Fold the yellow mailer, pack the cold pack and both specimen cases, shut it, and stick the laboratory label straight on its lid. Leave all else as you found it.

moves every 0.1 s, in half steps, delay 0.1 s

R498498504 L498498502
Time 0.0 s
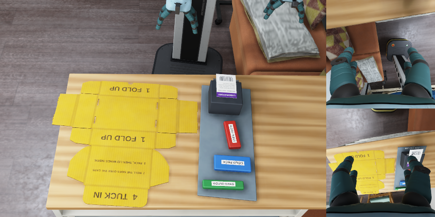C555 R517724496500600500599500487112t519434631i519566631m481566631r481434631e474679559 L620734525500600500401500513112t519566631i519434631m481434631r481566631e668691584

B503498499
B511494495
R496500500 B522488490
B532481485
B540476481
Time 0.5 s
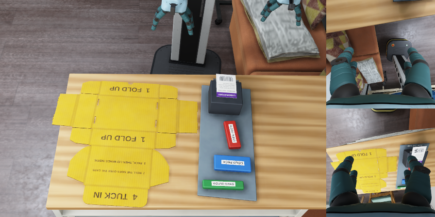C555 R511723492499600500599501485112t519434631i519566631m481566631r481434631e470679556 L615734519499600500401499515112t519566631i519434631m481434631r481566631e664691577

B547472478
R496500502 B551470476
B552469475
B550470476
B546472478
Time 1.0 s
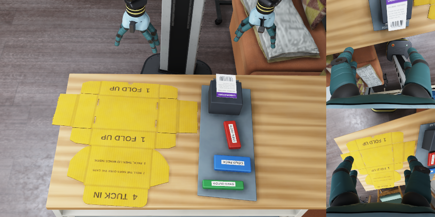C555 R476724470500600500597500476112t519434631i519566631m481566631r481434631e440679537 L582734487500600501403500524112t519566631i519434631m481434631r481566631e637691540

B541476481
B533481484
B523487489
B511493494
hold
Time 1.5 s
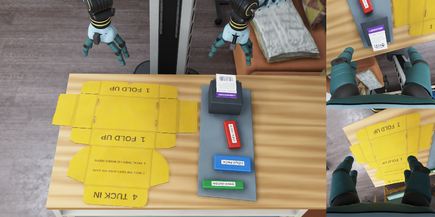C555 R457724460500600501596500471112t519434631i519566631m481566631r481434631e424679529 L563734471500600501404500529112t519566631i519434631m481434631r481566631e621692522

hold
hold
hold
hold
hold
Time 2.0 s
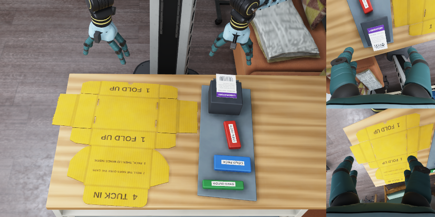C555 R458723460500600500596500471112t519434631i519566631m481566631r481434631e425679529 L564734472500600500404500529112t519566631i519434631m481434631r481566631e621691522

hold
hold
hold
hold
hold
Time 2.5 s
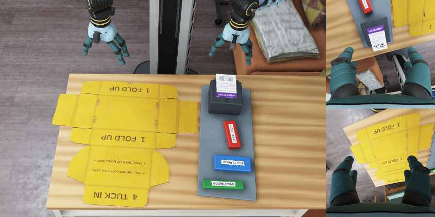C555 R458723460500600500596500471112t519434631i519566631m481566631r481434631e425679529 L564734472500600500404500529112t519566631i519434631m481434631r481566631e621691522

L498500502
R498508504e504512498 L498508504e498508498
R498524504e504528498 L498524504e498524498
R498544504e504546498 L498542502e498542498
R498558502e502556498 L498556502e500554498
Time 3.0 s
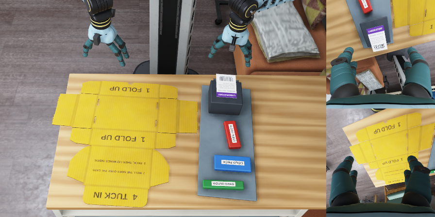C555 R457727460500600500596500471112t519434631i519566631m481566631r481434631e425683529 L564738472500600500404500529112t519566631i519434631m481434631r481566631e621695522

R498564502e500558498 L500562502e500556498
R498556502e500554498 L500556502e500552500
R498548504e502550498 L498548504e500546498
R498544504e504548498 L498544504e498544498
R498548504e504550498 L498546504e498546498
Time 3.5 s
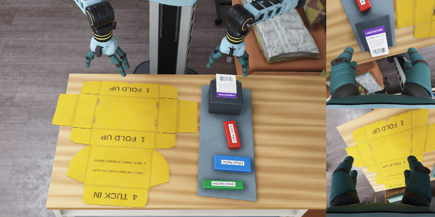C555 R457739460500600500596500471112t519434631i519566631m481566631r481434631e424693529 L564749472500600500404500529112t519566631i519434631m481434631r481566631e621705522

R498542502e506548499 L498542502e498548496
R500528502e508540499 L498528502e498538496
hold
hold
hold
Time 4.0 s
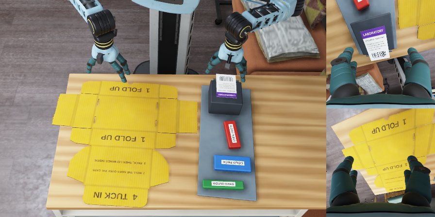C555 R458746460500600500596500471112t519434631i519566631m481566631r481434631e425702529 L564756472500600500404500529112t519566631i519434631m481434631r481566631e621714522

hold
hold
hold
R498500504 L500500496498500500500
R498500504 L498500482490502499500
L496500460480504498500
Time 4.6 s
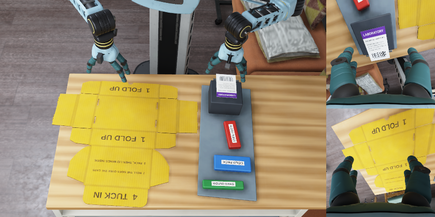C555 R458746460500600500596500471112t519434631i519566631m481566631r481434631e425702529 L564756472500600500404500529112t519566631i519434631m481434631r481566631e621714522

L495498432468506497500
L494494406455510495500
L492486382443514492500
L490470362431522489500
L484452347420532484500e482486478
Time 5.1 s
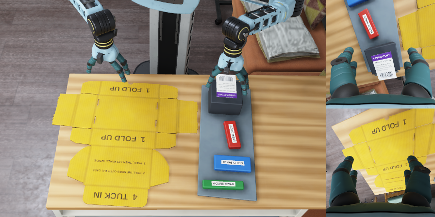C555 R458746460500600500596500471112t519434631i519566631m481566631r481434631e425702529 L563755449503594466407515535112t519566631i519434631m481434631r481566631e618712518

L475428338411542477500e479484476
L459406339402552468500e475482472
L436386350397564456500
L409372373396576444500
L378370406395586432500
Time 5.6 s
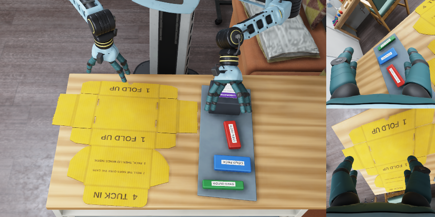C555 R458746460500600500596500471112t519434631i519566631m481566631r481434631e425702529 L555737415498556417430558541112t519566631i519434631m481434631r481566631e614708513

L348384445397596420500e465488467
L324412488400602408500e460490466
L310450527405606395500e458494464
L309498562408610385500e456500462
L324542584411610376500
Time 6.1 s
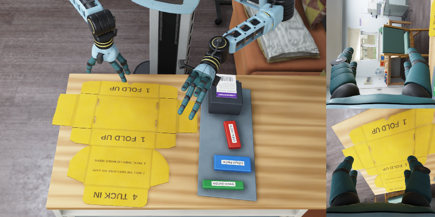C555 R458746460500600500596500471112t519434631i519566631m481566631r481434631e425702529 L514716409441505419516599494112t519566631i519434631m481434631r481566631e604705505

L355584595417608372500
L395610591420602369500e456516466
L441624574424594371500e456528464
L489630547429584373500e459530468
L530622519437572376500e459532470
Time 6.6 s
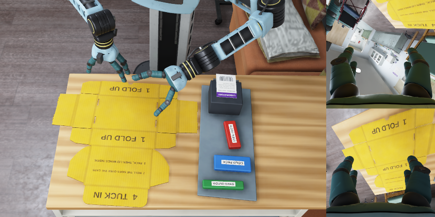C555 R457746460500600500596500471112t519434631i519566631m481566631r481434631e425702529 L492736426416540462552538424112t519566631i519434631m481434631r481566631e596707499

L562606494446560383500e459530472
L584586475457546390500e461528476
L595566464466536399500e464526480
L599546464475524408500e466526481
L597530466482516421500e470520485
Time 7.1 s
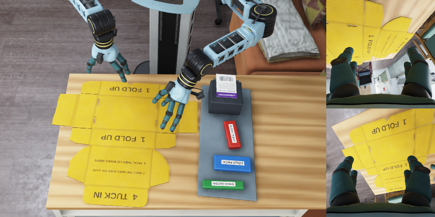C555 R458746460500600500596500471112t519434631i519566631m481566631r481434631e425702529 L511759422462586466514469406112t519566631i519434631m481434631r481566631e588715493

L587518471487510433500e475518489
L572508479491506447500e479518490
L555502486494502460500e483516492
L535500492495500474500
hold
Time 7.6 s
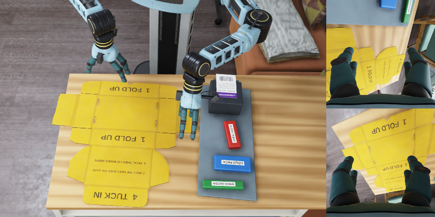C555 R458746460500600500596500471112t519434631i519566631m481566631r481434631e425701529 L527762417494592462496461408112t519566631i519434631m481434631r481566631e585718492

L504500502499500494500
hold
hold
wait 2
L498496504
hold
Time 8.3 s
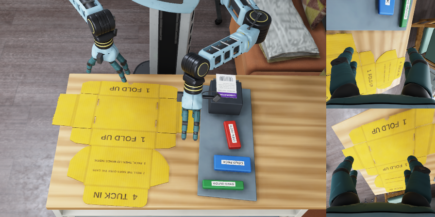C555 R457746460500600500596500471112t519434631i519566631m481566631r481434631e425701529 L528762416498592461495461408112t519566631i519434631m481434631r481566631e585718491

L499496506
hold
hold
hold
R479510492492484505500t500508500i500492500m500492500r500508500 L498506502t500492500i500508500m500508500r500492500
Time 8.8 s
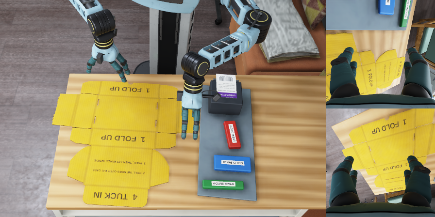C555 R458746460500600500596500471112t519434631i519566631m481566631r481434631e425701529 L528762417498592461495461408112t519566631i519434631m481434631r481566631e585718491

R460522480485468510500t500512500i500488500m500488500r500512500 L498516502t500488500i500512500m500512500r500488500
R445532471481458512500t500511500 L498524502t500488500i500512500m500512500r500488500
R441534470479456514500t500511499i500489499m500489499r500511499 L500524502t500489500i500511500m500511500r500489500
R443534470480454516500t500511500i500489500m500489500r500511500 L500524502t500489500i500511500m500511500r500489500
R443532470480454518500t500511500i500489500m500489500r500511500 L500522504t500489500i500511500m500511500r500489500
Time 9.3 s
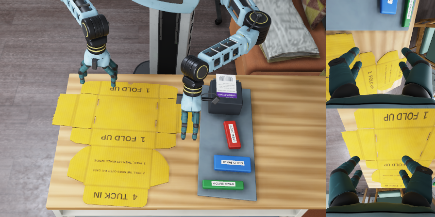C555 R447752454493599487600507499083t519451631i519550631m481550631r481450631e418703531 L528767417498592461495461408084t519549631i519449631m481449631r481551631e585720491

R445532469482456520500t500512500i500488500m500488500r500512500 L500524504t500489500i500511500m500511500r500489500
R443534470484456520500t500511500i500489500m500489500r500511500 L500524502t500489500i500511500m500511500r500489500
R445534469484456522500t500501500i500499500m500499500r500501500 L500524502t500496500i500510500m500510500r500490500
R443534470484458524500t500507499i500488499m500488499r500512499 L498524502t500495500i500504500m500504500r500496500
R445532469485458526500t500503500i500496500m500495500r500505500 L498524504t500500499i500500499m500500499r500500499
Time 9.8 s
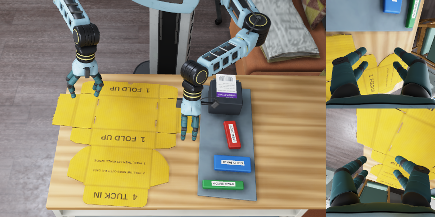C555 R434760446485594471592524531061t519462631i519539631m481539631r481461631e413707533 L528773417498592461495461408057t519537631i519463631m481463631r481537632e585722491

R443532470485458528500i500495500 L500524504t500492499i500509499m500509499r500491499
R443532470485458528500t500509499i500487498m500488498r500512498 L500522502t500498500i500503500m500503500r500497500
R443534470485460530500t500499500i500499500m500501500r500499500 L500524502t500492500i500512499m500512499r500488499
R447536469487460529500t500499500i500501500m500502500r500498500 L500524502t500502500i500499500m500499500r500501500
R448536467487462531500 L500524502498498500500
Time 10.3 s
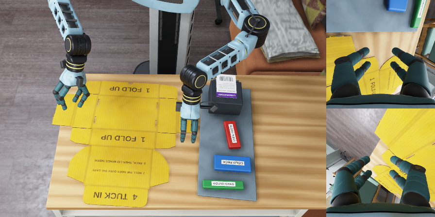C555 R423767439478587457573544552044t519469631i519529631m481530631r481470631e409710535 L528778417498592461495461408044t519531631i519470631m481470631r481530631e585724491

R452540467487462533500i500504500 L500522502t500504500
R458546466490464535500t500499500i500502500m500501500r500499500 L500524502i500497500m500497500r500503500
R466550463490466535500 L500524502
R472554463491470533500 L500524502
R476556460492480523500 L500524502
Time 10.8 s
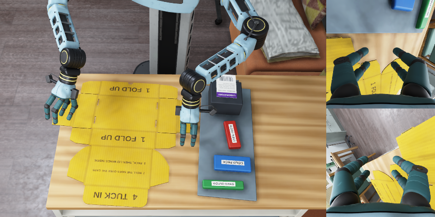C555 R412778429471576442539565565052t519466631i519534631m481534631r481466631e409717534 L528784417498592460495460408052t519534631i519466631m481466631r481534631e585726491

R478554464 L500522504
R485536475 L500516504
R493516491
hold
hold
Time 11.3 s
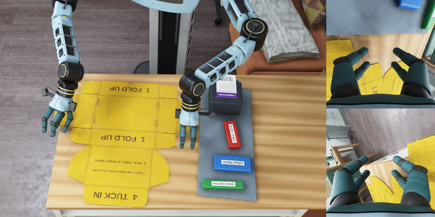C555 R409785424469574440533568566052t519466631i519534631m481534631r481466631e414723531 L528787417498592460495460408052t519534631i519466631m481466631r481534631e585728491

hold
R500500502500500500500
L500498500
hold
hold
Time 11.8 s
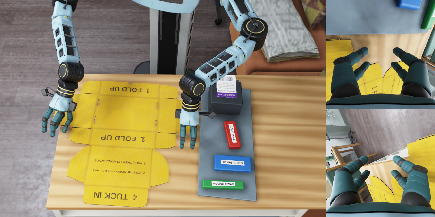C555 R409785424469573440533568566052t519466631i519534631m481534631r481466631e414723531 L528787417498592460495460408052t519534631i519466631m481466631r481534631e585728491

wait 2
L500502504
L503506506502498500500
L503510508
L501512506
L500512504
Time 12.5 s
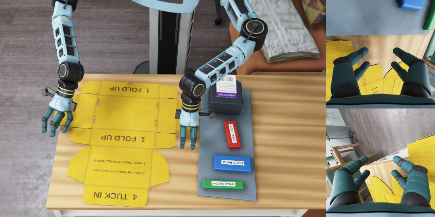C555 R409785424469573440533568566052t519466631i519534631m481534631r481466631e414723531 L529789417498592461496461408052t519534631i519466631m481466631r481534631e585728491

L500510502
L500510502
L500510502
L500498502
hold
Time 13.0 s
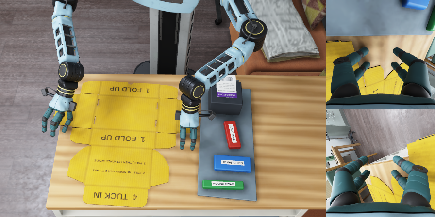C555 R409785424469573439533568566052t519466631i519534631m481534631r481466631e414723531 L528790417498592461496461408051t519534631i519467631m481467631r481534631e584729491

Li500498501
hold
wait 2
L498500504
R502506504 L499502506i500499500
R505512506 L497504508
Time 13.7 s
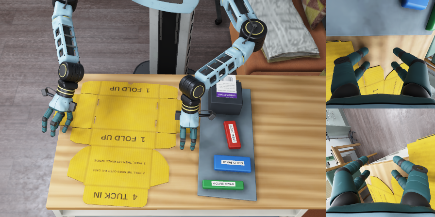C555 R409785424469573440533568566052t519466631i519534631m481534631r481466631e414723530 L528790417498592461496461408051t519534631i519467631m481466631r481534631e584729491

R505516506498500500500 L495506509i500498500
R507516507 L493506511502502500500i500497500
R511512513 L486506518
R516508522 L480506522i500495500m500497501
R508504537508496497500 L474504521500504500500i500494501m500496501
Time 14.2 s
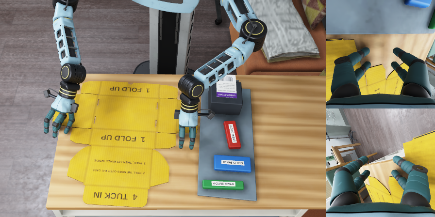C555 R411788425469573439533569565051t519466631i519533631m481533631r481466631e413724531 L527791419498593462495462408049t519534631i519469630m481469630r481534631e584729491

R493502551515490492500 L474504517498508500500i500493501m500495501
R482504558521486490500 L471504513498514500500i500493501m500494501
R478506563521486490500i500503500m500503500 L469504511500514500500i500492501m500493501
R480506562519486492500 L469504509500514500500
R480504562519486492500m500504501 L469506509500514502500i500492501m500492501
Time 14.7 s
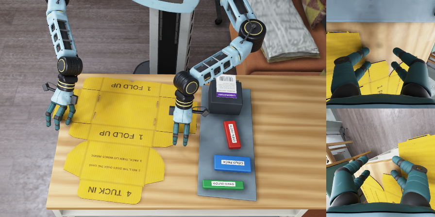C555 R410789435476580445531560574050t519466631i519532631m481532631r481466631e405721537 L522791422496592462489462408050t519534631i519468631m481469631r481534631e583729491

R482504562519486492500i500503501 L469506509498516502500
R484504562519486494500i500503501m500505501 L467506511498516502500i500493501m500492501
R486504562517486494500i500502501m500506501 L467506511498514500500
R486504562519490494500i500501500 L465506512498514500500i500493501
R484506562519498494500 L465508512498514502500
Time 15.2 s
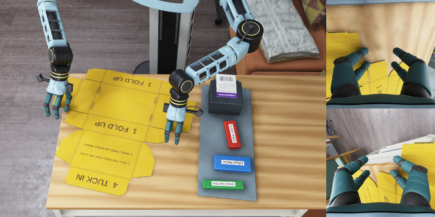C555 R407790449486588454526548584053t519466631i519535631m481532631r481466631e396720545 L516790424492592463479462410052t519534631i519466631m481467631r481534631e581729490

R482506560519506494500i500499499m500506500 L465508512498514502500
R482506560519512494500m500506500 L465508512498514502500m500493500
R484506556517512494500m500507500e488490517 L467506509496512502500
R484502538512510497500 L476502504496508502500i500494500
R490492519 L488494499498504502500
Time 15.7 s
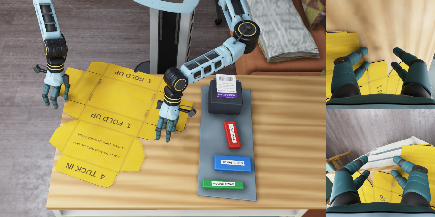C555 R403791463489594468532534589052t519466631i519534631m481534631r481466631e391717553 L508790426487592463469461413053t519534631i519465631m481465631r481534631e578730489

R505464510504500500500 L496480496
R528438515504496498500 L498466498500496502500i500497500
R559434530502492496500m500498500 L498454502500494500500i500502500m500499500
R585448544501492494500m500496500 L499454506500492500500i500505500m500504500
R604470552501492494500 L491460511500494500500m500505500
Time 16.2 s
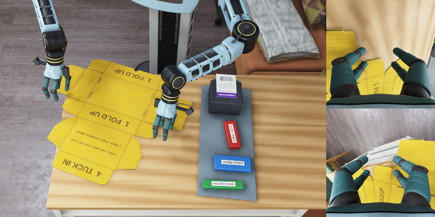C555 R408782468492595470531531590052t519466631i519534631m481538631r481466631e389713556 L507784426487592463470461413057t519534631i519461631m481460631r481534631e577727489

R616484556503494494500m500497500 L483472514500494500500i500504500m500505500
R623490558503494494500 L474482521500494500500
R625492560503492494500e513484485 L468490525500494500500m500502500
R625492562503492494500 L465496530502494500500
R625492562503492494500 L463500530502494500500
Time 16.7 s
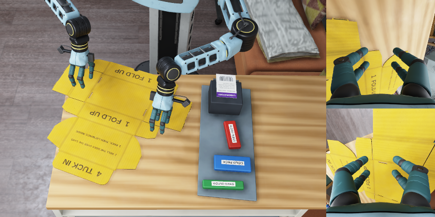C555 R431778478496596471528529592052t519466631i519534631m481535631r481466631e390711556 L503780429489592463474461412052t519534631i519465631m481465631r481534631e575726489

R625496562503492494500 L462504524502494500500
R621500564503492492500 L462508518500494500500
R616512571503492492500 L461514510500494500500
R610522575501494492500e534500458 L460516502500494500500
R605534582501494494500e534502456 L460520498500494500500
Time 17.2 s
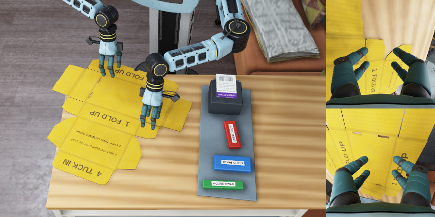C555 R460778494503596473523526594052t519466631i519534631m481535631r481466631e396708548 L493781433491593463479462410052t519534631i519466631m481465631r481534631e566727487

R595540581503492494500e536508456 L461520496500494500500
R566530558 L474514499
R533516531502496496500 L488506499
hold
hold
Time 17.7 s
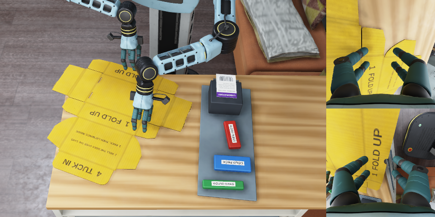C555 R475784506506596474521524595052t519466631i519534631m481535631r481466631e401709542 L487785432493593463481462409052t519534631i519466631m481465631r481534631e559728487

hold
B500500499
B500499489
B501497472
B502496456
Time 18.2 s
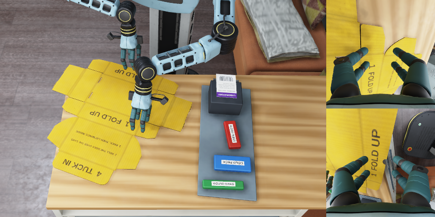C555 R473785507506596474523524594052t519466631i519534631m481535631r481466631e401710543 L484785433491593463479462410052t519534631i519466631m481465631r481534631e558728487

B502495451
B502496458
B501498475
hold
hold
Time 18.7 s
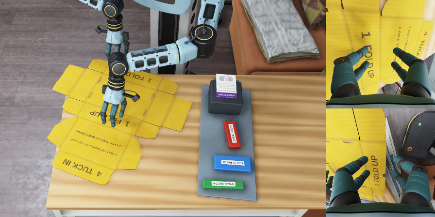C555 R460785513503596473535524590052t519466631i519534631m481535631r481466631e393710559 L460785438487593465467462413052t519534631i519466631m481465631r481534631e541728481

hold
hold
hold
R500520500488500503500 L502508502
R502542496479502508500 L506516501
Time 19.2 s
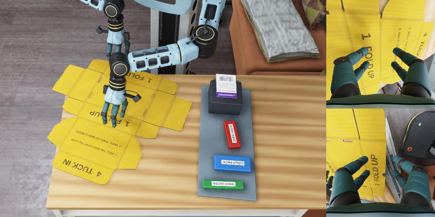C555 R460785512503596472535526590052t519466631i519534631m481535631r481466631e393710559 L461785437487593465468462413052t519534631i519466631m481465631r481534631e541728481

R501554492467502513500 L506522501
R499552486463502514500 L506524501500498500500
R493538475467502511500 L504524502
R488516463479500506500 L502522502
R486472461488500503500e498480504 L502516502
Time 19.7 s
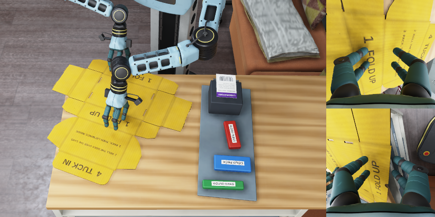C555 R459795507494587451533548581052t519466631i519534631m481535631r481466631e395717554 L462790437487593465468462413051t519534631i519466631m481466631r481534631e541730481

R486430463
R486404459 Li500498500
R483398453m500498500
R482400446m500496500 Li500495501m500495501
R480404440e502454516 Lm500494501
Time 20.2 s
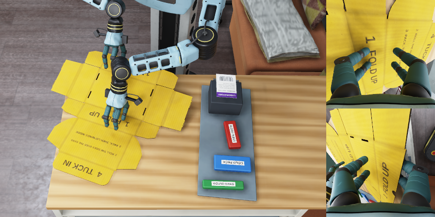C555 R456779499494586449532550580053t519466631i519534631m481537631r481466631e394708558 L462790438487593465468463413048t519534631i519469630m481470630r481534631e541730481

R480406438 Li500494501m500493501
R478406438m500495499 Li500493501
R477410434 Li500492501m500492501
R477418432 Lm500491501
R483446451m500496500 L502510500i500491501
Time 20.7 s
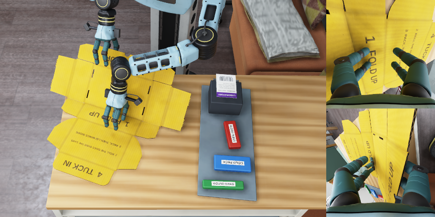C555 R451757484494586449532549581053t519466631i519534631m481535631r481466631e396699560 L462790438487593465468463413049t519534631i519469630m481469630r481534631e541730481

R494476481 Lm500490501
R508520521 Li500490502
R519554552 Lm500489502
R525580566e490518503 Li500490502
R525590568e494522499 Li500489501m500488501
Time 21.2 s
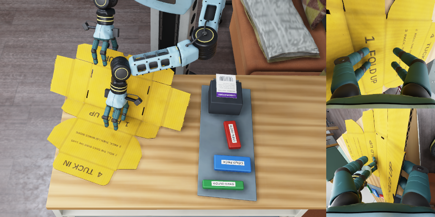C555 R451759486494586449532550580053t519466631i519534631m481534631r481466631e395700560 L462790438487593465468463413050t519534631i519468631m481468631r481534631e541730481

R527588572508500497500 Li500489501m500488501
R530578581516500494500 L502508502502496500500i500496501m500495501
R533562589525498491500m500499500 L507482513511478505500t500495499i500507499m500506499r500493499
R525544592531498489500m500501500 L511456531519458508500t500489498i500517497m500517497r500483497
R477508573523502490500m500502500e465504550 L518440554525442511500t500483496i500527492m500527492r500474493
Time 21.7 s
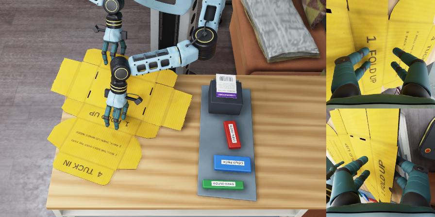C555 R458778505498591459534539586053t519466631i519534631m481531631r481466631e393706560 L463787439489594469479467408041t519530630i519473631m481472631r481528630e542730481

R421472548511508489500e442498602 L524448574527436509500t500502501i500496501m500497501r500503501
R378450527496532478500m500502500 L527468592529434507500t500507502i500488502m500488502
R365446512484558463500 L528484602529434505500
R370456489479576450500 L529500606528432501500
R380468462478580444500 L529512606528432499500
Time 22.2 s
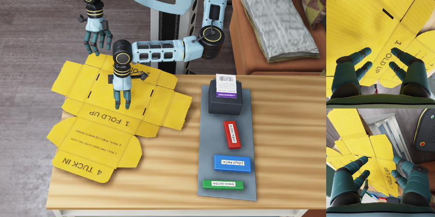C555 R436770511506590456564530571053t519466631i519534631m481533631r481466631e380710590 L468781459495599485528487405044t519531631i519470631m481470631r481530631e547729480

R394486428482578440500 L527526604528432497500
R404500403484576437500 L524536596526434495500
R412510384485574433500e500516478 L515544567520454496500
R413512378485572431500e502514458 L507546533
R417514376487570427500e503518447 L503546512
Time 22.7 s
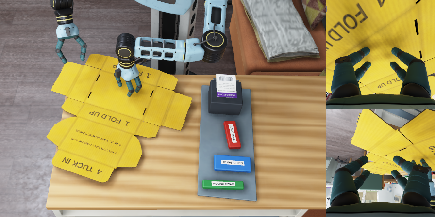C555 R415769490518577439598494520053t519466631i519534631m481534631r481466631e379716595 L472788476500600499564500423045t519531631i519469631m481469631r481531631e549735481

R423516375488566425500e507526431 L502544504
R439522372490562421500e512536418 L502530502
R456528366492560418500 L502514502500500500500
R478538360495556416500
R495546356495552416500
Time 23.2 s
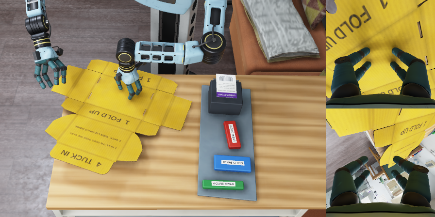C555 R402774461528560425576438479053t519466631i519534631m481534631r481466631e382725577 L472793477500600500564500423046t519532631i519470630m481470631r481532631e549736481

R507550355496542426500 Li500498501
R514548364498534440500 Lm500499501
R515536406498520462500
hold
Li500498501m500499501
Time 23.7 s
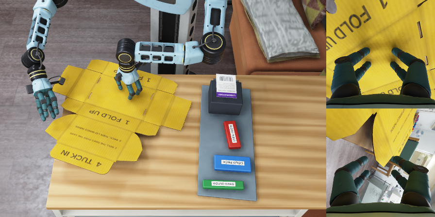C555 R403783437532547418538414466053t519466631i519534631m481534631r481466631e397740556 L472793477500600500564500423046t519531631i519469631m481469631r481531631e549736481

Lm500499501
R504500498
Lt500500501
Li500497501
R504500500
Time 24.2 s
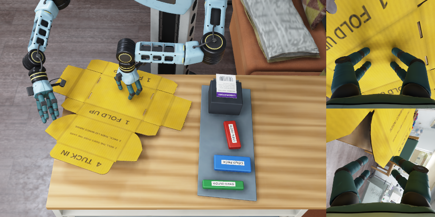C555 R404783436532546417538414467053t519466631i519534631m481534631r481466631e398741555 L472793477500600500564500423045t519531631i519469631m481469631r481531631e549737481

R513504493502502496500 L500514502500498500500
R526508483503502492500 L498514502500496500500m500498500
R538508478
R544506479 Li500496501
R547502483
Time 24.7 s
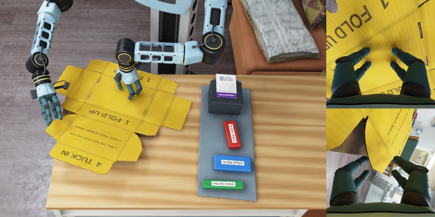C555 R409784433533546418535413465053t519466631i519534631m481534631r481466631e401741552 L472793477500600500565500424046t518532631i519470631m481469631r481531631e548736481

R545494487498498504500
R540468496493478527500
R533440509483454552500 Li500495501
R527422527472432575500 Lt500499500
R527418544463420588500
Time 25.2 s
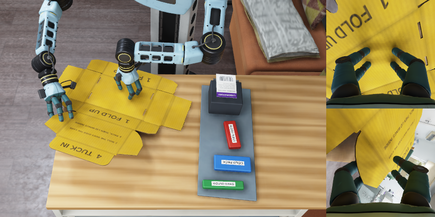C555 R418777433539548422562423483053t519465631i519534631m481534631r481466631e400737552 L472793477500600500565500424046t518532631i519470631m481469631r481531631e548736481

R524422562457412593500t500501500 L500512502493498509500m500497501
R522424574455412587500t500500501i500501500m500502500r500499500 L502510504484498518500
R520428582461422570500r500499500 L504508504475498529500i500494501m500499501
R521430588469434551500t500498500i500503500m500503500r500497500 L505508506471500535500m500501500
R524442596477444534500t500497499 L505508506468500537500
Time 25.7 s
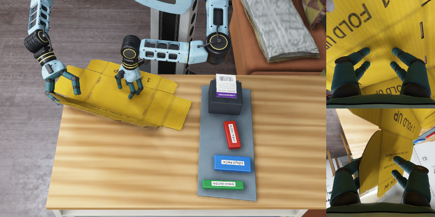C555 R422762447551553432586472543054t519465632i519535631m481535631r481464631e392732559 L473792477490599490566500425046t519532631i519469631m481467632r481531631e553737481

R527454604483450526500t500495499i500504500m500504500r500496500 L505508506468500537500m500502499
R529470610486454522500 L505510506468500539500
R530482612486460520500t500496500i500504501m500505500r500496500 L507510505468500539500t500499500
R531498611486466518500t500497500r500498500 L507512505466500540500e560518518
R531512609484470516500t500497500i500504500m500504500r500497500 L507512505468500537500
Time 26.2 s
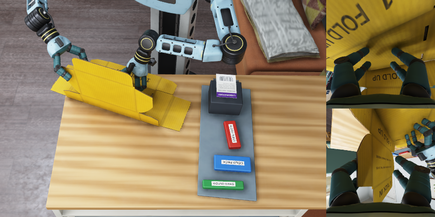C555 R429754470562556444569495572066t519457631i519540631m481539631r481460631e384729574 L473790478463587468566500425047t518531631i519468631m481469631r481531631e568739483

R531526607484474516500 L505512506475500529500
R529536606483476514500 L502512504484500518500i500496502
R526548600485476514500t500502500i500501500 L500514500491500509500
R523552590485478514500t500503500 Lt501500501i500496502
R514540559491484509500t500504500 L498514498i500496502
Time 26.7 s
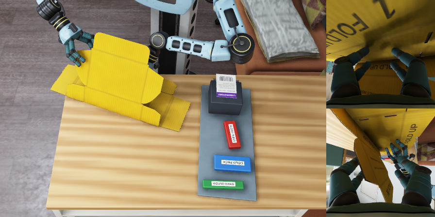C555 R436762495565556449553515584073t519454631i519543631m481542631r481457631e379731597 L474790479448573456565501424047t518531631i519468631m481469631r481531631e577742487

R504518524t500502500i500498500m500498500r500502500 L498514498500500498500t501500501
R493486473506504495500t500505501i500492500m500492500r500508500 L495516494509500489500i500496501
R483462435513514489500t500510500i500485499m500485499r500515499 L495516492516500478500t501500500i500496501
R475452408519520486500t500517499i500474496m500474496r500525496e504490425 L493518493523500471500
R470456399518522484500t500517498i500475495m500475495r500524495 L493518493525500469500
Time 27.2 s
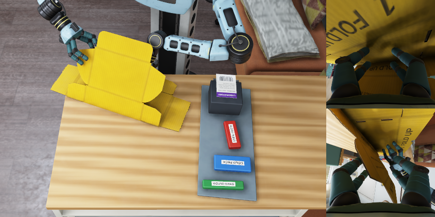C555 R434760490565556449556510582050t519463631i519530630m481530630r481470630e380731592 L473790478456581462565500424047t519531631i519468631m481469631r481531631e573740485

R465464395518524484500t500499500i500507501m500508501r500492501 L495520494525498469500
R461472397518526484500t500494501i500515502m500516502r500485502 L495520494525498469500i500497501
R450484403516528484500t500490502i500518503r500482503 L496520496525498469500
R435494416515530486500t500494501 L498520496525500469500
R417500452509524489500 L498520498525500471500
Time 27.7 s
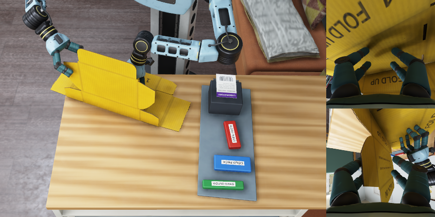C555 R425754470563556446568493573056t519462632i519534631m481534631r481465631e383730577 L472791477475594478565500424047t519531631i519468631m481469631r481531631e564737482

R405502496504516498500i500499500m500499500r500502500 L498520498523500473500
R422508558502504516500t500507499i500489499m500490499r500511499 L500518500514500480500t501501501i500498501
R455514607504494536500t500516497i500476495m500476495r500524495 L502512502507500489500
R498522633505488550500t500525494i500464488m500465489r500535488 L504494504505500491500t501501501i500498501
R534528635507484554500t500499500i500507501m500506501r500494501 L506476499509494489500t500508500i500492501m500494500r500506500
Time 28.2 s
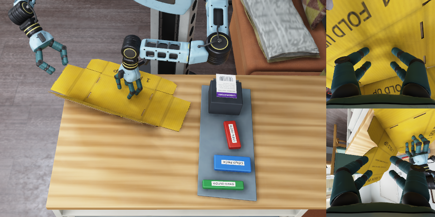C555 R409756477554563444573497568036t519470630i519522629m481523629r481477629e381729582 L472792477490599492565500424047t519531631i519468631m481469631r481531631e554736481

R571536623509482553500 L512472477511470491500t500521499i500478499m500482500r500517500
R599544606511480551500t500487503 L519478454511442493500t499517499i500484499e492482497
R621556586513478551500m500512502 L528492437510424495500t499510500i500490499
R634564569515476549500r500495500e505494447 L530502437507422493500
R638572556517474549500e511496406 L521516454506444495500
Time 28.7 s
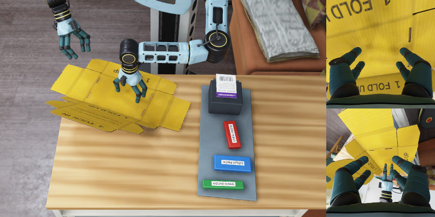C555 R427767502531584455560519578051t519466631i519533631m481533631r481468631e379724597 L475788469498600499587501450082t518549631i519451631m481453631r481547631e552734481

R638578550519474546500e523504375 L512530479
R633588543519474546500 L504540496
R620588536518476542500 L502540502
R583564524513482529500 L502528502498500500500
R541534510
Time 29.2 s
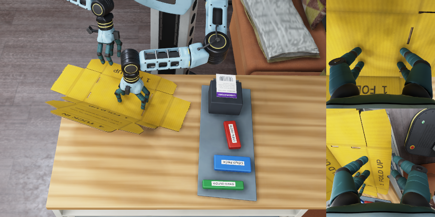C555 R456786512505596472534525591052t519466631i519534631m481534631r481466631e388727566 L477793465500600500595500467082t518549631i519451631m481452631r481548631e552736481

Lt501499500
Li500501500r500501500
hold
hold
hold
Li500501501m500499501
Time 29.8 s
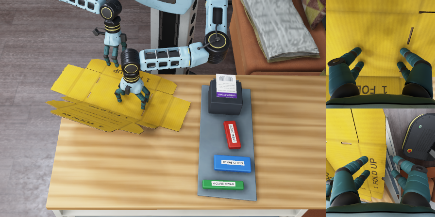C555 R457788513504596473533524591052t519466631i519534631m481534631r481466631e389728564 L477793465500600500595500467082t518549631i519451631m481452631r481549631e552736481

R502500498
hold
Lr500501501
Lt501498501
R500500498 Li500501501
hold
R500510496492502505500
R500526496479506508500
R497538494467508511500
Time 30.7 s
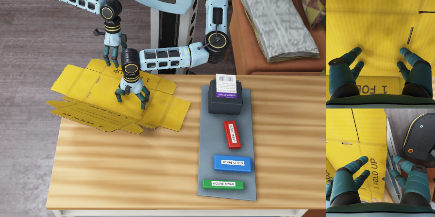C555 R457788512502596470533527590052t519466631i519534631m481534631r481466631e389728564 L477793465500600500595500467082t519549631i519451631m481452631r481548631e552736481

R497540488463506512500
R494532479467504511500
R489522467479502508500 Li500502501
R488496465494500503500t500501500i500499500r500501500e503490494
R489464471510498497500
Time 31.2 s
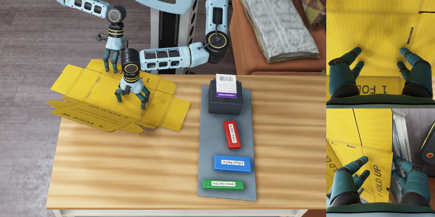C555 R455795507494586450533549581052t519466631i519534631m481534631r481466631e390733563 L477793465500600500595500467082t519549631i519451631m481452631r481549631e552736481

R493444475523498492500t500503499i500495499m500495499r500505499 Lt501497500
R491444471533498489500t500511498i500483497m500480497r500517497
R490454463541498488500t500517496i500472492m500469492r500526493 Lm500498500
R488464459545498487500t500522494i500463487m500461487r500532488
R487476455549500491500t500511497i500477492m500475492r500518494
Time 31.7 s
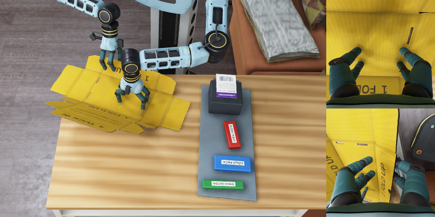C555 R453786502500595469534529589025t519479628i519520629m481522629r481484627e390727562 L477793465500600499595500468081t519548631i519451631m481451631r481548631e552736481

R487484453552500499500t500492503i500510504m500509503r500486505 Lt500498501
R489490455552500501500t500490505i500515506m500514506r500481508 Lr500502500
R490496457550498497500t500492504i500516506m500515506r500482507 Lt499498501
R490504457545498491500t500500501i500499501m500499501r500499502
R488510457539500488500t500509498i500480495m500481495r500516496
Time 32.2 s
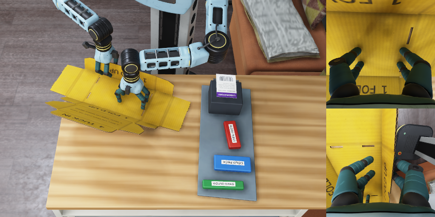C555 R451784493504599511534489593034t519478631i519528632m481528632r481477631e402725548 L477793465500600500595500468081t519548631i519451631m481451631r481548631e551736481

R488514457535500486500t500515495i500468489m500469489r500527490 Li500503500m500499500
R488518457531500487500t500520491i500462481m500462482r500532483 Lt499499500
R490516465523500490500t500514493i500471484r500523487
R494510479t500491505i500508504m500508504r500487506 Lr500502500
R502490496494500503500t500479507i500519505m500518505r500476506 Li500503501
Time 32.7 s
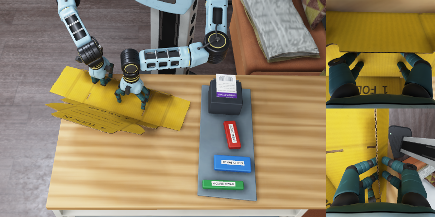C555 R448786487512594532533466588001t519492626i519509627m481510628r481494627e414728540 L477793464500600500595500469081t519549631i519451631m481451631r481549631e551736481

R508462515471500511500t500477506i500522504m500521504r500473505
R513438531455500517500t500489502i500520502m500519502r500484502 Lr500501500
R516424543448500517500t500499499i500512500m500511500r500497499
R504432562459500514500t500503499i500503500m500505500r500503499
R481456590i500495500m500500499
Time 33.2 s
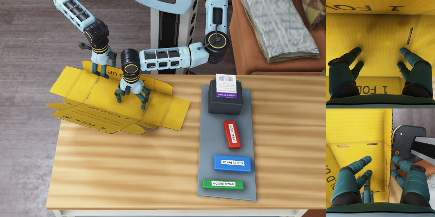C555 R450775492501600503535496594042t519474631i519533632m481534632r481473631e400720549 L477793464500600500595500469081t519549631i519451631m481451631r481549631e552736481

R455482613t500501500i500492499m500494499r500502500 Lt499499501
R438500625504500498500m500492499 Lr500501500
R434512621m500492500 Li500504501
R435526611508500497500i500498500e445510610 Lm500500501r500500501
R447548592508498499500e459514595
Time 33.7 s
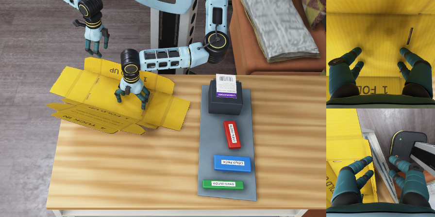C555 R439774515501600500535499594034t519475631i519526631m481526631r481475631e387720567 L477793464500600500595500469081t519549631i519451631m481451631r481550631e552736481

R463574570508500499500i500499500 Lr500499500
R481574546508500499500 Lt499498501i500503501r500499500
R492548523
R499518508
Lr500499500
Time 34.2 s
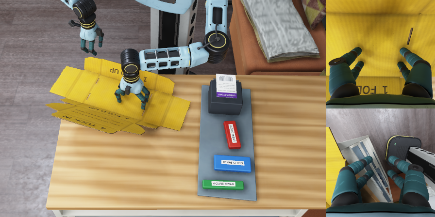C555 R432786528502600505535495594033t519475631i519525631m481524631r481475631e381724581 L477793464500600500595500469081t518549631i519452631m481451631r481550631e552735481

Li500503501
Lr500498500
R495498490500498500500
R484494480500494500500 Lr500499500
R476494460500492500500
R474496442
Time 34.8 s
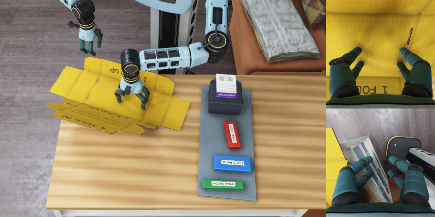C555 R431786526502600505533495594033t519475631i519525631m481524631r481475631e381724581 L477793464500600500595500469081t518549631i519452631m481451631r481549631e552735481

R477494430 Lm500501500
R481488428498500500500
R487484427496500502500
R496486426492500503500 Lt500498500
R516488436488500505500
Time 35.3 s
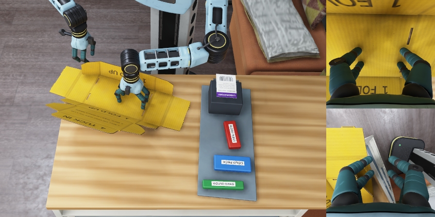C555 R426783511502600504531495595033t519475631i519525631m481524631r481477631e384724574 L477793464500600500595500469081t518549631i519452631m481451631r481549631e551736481

R539490450484500506500 Li500502500
R561490468483500506500e518492464 Lt500497501
R572494481484500506500e520490462
R575498482488500503500t500505500i500495500m500495500r500504500 Li500502501r500500501
R574502474
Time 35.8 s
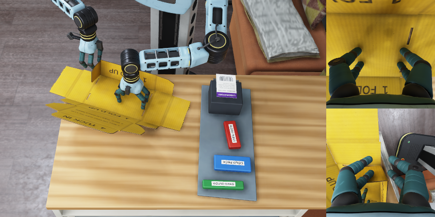C555 R437781502497600493531508595032t519476631i519524631m481524631r481476631e389722563 L477793464500600500595500469081t519549631i519451631m481451631r481549631e552736481

R573506468t500505500i500495500m500495500r500505500
R574510472t500504500i500495500m500500499r500499500
R560510480t500505499i500492498m500490497r500508498
R537506490t500512495i500480492m500478491r500520492
R512488497t500508496i500484493m500482493r500517493
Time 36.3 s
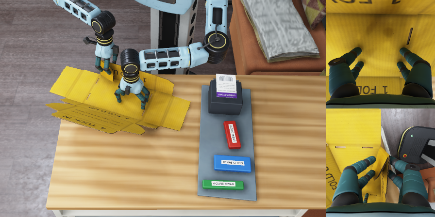C555 R451783497497600492531508595018t519483631i519518631m481518630r481481630e396723554 L477793464500600500595500469081t519549631i519451631m481451631r481548631e551736481

R498458498t500496500i500500499m500499499r500501499 Lm500501500
R490432499t500481504i500518503m500518503r500484503
R484422500t500477503i500522503m500523503r500480502
R453436495i500520502m500522502r500482502
R408458489502500498500t500492500i500511501m500512501
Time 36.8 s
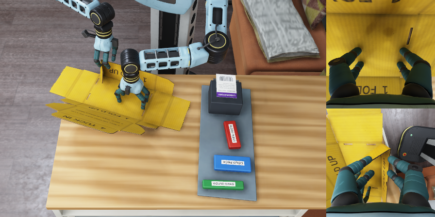C555 R449772497498600491531509594039t519471631i519526631m481527631r481474631e396719554 L477793464500600500595500469081t519549631i519451631m481451631r481548631e551736481

R373480479502500496500i500505500m500504500 Lr500501500
R358498470501500494500 Lt500498500
R359510456499500494500
R365522441500500496500
R374534428500500496500
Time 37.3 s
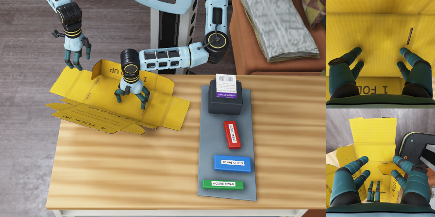C555 R419769489503600492532507595051t519466631i519534631m481534631r481467631e389720564 L477793464500600500595500468081t519549631i519451631m481451631r481549631e552736481

R389548417500500496500
R412560408498500496500
R444574407498500498500
R487580413498500498500 Lm500501501
R534582422498500498500
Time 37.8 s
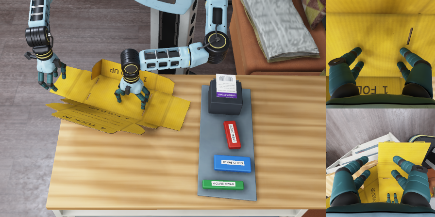C555 R402782471507599493532505595051t519466631i519534631m481534631r481467631e399726551 L477793464500600500595500468081t519549631i519451631m481451631r481549631e552736481

R556554456498500498500
R553508503
R545470544
R546454560500500502500
R561456548503500506500e469474531
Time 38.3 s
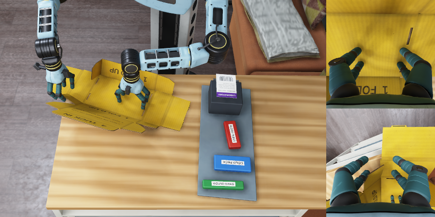C555 R411785470508599491532506595051t519466631i519534631m481534631r481465631e401728549 L477793464500600500595500468081t519549631i519451631m481451631r481549631e552736481

R575460523505500510500e502468496
R584466493505500512500e533470465
R587474469505500512500e557480446 Lt500497501
R579492452505500510500r500501500
R568514439
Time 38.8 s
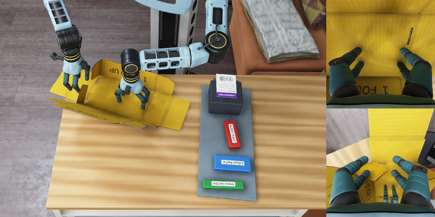C555 R427778471500600494532506595051t519466631i519534631m481534631r481466631e401722548 L477793464500600500595500468081t519549631i519451631m481451631r481549631e552736481

R549538433r500501500
R535558432 Lm500501500
R521558448
R509538469
R499502492
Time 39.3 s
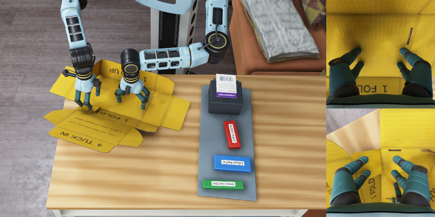C555 R436786458499600496532504595051t519466631i519534631m481534631r481468631e421726536 L477793464500600500595500468081t519549631i519451631m481451631r481548631e552736481

R493466507 Li500503501
R489438515r500498500
R486426518
R486424518
R484422516
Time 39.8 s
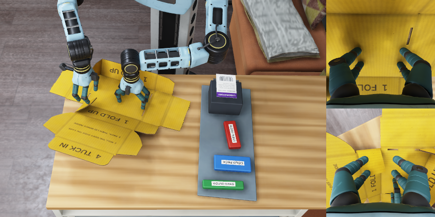C555 R434775461499600494532506595051t519466631i519534631m481534631r481467631e416720538 L477793464500600500595500468081t519549631i519451631m481451631r481548631e552736481

R485436510500518500500t500512500i500488500m500488500r500511500
R486462501496552498500t500506499i500491499m500491499r500509499
R487486495494582497500t500503500i500496500m500496500r500504500
R487498493491596495500t500505500i500495500m500495500r500505500
R487500493491600493500t500504500i500496500
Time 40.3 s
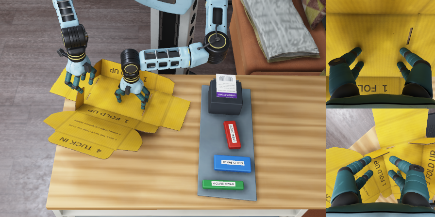C555 R431766461498600492561508579038t519473631i519527631m481526631r481474631e414717539 L477793464500600500595500468081t519549631i519451631m481451631r481549631e552736481

R487500493489602493500
R489500493489602491500t500507498i500488497m500489497r500511497
R489500491489602489500t500515495i500476491m500477491r500523491 Lt499498501
R487500493489602489500t500503500i500494499m500494499r500506499 Lm500502501
R487500493489600487500t500495502i500507502m500507502r500493502
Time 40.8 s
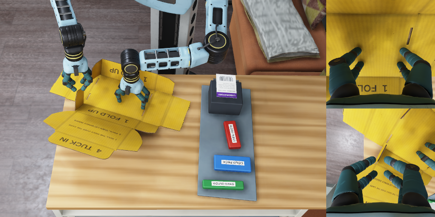C555 R428766460496599486600505505005t519487628i519508626m481509626r481491626e411717541 L477793464500600500595500468081t519549631i519451631m481451631r481549631e551736481

R491500493491582489500r500487505 Li500503501
R493500495493550493500i500510503
Li500503501
hold
Lm500502500
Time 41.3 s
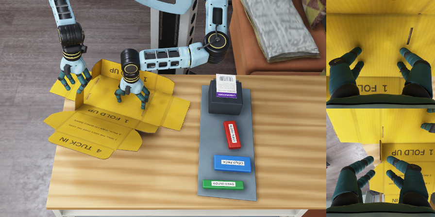C555 R426766459495598483595500468027t519478631i519521631m481521631r481479631e410717542 L477793465500600500595500469081t518549631i519451631m481451631r481549631e552736481

hold
hold
Lt500497500
R502502500
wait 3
R502516500t500502500i500497499m500498500r500503499
R502530502t500506498i500491497m500492498r500509497
R502540502t500502500i500496499m500498500r500504499 Li500503500
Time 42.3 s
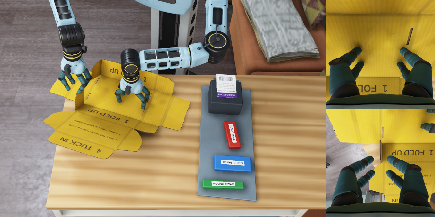C555 R427766459495598483595500468027t519478631i519522631m481522631r481479631e410717542 L477793464500600500595500468081t519549631i519451631m481451631r481549631e552736481

R502542502t500505499i500492498m500492498r500508498
R502542500t500502501i500499501m500498501r500501501 Lt500497501
R502544500t500503501i500499502r500501502
R504544500t500503501i500500502m500499502r500500502 Li500504501
R504540500t500502499i500497499m500497499r500503499 Lr500500501
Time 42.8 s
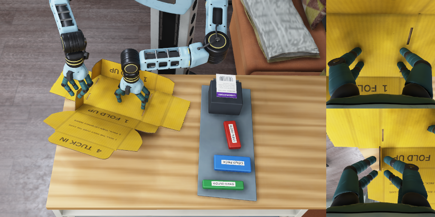C555 R427777459495598483595500468015t519484631i519515631m481515630r481485631e409722542 L477793465500600500595500468081t519549631i519451631m481452631r481549631e552736481

R504528500t500504500i500496500m500497500r500504500 Lt500497501m500501501
Rt500505500i500496500m500496500r500505500
Rt500503501i500497501r500503501
Rt500504500i500496500m500496500r500504500
Rt500505500i500496500m500496500r500505500
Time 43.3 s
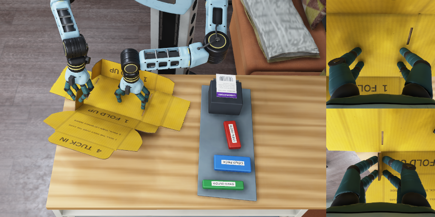C555 R428781460495598483595500468006t519489631i519511631m481511631r481490631e409724542 L477793465500600500595500468081t519549631i519451631m481451631r481549631e552736481

Rt500505500i500495500m500496500r500505500
Rt500503500i500496500m500496500r500505500
Rt500503498i500495498m500495498r500504498
R500502498t500507496i500488494m500489494r500511494
Rt500511494i500482490m500483491r500517490 Li500504502
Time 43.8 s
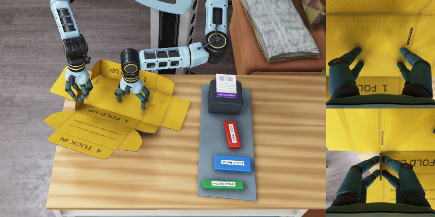C555 R427781460495598483595500468000t519492631i519508631m481509631r481493632e409723542 L477793465500600500595500468081t519549631i519451631m481451631r481549631e552736481

Ri500483491
R502500500i500484491
R507500513
R513500527
R516504539 Li500504501r500500499
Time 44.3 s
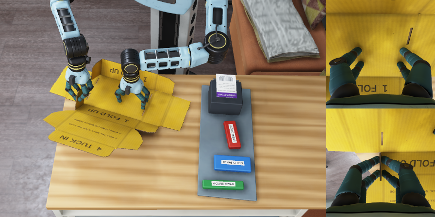C555 R428781461494598482595500468000t518493630i519507631m481507630r481494630e407723543 L477793465500600500595500468081t519549631i519451632m481452631r481549631e552736481

R517508545
R517516545
R514522543
R514530539 Li500504500
R514534535
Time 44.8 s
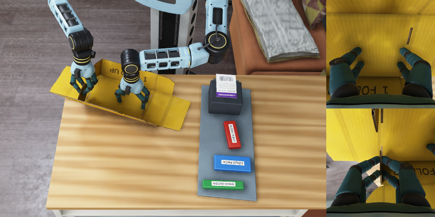C555 R431783470494598481595500468000t518493630i519507631m481507630r481494630e401724548 L477793464500600500595500468081t519549631i519451631m481451631r481549631e552736481

R511536527508500497500
R508536517510500497500
R503536510510500497500
R503538506510500497500
R502540504510500497500m500486493r500515492
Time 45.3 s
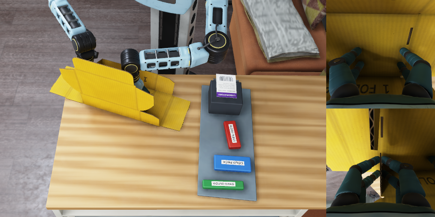C555 R433789473495599484595500468000t518493630i519507631m481507630r481494630e400727549 L477793465500600500595500468081t519549631i519451631m481451631r481549631e551736481

R500540504
R500536504
R500532504506500499500
Lt500498500
hold
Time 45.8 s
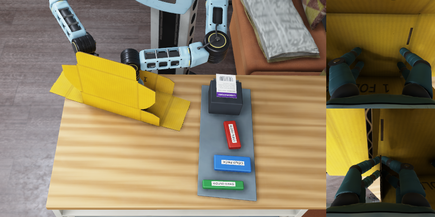C555 R433791474496599487595500468000t518494630i519507630m481507630r481494629e401728549 L477793465500600500595500468081t518549631i519451631m481451631r481549631e551736481

Lr500500501
R500524502 L502520502
L508504501t500498501
L518482496
L543460488i500504501
L570444475t500493500i500507500m500505500r500494500
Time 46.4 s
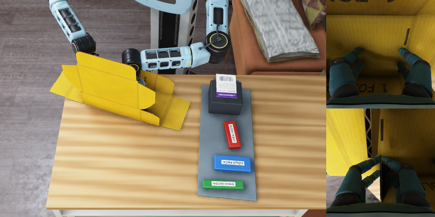C555 R433791474496599487595500468000t518493630i519507629m481507629r481493629e401728548 L480790464500600500595500468076t518547631i519454631m481452632r481549631e554735481

L599456462498502504500t500489500i500512500m500511500r500489500
L615472448499500508500t500489500r500489500
L625486441497500510500t500490500i500510500m500511500r500489500
L624490437497500510500t500495500i500505500m500509500r500495500
L612492432497500508500t500496500i500504500m500504500r500495500
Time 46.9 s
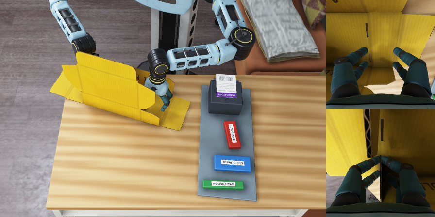C555 R433791474496599487595500468000t518493630i519507629m481507629r481493629e401728549 L504784453494600498594505467050t518533631i519467632m481464632r481536631e578731485

L593492424497500508500t500499500i500501500m500501500r500499500
L561496411495500509500t500494499i500508499m500507499r500492499
L528500399495500511500t500499500i500501500m500503500r500497500
L489504397495500511500
L458506408495500511500t500502500m500499500
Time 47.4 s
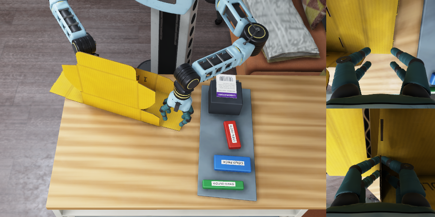C555 R433791474496599487595500468000t518493630i519507629m481507629r481493629e401728548 L517783435486599496594512467042t518529631i519471631m481470631r481531631e584731487

L432508443495500511500
L420508482493500511500
L449506531
L487504568494498503500
L507502590494498497500
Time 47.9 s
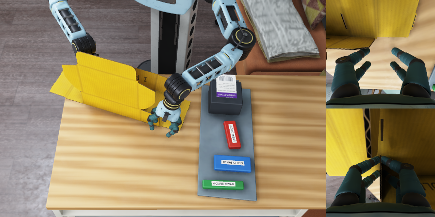C555 R433791474496599487595500468000t518493630i519507629m481507629r481493629e401728548 L506784431480598492593517467046t518531631i519469632m481469631r481532631e576733484

L500500599491498493500e548490517
L478498595489500489500
L455498589488500485500i500499499
L434498579486498483500
L420496564486498485500
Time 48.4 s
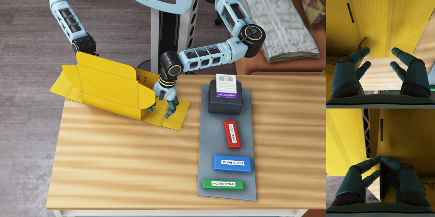C555 R433791474496599487595500468000t518493630i519506629m481507629r481493629e401728548 L503784449487598484594507467045t518531631i519470631m481469631r481532631e582731486

L409498535489498491500
L401502512493502495500i500492501m500489502
L427502495i500497501m500487502
L467496495m500490501
L508474501
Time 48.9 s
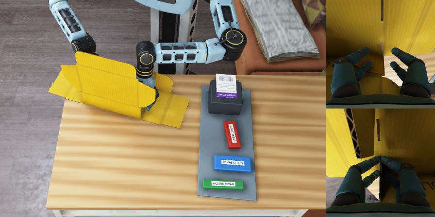C555 R433792474496599488595500468000t518493630i519506629m481506629r481492630e401728548 L486783454493597478594499467047t518531631i519468631m481469631r481532631e565732481

L531448509m500495500
L541430508
L541426510t500495500i500505500m500504500r500494500
L549444525502508498500m500511500
L557468546503520494500t500495500i500505500
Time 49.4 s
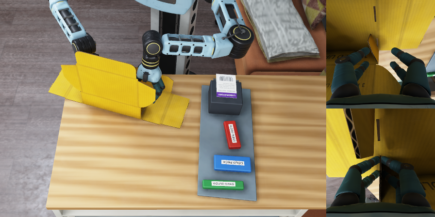C555 R433792474496599488595500468000t518493630i519506629m481506629r481492630e401728548 L492771456492597477594500467043t518529631i519470631m481465632r481530632e570728482

L562486560505546487500t500497500i500505500m500505500r500496500
L563496566508568481500t500498500m500504499r500496499
L561504568512584479500t500492498i500512497m500512497r500487497e555488523
L559510568514590478500t500499500i500501500m500502500r500499500
L557516569514592480500
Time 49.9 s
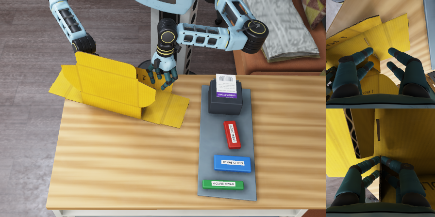C555 R433792474496599488595500468000t518493630i519506629m481506629r481492630e401728548 L507769471494599486566493426025t518521630i519480630m481479630r481519630e585725487

L557520571514592482500
L557524571514592484500m500498500
L555526571515592488500
L549534563517592490500
L540542554517588492500
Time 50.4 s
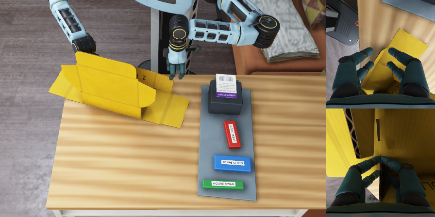C555 R433792474496599488595500468000t518493630i519506629m481506629r481492630e401728548 L520774486499600498502498400032t518524631i519476631m481476631r481524631e596726494

L524558542516570494500
L513566529510546497500
L506552517506524497500
L501526506502510500500
hold
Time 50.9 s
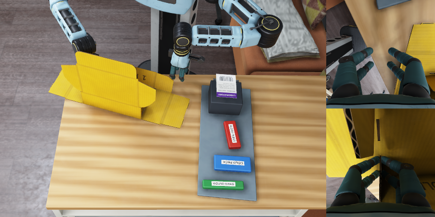C555 R433792474496599488595500468000t518493630i519506629m481506629r481492630e401728548 L523785493502600505468505405032t518524631i519476631m481476631r481524631e598729496

L498500500
hold
L496500502
L491500515500496500500
L484502524500492500500
L478500500
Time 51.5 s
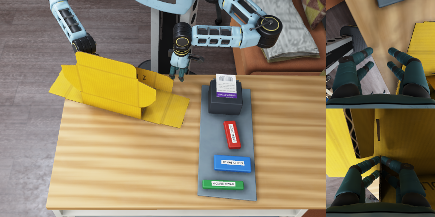C555 R433792474496599488595500468000t518493630i519506629m481506629r481492630e401728548 L523785494501600505468505405032t518524631i519476631m481476631r481524631e598729496

L474500464
L473492436e472494479
L473486430498500500500
L465484433496500500500r500502500
L456486444492500501500
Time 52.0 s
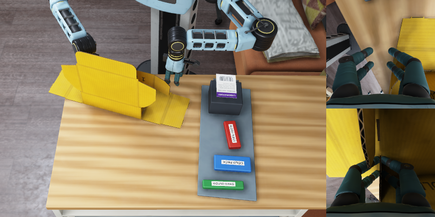C555 R433792474496599488595500468000t518493630i519506629m481506629r481492630e402728548 L517784485501600505471505405032t518524631i519476631m481476631r481523631e593729492

L445488469486500503500
L435488497481500506500
L430492521483500506500r500502500
L429496531486500505500t500495500i500505500m500505500r500496500
L426500526492500503500r500495500
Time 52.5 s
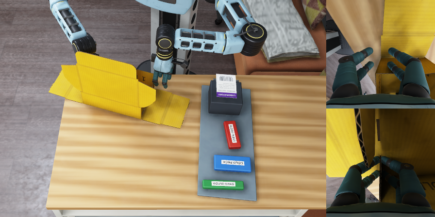C555 R433792474496599488595500468000t518493630i519506629m481506629r481492630e401728548 L503781482498600493471493405030t518523631i519477631m481476631r481524631e580730485

L425504518t500495500i500505500
L423508516t500496500i500504500m500499500r500495500
L430510519t500495498i500508497m500509497r500492497
L449508517t500488495i500520492m500521492r500481492
L477500508t500487494i500524489m500525490r500477490
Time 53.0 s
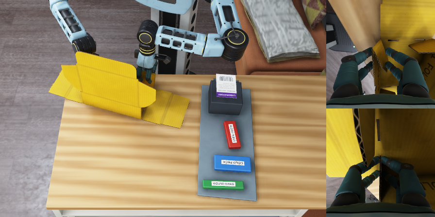C555 R433792474496599488595500468000t518493630i519506629m481506629r481492630e401728548 L489782486498600492471492405018t518516630i519482631m481481630r481517630e567732482

L494474501t500495497i500513494m500512495r500489495
L502446498t500511503i500494501m500493501r500505501
L509426493t500520504i500482503m500483503r500515502
L519426486500494500500t500519504i500480503m500481503r500517502
L517450474502466502500i500482502m500484502r500515502e516474500
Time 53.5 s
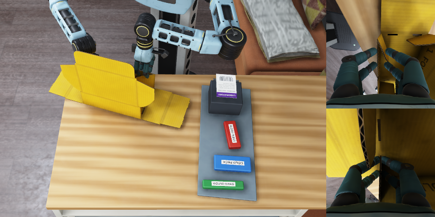C555 R433792474496599487595500468000t518494630i519507629m481506629r481492630e401728548 L488773486497600492471491405024t518522630i519481630m481481630r481519630e564730481

L510478465506432503500t500504501i500492501m500493501r500507501e512488501
L504496457506408503500t500501500i500498500e504494500
L501502456508400503500i500501500
L501502456506398503500m500501500
L504502457506398503500
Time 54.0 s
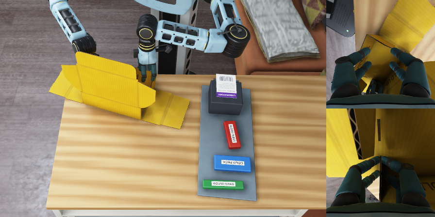C555 R433792474496599487595500468000t518494630i519507629m481506629r481492630e401728548 L491769477499600496534496406043t518529631i519470631m481470631r481529631e566727481

L504504457506398501500
L504504457506398501500
L503504455504398502500
L502502460504404500500
L501502472502434500500
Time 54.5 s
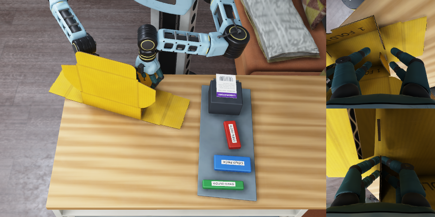C555 R433792474496599487595500468000t518493630i519507629m481506629r481492630e401728548 L492770467500600500590500457042t518529631i519470631m481471631r481529631e566727481

hold
L500500496500490500500
L500500500
hold
L498506500
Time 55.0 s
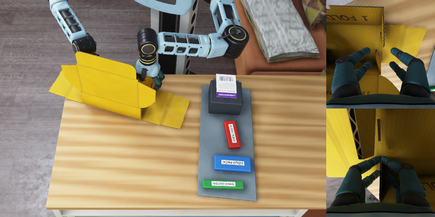C555 R433792474496599487595500468000t518494630i519507629m481506629r481492630e401728548 L492770466500600500596500471042t518529631i519470631m481471631r481529631e565728481

L496528498500502500500
L494554497
L494572497500502500500
L494572497t500494500i500506500m500506500r500494500
L496550498498502500500t500488500i500512500m500512500r500488500
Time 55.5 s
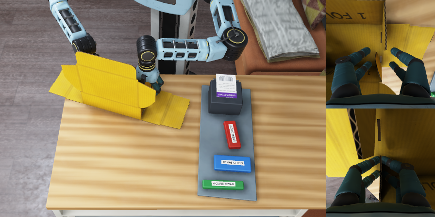C555 R433792474496599487595500468000t518494630i519507629m481506629r481492630e401728548 L491779465500600501595500470042t518529631i519471631m481471631r481529631e565731481

L496526500t500488500i500512500m500512500r500488500
Lt500489500i500512500m500512500r500488500
Lt500497499i500504499m500505499r500496499
Lt500494497i500511496m500511496r500489496
Lt500492496i500514494m500515493r500486494
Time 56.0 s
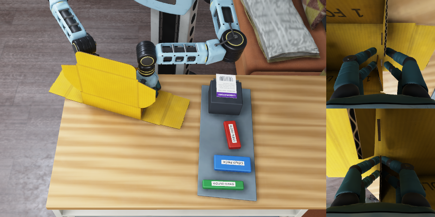C555 R433792474496599487595500468000t518494630i519507629m481506629r481492630e401728548 L491784465500600500595500470013t518515630i519485630m481484631r481515630e565733481

Lt500497498i500506497m500508496r500494497
Lt500496500i500504499m500508498r500495499
Lt500496499i500503499m500508497r500497499
Lt500495499i500505499m500509497r500495499
Lt500495498i500508497m500512495r500493497
L498500498t500494497i500510495m500514493r500491496
L496508496t500492497i500512494m500516492r500489495
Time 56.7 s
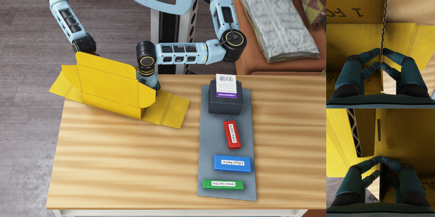C555 R433792474496599487595500468000t518494630i519507629m481506629r481492630e401728548 L491784465500600500595500469000t518509628i519493628m481490629r481505627e565733481

L493518495t500491496i500514493m500518491r500487493
L489526493t500493496i500511494m500515492r500490494
L489534491t500492496i500513493m500516492r500487493
L489540491
L493542495m500512494r500484492
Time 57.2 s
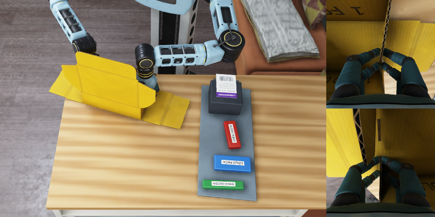C555 R433792474496599487595500468000t518494630i519507629m481506629r481492630e402728548 L489787464500600499595500470000t518508628i519494627m481494627r481508628e564734481

L494544499
L496542502
L496534504
hold
L499518506m500513493r500485492
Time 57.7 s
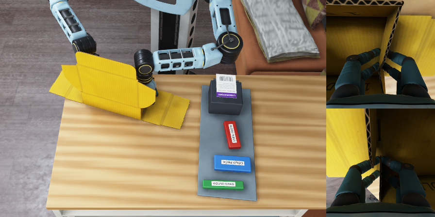C555 R433792474496599487595500468000t518494630i519507629m481506629r481492630e401728548 L488792463499600499595500470000t518508628i519494627m481494627r481508627e563736482

hold
hold
R498502500500500500500
hold
hold
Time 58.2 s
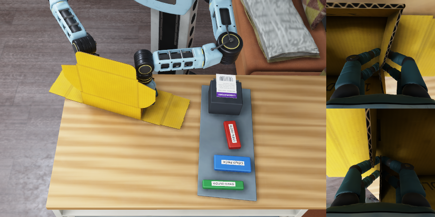C555 R433791474496599487595500468000t518493630i519507630m481506629r481492630e401728548 L488792463499600499595500470000t518508628i519494627m481495626r481508627e563737482

hold
hold
R500500500
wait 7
Rt500507497i500489495m500490496r500512495 Lt501491496i500514492m500514493r500483492
Rt500502499i500497499m500497499r500504499 Lt501490495i500516491m500515492r500482491
Rt500499500i500501500m500501500r500499500 Lm500516492
R500500500t500497500i500503500m500503500r500497500
hold
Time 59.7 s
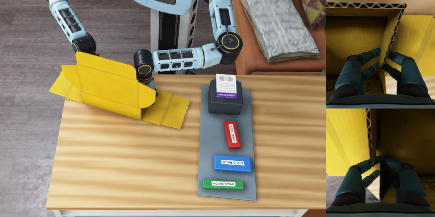C555 R433791474496599487595500468000t518492630i519508630m481507630r481491631e401728548 L488792463499600499595500470000t518508627i519494627m481495626r481508627e563736482

hold
Rt500498500
Rt500497500i500502500m500502500r500499500
R500496502t500491501i500508501m500509501r500492501
R498480504502498500500t500480501i500520501m500521502r500480501
R498458504t500472501i500531501m500532501r500469500
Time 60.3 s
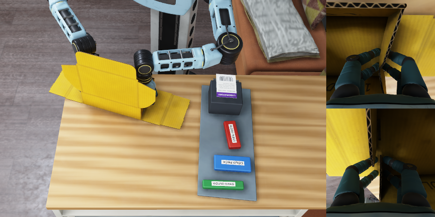C555 R433791474496599487595500468013t518485631i519514630m481513630r481486631e401728548 L488792463499600499595500470000t518508627i519494627m481495626r481508627e563736482

R496436504t500470500i500531500m500532500r500469500
R494424505
R487426509 L503514506494500501500
R474436517500500498500m500505500 L503516506488500503500
R457454529499500490500 L503516508483502506500
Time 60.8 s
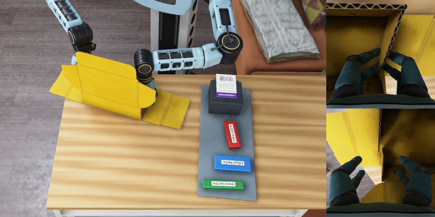C555 R431776475496599488595500468079t518452631i519547631m481548631r481452631e399721551 L488792463498600495595500470000t518508627i519494627m481495626r481508627e564736482

R444466538496500480500 L503516508481502506500
R432478545495498472500i500501500 L503516508479502506500
R424486548495498466500 L503516508481500506500
R424494546494498464500
R426502542492498463500 L503514506
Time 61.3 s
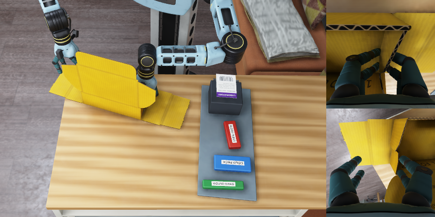C555 R417770484517597484593479470081t518451631i519548631m481548631r481452631e387723567 L488793463494598481595500469000t518508627i519494626m481495627r481509628e568737482

R427518536492498463500 L503514506498500500500
R429532531492496463500
R433546529494496464500
R434554525492498465500
R434560523492498465500
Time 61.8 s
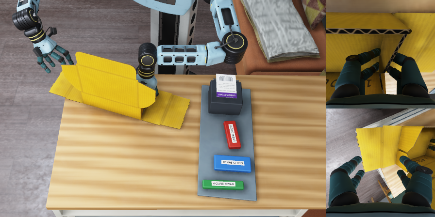C555 R401777491544587480584452474081t518451631i519548631m481548631r481452631e382730579 L488793463494598481595500470000t518507627i519494626m481495627r481509628e568737482

R434560523492498465500
R434560521494498464500
R436560521494498464500
R436562521493500467500
R442556520491502473500
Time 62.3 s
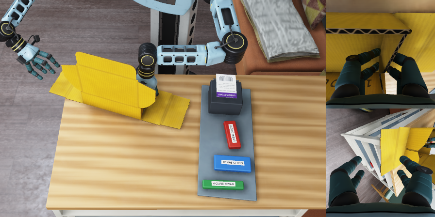C555 R387790496567570476567429479081t518451631i519548631m481548631r481452631e385739576 L488793463494598481595500470000t518507627i519494626m481495627r481509628e568737483

R463538516492504485500
R485516508495502494500
hold
hold
hold
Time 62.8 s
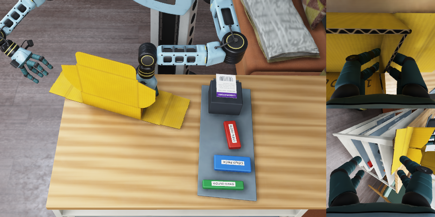C555 R382795497572564473561423480081t518451631i519548631m481548631r481452631e387742572 L488793463494598481595500470000t518508627i519494626m481495627r481509628e568737483

hold
hold
R502498504
hold
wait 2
R504502500
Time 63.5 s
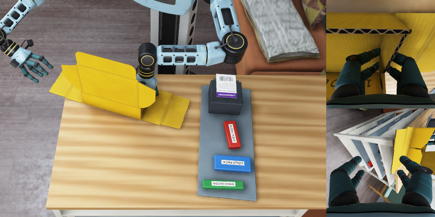C555 R382795498571565473562424480081t518451631i519548631m481548631r481452631e387742573 L488793463494598481595500470000t518508627i519494626m481495627r481509628e568737482

R506522497500500502500
R508544495498502504500
R512560495
R517562492498504504500
R533548489500500502500
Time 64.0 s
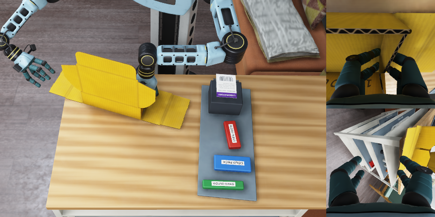C555 R384804496570565472563424480081t518451631i519548631m481548631r481452631e389746571 L488793463494598481595500470000t518508627i519494626m481495627r481509628e568737482

R545526485502496498500t500501500i500498500m500499500r500501500
R545480485503492494500t500505500i500492500m500493500r500507500
R539436488505492491500i500496500m500496500r500504500
R545400485504494496500t500508500i500488500m500488500r500512500
R561390484t500516499i500477498m500477498r500524498
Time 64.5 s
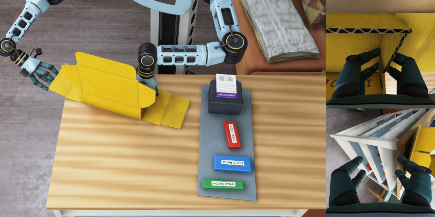C555 R392799493573564476561423481069t518457631i519542631m481542631r481457631e388744571 L488793463494598481595500470000t518508627i519494626m481495627r481509628e568737482

R582398478t500524497i500465493m500466493r500535493
R596418474t500499500i500505500m500505500r500497500
R574448478i500518502m500518502
R541476488i500528503m500529503 L502514504
R514492497500500500500i500522500m500522500
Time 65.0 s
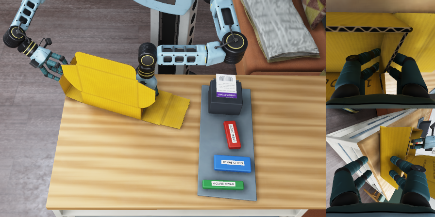C555 R407783489573564477561423481058t518462631i519536631m481536631r481464631e385740576 L488793463494598481595500470000t518508627i519495626m481495627r481509628e568737482

Ri500516499m500516499
hold
R502500500i500505499m500506499
Ri500501500m500502500
Ri500498500m500499500
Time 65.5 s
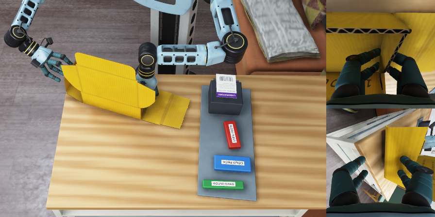C555 R408783489573564477561423481073t518460631i519550630m481549630r481461631e385740576 L488793463494598481595500469000t518508627i519494626m481495627r481509628e568737483

Rt500502500i500501500m500501500r500502500
R479490510502500504500t500512500i500488501m500488501r500512500
R446474524503500508500i500487501m500487501
R417466533503502510500t500511500i500487501m500487501r500512500
R403468536503502510500i500488500m500488500r500506500
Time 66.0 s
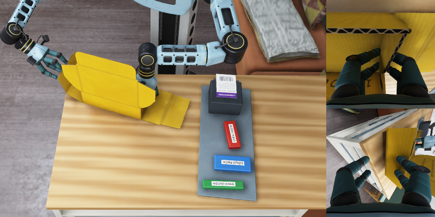C555 R400779492571567477563425480050t519471631i519538631m481537631r481471631e384737577 L488793463494598481595500469000t518508627i519494626m481495627r481509628e568737483

R422478526503500508500t500503500i500488500m500488500
R455490515t500505499i500494499m500494499r500508498
Rt500501500i500498500m500498500r500501500
Ri500497500m500497500
Rm500497500
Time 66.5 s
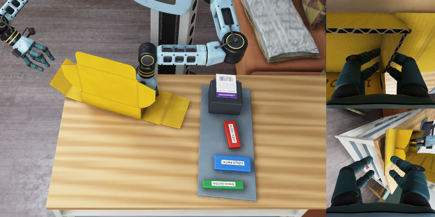C555 R389777495569569478566428479037t519475631i519529631m481529631r481476631e383735577 L488793463494598481595500469000t518508627i519494626m481495627r481509628e568737483

Rt500501500r500501500
R508500499500500496500t500503499i500496499m500496499r500505499
R516504494497500492500t500501500i500498500m500498500r500502500
R523506492495500486500t500503500i500495499m500495499r500504499
R525508489494500484500t500510497i500484495m500484495r500515495
R531514489t500505500i500495500m500495500r500505500
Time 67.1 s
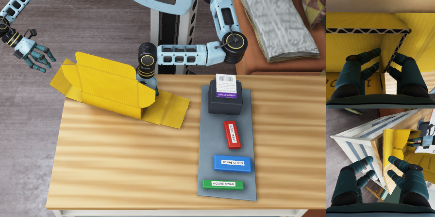C555 R393778494573564477561423481025t519480630i519521630m481521630r481481630e384737576 L488793463494598481595500469000t518508627i519494626m481495627r481509628e568737482

R535522488497500494500t500503501i500497501m500497501r500503501
R539526488t500501501i500500502m500500502r500500502
R535524490t500503501i500498501m500498501r500502501
R529522493t500505500i500496500m500496500r500504500
R523516494i500496500m500496500r500504500
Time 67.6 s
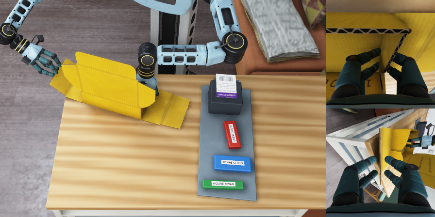C555 R400783492575562476559421482014t518485631i519516631m481515631r481486631e385740576 L488793463494598481595500469000t518508627i519494626m481495627r481509628e568737482

R519514494t500505500i500496500m500496500r500504500e501500494
R517512494t500505500i500496500m500496500r500504500
R514508497t500505500i500496500m500496500r500504500
Rt500505500i500496500m500496500r500504500
R508490499503500510500t500505500i500496500m500496500r500504500
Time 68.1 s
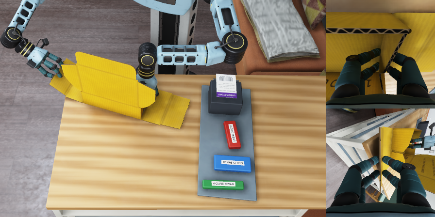C555 R403785491575562476559421482002t518492631i519510631m481510631r481492631e385740576 L488793463494598481595500469000t518508627i519494626m481495627r481509628e568737482

R514476497508500521500t500502499i500498499m500498499r500502499
R519464494509500531500t500510494i500485492m500485492r500515492
R523462494509500531500t500518489i500473483m500473483r500526483
R521460494509500527500t500522486i500468478m500468478r500531478
R521460494508500521500t500520487m500469479
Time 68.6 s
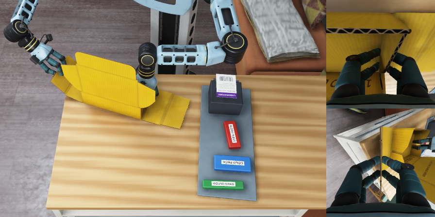C555 R407779490562576480573435477000t518495630i519508630m481507630r481495630e383734576 L488793463494598481595500469000t518508627i519494626m481495627r481509628e568737482

R521460494506500517500
R525464493506500516500t500520488
R527466493505500514500
R529468491505500514500
R531468491503500514500
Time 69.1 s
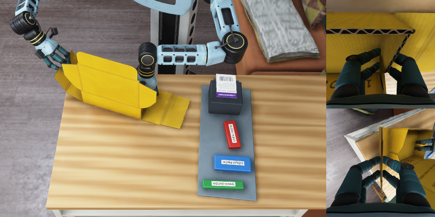C555 R411772488552584483580445475000t518495629i519508630m481508630r481495629e384730574 L488793463494598481595500469000t518508627i519494626m481495627r481509628e568737483

R533470491503500514500
R519486494506500516500
R498510500508500519500
R479530508503500508500
R469538511497500488500
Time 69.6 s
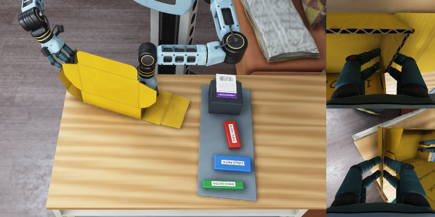C555 R414770487541590487586457473000t518495629i519508630m481508630r481495629e385726571 L488793463494598481595500469000t518508627i519494626m481495627r481509628e568737482

R463540512491500471500
R463540512488500463500t500517490i500471481m500472481r500526482
R471530509489500471500t500508496i500486493m500486493r500513493
R483514506t500499500i500501500m500501500r500499500
R492502503t500498500i500503500m500503500r500498500
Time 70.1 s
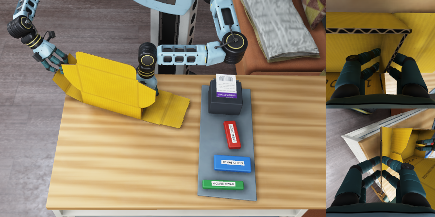C555 R407778489559579481575438476000t518494630i519508630m481508630r481494630e383733576 L488793463494598481595500469000t518508627i519494626m481495627r481509628e568737483

R496496502t500501500i500501500m500501500r500501500
R483482506500500498500t500499500i500501500m500501500r500499500
R463460512500500496500t500498500i500501500m500501500
R446464518497500490500t500482500i500516500m500516500r500483500
R438490520497500488500t500479500i500518500m500519500r500480500
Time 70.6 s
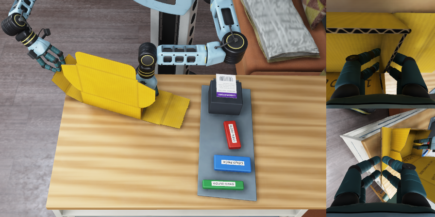C555 R401773491561577480573436477008t518489630i519513631m481513630r481490630e383731577 L488793463494598481595500469000t518508627i519494626m481495627r481509628e568737482

R436524523496500484500t500483501i500515501m500515501r500482501
R436546521496500482500t500497500i500502500m500502500r500495500
R457562514494500484500t500497500i500503500m500503500r500495500
R488572505495500486500t500498500r500497500
R529562493
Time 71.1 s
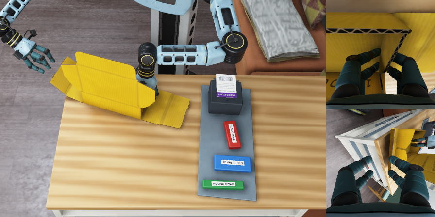C555 R390780495569569478566427479036t518473631i519526631m481526631r481474631e384735576 L488793463494598481595500469000t518508627i519494626m481495627r481509628e568737482

R558540482i500502500
R578516476
R586500473500500500500
R586482475500500498500
R582468476497500494500
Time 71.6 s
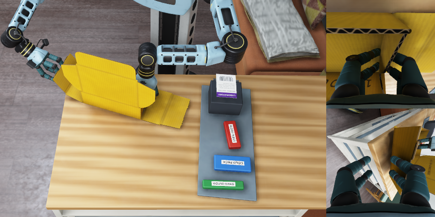C555 R405786490571567478564426480041t518471631i519528631m481528631r481472631e385740576 L488793463494598481595500469000t518508627i519494626m481495627r481509628e568737482

R560468482497500492500
Rm500501500
Rm500502501
hold
Ri500502500
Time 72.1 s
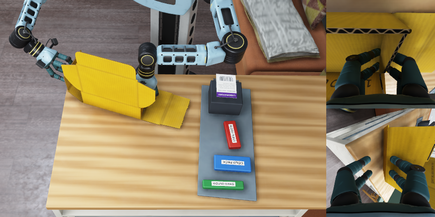C555 R413782488573564477561423481040t518471631i519528631m481528631r481472631e385740576 L488793463494598481595500469000t518508627i519494626m481495627r481509628e568737482

Ri500502501m500503501 Lt500489496i500516491m500517490r500480489
L502514504492500503500t500486493i500521487m500521486r500475484
R504500500t500497501i500505501m500506501r500497501 L501512508484500506500m500522486
R516494496500500496500t500497500r500497500 L501512508484500506500i500522487
R533484491497500488500t500498500i500505500m500506500 L501512508490500505500r500474484
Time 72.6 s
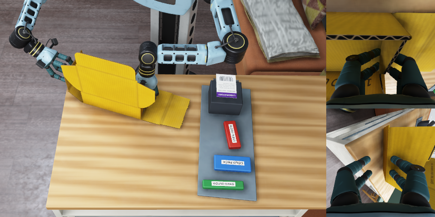C555 R413782487574563477560423481045t518469631i519531631m481530632r481470631e385740576 L488792463493597475595499470000t518507626i519495626m481495627r481509628e569737483

R555476484494500483500
R572472479494500481500t500502500i500499500m500501500r500502500 L501514506496500502500
R578470478494500481500t500504499i500493499m500493499r500506499
R574468478494500481500t500510498i500483497m500484497r500515497
R562474482500500502500t500507498i500487497m500487497r500512497
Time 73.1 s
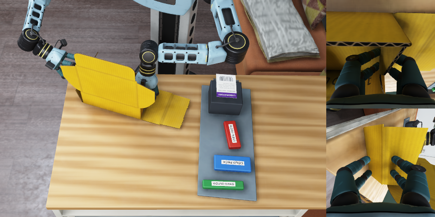C555 R426777483581553475550415484042t518471631i519529631m481529631r481472631e386742574 L489792463492596474595500470000t518507626i519495626m481495627r481508628e569737483

R553484485509500531500t500501500i500497499m500498499r500502500
R543496488518500558500t500491502i500511502m500511502r500489502
R537506490524500574500t500495502i500508502m500509502r500492502e513424446
R531516493524500578500t500491501i500516502m500516502r500487502e525428433
R525528493524500580500t500498500i500509501m500510501r500494501e539434426
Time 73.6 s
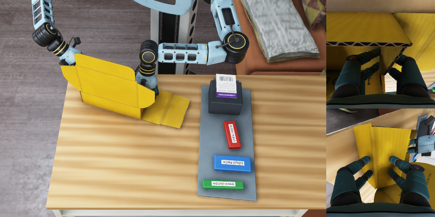C555 R437776480556581483577441476042t518470631i519528631m481529631r481471631e389731564 L488792463492596474595500470000t518507626i519495626m481495627r481508628e569737483

R517542494521500570500t500496500i500512501r500492501
R510550497518500558500t500501500i500504500m500499500r500498500
R502548500512500539500t500504499i500494499m500493499r500506499 L500512504
R496540502507500525500t500507499i500487498m500489499r500512498 L500510504500500500500
R494530503503502514500 L500508504
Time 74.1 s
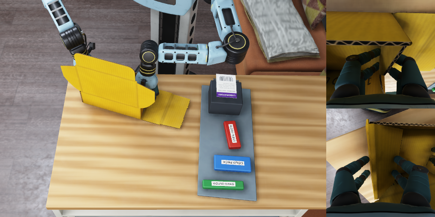C555 R438785480520598493593479471045t518471630i519532631m481531630r481470631e396725553 L489792463492596475595500470000t518507626i519495626m481495627r481508628e569737483

R494522503503500508500t500505500i500490499m500492499r500509499 L500506504500502500500
R496516502 L500504504500502500500
R496514502i500494499m500495499r500506499 L500502504502500500500
R496512502t500503499i500494499m500495499r500506498 L498500504
R494512503500500498500t500507498i500489498m500490498r500511497
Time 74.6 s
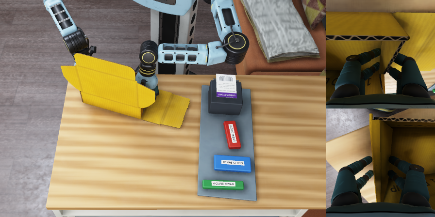C555 R437789480517598495594482471031t518476630i519523629m481523629r481477630e397726553 L489792464493597477595500470000t518508627i519495626m481495627r481508628e569737483

R494510505498500496500t500508498i500489498m500489498r500512497
R494506505497500492500t500508499i500489498m500490498r500512498
R494504505497500490500t500508499i500490497m500490498r500513497
R496502502497500490500t500508499i500490497m500490498r500514497
R496502502497500488500t500508498i500489497m500490497r500514496
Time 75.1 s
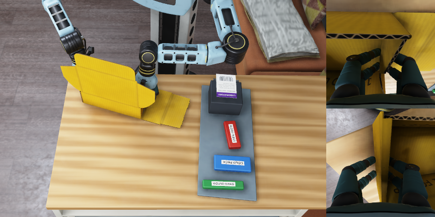C555 R435790481520598493593479470013t519484629i519513628m481513628r481485628e395727554 L488792464493597477595500470000t518508627i519495626m481495627r481508628e569737483

R498502502497500488500t500508498i500489497m500490497r500515496 L500502502t500484492i500521487r500475484
R496500504497500488500t500509497i500490496m500490496r500515494
R496500504497500488500i500488495m500489495r500516493
R496502504t500508497i500486494m500486494r500516493
R498502502497498494500t500508497i500484493m500485493r500517493
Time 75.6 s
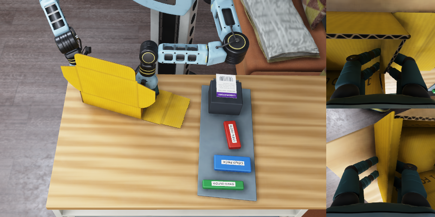C555 R434790481528595491591470471005t518489628i519510628m481511628r481490628e393729558 L489792464493597477595500470000t518508627i519495626m481495627r481508628e569737483

Rt500509497i500483492m500483492r500517492
Rt500509496i500481490m500482491r500518491
Rt500510496i500480489m500481490r500519490
R500500502500500500500t500511495i500479488m500480489r500520489
R500502502503500508500i500478488m500479488r500521489
R502504502506500519500t500512494i500477486m500478487r500522488
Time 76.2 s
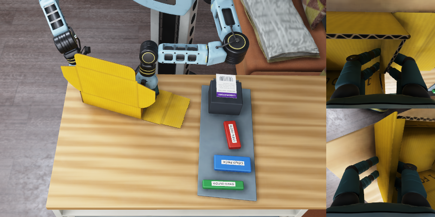C555 R434790481528596491591471471004t518490628i519510629m481511628r481490628e393729558 L489792464493597477595500470000t518508627i519495626m481495627r481508628e569737483

R504504500509500529500i500476486m500477486r500523487
R504504500511500533500t500513494i500475485m500476486r500524486
R504504500509500527500t500514493m500475485r500525485
hold
hold
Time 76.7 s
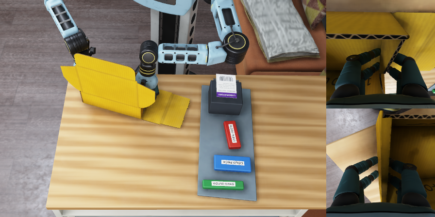C555 R434790481509600497595490469003t518489628i519509628m481509627r481490628e397725552 L489792464493597477595500470000t518508627i519495627m481495627r481508628e569737483

Rm500477486r500527484
hold
Ri500477486m500477487r500526485
R500506502500498502500t500509496i500484492m500484492r500519490
R500508504502498504500t500505498i500489495m500490496r500513494
R500508504503498506500t500503499i500493497m500494498r500510496
R501508506503500508500t500501500i500496499m500497499r500507497
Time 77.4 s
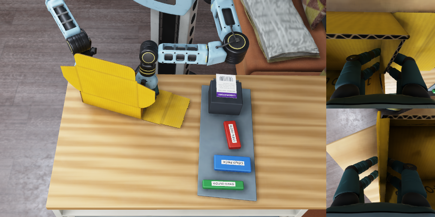C555 R435790481507600497595493470004t518489629i519509628m481509627r481489629e398725551 L489792464493597477595500470000t518508627i519495627m481495627r481508628e569737483

R499510506t500500501i500498500m500499500r500505498
R499508506502500504500t500499501i500499501m500500501r500504499
Ri500499500r500502499
Rt500499500m500499500r500501500
R500502502i500499500m500500499
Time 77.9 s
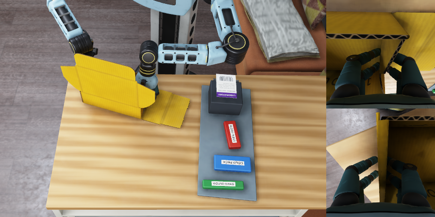C555 R434791481503600499595496470008t518487630i519511629m481512629r481489629e399725550 L489792464493597477595500470000t518508627i519495627m481495627r481508628e569737483

hold
R498498502500498482500
R494494503500498460500t500502500i500496499m500497500r500504500
R492494503498500456500r500504499
R494496503499500470500
R498496500499500488500
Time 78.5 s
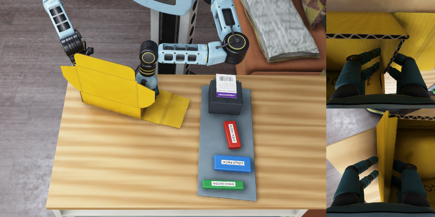C555 R434791481523597498593478470008t518488630i519512630m481512629r481489629e396728554 L489792464493597477595500470000t518508627i519495627m481495627r481508628e569737483

Rr500504499
hold
L500500502500500500500
R500500502 Lt501484491i500521486m500521486r500476485
hold
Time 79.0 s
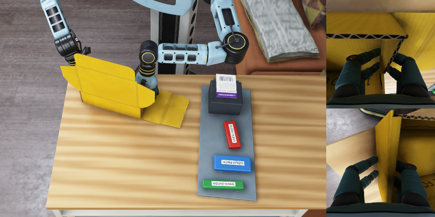C555 R434791481525597498592475470008t518488630i519511630m481512629r481488630e395728554 L489792464493597477595500470000t518508627i519495627m481495627r481508628e569737483

hold
L500500502
R500498502500500498500
R498496502500500478500
R496494502500500458500
R496494502500500460500t500502499
R498496500498500476500
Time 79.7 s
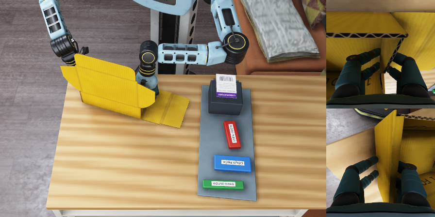C555 R434790481536593499589466470008t518488630i519512630m481512630r481488630e394730556 L489792464493597477595500470000t519508627i519495627m481495627r481508628e569737483

Rm500496498
R502498502
Rt500501500
Lt500486493i500518490m500517490r500480489
L502500502506500497500t500495498i500507497m500507497r500492497
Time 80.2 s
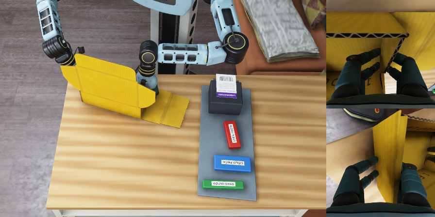C555 R434790481545589497585456470009t518488630i519513630m481512630r481488630e393732558 L489792464493597477595500470000t519508627i519495627m481495627r481508628e569737483

L506498501512500497500t500501500i500499500m500499500r500501500
L508498501516500494500t500503500i500497500m500497500r500503500
L508498501517500494500t500505500i500496500m500495500r500505500
L508498499517500494500t500510502i500489502m500488502r500510501
L506496499520500496500t500510503i500488503m500487503r500510502
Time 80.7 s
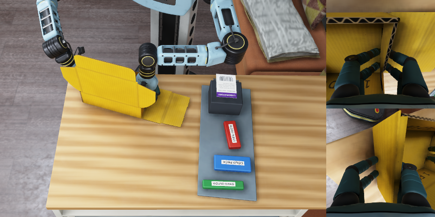C555 R434790481545589498585456470009t518488630i519512630m481512630r481488630e394732557 L490792464497599488595500470008t519514628i519490628m481489628r481514629e568737482

L508496501519500494500
L508494501517500494500t500505501i500492502m500493501r500505501
L508464501512500497500t500503501m500496501r500503501
L508430499m500497501
Rm500495498 L508402501502500500500
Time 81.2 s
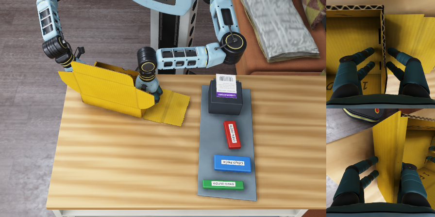C555 R434790481545589498585456470009t518488630i519512630m481512630r481488630e394732557 L492786464499600499595500470029t519523631i519478631m481478631r481522631e567735482

L506396503t500496500i500504500m500504500r500496500
L495406511500508500500t500495500m500505500r500495500
L478424520498522502500t500495500r500495500
Rr500504499 L457450535495548507500t500495500i500504500m500505500r500495500
L441470548491572509500t500495500i500504501m500505500r500495500
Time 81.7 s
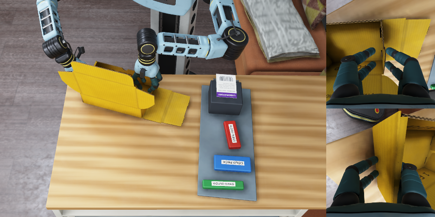C555 R434790481545589498585456470009t518488630i519512630m481512630r481488630e394732557 L489768466498600498591502459019t519517631i519482631m481482631r481517631e564728481

L427486558487590509500t500495500m500505500r500495500
L422494562485594510500t500495500i500504500m500505500r500495500
L418498565483596510500t500495500i500505500m500505500r500495500
L418498565481596510500t500495500i500505500m500505500r500495500
L418500565479596508500t500495500i500505500m500505500r500495500
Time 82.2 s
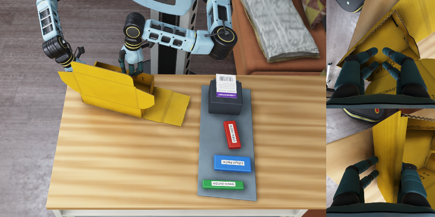C555 R434790481545589498585456470009t518488630i519512630m481512630r481488630e394732557 L471766479487599492542498409006t519510631i519488631m481490631r481510631e553728480

L418502563477596506500t500495500i500505500m500505500r500495500
L417508555474594505500t500496500i500505500m500505500r500495500
L414514547474588505500i500505500e439492508
L411524537480562504500t500494497i500508496m500508496r500491496
L413530529t500490495i500514493m500514493r500486493
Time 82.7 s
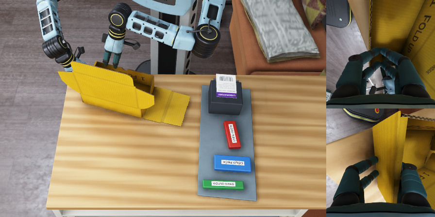C555 R434790481545589498585456470009t518488630i519512630m481512630r481488630e393733557 L452769491477596487476481405000t519506631i519493632m481493632r481506632e538726481

L438524518t500495498i500506497m500506497r500494497
hold
L494504503t500497499i500505498m500505498
Li500505498
Lm500505498r500495498
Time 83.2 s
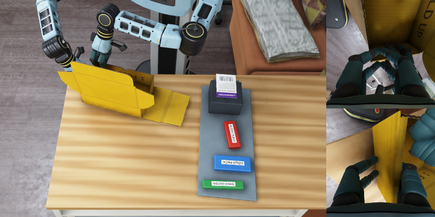C555 R434790481545589498585456471009t518488630i519512630m481512630r481488630e393733558 L444772493476596486473480406000t519505631i519493631m481494631r481506631e531727484

Li500505498
Lt500497499
Li500504498
Lm500504498
Lt500498499
Lr500496498
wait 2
L505508506
L509518511500498500500
L509522511m500504498
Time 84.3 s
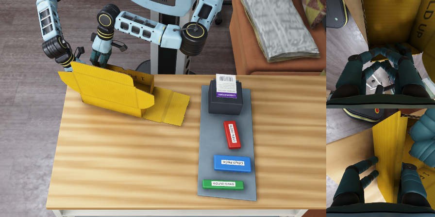C555 R434790481545589498585456471009t518488630i519512630m481512630r481488630e393733558 L444772493476596486473480406000t519505631i519492631m481493631r481506631e531727484

L507522507r500496498
L505520506t500498498i500504498
L504522504m500502499
L504526502
L504530502t500498499
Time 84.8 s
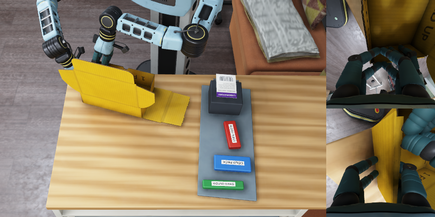C555 R434790481545589498585456471009t518487630i519512630m481512630r481488630e394733557 L445776495474596486474479406000t519505630i519493631m481497629r481509631e533729483

L504530504r500494497
Lm500499501r500494498
L502526502m500498501
hold
hold
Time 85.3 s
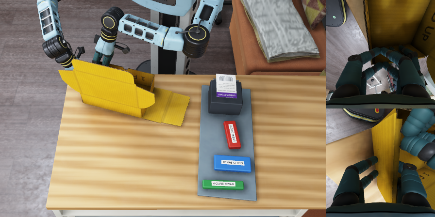C555 R434790481545589498585456471009t518487630i519512630m481512630r481487630e394733557 L445776495473595485475478406000t519506630i519493630m481498627r481511630e533730483

Li500503499
Lt500498499
Li500502499m500497502
hold
Lt500498499
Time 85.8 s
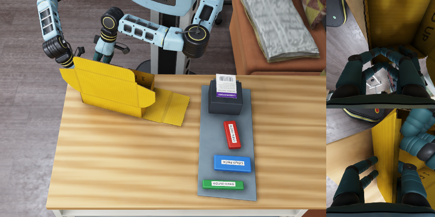C555 R434790481545589498585456471009t518487630i519512630m481512630r481487630e394733557 L445777495473595485475478406000t519506630i519493630m481498627r481511630e533730483

Lr500494499
hold
hold
Rt500508496i500486493m500486493r500515493 L504514502t500498499
Rt500516492i500475486m500475486r500526486 L506500499i500501499
Rt500520490i500470481m500470481r500531481 L506484499
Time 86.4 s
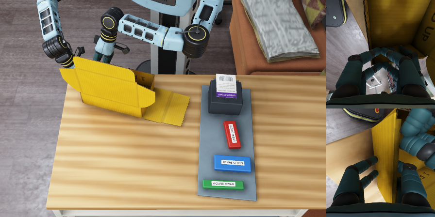C555 R434790481545589498585456471007t518488630i519511630m481511629r481488630e394733557 L445777495474595486475479406000t519506630i519493630m481498627r481510630e533730483

Rt500517491i500472482m500472482r500529482 L508470499
R500496502498500502500t500508497i500486493m500486493r500514493 L531454489t500504501i500497500m500494502r500501500
R503496506494500505500t500499500i500501500m500501500r500499500 L565446471t500522503i500479503m500477504r500520503
R505498506493500509500t500497500i500503500m500503500r500497500 L600448454t500535503i500462502m500460502r500539502
R506498503491500509500t500495500i500505500m500505500r500495500 L617458444t500536500i500460500m500459500r500541500
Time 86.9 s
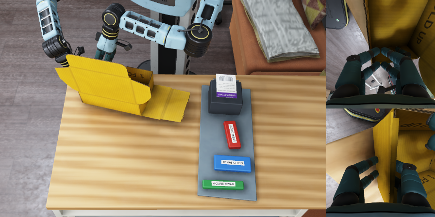C555 R433789481543590496586457471008t518488629i519512630m481512629r481487630e393733558 L452769491475596486474479406018t519517632i519484632m481484632r481516632e542726481

R504498504489500511500t500491501i500509501m500508501r500491501 L626472439502496502500t500527498i500472498r500529498
R502496504489500511500t500490502i500510501m500510501r500490501 L628484439506488503500t500514498i500486498m500486498r500514498
R502494504496500521500t500493501i500507501m500507501r500493501 L630490438515474507500i500495499
R504488502503500532500t500497501m500504501 L632492436525454511500i500499500m500499500r500501500
R508470501510500541500m500502501 L632492434536440514500t500500499
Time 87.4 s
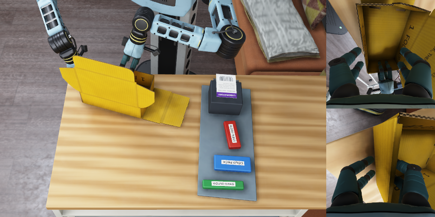C555 R434789482535593491589463474028t518478631i519522631m481521630r481478631e391731560 L476764479473596488481482404083t519550631i519450631m481450631r481550631e566727481

R508446501513500545500 L632492432540434516500t500499500r500499500
R508420501512500541500 L630494430542432514500m500501500
R506402501510500535500t500501500m500499500r500501500 L625494429544434514500
R507410507507486525500t500503499i500496499m500495499r500505499 L621500423545434509500i500501500r500499500
R514436517503466514500t500511497i500484495m500483495r500517495 L614506416545434507500m500501500
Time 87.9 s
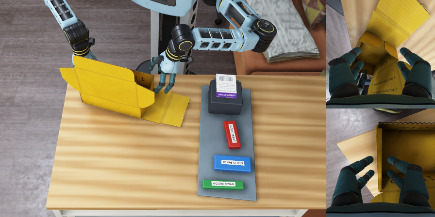C555 R435774482504600498596496472029t518478631i519522631m481523631r481477631e399717551 L507762463464593503533516407083t519549631i519450631m481450631r481550631e596728494

R521466526502442504500t500504499i500494499m500493498r500507498 L605514409547436505500
R527484531502424500500t500512496i500483494m500482493r500517493 L597520404547436503500e502502502
R534492533500414500500t500501500i500499500m500498500r500502500 L592526400548438501500e482502486
R538498534500412500500t500496502i500506503m500507503r500493503 L592530396548438499500
R539502532500412500500t500493503 L572524418538452498500
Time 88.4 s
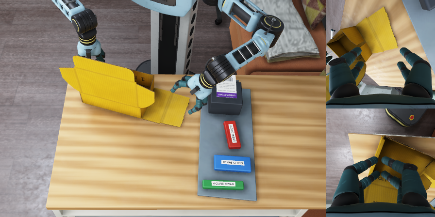C555 R439768486500600500599500515004t518488628i519508627m481507626r481492626e399715552 L528765444456588516567544440082t519549631i519451631m481451631r481549631e598728496

R539504532502412500500 L540514456522472496500
R539506532500410500500
R539508532500410498500 L498500502
R539512530500410498500
R541516526502412500500
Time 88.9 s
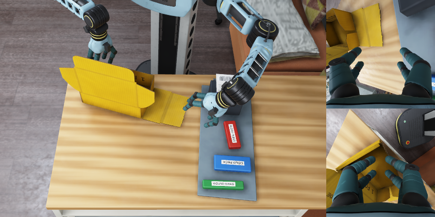C555 R449769494500600500562500579020t518482631i519518631m481518631r481482631e399717551 L537768433453586521578552464082t519549631i519451631m481451631r481549631e593729492

R532514519500430500500 L498500502500500500500
R519508510500460500500
hold
hold
hold
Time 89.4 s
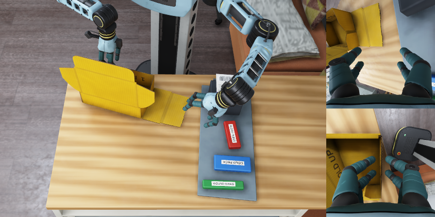C555 R455771496500600500528500596020t518482631i519518631m481518631r481482631e400718550 L537769433453586521578552464082t519549631i519451631m481451631r481549631e593729492

hold
hold
R498500504
R496500504 L498496504
hold
hold
L498498502
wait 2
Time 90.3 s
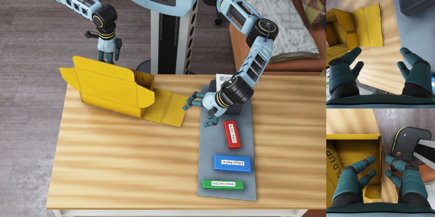C555 R454771496500600500528500596020t518482631i519518631m481518631r481482631e399718550 L537768433453586521578552464082t519549631i519451631m481451631r481549631e593729492

R498522502t500504500i500495500m500495500r500504500e502504498 L492498503
R498544500500502500500 L486498503
R498552500t500504500i500495500r500504500 L486498503
R498544500t500504500i500495500m500495500r500504500
R500536502t500504500i500495500m500495500r500504500
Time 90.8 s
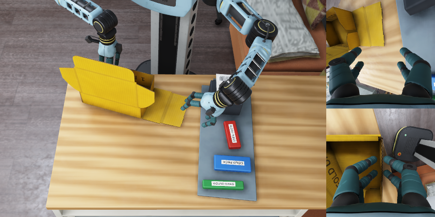C555 R454779496500600500529500596011t518486631i519513631m481513631r481486631e400721550 L535768433453586521578552464082t519549631i519451631m481451631r481549631e592729492

R500528502t500504500i500495500r500504500
R500518502t500504500i500495500m500495500r500504500
Rt500504500i500495500m500495500r500504500
Rt500504500i500495500m500495500r500504500
R498498502500500498500t500499500i500499500m500501500r500504500
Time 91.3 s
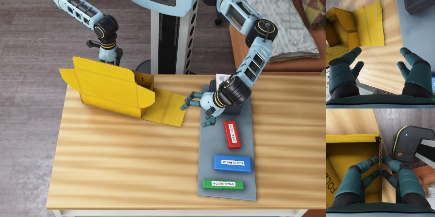C555 R454783496500600500529500596000t518491631i519507632m481508631r481491631e400723550 L535768433453586521578552464082t519549631i519451631m481451631r481549631e592729492

R492494501495504488500t500504498i500493497m500494497r500505498
R486488499491510475500t500513493i500480488m500480489r500518490
R482484500489514467500t500521489i500469479m500469480r500529481 L498498504
R482480500486516465500t500523487i500467476m500466476r500531478
R482482502486516465500i500468477
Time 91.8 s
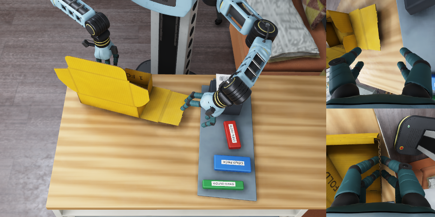C555 R452781495516598494535500594000t518493630i519505631m481506631r481493630e393725557 L535768434453586521578552464082t519549631i519451631m481451631r481549631e593729492

R484484502487516467500 L498502502
R488488501489510475500 L496520504
R492494501 L491538507
L483550510
L477550512
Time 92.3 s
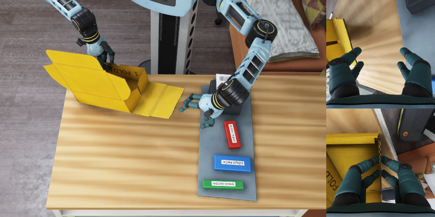C555 R450778495531594486542500591000t518493630i519505631m481506631r481493630e388728565 L534774434453586521578552464082t519549631i519451631m481451631r481549631e593731492

L468542517
R500500502 L458530522500500502500t500497500i500503500m500503500r500497500
R506502501503500508500 L458512522503500510500t500494500i500510500m500510500r500491500
R512506499508500515500 L464498520508500517500t500496500i500504500m500504500r500497500
R516508496510500521500 L473494515508500519500t500496500i500504500m500503500r500496500
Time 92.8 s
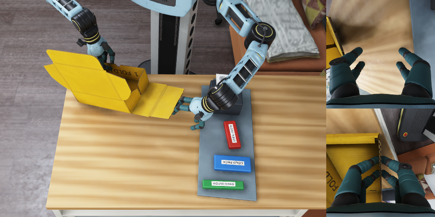C555 R451779495527595488542500591000t518493630i519505631m481506631r481493630e389727562 L526780438449583523575556465072t519545631i519457631m481457631r481544631e592733492

R514508495508500521500 L475498513508500519500t500493500i500511500m500510500r500490500
R512508495508500519500 L475502513508500517500t500485499i500522498m500522498r500478498
R512508497508500519500 L473506515508500515500t500484498i500524496m500524496r500476496
R512510497508500519500 L470508517508500517500t500502500i500495500m500494500r500504500
R512512497508500519500 L466512520508500519500i500484501m500483501
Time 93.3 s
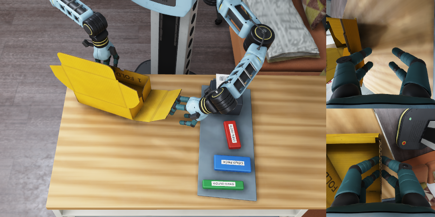C555 R453781494514599494542500591000t518493630i519505631m481506631r481493630e394725555 L521780440440575528568566469037t519530630i519477629m481477629r481525630e592735492

R512514497510500519500 L462514520508500519500i500478502m500477502
R512514497510500519500 L462514522508502519500i500484500m500484500r500507500
R508510499505500514500 L473510515i500496500m500489499
L487504509i500501500
Li500504500m500496499
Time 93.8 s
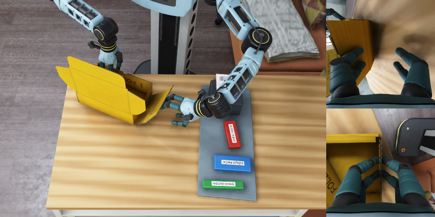C555 R455783493501600500542500591000t518493630i519505631m481506630r481493630e401724548 L514783444431564532558576473068t519540631i519456631m481455631r481540631e590739492

Lm500499500
Lm500501500
L494498505500500502500t500496500i500505500m500504500r500496500
L463490516503498508500m500505500
L429482531505498514500t500495500i500505500m500511501r500495500
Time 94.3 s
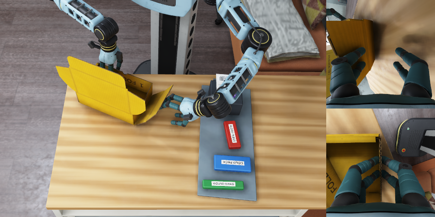C555 R455783493501600499542500591000t518493630i519505631m481506630r481493630e401724548 L512783445429563532557578473059t519537631i519462631m481458631r481538631e590739492

L408472540508498517500t500495500i500505500m500506501r500495500
L406466542510500519500t500495500i500505500m500510500r500495500
L417464537510500521500t500495500i500505500m500505500r500495500
L429466533t500498500
L445476528495500490500r500499500
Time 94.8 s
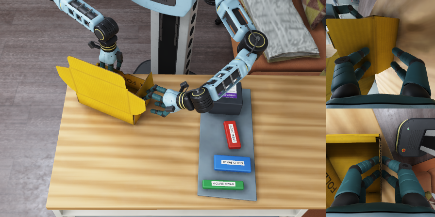C555 R455783493501600499542500591000t518493630i519505631m481506630r481493630e401724548 L493776452422551535546586479044t519531631i519470631m481470631r481531631e586742490

L452486525482500462500t500502500i500496500m500497500r500502500
L460498520472500439500m500496500
L465508516466500427500t500504500i500492500m500494500r500504500
L473520513464500423500i500492501m500495500
L479532510464500425500t500501500r500501500
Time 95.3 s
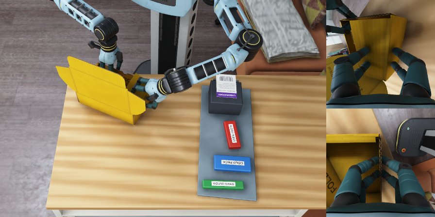C555 R455783493501600499542500591000t518493630i519505631m481506630r481493630e401724548 L485776457449583524575556465053t519534631i519465631m481466631r481534631e577734484

L486544505469498435500i500499501
L494548503475498450500t500497500i500504500m500502501r500497500e436478482
L502544500483500468500t500494499i500510499m500510499r500491499
L506534497490500481500r500491499
L506526497495500488500t500494499i500510499m500511499r500491499
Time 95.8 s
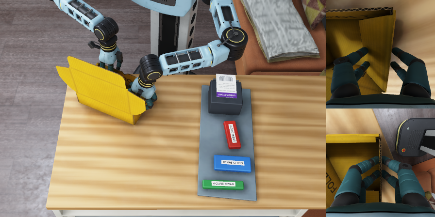C555 R455783493501600499542500591000t518493630i519505631m481506630r481493630e402723548 L484785457480598509589522459047t519531631i519467631m481468631r481530631e566730481

L506520497t500495499i500508499m500509499r500493499
L506516497r500494499
L506512499
L506512499t500494500i500507499m500508499r500491499
L506510499500500502500t500493499i500509498m500509498r500490498
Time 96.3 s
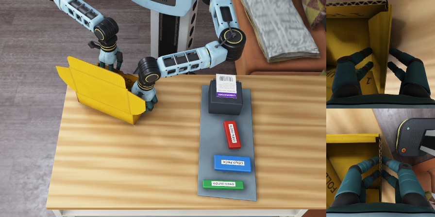C555 R455783493501600499542500591000t518493630i519505631m481506630r481493630e401723548 L485789456483598507589518459034t519525630i519475630m481476630r481524630e565730481

L506510499502500504500t500493499i500510498m500511498r500489498
L506506499503500506500t500492499i500510498m500511498r500488497
L506504499505500508500t500493498i500510497m500511497r500488496
L506504497505500510500t500493498i500511496m500513496r500487496
L508504497505500512500t500493498i500513496m500515495r500487496
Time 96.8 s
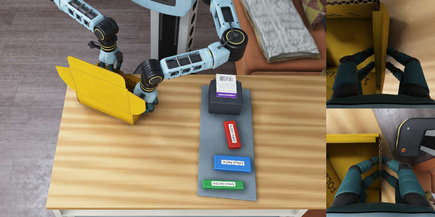C555 R455783493501600499542500591000t518493630i519505631m481506630r481493630e401724548 L486790456480598509589522460022t519518629i519480630m481480630r481518629e567731481

L508504497505500512500t500493498i500514495m500516494r500487495
L510504497505500510500t500493498i500516494m500518493r500486495
L510504497505500510500t500493498i500518494m500519493r500486495
L510504497t500492498i500519493m500521492r500485495
Lt500492497i500521491m500523490r500485494
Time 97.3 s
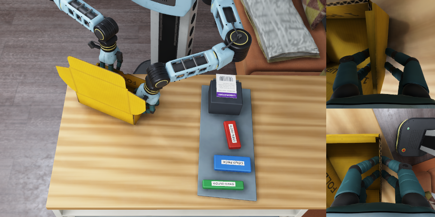C555 R455783493501600499542500591000t518493630i519505631m481506630r481493630e402724548 L487790455472595512587530460020t519515629i519480630m481480630r481515628e571733482

Lt500492497i500523490m500525489r500484494
Lt500492497i500525489m500526488r500483493
Lt500491497i500526488m500527487r500482493
L506504497500500498500t500490496i500527487m500528486r500481492
L504504500495500488500i500528486m500529485r500480491
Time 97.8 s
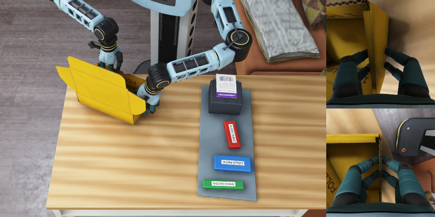C555 R455783493501600499542500591000t518493630i519505631m481506630r481493630e402724548 L487790455472595512587530460019t519515628i519480630m481480630r481514628e571733482

L502506500490500479500t500489495i500529485m500531484r500479490
L500508500487500469500
L502508500487500467500t500487495i500530485m500531484r500476489
Lt500486494m500531483r500475487
L506510497495500486500t500484493i500529485r500472485
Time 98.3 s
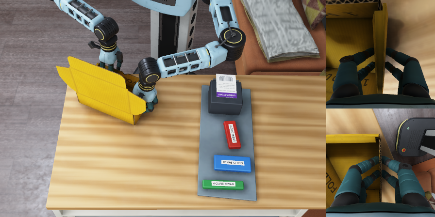C555 R455783493501600499542500591000t518493630i519505631m481506630r481493630e402724548 L486790456489599504590511458018t519516629i519482628m481483629r481516630e564730481

L508510497
Li500525488m500526487
Li500518492m500519491
Lt500484493i500519491m500521490r500473484
Li500519491r500473485
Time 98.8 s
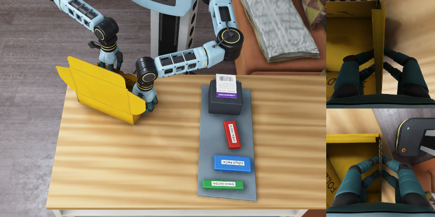C555 R455783493501600499542500591000t518493630i519505631m481506630r481493630e402724548 L487791455492600503591508459004t519512627i519492625m481491625r481511628e563730480

Lt500489496i500513495m500516494r500480490
L500506502500500496500t500494498i500508498m500510497r500486494
L500506502497500494500t500496499i500504500m500506499r500490496
L500508502497500492500t500498500i500501501m500504500r500493498
L500508502497500494500t500499501i500500501m500502500r500495499
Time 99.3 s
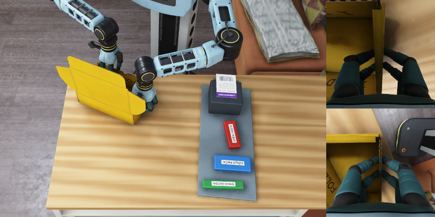C555 R455783493501600499542500591000t518493630i519505631m481506630r481493630e402724548 L487791455495600501591505458006t519511628i519490628m481490628r481511628e562730480

Lt500501501i500499501m500501500r500497500
Li500499501m500501500r500498500
Lt500501500i500498500m500499500
Li500498500r500498499
Lt500501500i500499500m500499500r500499499
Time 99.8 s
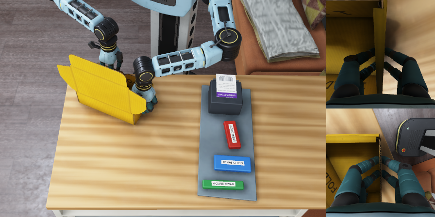C555 R455783493501600499542500591000t518493630i519505631m481506630r481493630e402724548 L487792455496600501591504458009t519513629i519488629m481488629r481512629e561730480

R500498502 L500494502500498500500t500493498i500510497m500510497r500489496
R500484504500496500500 L505482506t500485494i500521490m500521490r500478489
R502472504500490500500 L515472513498492500500t500480490i500528483m500529483r500470482
R509470505500482500500 L531470525498484500500i500526484
R515476507500474500500 L544476534500476500500m500528483
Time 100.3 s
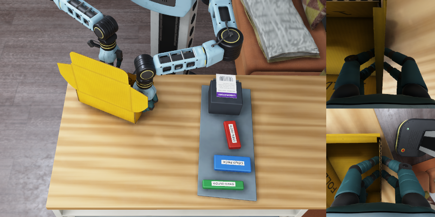C555 R455780493502600499539500592000t518493630i519505631m481506630r481493630e401723548 L489789456496600500592504461003t519510629i519490628m481490629r481509628e563729480

R519486504500470502500 L550484539500472500500i500526484
R518490500500470502500 L550490541500470500500
R518496500500470502500 L548494541500470500500
R518498500500470500500 L549496543502468500500
R520500500500470500500 L549498543502468500500
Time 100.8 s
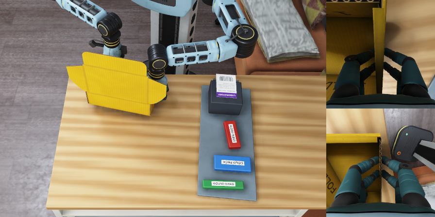C555 R460778493502600500516500599000t518493630i519506631m481506630r481493630e404721546 L500786465496600498599504484003t519510628i519490628m481490629r481509629e577728484

R516506500498474500500 L540506538502474500500
R510522501 L525522524502484500500
R502532502 L509532511
R498532502500498502500 L502530504
R498520502 L500518502
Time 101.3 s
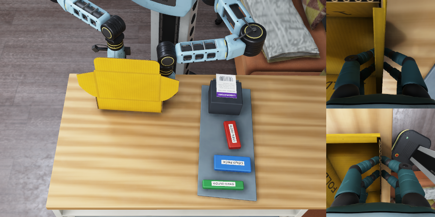C555 R462781492502600500504500600000t518493630i519505631m481506630r481493630e405723545 L506790470496600499600504496003t519510628i519490628m481490629r481509628e583729486

L500508502
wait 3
L500498502t500491496i500515493m500517492r500484492
Lt500499499i500501499m500502499r500498499
L500496500t500502500i500498500m500498500r500502500
Lt500504500i500496500m500496500r500504500
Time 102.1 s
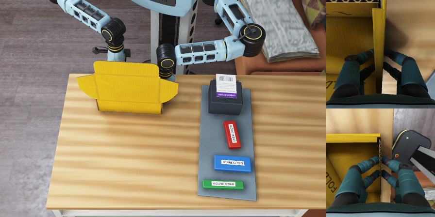C555 R462783492502600500504500600000t518493630i519506631m481505630r481493630e405724545 L506792470496600499600504496006t519511629i519489629m481489629r481510629e583730486

L498494500t500508501i500492501m500492501r500508501
Rt500516492i500474484m500475485r500525485 L498492500t500510502i500490502m500490501r500510502
Rt500506498i500491496m500491496r500509496 L498476502m500491501r500509502e498488498
Rt500499500i500501500m500501500r500499500 L500458502m500495501e498480498
Rt500497500i500503500m500503500r500497500 L500446502t500502501
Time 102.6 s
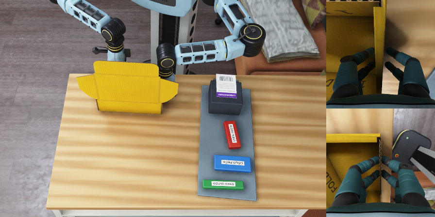C555 R462783492502600500504500600000t518493630i519506631m481506631r481493630e405724545 L506790469496600499600504496025t519520630i519480630m481479630r481519630e582729486

Rt500495500i500505500m500505500r500495500 L500440502502500498500r500502500
R500498502t500491500i500511499m500510500r500491500 L498422502502500496500t500501500
R500492502r500491500 L502406502501500492500t500506500i500494500m500494500r500507500
R500468502t500496500i500506499r500495500 L531402505t500518500i500482500m500482500r500518500
R498440504t500501500i500501500m500501500r500500501 L565412507500502496500t500521500i500478500m500479500r500521500
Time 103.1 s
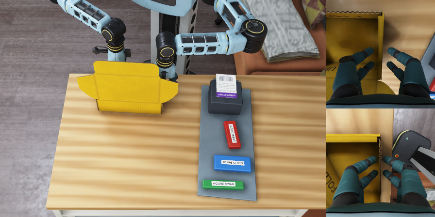C555 R462782492501600500504500600017t518483631i519516631m481516631r481483630e405723545 L506773469499600500600501496034t519525631i519475631m481475631r481525631e582722486

R493418511 L606432511500508498500m500483500r500517500
R486410524 L634450512500514498500i500490500
R470416539r500501500 L652464513500524498500
R461430550i500499500 L658472512500532498500
R466456542 L659480506502538498500
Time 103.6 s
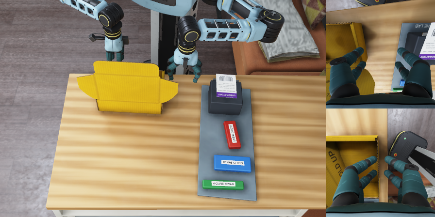C555 R460767495501600499504501600016t518485631i519516631m481516631r481484631e403717548 L528760471499600499599501488072t519544631i519456631m481456631r481544631e599720497

L661488500502540498500
R495494509 L662500489502540498500
L663510479500538498500e552516599
Re502494500 L660516476500538496500e535518585
L660520474500540496500e523518572
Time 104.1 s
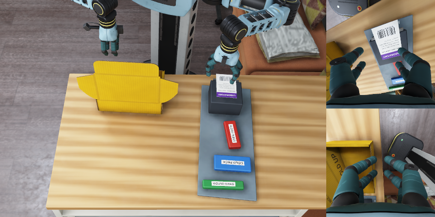C555 R456761500501600499504500600015t518485631i519516631m481516631r481484631e398715552 L563758470498600500592501460073t519544631i519455631m481456631r481544631e617723521

L660522472500540496500
L662524471500540498500
L662522471500540498500
L662522471498540496500e502500516
R498500502 L662522471498538496500e500502500
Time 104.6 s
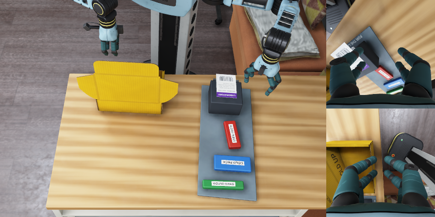C555 R456761500501600500504500600015t518485631i519516631m481516631r481484631e398714552 L602763462498600501573502432073t519544631i519455631m481456631r481544631e621725534

L660522472498538496500e496500484
L662522471498540496500e493496469
L652520472498538496500e488496457
L607516483498526496500
L554508495
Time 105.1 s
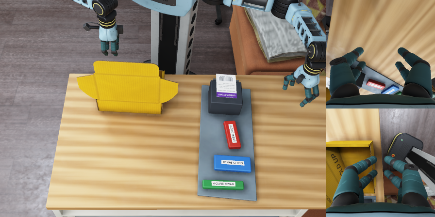C555 R456761500501600500504500600015t518485631i519516631m481516631r481484631e398714552 L633768456497600500552502415073t519544631i519455631m481456631r481544631e620725530

L516502502499504494500
hold
hold
L500498502
hold
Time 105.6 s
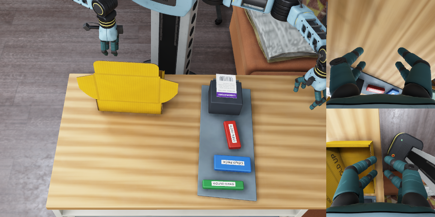C555 R456761501501600500504500600015t518485631i519516631m481516631r481484631e398714552 L640769455499600500548501412073t519544631i519455631m481456631r481544631e619725528

B500501497
B499504487
B498508472
B497512458
B497515446
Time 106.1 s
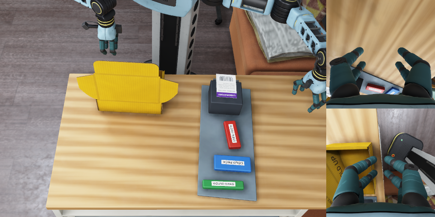C555 R453761503501600500510500600015t518485631i519516631m481516631r481484631e399714559 L635769447500600500543500410073t519544631i519455631m481456631r481544631e618725519

B497518436
B497520429
B496521426
B496521425
B496520426
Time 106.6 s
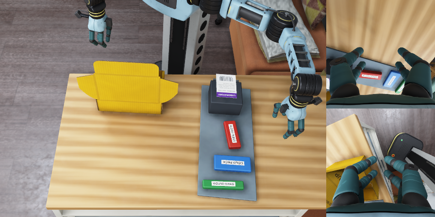C555 R444761514501600499531500595015t518485631i519516631m481516631r481484631e403714579 L609769420500600500522501402073t519544631i519455631m481456631r481544631e609725496

B497519432
B497517440
L500498502 B497514451
B498510463
B499506478
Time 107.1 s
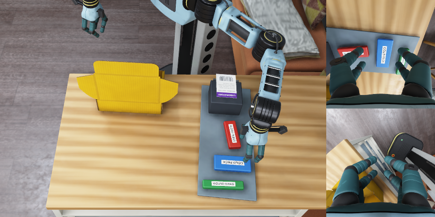C555 R437761529501600499554500584015t518485631i519516631m481516631r481484631e414714604 L574769397500600501497501400073t519544631i519455631m481456631r481544631e592725470

hold
hold
hold
hold
hold
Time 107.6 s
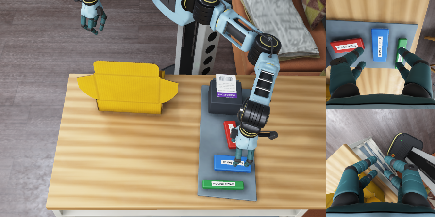C555 R436761531501600499556500583015t518485631i519516631m481516631r481484631e415714605 L570769395500600500495500400073t519544631i519455631m481456631r481544631e590725468

L492532503t500501500m500499500
L484566506
L486590505498502500500
L492592505
L500580502
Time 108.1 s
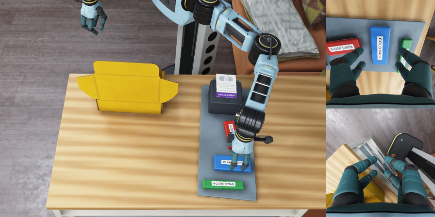C555 R436761531501600499556500583015t518485631i519516631m481516631r481484631e415714605 L568780396500600500494500400074t519545631i519455631m481455631r481544631e591725469

L500562502t500495500i500505500m500505500r500495500
L500536504
Lt500495500m500505500r500495500
Lt500495500i500505500m500505500r500495500
Lt500495500i500505500m500505500r500495500
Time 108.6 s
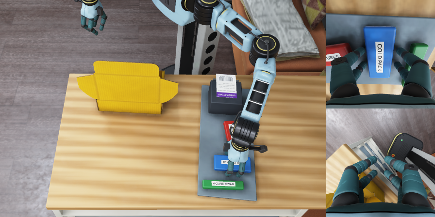C555 R437761531501600499556500583015t518485631i519516631m481516631r481484631e415714605 L568791396500600500494500400064t519540631i519460631m481459631r481540631e591725469

Lt500495500i500505500m500505500r500495500
Lt500495500i500505500m500505500r500495500
Lt500495500i500505500m500505500r500495500
Lt500499500i500501500m500501500r500499500
Lt500496499i500508499m500508499r500493499
Lt500491499i500515498m500514498r500486498
Lt500488498i500519497m500519497r500482497
hold
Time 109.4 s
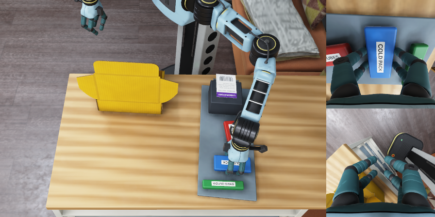C555 R437761531501600499556500583015t518485631i519516631m481516631r481484631e415714605 L568791396500600500494500400053t519534631i519465631m481465631r481534631e591725469

Lm500517497
L500498504
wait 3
L500482502
L500460504
L499424510e507500507
L494400525e515500513
L487398550e527502525
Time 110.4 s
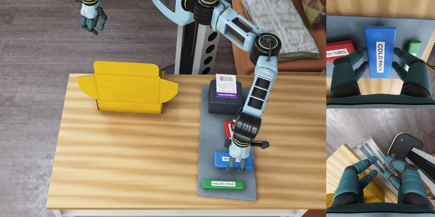C555 R437761531501600499556500583015t518485631i519516631m481516631r481484631e415714605 L568783396500600500494500400053t519534631i519465631m481465631r481534631e592725470

L480416578e538502538
L473440607e548504553
L469460628502498500500e551512565
L464470640502490500500e552496571
L463474645502482502500e546486572
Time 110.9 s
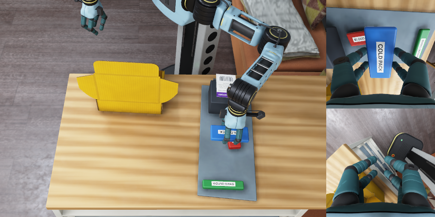C555 R437761531501600499556500583015t518485631i519516631m481516631r481484631e415714605 L562768416500600499495499400053t519534631i519465631m481465631r481534631e601726480

Re500500500 L461476645504474502500e540470572
L459476645504470502500
L452478640504466502500
L443482634506466501500
L428490626514464499500e500500496
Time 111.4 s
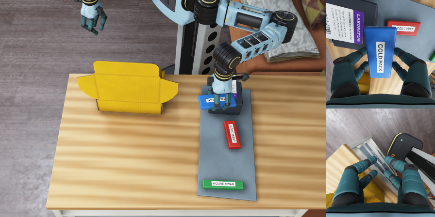C555 R437761531501600499556500583015t518485631i519516631m481516631r481484631e415714604 L552762450500600498519498402053t519534631i519465631m481465631r481534631e610722497

L415496615524464498500e481508454
L400500599527466493500e459500412
L388502582525466489500e432490382
L376504563511466489500e408490369
L366504546495466492500
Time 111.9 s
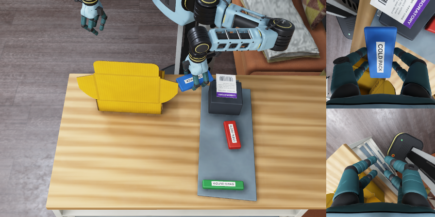C555 R437761531501600499556500583015t518485631i519516631m481516631r481484631e415714604 L533762469504599513542510410053t519534631i519465631m481465631r481534631e604722485

L359504533480466502500
L356506525475466511500
L353506517481464512500
L352508509491464509500
L352508503496464504500e341520444
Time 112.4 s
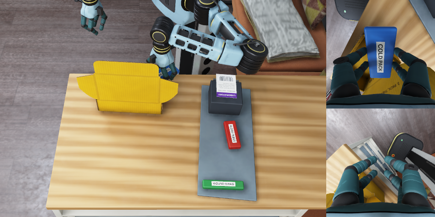C555 R437761531501600499556500583015t518485631i519516631m481516631r481484631e415714604 L498764474501600500566499425053t519534631i519465631m481465631r481534631e570724456

L349510499498466502500e343512462
L351510497498474502500e351508481
L359510498500482502500e361510496
L403506500500490502500
L452504503
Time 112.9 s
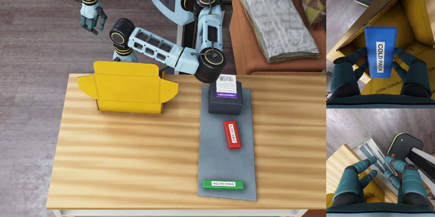C555 R436761531501600499556500583015t518485631i519516631m481516631r481484631e415713605 L468766472502600501579499438053t519534631i519465631m481465631r481534631e539726452

L488502503498498504500
hold
hold
L518502502500530500500
L536508502500558500500
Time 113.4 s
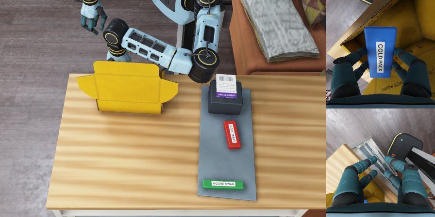C555 R437761531501600499556500583015t518485631i519516631m481516631r481484631e415713605 L466767472500600500579500439053t519534631i519465631m481465631r481534631e538726452

L553510503500580500500
L559512502500584500500
L559512502500584500500
L553518503500578500500
L535542505500556500500
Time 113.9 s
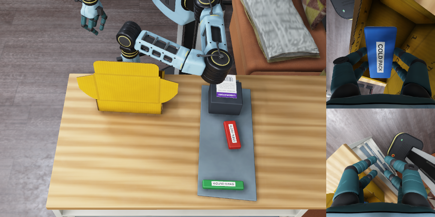C555 R437761531501600499556500583015t518485631i519516631m481516631r481484631e415713605 L479770472499600500525500403053t519534631i519465631m481465631r481534631e552727452

L519570504
L506590503
L502592502
L500576502
L500554504t500492499i500513498m500513498r500487498
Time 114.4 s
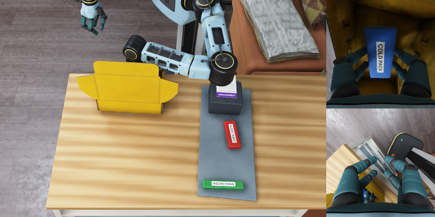C555 R436761531501600499556500583015t518485631i519516631m481516631r481484631e415713605 L481788472500600500513500401053t519534631i519465631m481465631r481534631e555732453

L500528504t500497500i500504500m500504500r500496500
L500512502t500501500i500499500m500499500r500501500
Lt500503500i500497500m500497500r500503500
Lt500505500i500495500m500495500r500505500
Lt500508500i500493500m500493500r500508500
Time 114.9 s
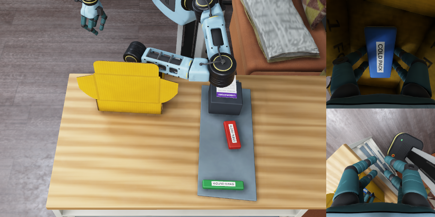C555 R437761531501600499556500583015t518485631i519516631m481516631r481484631e415713605 L481792473500600500513500401057t519536631i519463631m481463631r481536631e555733453

Lt500506500i500495500m500495500r500506500
Lt500503500i500498500
Lr500501500
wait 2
L502442502t500499500m500501500r500499500
L504386504
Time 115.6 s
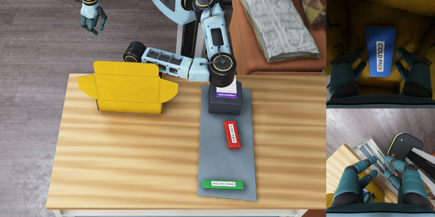C555 R437761531501600499556500583015t518485631i519516631m481516631r481484631e415713605 L481792473500600500513500401069t519542631i519458631m481458631r481542631e555733453

L521358504
L543372506500496498500
L577406506500478498500
L611438507502456498500
L641466504505440493500
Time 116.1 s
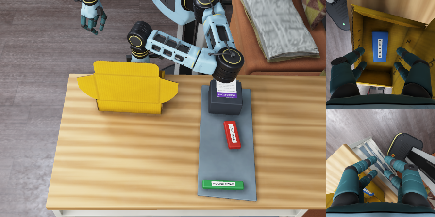C555 R436761531501600499556500583015t518485631i519516631m481516631r481484631e415713605 L489766473499600500521500402068t519542631i519458631m481458631r481542631e565724455

L659482500511434489500e654476573
L664492493519434486500e655482601
L663496483523434486500e645492620
L655496466513434493500e629492638
L647494447498434498500e607494646
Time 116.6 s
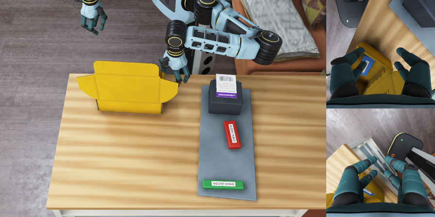C555 R437761531501600499556500583015t518485631i519516631m481516631r481484631e415714605 L524763471504599511565506424068t519542631i519458631m481458631r481542631e599720478

L635496424482432502500e576500631
L625496403476432500500e549502602
L617500386482434498500e524496560
L610506376489434495500e506490519
L606516375496432496500e495488492
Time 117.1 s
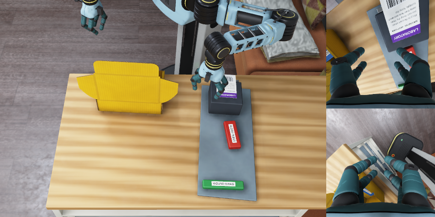C555 R437761531501600499556500583015t518485631i519516631m481516631r481484631e415714604 L551762451499600502593502465068t519542631i519458631m481458631r481542631e610720498

L596526380498434496500e492492479
L582548397498444498500e492498477
L566564421498458496500e489502473
L540552454496474496500
L520528480
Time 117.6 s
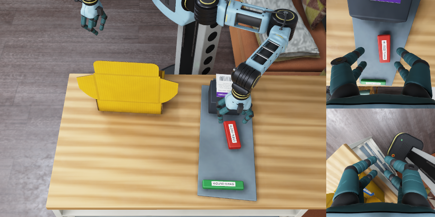C555 R437761531501600499556500583015t518485631i519516631m481516631r481484631e415714605 L570772427499600502600500506068t519542631i519458631m481458631r481542631e608719493

hold
hold
hold
L500528500
L502556500
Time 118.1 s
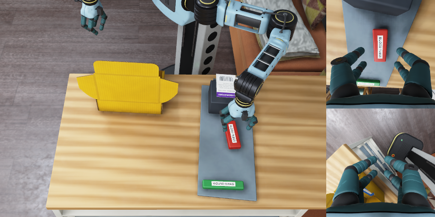C555 R437761531501600499556500583015t518485631i519516631m481516631r481484631e415714605 L571774426501600500600500509068t519542631i519458631m481458631r481542631e608719493

L502572502
L502568502e497512492
L502558502
L500546502t500495500i500504500m500505500r500495500
L500528502
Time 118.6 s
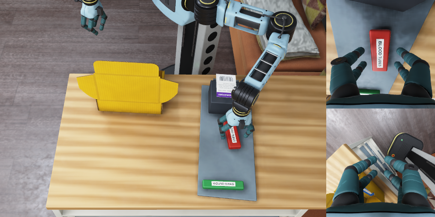C555 R437761531501600499556500583015t518485631i519516631m481516631r481484631e415714605 L571788425501600500600499509068t519541631i519458631m481458631r481542631e608721492

Lt500495500i500504500
Lt500495500i500504500m500505500r500495500
Lt500495500i500505500m500505500r500495500
Lt500495500m500505500r500495500
Lt500495500i500505500m500505500r500495500
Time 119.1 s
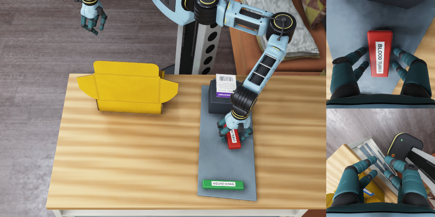C555 R437761531501600499556500583015t518485631i519516631m481516631r481484631e415714605 L571791425501600500600499509053t519533631i519464631m481465631r481534631e608721491

Lt500495500i500505500m500505500r500495500
Lt500495500i500505500m500505500r500495500
Lt500495500i500505500m500505500r500495500
Lt499500500i500506500m500501500r500494500
Lt500499499i500502499m500502499r500498499
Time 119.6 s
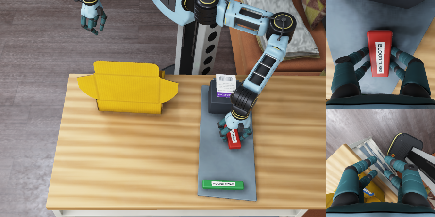C555 R437761531501600499556500583015t518485631i519516631m481516631r481484631e415714605 L571791425501600500600499509043t519528631i519469632m481470631r481529631e608721491

Lt500495499i500508498m500509498r500492498
Lt500490497i500514496m500516496r500486496
Lt500488497i500518495m500519495r500483495
Li500517496
hold
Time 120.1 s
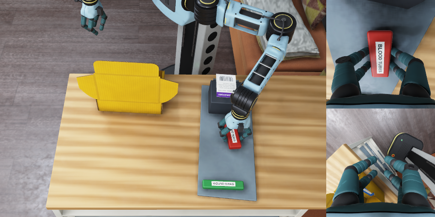C555 R437761531501600499556500583015t518485631i519516631m481516631r481484631e415714605 L571791425501600500600499509040t519527630i519471631m481471631r481527631e608721491

hold
L500482504
L500460504
L500418504
L497386508e503492508
L485380526e505492514
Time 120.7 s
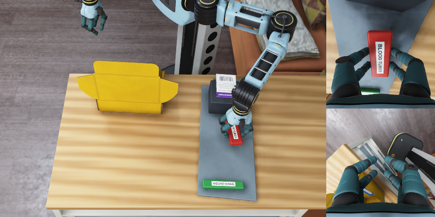C555 R437761531501600499556500583015t518485631i519516631m481516631r481484631e415714605 L571782426501600500600500509040t519527630i519471631m481471631r481527631e608720492

L471396547e506494516
L449426576502512500500e511496525
L436450599502526500500e511500529
L421470615502544502500e511504529
L414482621502558502500e506508517
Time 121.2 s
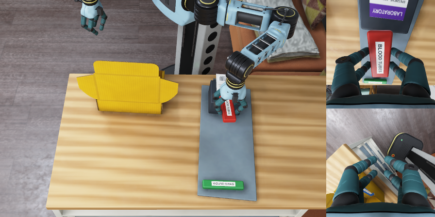C555 R437761531501600499556500583015t518485631i519516631m481516631r481484631e415714605 L560763442501600499600499496040t519527630i519471631m481471631r481527631e610719499

L408490622508568501500e499512494
L404494618514572503500
L396498607526572501500e469484429
L387502594532572499500e449480393
L375504575524572498500
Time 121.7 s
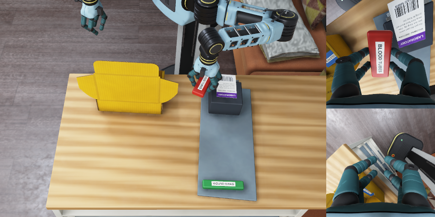C555 R437761531501600499556500583015t518485631i519516631m481516631r481484631e415714604 L538762466503599510584503447040t519527630i519471631m481471631r481527631e606718489

L365506556508572501500
L357506539489572509500
L352506529480572516500
L349508519482572518500
L346510512487570513500
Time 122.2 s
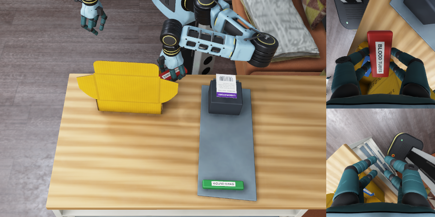C555 R437761531501600499556500583015t518485631i519516631m481516631r481484631e415714604 L507764474503600503544501410040t519527630i519471631m481471631r481527631e580722461

L346514506493560509500e337532436
L356516503496546504500e345524460
L400512502498528504500
L450506503
L486500503
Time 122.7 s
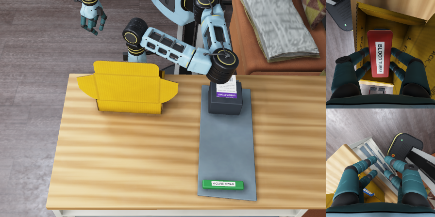C555 R436761531501600499556500583015t518485631i519516631m481516631r481484631e415713604 L481767474501600500514500401040t519527630i519471631m481471631r481527631e553727452

hold
hold
hold
hold
hold
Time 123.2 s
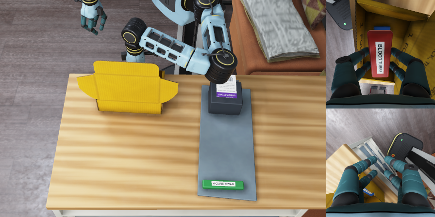C555 R436761531501600499556500583015t518485631i519516631m481516631r481484631e415714605 L481767474500600500513500401040t519527630i519471631m481471631r481527631e552727452

L500498502
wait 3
L502534496
L503568492
L503592492
L502590496
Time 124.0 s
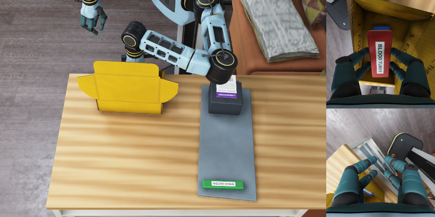C555 R436761531501600499556500583015t518485631i519516631m481516631r481484631e415714605 L481772473500600500513500401040t519527630i519471631m481471631r481527631e553728452

L502574500
L502552502t500492498i500513497m500513497r500488497
L502528502t500497499i500504499m500505499r500496499
L500512502t500501500i500499500m500499500r500501500
Lt500503500i500497500m500497500r500503500
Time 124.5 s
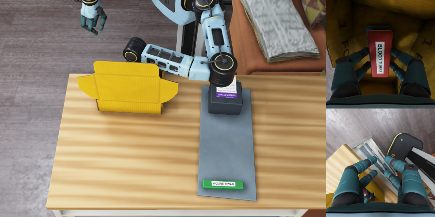C555 R437761531501600499556500583015t518485631i519516631m481516631r481484631e415714605 L481787472500600500513500401040t519527630i519471631m481471631r481528631e555732453

Lt500505500i500495500m500495500r500505500
Lt500509500i500492500m500492500r500508500
Lt500507500i500495500m500495500
hold
Lr500502500
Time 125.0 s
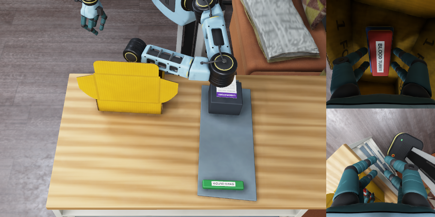C555 R437761531501600499556500583015t518485631i519516631m481516631r481484631e415714605 L481788472500600500513500401057t519536630i519463631m481464631r481535631e555732453

Lt500500501
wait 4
L502498502
hold
hold
L502498504
hold
hold
L502444502i500501500m500501500r500499500
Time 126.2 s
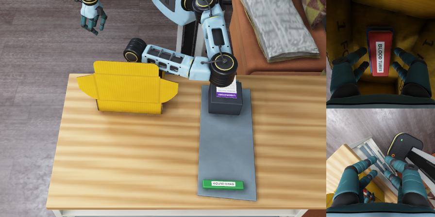C555 R437761531501600499556500583015t518485631i519516631m481516631r481484631e415714605 L481787472500600500513500401057t519536631i519463631m481464631r481536631e555732453

L508394503t500496500i500506500m500506500r500494500
L528372503t500498500i500503500m500502500r500498500
L555388504t500495499i500507499m500507499r500493499
L593424505t500500499i500499500m500499500r500501500
L623454505502502498500i500499500
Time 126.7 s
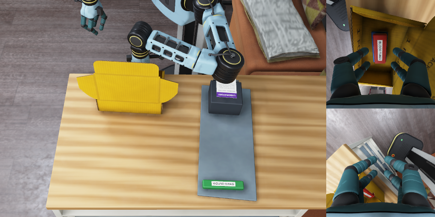C555 R436761531501600499556500583015t518485631i519516631m481516631r481484631e415714605 L487767472499600500513500401049t519533631i519468631m481468631r481532631e558727453

L647478503507504493500
L659488498515504488500
L662494489521504490500e650472611
L659494480523504494500e638484629
L651494460510506501500e617496639
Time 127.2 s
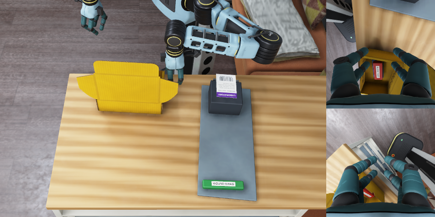C555 R437761531501600499556500583015t518485631i519516631m481516631r481484631e415714605 L519763471503600508511508401052t519534630i519466631m481466631r481534631e590719468

L641494441492506505500e593500639
L622496415481506506500e562508610
L604498395478504502500
L582498373484504500500
L562502359492504497500t500500501e487496469
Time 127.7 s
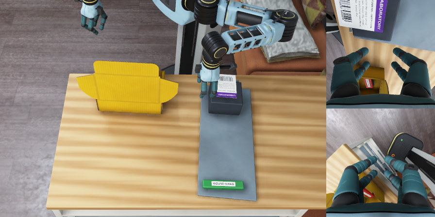C555 R437761531501600499556500583015t518485631i519516631m481516631r481484631e415714604 L548762451499600502507502400052t519534630i519466631m481466631r481534631e609720495

L541504347496506498500e469500435
L528506342496506498500
L520504339496506498500
L518504339
L516504338496504498500
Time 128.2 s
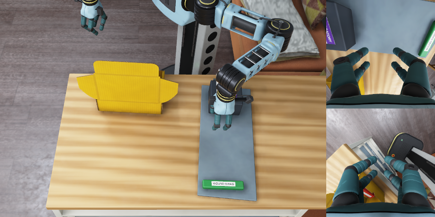C555 R437761531501600499556500583015t518485631i519516631m481516631r481484631e415714605 L554763420499600502503502400052t519534631i519466631m481466631r481534631e602719482

L516506340496504498500
L514510346496506498500
L513518356494506497500
L510542380490504497500
L509562409483502496500
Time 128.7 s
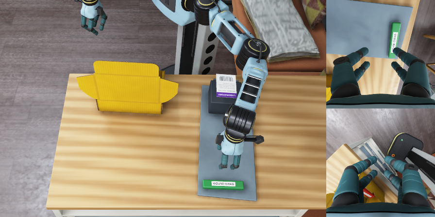C555 R437761531501600499556500583015t518485631i519516631m481516631r481484631e415714605 L557767383499600501498501400052t519534631i519466631m481466631r481534631e573723457

L508554445
hold
hold
hold
hold
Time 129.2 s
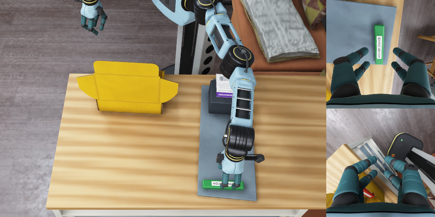C555 R437761531501600499556500583015t518485631i519516631m481516631r481484631e415714605 L558774376500600495498495400052t519534631i519466631m481466631r481534631e566725455

L500528502
L500556502
L500572502
L500568504
L500556504498500500500
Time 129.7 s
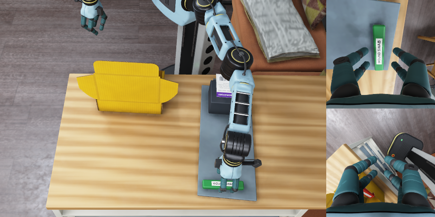C555 R437761531501600499556500583015t518485631i519516631m481516631r481484631e415714605 L558783375501600495498495400052t519534631i519466631m481466631r481534631e566727455

L500546504t500495500i500505500m500505500r500495500
L500528504
Lt500495500m500505500
Lt500495500i500505500m500505500r500495500
Lt500494499i500505500m500505500r500495500
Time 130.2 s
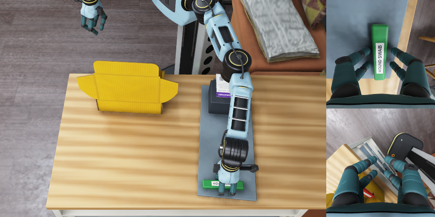C555 R437761531501600499556500583015t518485631i519516631m481516631r481484631e415714605 L558791375501600494498494400043t519529631i519470631m481470631r481530631e566730455

Lt500494500r500495500
Lt500495500i500505500m500505500r500495500
Lt500495500i500505500m500505500r500495500
Lt500495500r500495500
Lt500495500i500505500m500501500r500495500
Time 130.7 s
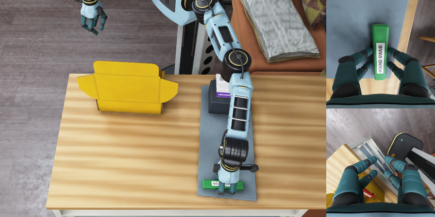C555 R437761531501600499556500583015t518485631i519516631m481516631r481484631e415714605 L558791376501600494498494400028t519521631i519477631m481472631r481522631e566730455

Lt500500499i500499500r500495500
Lt500501500r500495500
Lt500496499i500505499m500505499r500497499
Lt500491498i500512497m500511498r500491497
Lt500488496i500519494m500518495r500486494
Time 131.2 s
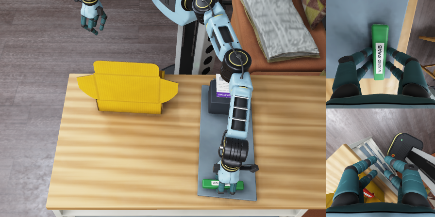C555 R437761531501600499556500583015t518485631i519516631m481516631r481484631e415714605 L558791375501600494498494400026t519519631i519476631m481475631r481518631e566730455

Lt500489496i500520494r500485494
hold
Li500518494
hold
L500500502
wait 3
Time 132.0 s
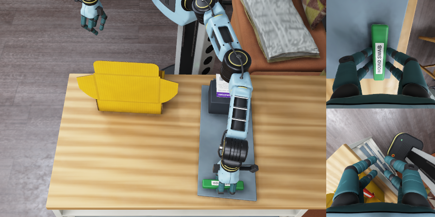C555 R437761531501600499556500583015t518485631i519516631m481516631r481484631e415714605 L558791375501600494498494400025t519518631i519477631m481476630r481517630e565730455

L500482504
L500460504
L499424512504500502500
L499400526510500501500
L498400555510500501500
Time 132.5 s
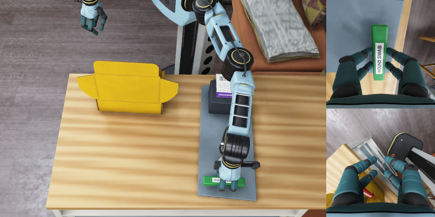C555 R437761531501600499556500583015t518485631i519516631m481516631r481484631e415714605 L558781377500600496498496400025t519518631i519477631m481476630r481517630e567727455

L496418583508500501500
L496444615e625466564
L492464640e623464582
L490478656e612472589
L488482658504498502500
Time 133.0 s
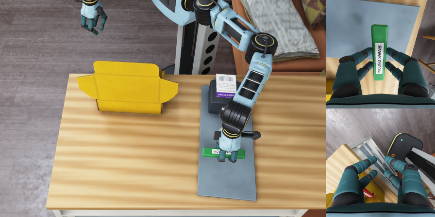C555 R437761531501600499556500583015t518485631i519516631m481516631r481484631e415714605 L557768400501600498498498400025t519518631i519477631m481476630r481517630e591719469

L488482656504496502500
L490482654504494502500i500519494r500487496
L492480654504494502500e555490587
L490480654504494502500e549500587
L481482651
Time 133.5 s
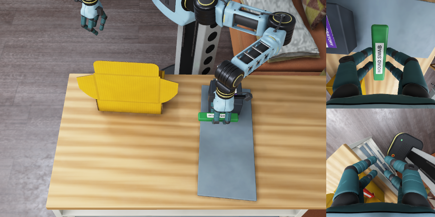C555 R437761531501600499556500583015t518485631i519516631m481516631r481484631e415714605 L554764434501600498502498400025t519518631i519477631m481476630r481517630e606716490

L471484646504496502500
L452488638510494501500
L433494628518494500500e500502496
L411500610528494495500
L393502591529496493500
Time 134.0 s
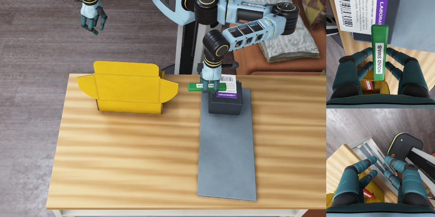C555 R437761531501600499556500583015t518485631i519516631m481516631r481484631e415714604 L545762460501600503506503400025t519518631i519477631m481476630r481517631e610715498

L379504571521496490500
L367504554505496493500
L359506539488494501500
L354506529477494510500
L351508519477494512500
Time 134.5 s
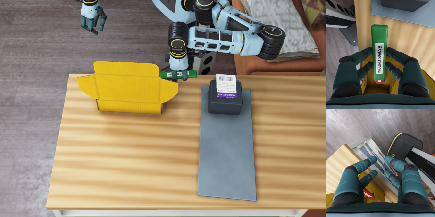C555 R436761531501600499556500583015t518485631i519516631m481516631r481484631e415714604 L517763473506599509510508401025t519518631i519477631m481476630r481517631e593717471

L348510511485494512500
L346514504e336552434
L355516501e347542459
L400512500498498502500
L450506503
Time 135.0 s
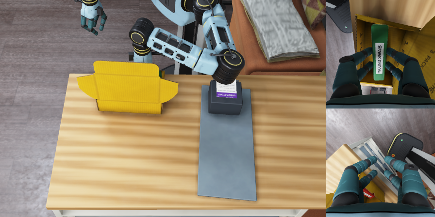C555 R436761531501600499556500583015t518485631i519516631m481516631r481484631e415714604 L485766473501600500513500401025t519518631i519477631m481476630r481517631e559728453

hold
hold
hold
hold
hold
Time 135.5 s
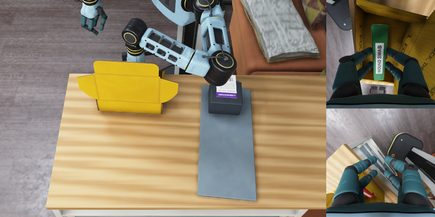C555 R437761531501600499556500583015t518485631i519516631m481516631r481484631e415714605 L481767473500600500513500401025t519518631i519477631m481476630r481517631e552730452

L498498502
hold
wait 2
L506526497
L509554493
L509570493
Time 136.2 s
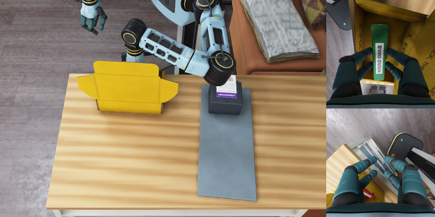C555 R436761531501600499556500583015t518485631i519516631m481516631r481484631e415714605 L481769473500600500514500401025t519518631i519477631m481476630r481517631e554731452

L506568497
L502554502
L500540502t500492498i500514496m500511497r500490497
L500522502t500497499i500505499m500504499r500497499
L500510502t500501500i500499500m500499500r500501500
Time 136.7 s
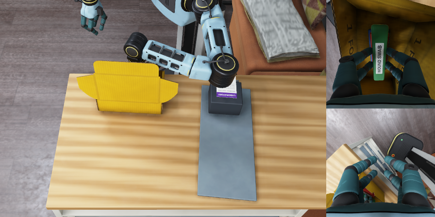C555 R436761531501600499556500583015t518485631i519516631m481516631r481484631e415714605 L482781472501600500513500401025t519518631i519477631m481476630r481517631e556733453

Lt500503500i500497500m500497500r500503500
Lt500505500i500495500m500495500r500505500
Lt500512500i500490500m500489500r500513500
Lt500510500i500494500m500493500r500511500
Li500497500m500498500r500508500
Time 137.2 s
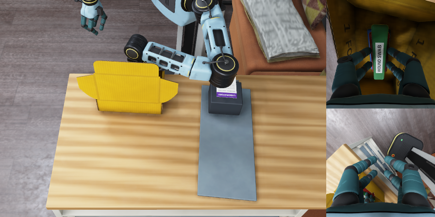C555 R437761531501600499556500583015t518485631i519516631m481516631r481484631e415714604 L482783472500600500513500401041t519527631i519470631m481469631r481526631e556733453

Lt500502500m500502500r500503500
Li500501500
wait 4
L502498504
hold
hold
hold
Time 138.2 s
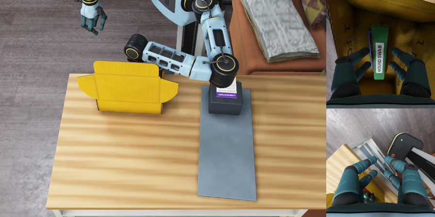C555 R437761531501600499556500583015t518485631i519516631m481516631r481484631e415714604 L482783472500600500513500401046t519531631i519469631m481469631r481531631e556733453

R476478521496512504500t500493500i500507500m500507500r500493500 L500470502
R452456537493522507500t500491500i500509500m500509500r500491500 L500438502500502500500t500495500i500505499m500505500r500495500
R433438551491530509500 L497402510500508500500
R429436553491532511500 L496384519500516500500t500495500i500505500r500495500
R429436553491532511500 L500382516500534500500t500499500i500501500m500501500r500499500
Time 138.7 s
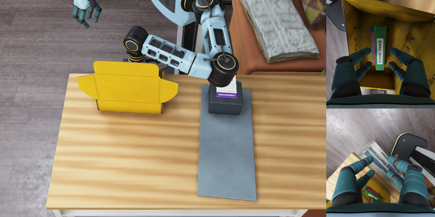C555 R426752538495600495568507573032t518476631i519524631m481524631r481476631e414711615 L482769473500600500509500400037t519526631i519473631m481473631r481527631e553730452

R429436552491532511500 L507388507500552500500t500496499i500506499m500506499r500494499e474468497
R431436551491532511500 L510394503500566500500t500499500i500502500m500503500r500498500e481456496
R435440549493532511500e505484534 L512400503500566498500t500496499i500506499m500506499r500494499e488446499
R455458535495522509500e505488530 L508430503500546498500t500501500i500499500m500499500r500500501e492458501
Lt500500501i500499501m500499501
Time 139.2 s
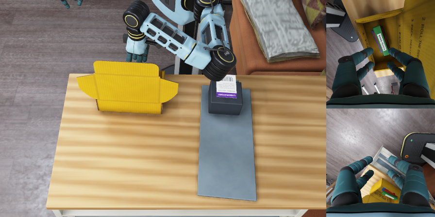C555 R411740548486599490582517555033t518476631i519524631m481524631r481475631e415707626 L483746474500600500468500405030t519523630i519477630m481477630r481522631e550721452

R494494505 L502490500500506500500t500501501i500498501r500502501
L502500500
hold
hold
hold
B500499502
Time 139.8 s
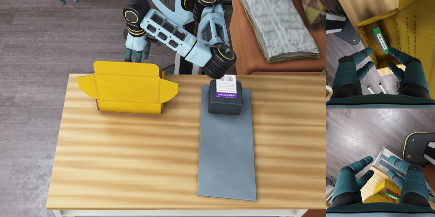C555 R411739548485598490582518554033t518476631i519524631m481524631r481475631e415706627 L483745474500600500465500406033t519524631i519475631m481475631r481524632e550720452

B501496509
B501491519
B502486530
B502482540
B503478549
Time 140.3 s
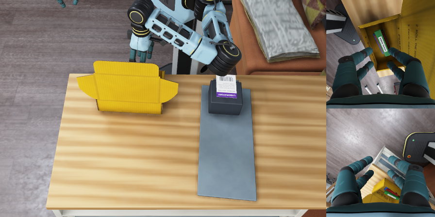C555 R410739544486598489579518559033t518476631i519524631m481524631r481475631e411706624 L488745474500600500472500404033t519524631i519475631m481475631r481524632e554720456

B504474558
B505471565
B506468571
B506466575
B507464579
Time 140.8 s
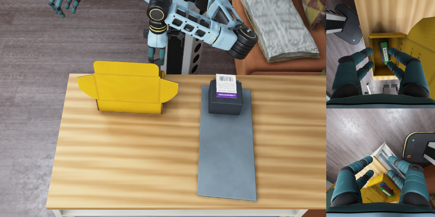C555 R411739528489598486563518576033t518476631i519524631m481524631r481475631e394706607 L502745479500600500494500400033t519524631i519475631m481475631r481524632e570721474

B507463582
B507463583
B507463582
B507464580
B506466577
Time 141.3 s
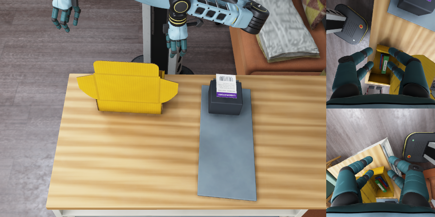C555 R416739509493598484538518591033t518476631i519524631m481524631r481475631e377706580 L518745489500600500524500403033t519524631i519475631m481475631r481524632e585721504

B506468573
B505470567
B505473560
B504476552
B503480543
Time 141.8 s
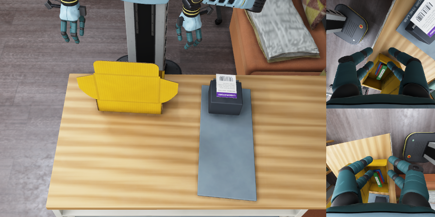C555 R426739494498598483512518598033t518476631i519524631m481524631r481475631e369706548 L530745501500600500549500413033t519524631i519475631m481475631r481524632e590720537

B502485534
B501490524
B501494513
hold
hold
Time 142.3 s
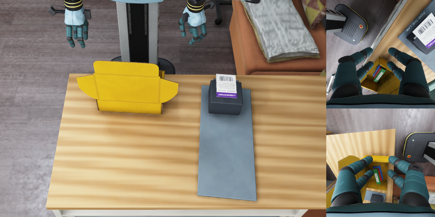C555 R429739490499598482505518598033t518476631i519524631m481524631r481475631e368706540 L532745505500600500556500417033t519524631i519475631m481475631r481524632e590720546

hold
hold
hold
R505496473 L482490460496514500500e481484474
R512492444498500500500 L467482417490528499500e461468450
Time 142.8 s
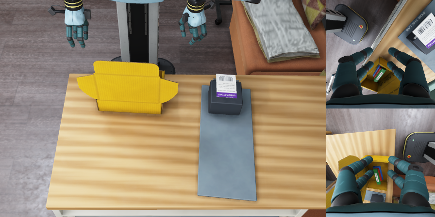C555 R430739489499598482505518598033t518476631i519524631m481525631r481475631e369706540 L532745504500600499554500416033t519524631i519475631m481475631r481524632e589720545

R516490420 L456476384486538499500e445454437
R516490416496500500500 L453474376484540498500e437458436
R518488418 L453472376484540498500e431462439
R518486420494500501500 L453472378481542496500e425472439
R518486418 L453472378481542496500
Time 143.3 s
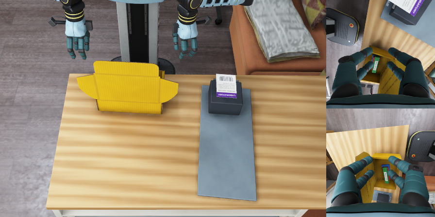C555 R433737473499598482505518598033t518476631i519524631m481525631r481475631e378705533 L523740479500600492530492405033t519524631i519475631m481475631r481524632e578713533

R518486418494500499500 L453474378481542496500
R518488416 L453474376481540494500
R516488422494500501500 L456476384483538494500
R511492447 L468482421485526493500
L484488461
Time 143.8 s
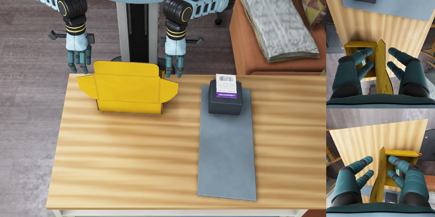C555 R437734453499598480505520598033t518476631i519524631m481525631r481475631e396703526 L513735451499598481498481402033t519524631i519475631m481476631r481524632e555707520

L495494492494504499500
hold
hold
hold
hold
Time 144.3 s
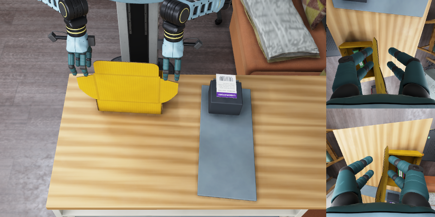C555 R437734453499598478505522598033t518476631i519524631m481525631r481475631e397703526 L512734449499598478496478402033t519524631i519475631m481476631r481524632e554707520

R500500502
R502498502 L500500502
hold
hold
hold
hold
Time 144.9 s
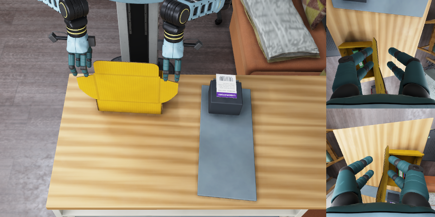C555 R438734452499598478505522598033t518476631i519524631m481525631r481475631e398703525 L512734449499598478496478402033t519524631i519475631m481476631r481524632e554707520

R499516506498502500500t500504500i500496500m500496500r500505500 L498514504500498500500t500494500i500505500m500506500r500494500
R499534508498506500500 L499532506498496500500
R499548508498508500500t500504500i500496500m500496500r500505500 L499546508498494500500t500494500i500505500m500506500r500494500
R501548508498508498500t500504500i500496500m500496500r500505500 L499548508498494500500t500494500i500505500m500506500r500494500
R501542508t500504500i500496500m500496500r500505500 L501542506t500494500i500505500m500506500r500494500
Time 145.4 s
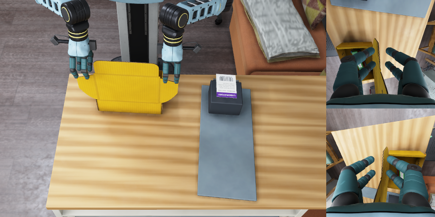C555 R438740453498597477508523597025t518480631i519521631m481521631r481480631e395705525 L512740450500597478498478403022t519518631i519480631m481481631r481518632e556709520

R501530506500504500500t500504500i500496500m500496500r500505500 L500530504t500494500i500505500m500506500r500494500
R498524504500502500500t500504500i500496500m500496500r500505500 L500524504t500494500i500505500m500506500r500494500
R498520502t500504500i500496500m500496500r500505500 L500520504t500494500i500505500m500506500r500494500
R498516502t500504500i500496500m500496500r500505500 L500514502t500494500i500505500m500506500r500494500
Rt500504500i500496500m500496500r500505500 L498508502t500494500i500505500m500506500r500494500
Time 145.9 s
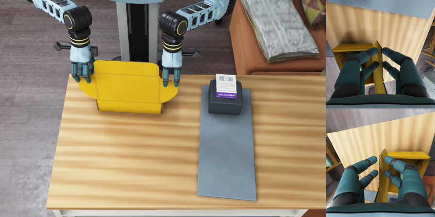C555 R438747453498597477510523597012t518486631i519515631m481515631r481488631e392709525 L512747450500597477499477403005t519508632i519488631m481490632r481509632e559713520

R500506502t500504500i500496500m500496500r500505500 L500506502t500499500i500505500m500501500
R500504504500504500500t500504500i500496500m500496500r500505500 L498506504498496500500i500505500r500499499
R503504514498520498500t500504500i500501500m500501500r500505500 L497506512498480502500t500494497i500506497m500508496r500492496
R506502523496540496500t500504500r500504500 L496504522496460504500t500485493i500516492m500520490r500480490
R507502531493554495500t500503499i500496498m500495498r500505497 L495502531494446505500t500478488i500525484m500530482r500471482
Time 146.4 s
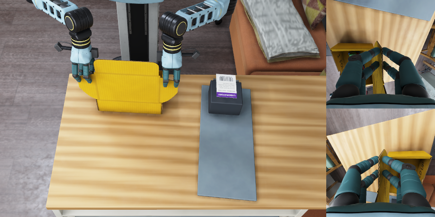C555 R438748455496597476520524595005t518491631i519512631m481512631r481494631e391709526 L512748452501597476510476403000t519507631i519492631m481491631r481506631e560713521

R507502533495558494500t500510495i500483493m500482493r500516491 L494502535494440505500t500477487i500527483m500533479r500470480
R507502531495560492500t500516490i500472485m500471484r500525483 L493502533495438507500
R509500531497558490500t500518489i500474485m500469482r500526482 L491502531497438510500
R511502529499558486500i500477486m500471482 L491504531499440514500
R513502529500556480500m500472483 L489504529502442520500
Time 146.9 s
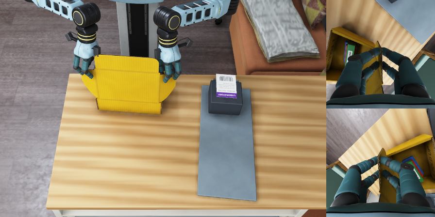C555 R440749461491597476561525576000t518493630i519506629m481510630r481496630e389708526 L511749458507597475553475419000t519506631i519493630m481492631r481505631e562714522

R515504527502556478500 L487506527502444524500
R515504525502556476500 L487506526503444526500
R516506522499556474500 L487506526503444526500
R518506522497554470500 L486508524501444528500
R518506522495552468500 L484508522497446530500
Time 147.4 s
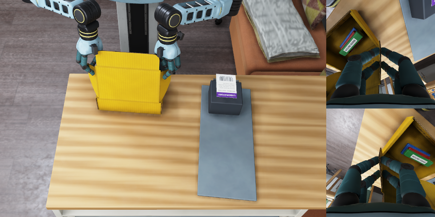C555 R442750466497597478588513546000t518493629i519506629m481509630r481496630e387710527 L508750463500598478583487445000t519505631i519493630m481492631r481505631e565716523

R518506520491550467500 L482508522494448535500
R518508518488548465500 L482510522492450535500
R520508520488548465500e464512518 L482510522492452535500t500480489i500528482e534514523
R518510520486544465500 L482510522490454535500
R516512522481538470500 L484514524485460534500
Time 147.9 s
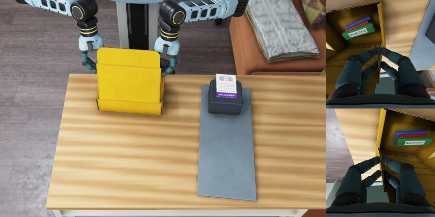C555 R446752470512594468599489505000t518494629i519507629m481509630r481496630e378713531 L505752468486594470598510485000t519504630i519491631m481492631r481505631e573720528

R511520529473522473500t500516492i500475485 L491520529475476531500
R507528533464506480500 L495528535466492524500
R504534536458498486500 L500534536460502518500
R506538536457494490500t500515492i500475484m500472482r500525483 L500538536457504512500
R506540536457494494500 L499540534459504508500t500482489i500530480
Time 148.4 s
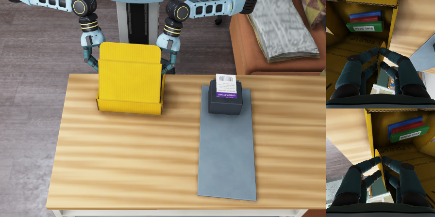C555 R448758476521580444597476501000t518494629i519507630m481509631r481497629e367719539 L504758474474580446597524490000t519504630i519491631m481492632r481505631e585726539

R505538532460496498500e479614526 L497538532460504506500
R504526522472498499500e492606517 L496524522472504503500
Lm500533477r500472481
R502504504494498501500
Ri500474483m500471481r500525484
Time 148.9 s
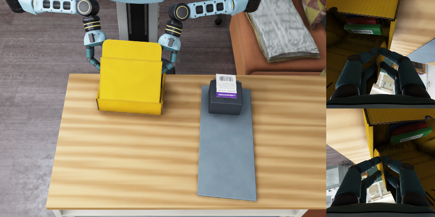C555 R448762480522568431597475506000t518494629i519507630m481509631r481496629e364734542 L504763478472568432596524485000t519504630i519491631m481492632r481505631e589729546

hold
Rt500511495i500479488m500478487r500519489
R502500504498500500500t500504499i500493497m500492497r500507497 L496498502
R505498508t500499500i500501500m500501500r500499500e506512497
R505496512500502500500t500497500i500503500m500503500r500497500e508524497
R506492516500500500500t500500499i500500499m500500499r500501499e506526499 Lt500483490
R505478528497494494500t500499499i500501499m500502499r500500499 L496500502
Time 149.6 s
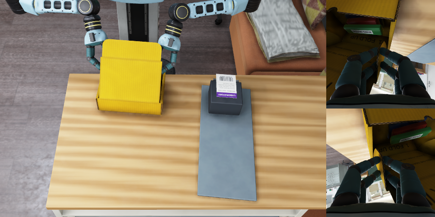C555 R449762481522568430597475506001t518492629i519510630m481511631r481493630e364736542 L504763478472568432596524485000t519504630i519491631m481492632r481505630e589729546

R500464538497484486500t500495500i500506500m500506500r500494499
R482462540496478478500t500483501i500515501m500514501r500483500
R459472532495474474500t500480502m500514501r500481500 Li500531479r500472482
R438484522493472473500t500486501m500512500r500487501
R431484515497472474500t500495501i500507501m500508500
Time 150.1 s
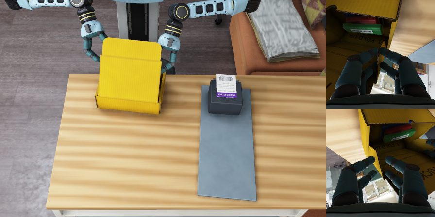C555 R447756488536564432592465516026t518477630i519520630m481521631r481479630e357736552 L504763478471568432596524484000t519504630i519491631m481492632r481505630e589729545

R451448509516486494500t500493500i500511501m500510500r500491501
R483406508538498520500r500492500e522456439
R523384510556506540500t500495500i500508500
R551388511563508548500
R579408506564510552500
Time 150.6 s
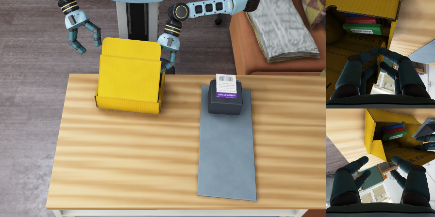C555 R440741491538578450592464515051t518466631i519533631m481533631r481467631e359724547 L503763478472568432596524484000t519504630i519491631m481492632r481505630e589729545

R601432502562510552500e683378361 Lt500487494i500525485m500526484r500479488
R616462498555510551500e689370404 L504498502t500496498i500509496m500510496r500492497
R622490496547510545500e682380447 L504496504500502502500t500501500i500499500m500499500r500501500
R618522494529508529500e652414474 L505494506500504502500t500503500i500497500m500497500r500504500
R606542495e614444492 L505490510498506502500t500500499i500499500m500501499r500501500
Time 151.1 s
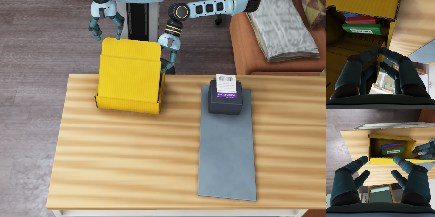C555 R462732491502599489600497498052t518466631i519534631m481534631r481466631e398700526 L504763478471568433596524484000t519506631i519490631m481489633r481505631e590729546

R568540501e562472500 L504476524499510508500t500501500i500498500m500500499r500503500
R531526507 L506464538499516514500t500505500i500494500m500497499r500506500
L520462536498522522500t500519500i500484500m500484498r500518501
L541472526499526526500t500522499i500487499m500485498
Rm500501500 L562484514499528530500t500517499i500491500m500490499r500513500
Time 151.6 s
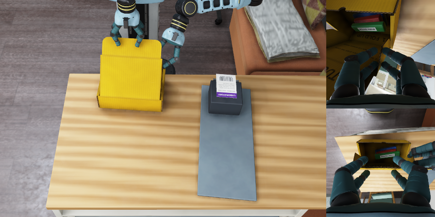C555 R474738491499600492600501497052t518466631i519534631m481533631r481466631e405696527 L506758483460565436592531475014t519514631i519484631m481484632r481512631e594727555

R501504506 L572488499496530524500t500504500i500497500m500498500r500506500
R500522522 L565486463489532491500t500509501i500488500m500489500r500514500
R500544542 L551482426479538452500t500515501i500481500m500482500r500520500
R499562552m500502500 L534482404476546424500
R499570552 L526482397477550414500e459500378
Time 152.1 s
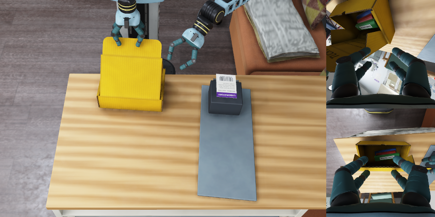C555 R474743495499600491600500497052t518466631i519534631m481533631r481466631e402698526 L520754477446564445582526449058t519539631i519464631m481464631r481536632e597725563

R503572550e493488507 L512488400481554413500e445492373
R503576546e506448523 L494494406485556415500e428484371
R502578540m500502501e522426534 L467506413489560417500e408480369
R499580534e534428535 L445512417494562418500
R499582528e543444528 L427518419500566420500
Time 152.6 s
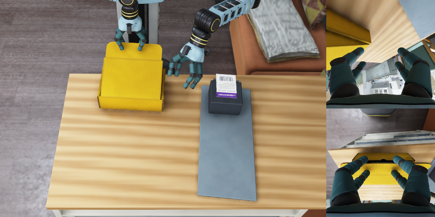C555 R475758504499600491600500497053t519465631i519534631m481533631r481466631e402692529 L521753457468583454556477420071t519544631i519457631m481457631r481543631e586723541

R496580521e546462519 L420522422504566423500
R497566510e539482508 L412524429506556437500
R496550502e528498499 L409526439503540455500
R498540496500500500500 L405528451502522476500
R497536494 L402532464499510488500
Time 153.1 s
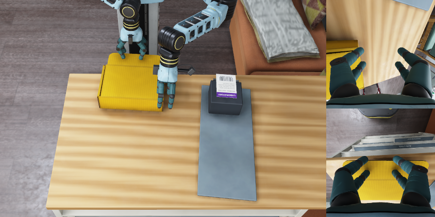C555 R475774508499600491600500497053t518466631i519534631m481535631r481466631e411683533 L505759440494594466500466406071t519544631i519457631m481457631r481544631e556718519

R497536490 L401540472
R499540486 L403550478
R498540480m500499500r500500501 L412562485
R498536478 L425568492
R498524482 L450556503
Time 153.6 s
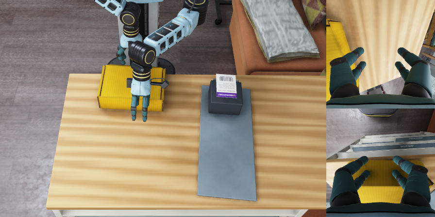C555 R475782505499600491600500497053t518466631i519534631m481535631r481466631e413687531 L483770434497594467494467406071t519544631i519457631m481457631r481544631e528722514

R499510494 L475536513
R501486512 L494518519
R503468528 L502512520
R502458540502500502500m500500501 L502510516i500499500m500496500
R503458548506500501500e496470521
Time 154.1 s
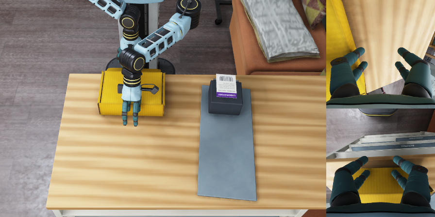C555 R475781506500600491600500497053t518466631i519534631m481534631r481466631e413685532 L478777436497594466494466406069t519544631i519459631m481461631r481544631e529725514

R511462551e511464525 Li500496500m500493500
R521470548506500499500e525464530 Li500498500m500494500
R538480538e540476522 Li500499500
R549490523e547490511 L500500504m500495500
R537494510
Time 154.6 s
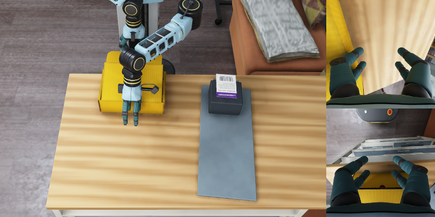C555 R478774515499600494600500497053t518466631i519534631m481534632r481466631e416679537 L478777436497594466494466406072t519544631i519456631m481456631r481544631e529725514

R519498504m500500499
hold
Lm500497499
hold
R500496500
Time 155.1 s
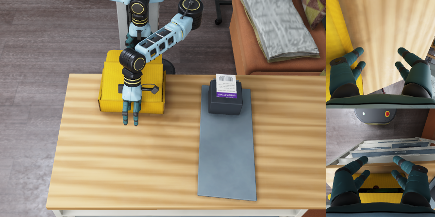C555 R483774516499600495600500497053t518466631i519534631m481534631r481466631e421679538 L478778436497594466494466406072t519544631i519456631m481455631r481544631e529725514

R497474492500496500500 L508498503498496500500
R496456482500494500500 L516498502498492500500m500498500
R495466468500494500500 L516498502
R498492460 Lm500499500
R497514454
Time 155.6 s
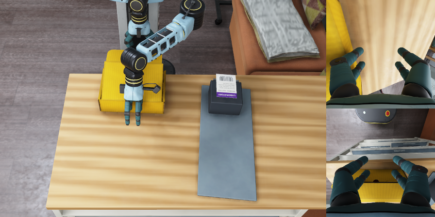C555 R482769513500600495600500500053t518466631i519534631m481534631r481466631e418678538 L480777436498594465497465406072t519544631i519456631m481454631r481544631e531725514

R497520450 Lm500499500
R496520446 Lm500497500
R496516444
R498514444
R496512446m500500501
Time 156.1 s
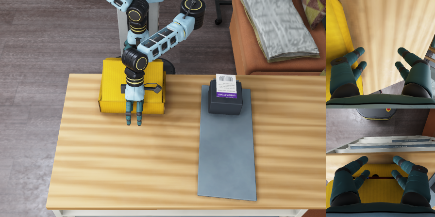C555 R482772502499600496600501500053t518466631i519534631m481534631r481466631e419683533 L481777436498594465497465406070t519544631i519457631m481458631r481544631e531725514

R498508462 Lm500495499
R499500486 Li500497499m500494499
R500480524r500500499
R502460556 L498500504
R501444570 Li500497500
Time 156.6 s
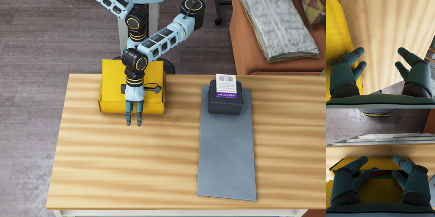C555 R482772497500600495600500500053t518466631i519534631m481535632r481466631e419684533 L481777436498594466497466406071t519544631i519457631m481457631r481544631e531725514

R501440568 Lm500494500
R500448556m500500499
R500454544 Li500501500
R501444528r500500501
R499430514498494500500r500499501 Lm500498500
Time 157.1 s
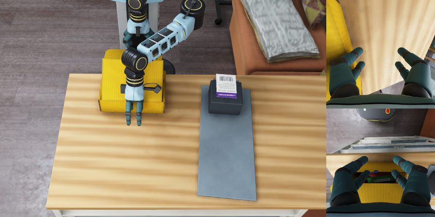C555 R482761509500600495600500500053t518466631i519534631m481534631r481466630e416677538 L481777436498594466497466406074t519544631i519454631m481454631r481544631e531725514

R493434495490466503500 Lm500499500
R488452479481434508500
R483468468475410515500 Lm500500499
R482476464472404519500
R486480461472402521500
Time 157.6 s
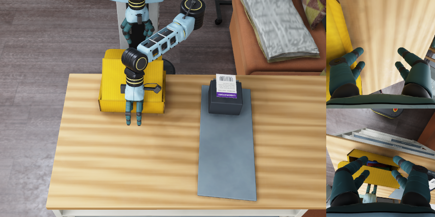C555 R480749506499599483592508539053t518466631i519534631m481534631r481465631e411674541 L481777436498594466497466406072t519544631i519455631m481454631r481544631e531725514

R490486461470404525500 Lm500501500
R492490459471404531500
R496494456471406535500
R498496456472408539500
R498498458472416539500
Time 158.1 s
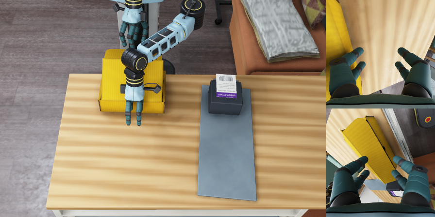C555 R478746497499593464545533583053t518466631i519534631m481534631r481465631e409675541 L481778436498594465497465406072t519544631i519455631m481455631r481544631e531725514

R499498472481442528500
R499500486489470515500
R500500498
hold
hold
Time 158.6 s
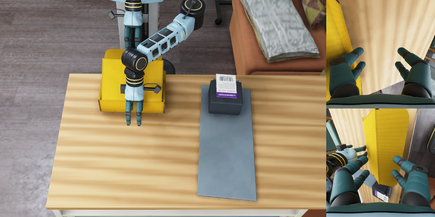C555 R478746490499587452502548587053t518466631i519534631m481534631r481465631e409676540 L481778436498594465497465406072t519544631i519455631m481455631r481544631e531725514

hold
hold
hold
R498498504 L500498504
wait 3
R500514498
R499530492500498500500
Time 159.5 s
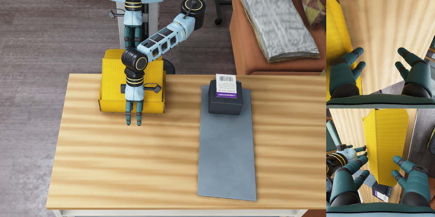C555 R478746491499587451503549587053t518466631i519534631m481534631r481465631e409676540 L481777436498594465497465406072t519544631i519455631m481456631r481544631e532725514

R499542490e509512489
R499542490
R499542492
R499542490i500501500
R498542484
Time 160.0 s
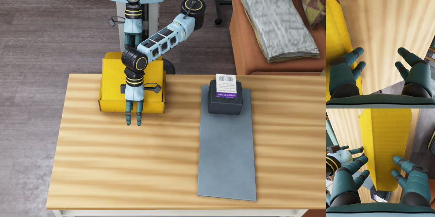C555 R478755488499588452502548588053t518466631i519535631m481534631r481465631e411679537 L481777436498594465497465406072t519544631i519455631m481456631r481544631e532725514

R498540478
R497534472i500499500
R499530470m500500501 Lm500500501
R499530474504500500500i500498500m500499501
R500534480508500499500
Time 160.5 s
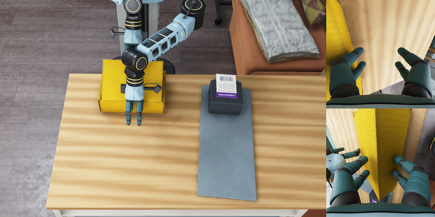C555 R478762484499588452502548588055t518466631i519536631m481536631r481465631e413682534 L481777436498594465497465406072t519544631i519456631m481457631r481544631e532725514

R499538492508500499500i500497500
R498540502506500499500i500496500m500497500 Lm500498500
R499528508m500496500
Ri500495500m500495500
Li500498500m500497499
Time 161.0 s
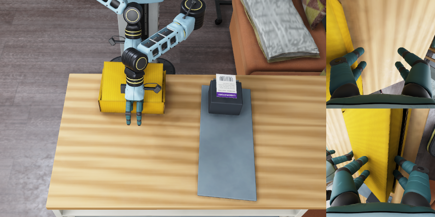C555 R478770482499590457502543590055t518466631i519536631m481537631r481465631e414687531 L481777436498594466497466406071t519544631i519457631m481457632r481544631e531725514

Ri500495500
Rm500495500
R500500500502500500500t500494500i500501501m500501500r500494500 L506494501t500494500i500506501m500504500r500494500
R499506508510498501500t500493500i500503501m500502500 L534462497t500488500i500512500m500512500r500488500
R500512516522498500500t500493499i500503500m500503499r500494499 L568428493t500488500i500512500m500512500
R500518518538498500500t500498500i500503500m500503500r500498500 L599414500498500500500t500488500i500512500m500512500r500488500
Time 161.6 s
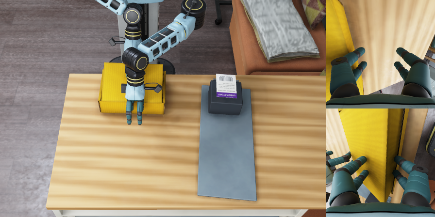C555 R478771483499592460501540592062t518460631i519537632m481537631r481460631e413689530 L484774436499594465497465406057t519536631i519463631m481463631r481537631e536722514

R500524516548500499500i500503499m500503500 L616422514494500501500t500489500i500512500m500511500r500488500
R501524510540500500500r500502500 L630440529488500499500t500494499i500508499m500508499r500491499
R501518508 L639452542484500500500t500496500i500504500m500504500r500496500
R501512506510500499500i500499500m500499500 L640462554484502500500t500494499i500509498m500509498r500491498
R499510506t500505500i500493500m500493500r500507500 L637466564484502502500t500486496i500520494m500520494r500481494
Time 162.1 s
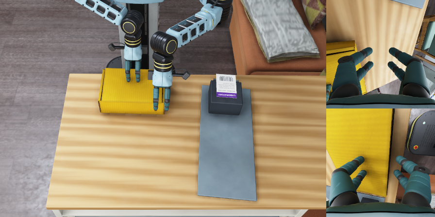C555 R478776485500599484501516599067t518457631i519540631m481540631r481458631e412696526 L511759440498591458497458409033t519525631i519475631m481475631r481525631e565718523

R498508504t500509500i500487499m500487499r500513500 L630474575482502502500t500496499i500507499m500507499r500493499
R498502504t500512499i500484498m500485498r500517499 L622482588482500500500t500503501i500495501m500495501r500504501
R498484504t500508499i500492499m500493499r500511499 L611490603484500500500r500510503
R492466501t500511499i500488498m500488498r500514498 L606494612484502500500m500492502
R462456478504500500500t500517497i500479494m500478494r500522494 L603496618484502500500
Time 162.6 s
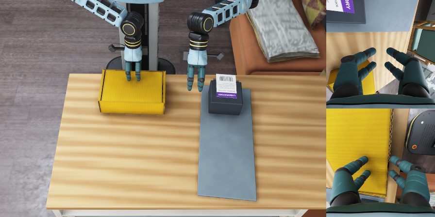C555 R478776486500599486501514599043t518467630i519527630m481527630r481470631e412697526 L536755455497584446497446416024t519521631i519481630m481480630r481519630e587720542

R427460455508500501500t500523494i500470489m500469488r500530489 L601496620482502500500t500501500
R401468438512500501500t500505501i500497502m500497502r500504502 L599500619484502500500
R390472431512500501500t500505503i500505505m500505505r500496505 L594506615484502500500
R390472431510500499500t500496504i500508507m500508506r500493506e472512497 L583524600484500502500e498516677
R390470431510500501500t500501502m500502503r500499503e470514501 L569550581484500502500e481516651
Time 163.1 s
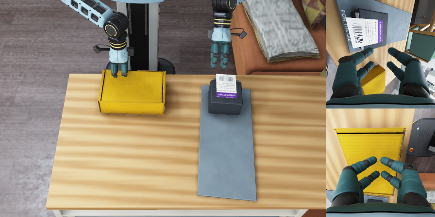C555 R461767475500600493501507600012t518484630i519512629m481512629r481486630e401698527 L561755483496575434495434425030t519523631i519477631m481477631r481523631e600724589

R392470431510500501500t500502499i500498499m500497499r500503499e480518498 L546586554488500501500e480512601
R397472434510500501500t500511496i500485494m500485494r500516494 L525606532e485504552
R429482455t500504499i500495498m500495498r500506498 L508584515e496498517
R464492480t500508497i500486495m500487495r500514494 L501544508
Rt500498502i500502502m500501502r500499501
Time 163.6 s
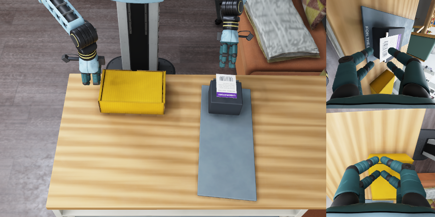C555 R441762462501600500501500600000t518491629i519505628m481506628r481493628e398701526 L569771492495570429496429430030t519523631i519477631m481477631r481523631e597725603

R498496502t500497502i500508503m500506503r500494502
Rm500507503r500494503
hold
Ri500503501r500498501
hold
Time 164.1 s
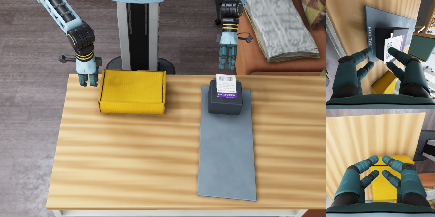C555 R440762461500600500501500600008t518488631i519512630m481512631r481488631e399701526 L569773492495571429496429430030t519523631i519477631m481477631r481523631e597725603

hold
L498496500
hold
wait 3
L497506488
L495512474t500495500i500504500m500505500r500495500
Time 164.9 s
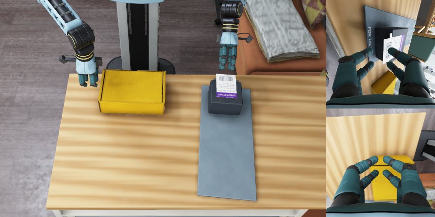C555 R440762461500600500501500600009t518488631i519513631m481512631r481488631e399701526 L569772492496571429496429430030t519523631i519477631m481477631r481523631e597725602

L495514466
L495510466
L495504472t500496500i500504500m500504500r500496500
L498500478t500496500i500504500m500505500r500495500
L496496484t500496500
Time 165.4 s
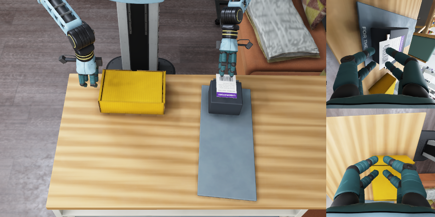C555 R440762461500600500501500600009t518488631i519513631m481513631r481488631e399701526 L568775485495571429496429429021t519518631i519481631m481482631r481518631e599725594

L497494488t500495500i500504500m500505500r500495500
L497492494t500496500i500504500m500505500r500495500
L498492498t500495500r500495500
L498492500t500495500i500504500m500505500r500495500
L498492500t500495500i500504500m500505500r500495500
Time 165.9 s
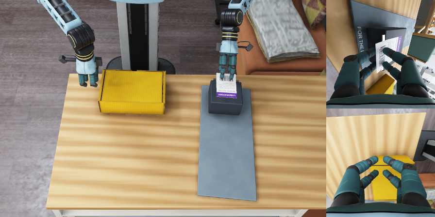C555 R440762461500600500501500600009t518488631i519513631m481513631r481488631e398701526 L568774482496571429496429429009t519511631i519486631m481489631r481511631e600725591

L498492500t500495500m500505500r500495500
L498490498t500496500i500504500m500505500r500495500
L498484496t500501500i500504501r500501500
L497474492m500501499r500501499
L499462490504500500500i500505500r500501499
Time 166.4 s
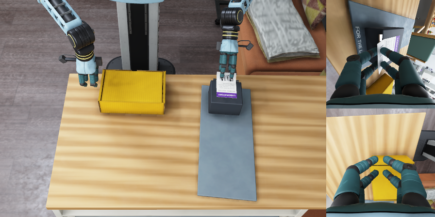C555 R440762461500600500501500600009t518488631i519513631m481513631r481488631e399701526 L568772482495571429496429430000t519507631i519491631m481493632r481508632e600725591

L499450488506500499500t500495499i500503498m500506498r500493498
L499438488512500499500t500492497i500507496m500510496r500489496
L499428488516500498500t500489496i500511494m500515494r500485494
L499412492522500498500i500512493m500514493
L496406498524500498500m500514493
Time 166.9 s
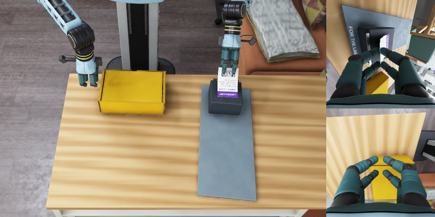C555 R440762461500600500501500600009t518488631i519513631m481513631r481488631e398701526 L568760479496576435496435424000t519505631i519493631m481494631r481506631e600724584

L494430503518502498500t500493497
L496462504
L498490502502500500500
hold
L498498502
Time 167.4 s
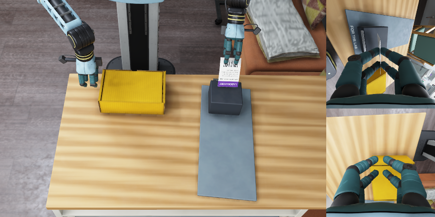C555 R440762461500600500501500600009t518488631i519513631m481513631r481488631e398701526 L568749479496582443495443418000t519505631i519493630m481494631r481506631e600723578

L494498503
L474492501498500500500
L446486500496500500500
L407480497494498501500
L377478495494498501500i500512495r500486493
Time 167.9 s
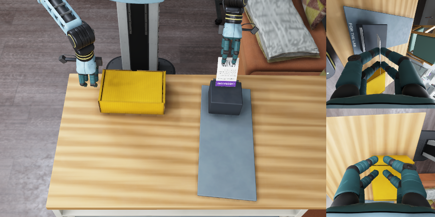C555 R440762461500600500501500600009t518488631i519513631m481513631r481488631e398701526 L562748478496581442495441419000t519505631i519493630m481494631r481506631e600722574

L359478494492498501500e477480408
L353482495492498501500
L353486495492498501500
L353492495492498501500
L353498495492498501500
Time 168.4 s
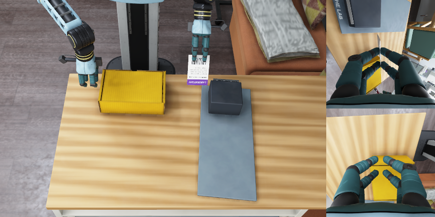C555 R440762461500600500501500600009t518488631i519513631m481513631r481488631e398701526 L535744477497578438497438422000t519505631i519493631m481494631r481506631e595719557

L353504495490498501500e418478386
L353510497490500501500e404482391
L353516497490500501500e395482400
L353522497492500501500
L357528497492498501500
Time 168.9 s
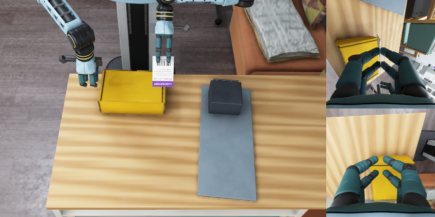C555 R440762461500600500501500600009t518488631i519513631m481513631r481488631e398701526 L499746475499574432498432426000t519505631i519493631m481494631r481506631e571713527

L379526496492498501500
L407522497i500511495m500515492
L448514499
L478506502
hold
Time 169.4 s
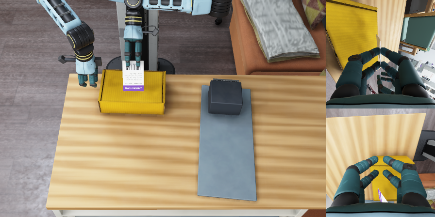C555 R440762461500600500501500600009t518488631i519513631m481513631r481488631e398701526 L477751474500571430499430429000t519505631i519493631m481494631r481506631e553714518

hold
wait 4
L502500502
hold
hold
hold
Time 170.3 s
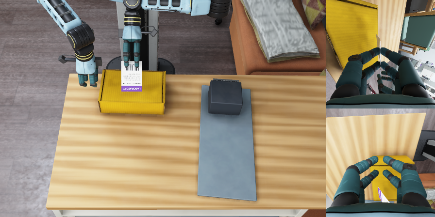C555 R440762461500600500501500600009t518488631i519513631m481513631r481488631e398701526 L477751474499571429499429429000t519505631i519493631m481494631r481506631e554714518

L500512496r500485492
R506500501 L501524492
R536506498 L501534490
R572512495 L501536494
R600518492 L501536506
R610520491 L502532516
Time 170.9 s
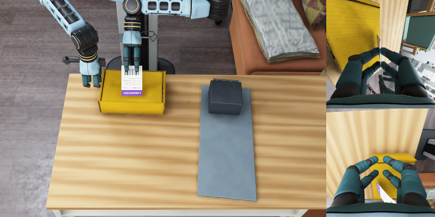C555 R445763460500600500501500600009t518488631i519513631m481513631r481488631e403702525 L477756472499571430499430429000t519505631i519493631m481494631r481506631e554717518

R608520493 L500532524
R606522495 L501532526
R602530500494500497500 L499532526e502506500
R595538502489500495500 L500532524e502506500
R563538506 L500534520e496514498
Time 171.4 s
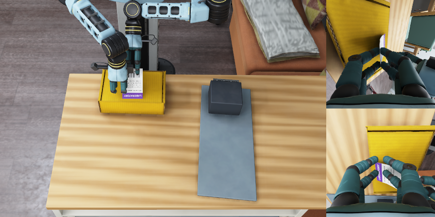C555 R469768458500600500501500600009t518488631i519513631m481513631r481488631e426710523 L477764476499571429499429429000t519505631i519493631m481494631r481506631e554720518

R529530505 L498534518500500500500e498518498
R506524503 L497524512i500510496
R498520504 Lt500495498i500507497m500511494r500488494
R498512504 Lt500498499i500503499m500504498r500496498
Lt500501500i500499500m500499500r500501500
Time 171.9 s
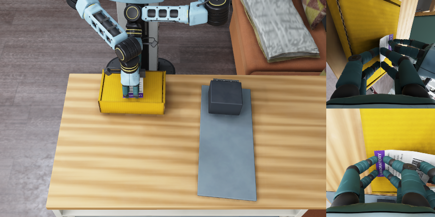C555 R477774459502600496501504600009t518487631i519512630m481512631r481488631e431714523 L477770479499571429499429429000t519505631i519493631m481494631r481506631e554722517

Lt500503500i500497500m500497500r500504500
Ri500501501 Lt500505500i500495500m500495500r500505500
Lt500518500i500483500m500482500r500517500
Ri500501502 Lt500516500i500486500m500480499r500514500
L498500502i500490500m500482498r500511500
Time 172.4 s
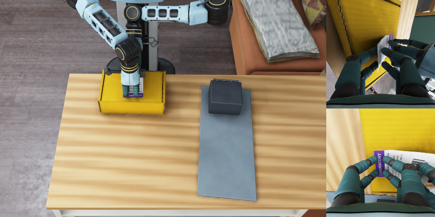C555 R477774459502600496501504600009t519487631i519512630m481512631r481488631e431714523 L478770479499571429499429429009t519512631i519487631m481488632r481512631e554722517

Rm500502500 Lt500504500m500487498
Ri500502502 Lm500490498
Lm500492499
Rm500501501 L498496516r500501500
L499494526m500495500
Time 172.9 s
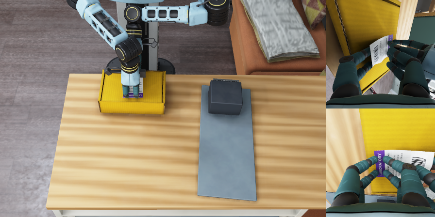C555 R477774459501600496501504600009t519487631i519512631m481513631r481488631e431714523 L478770479500570429500429430030t519523631i519477631m481473630r481522631e553722517

L499490534m500502501
L500492540m500507501
Ri500503502 L500500556508500499500m500507501
L499512570516500500500m500505501
L499532572516500500500
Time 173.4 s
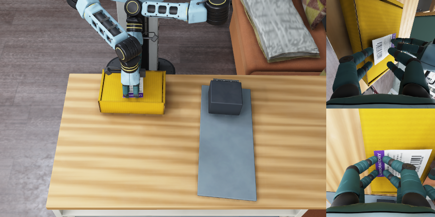C555 R477774459501600496501504600008t519487631i519512631m481513631r481488631e431714523 L478769489499572431499431428030t519523631i519477631m481475631r481523631e553722517

Ri500504502m500500499 L500550562512500499500
L500570542
L498576522e490530497
L498562504
Ri500505502 L499538494
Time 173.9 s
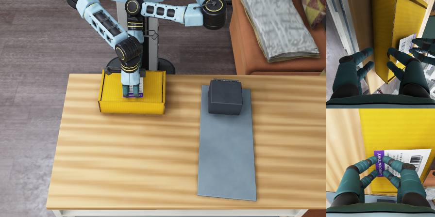C555 R477774459501600496501504600008t519487631i519511631m481513631r481488631e431714523 L478780499499576435499435424030t519523631i519477631m481476631r481523631e552728517

Rm500500501 L499518492
hold
Ri500505502
hold
Ri500506502
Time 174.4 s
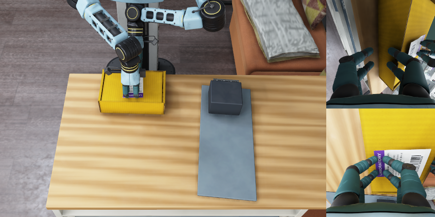C555 R477774459501600496501504600008t519487631i519512631m481513631r481488631e431714523 L478785498499577436499436423030t519523631i519477631m481476631r481523631e551729517

hold
R497510508
R498508516 Lr500501500
R499508528i500507503
R498508536m500501500
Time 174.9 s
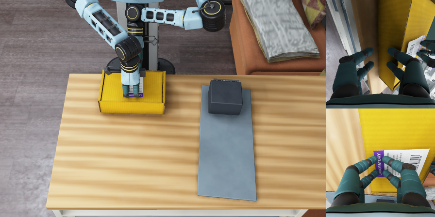C555 R477775460501600495501505600010t518485631i519511630m481512631r481488631e430713523 L478785498499577436499436423030t519523631i519477631m481476631r481522631e551729517

R499510544t500506499
R499510548t500508498i500502501m500498500r500501500 Lt499502501r500502501
R499512550t500515495i500492497m500491497r500508497 Lr500503501
R499510548t500521493i500484493m500484493r500516493 Lt499504501r500505502
R499510544t500519492i500480489m500480489r500520489
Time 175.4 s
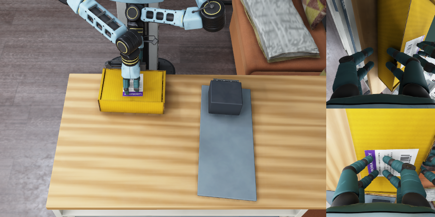C555 R477775468501600494501506600008t519485631i519508630m481508630r481491630e420707523 L478785498499576436499436424028t518521631i519477631m481476631r481520630e551730517

R498506542t500510496i500488493m500488493r500513493 Lt500504501r500505502
R498506542t500504499i500496498m500494497r500507497 Lt500504501r500505501
R498506542t500501501i500499500m500497499r500504499
R500508536t500500501i500501500m500498499r500502499
R499508528t500499501i500502501m500499500r500501500 Lr500505501
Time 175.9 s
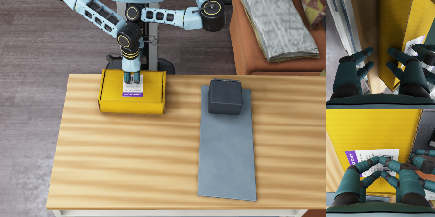C555 R477776477502600495501505600000t519491629i519504628m481506629r481493629e415703523 L478785498499577436499436423030t518523631i519477631m481476631r481522631e551730517

R498508520t500496502i500509503m500507502r500494502 Lt501504500
Rt500497502i500508503
Rt500499502
Ri500505502 Lr500506501
Lr500506500
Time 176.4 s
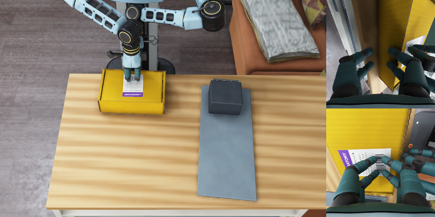C555 R477775480501600494501506600009t519485631i519511630m481512631r481488631e415702524 L478785498499577436499436423031t519524631i519477631m481476631r481523631e551730517

R498508502t500502501i500504501 L500498500t500503501
R498490502i500504501 L501490508504502500500
R492468501t500495500i500511501m500507500r500493500 L508480517510502501500t500509501i500494500m500494500r500512500
R464438504t500481499i500520500m500518500r500481500 L538462516514502501500t500512500i500492500m500492500r500514500
R431416509t500482499i500517500m500518500 L571444511512502501500t500508500r500510500
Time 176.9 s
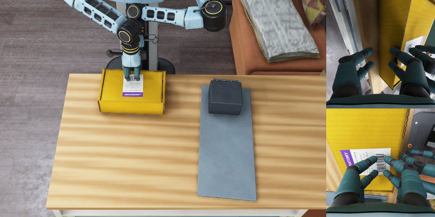C555 R476771479502600496501504600024t519480632i519520632m481518631r481482631e413700524 L480783500498580440498440420042t519531632i519473631m481473631r481531631e554728518

R395420517t500488499m500513500 L595434500510500499500t500503499r500504500
R376436523 L603432489510500499500t500499500r500498500
R358456527i500501500 L606434479510500499500t500497500r500496500
R350466527 L608436471510500499500r500496500
R346472530e384492562 L607438469510500497500e588474592
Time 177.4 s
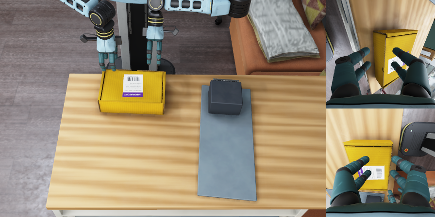C555 R453758483503600495501505600047t519468631i519531631m481531631r481469631e393693531 L500770498497584446498446416047t519532631i519469631m481469631r481534631e575722529

R356476529e398498565 L607438467510500497500
R400484520 L607436467510498499500
R449492511 L601440468510498499500
R484498504 L570460477
L537482488
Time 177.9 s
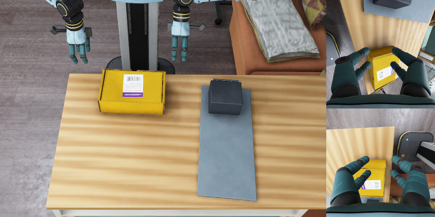C555 R430754487502600496501504600047t519468631i519531631m481531631r481469631e373693543 L524756490498588453498453412046t519531631i519469631m481469631r481532631e592718551

hold
hold
hold
hold
hold
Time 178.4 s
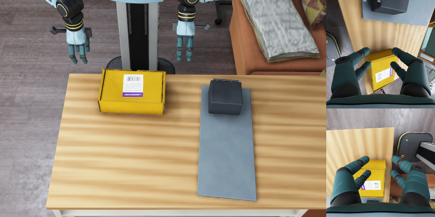C555 R430754487502600496501504600047t519468631i519531631m481531631r481469631e374693543 L525755490499588453498453412046t519531631i519469631m481469631r481532631e593718552

hold
L498498502
hold
hold
hold
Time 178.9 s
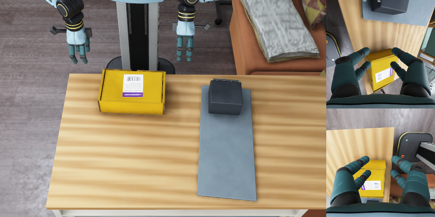C555 R430754487502600496501504600047t519468631i519531631m481531631r481469631e374693542 L525755490499588453498453412046t519531631i519469631m481469631r481532631e593718551

hold
hold
hold
hold
hold
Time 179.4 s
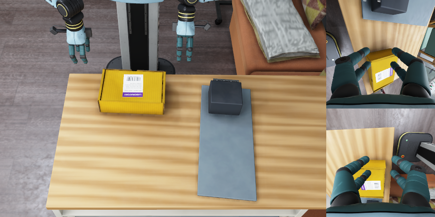C555 R430754487502600496501504600047t519468631i519531631m481531631r481469631e374693542 L525755490499588453498453412046t519531631i519469631m481469631r481532631e593718551

done
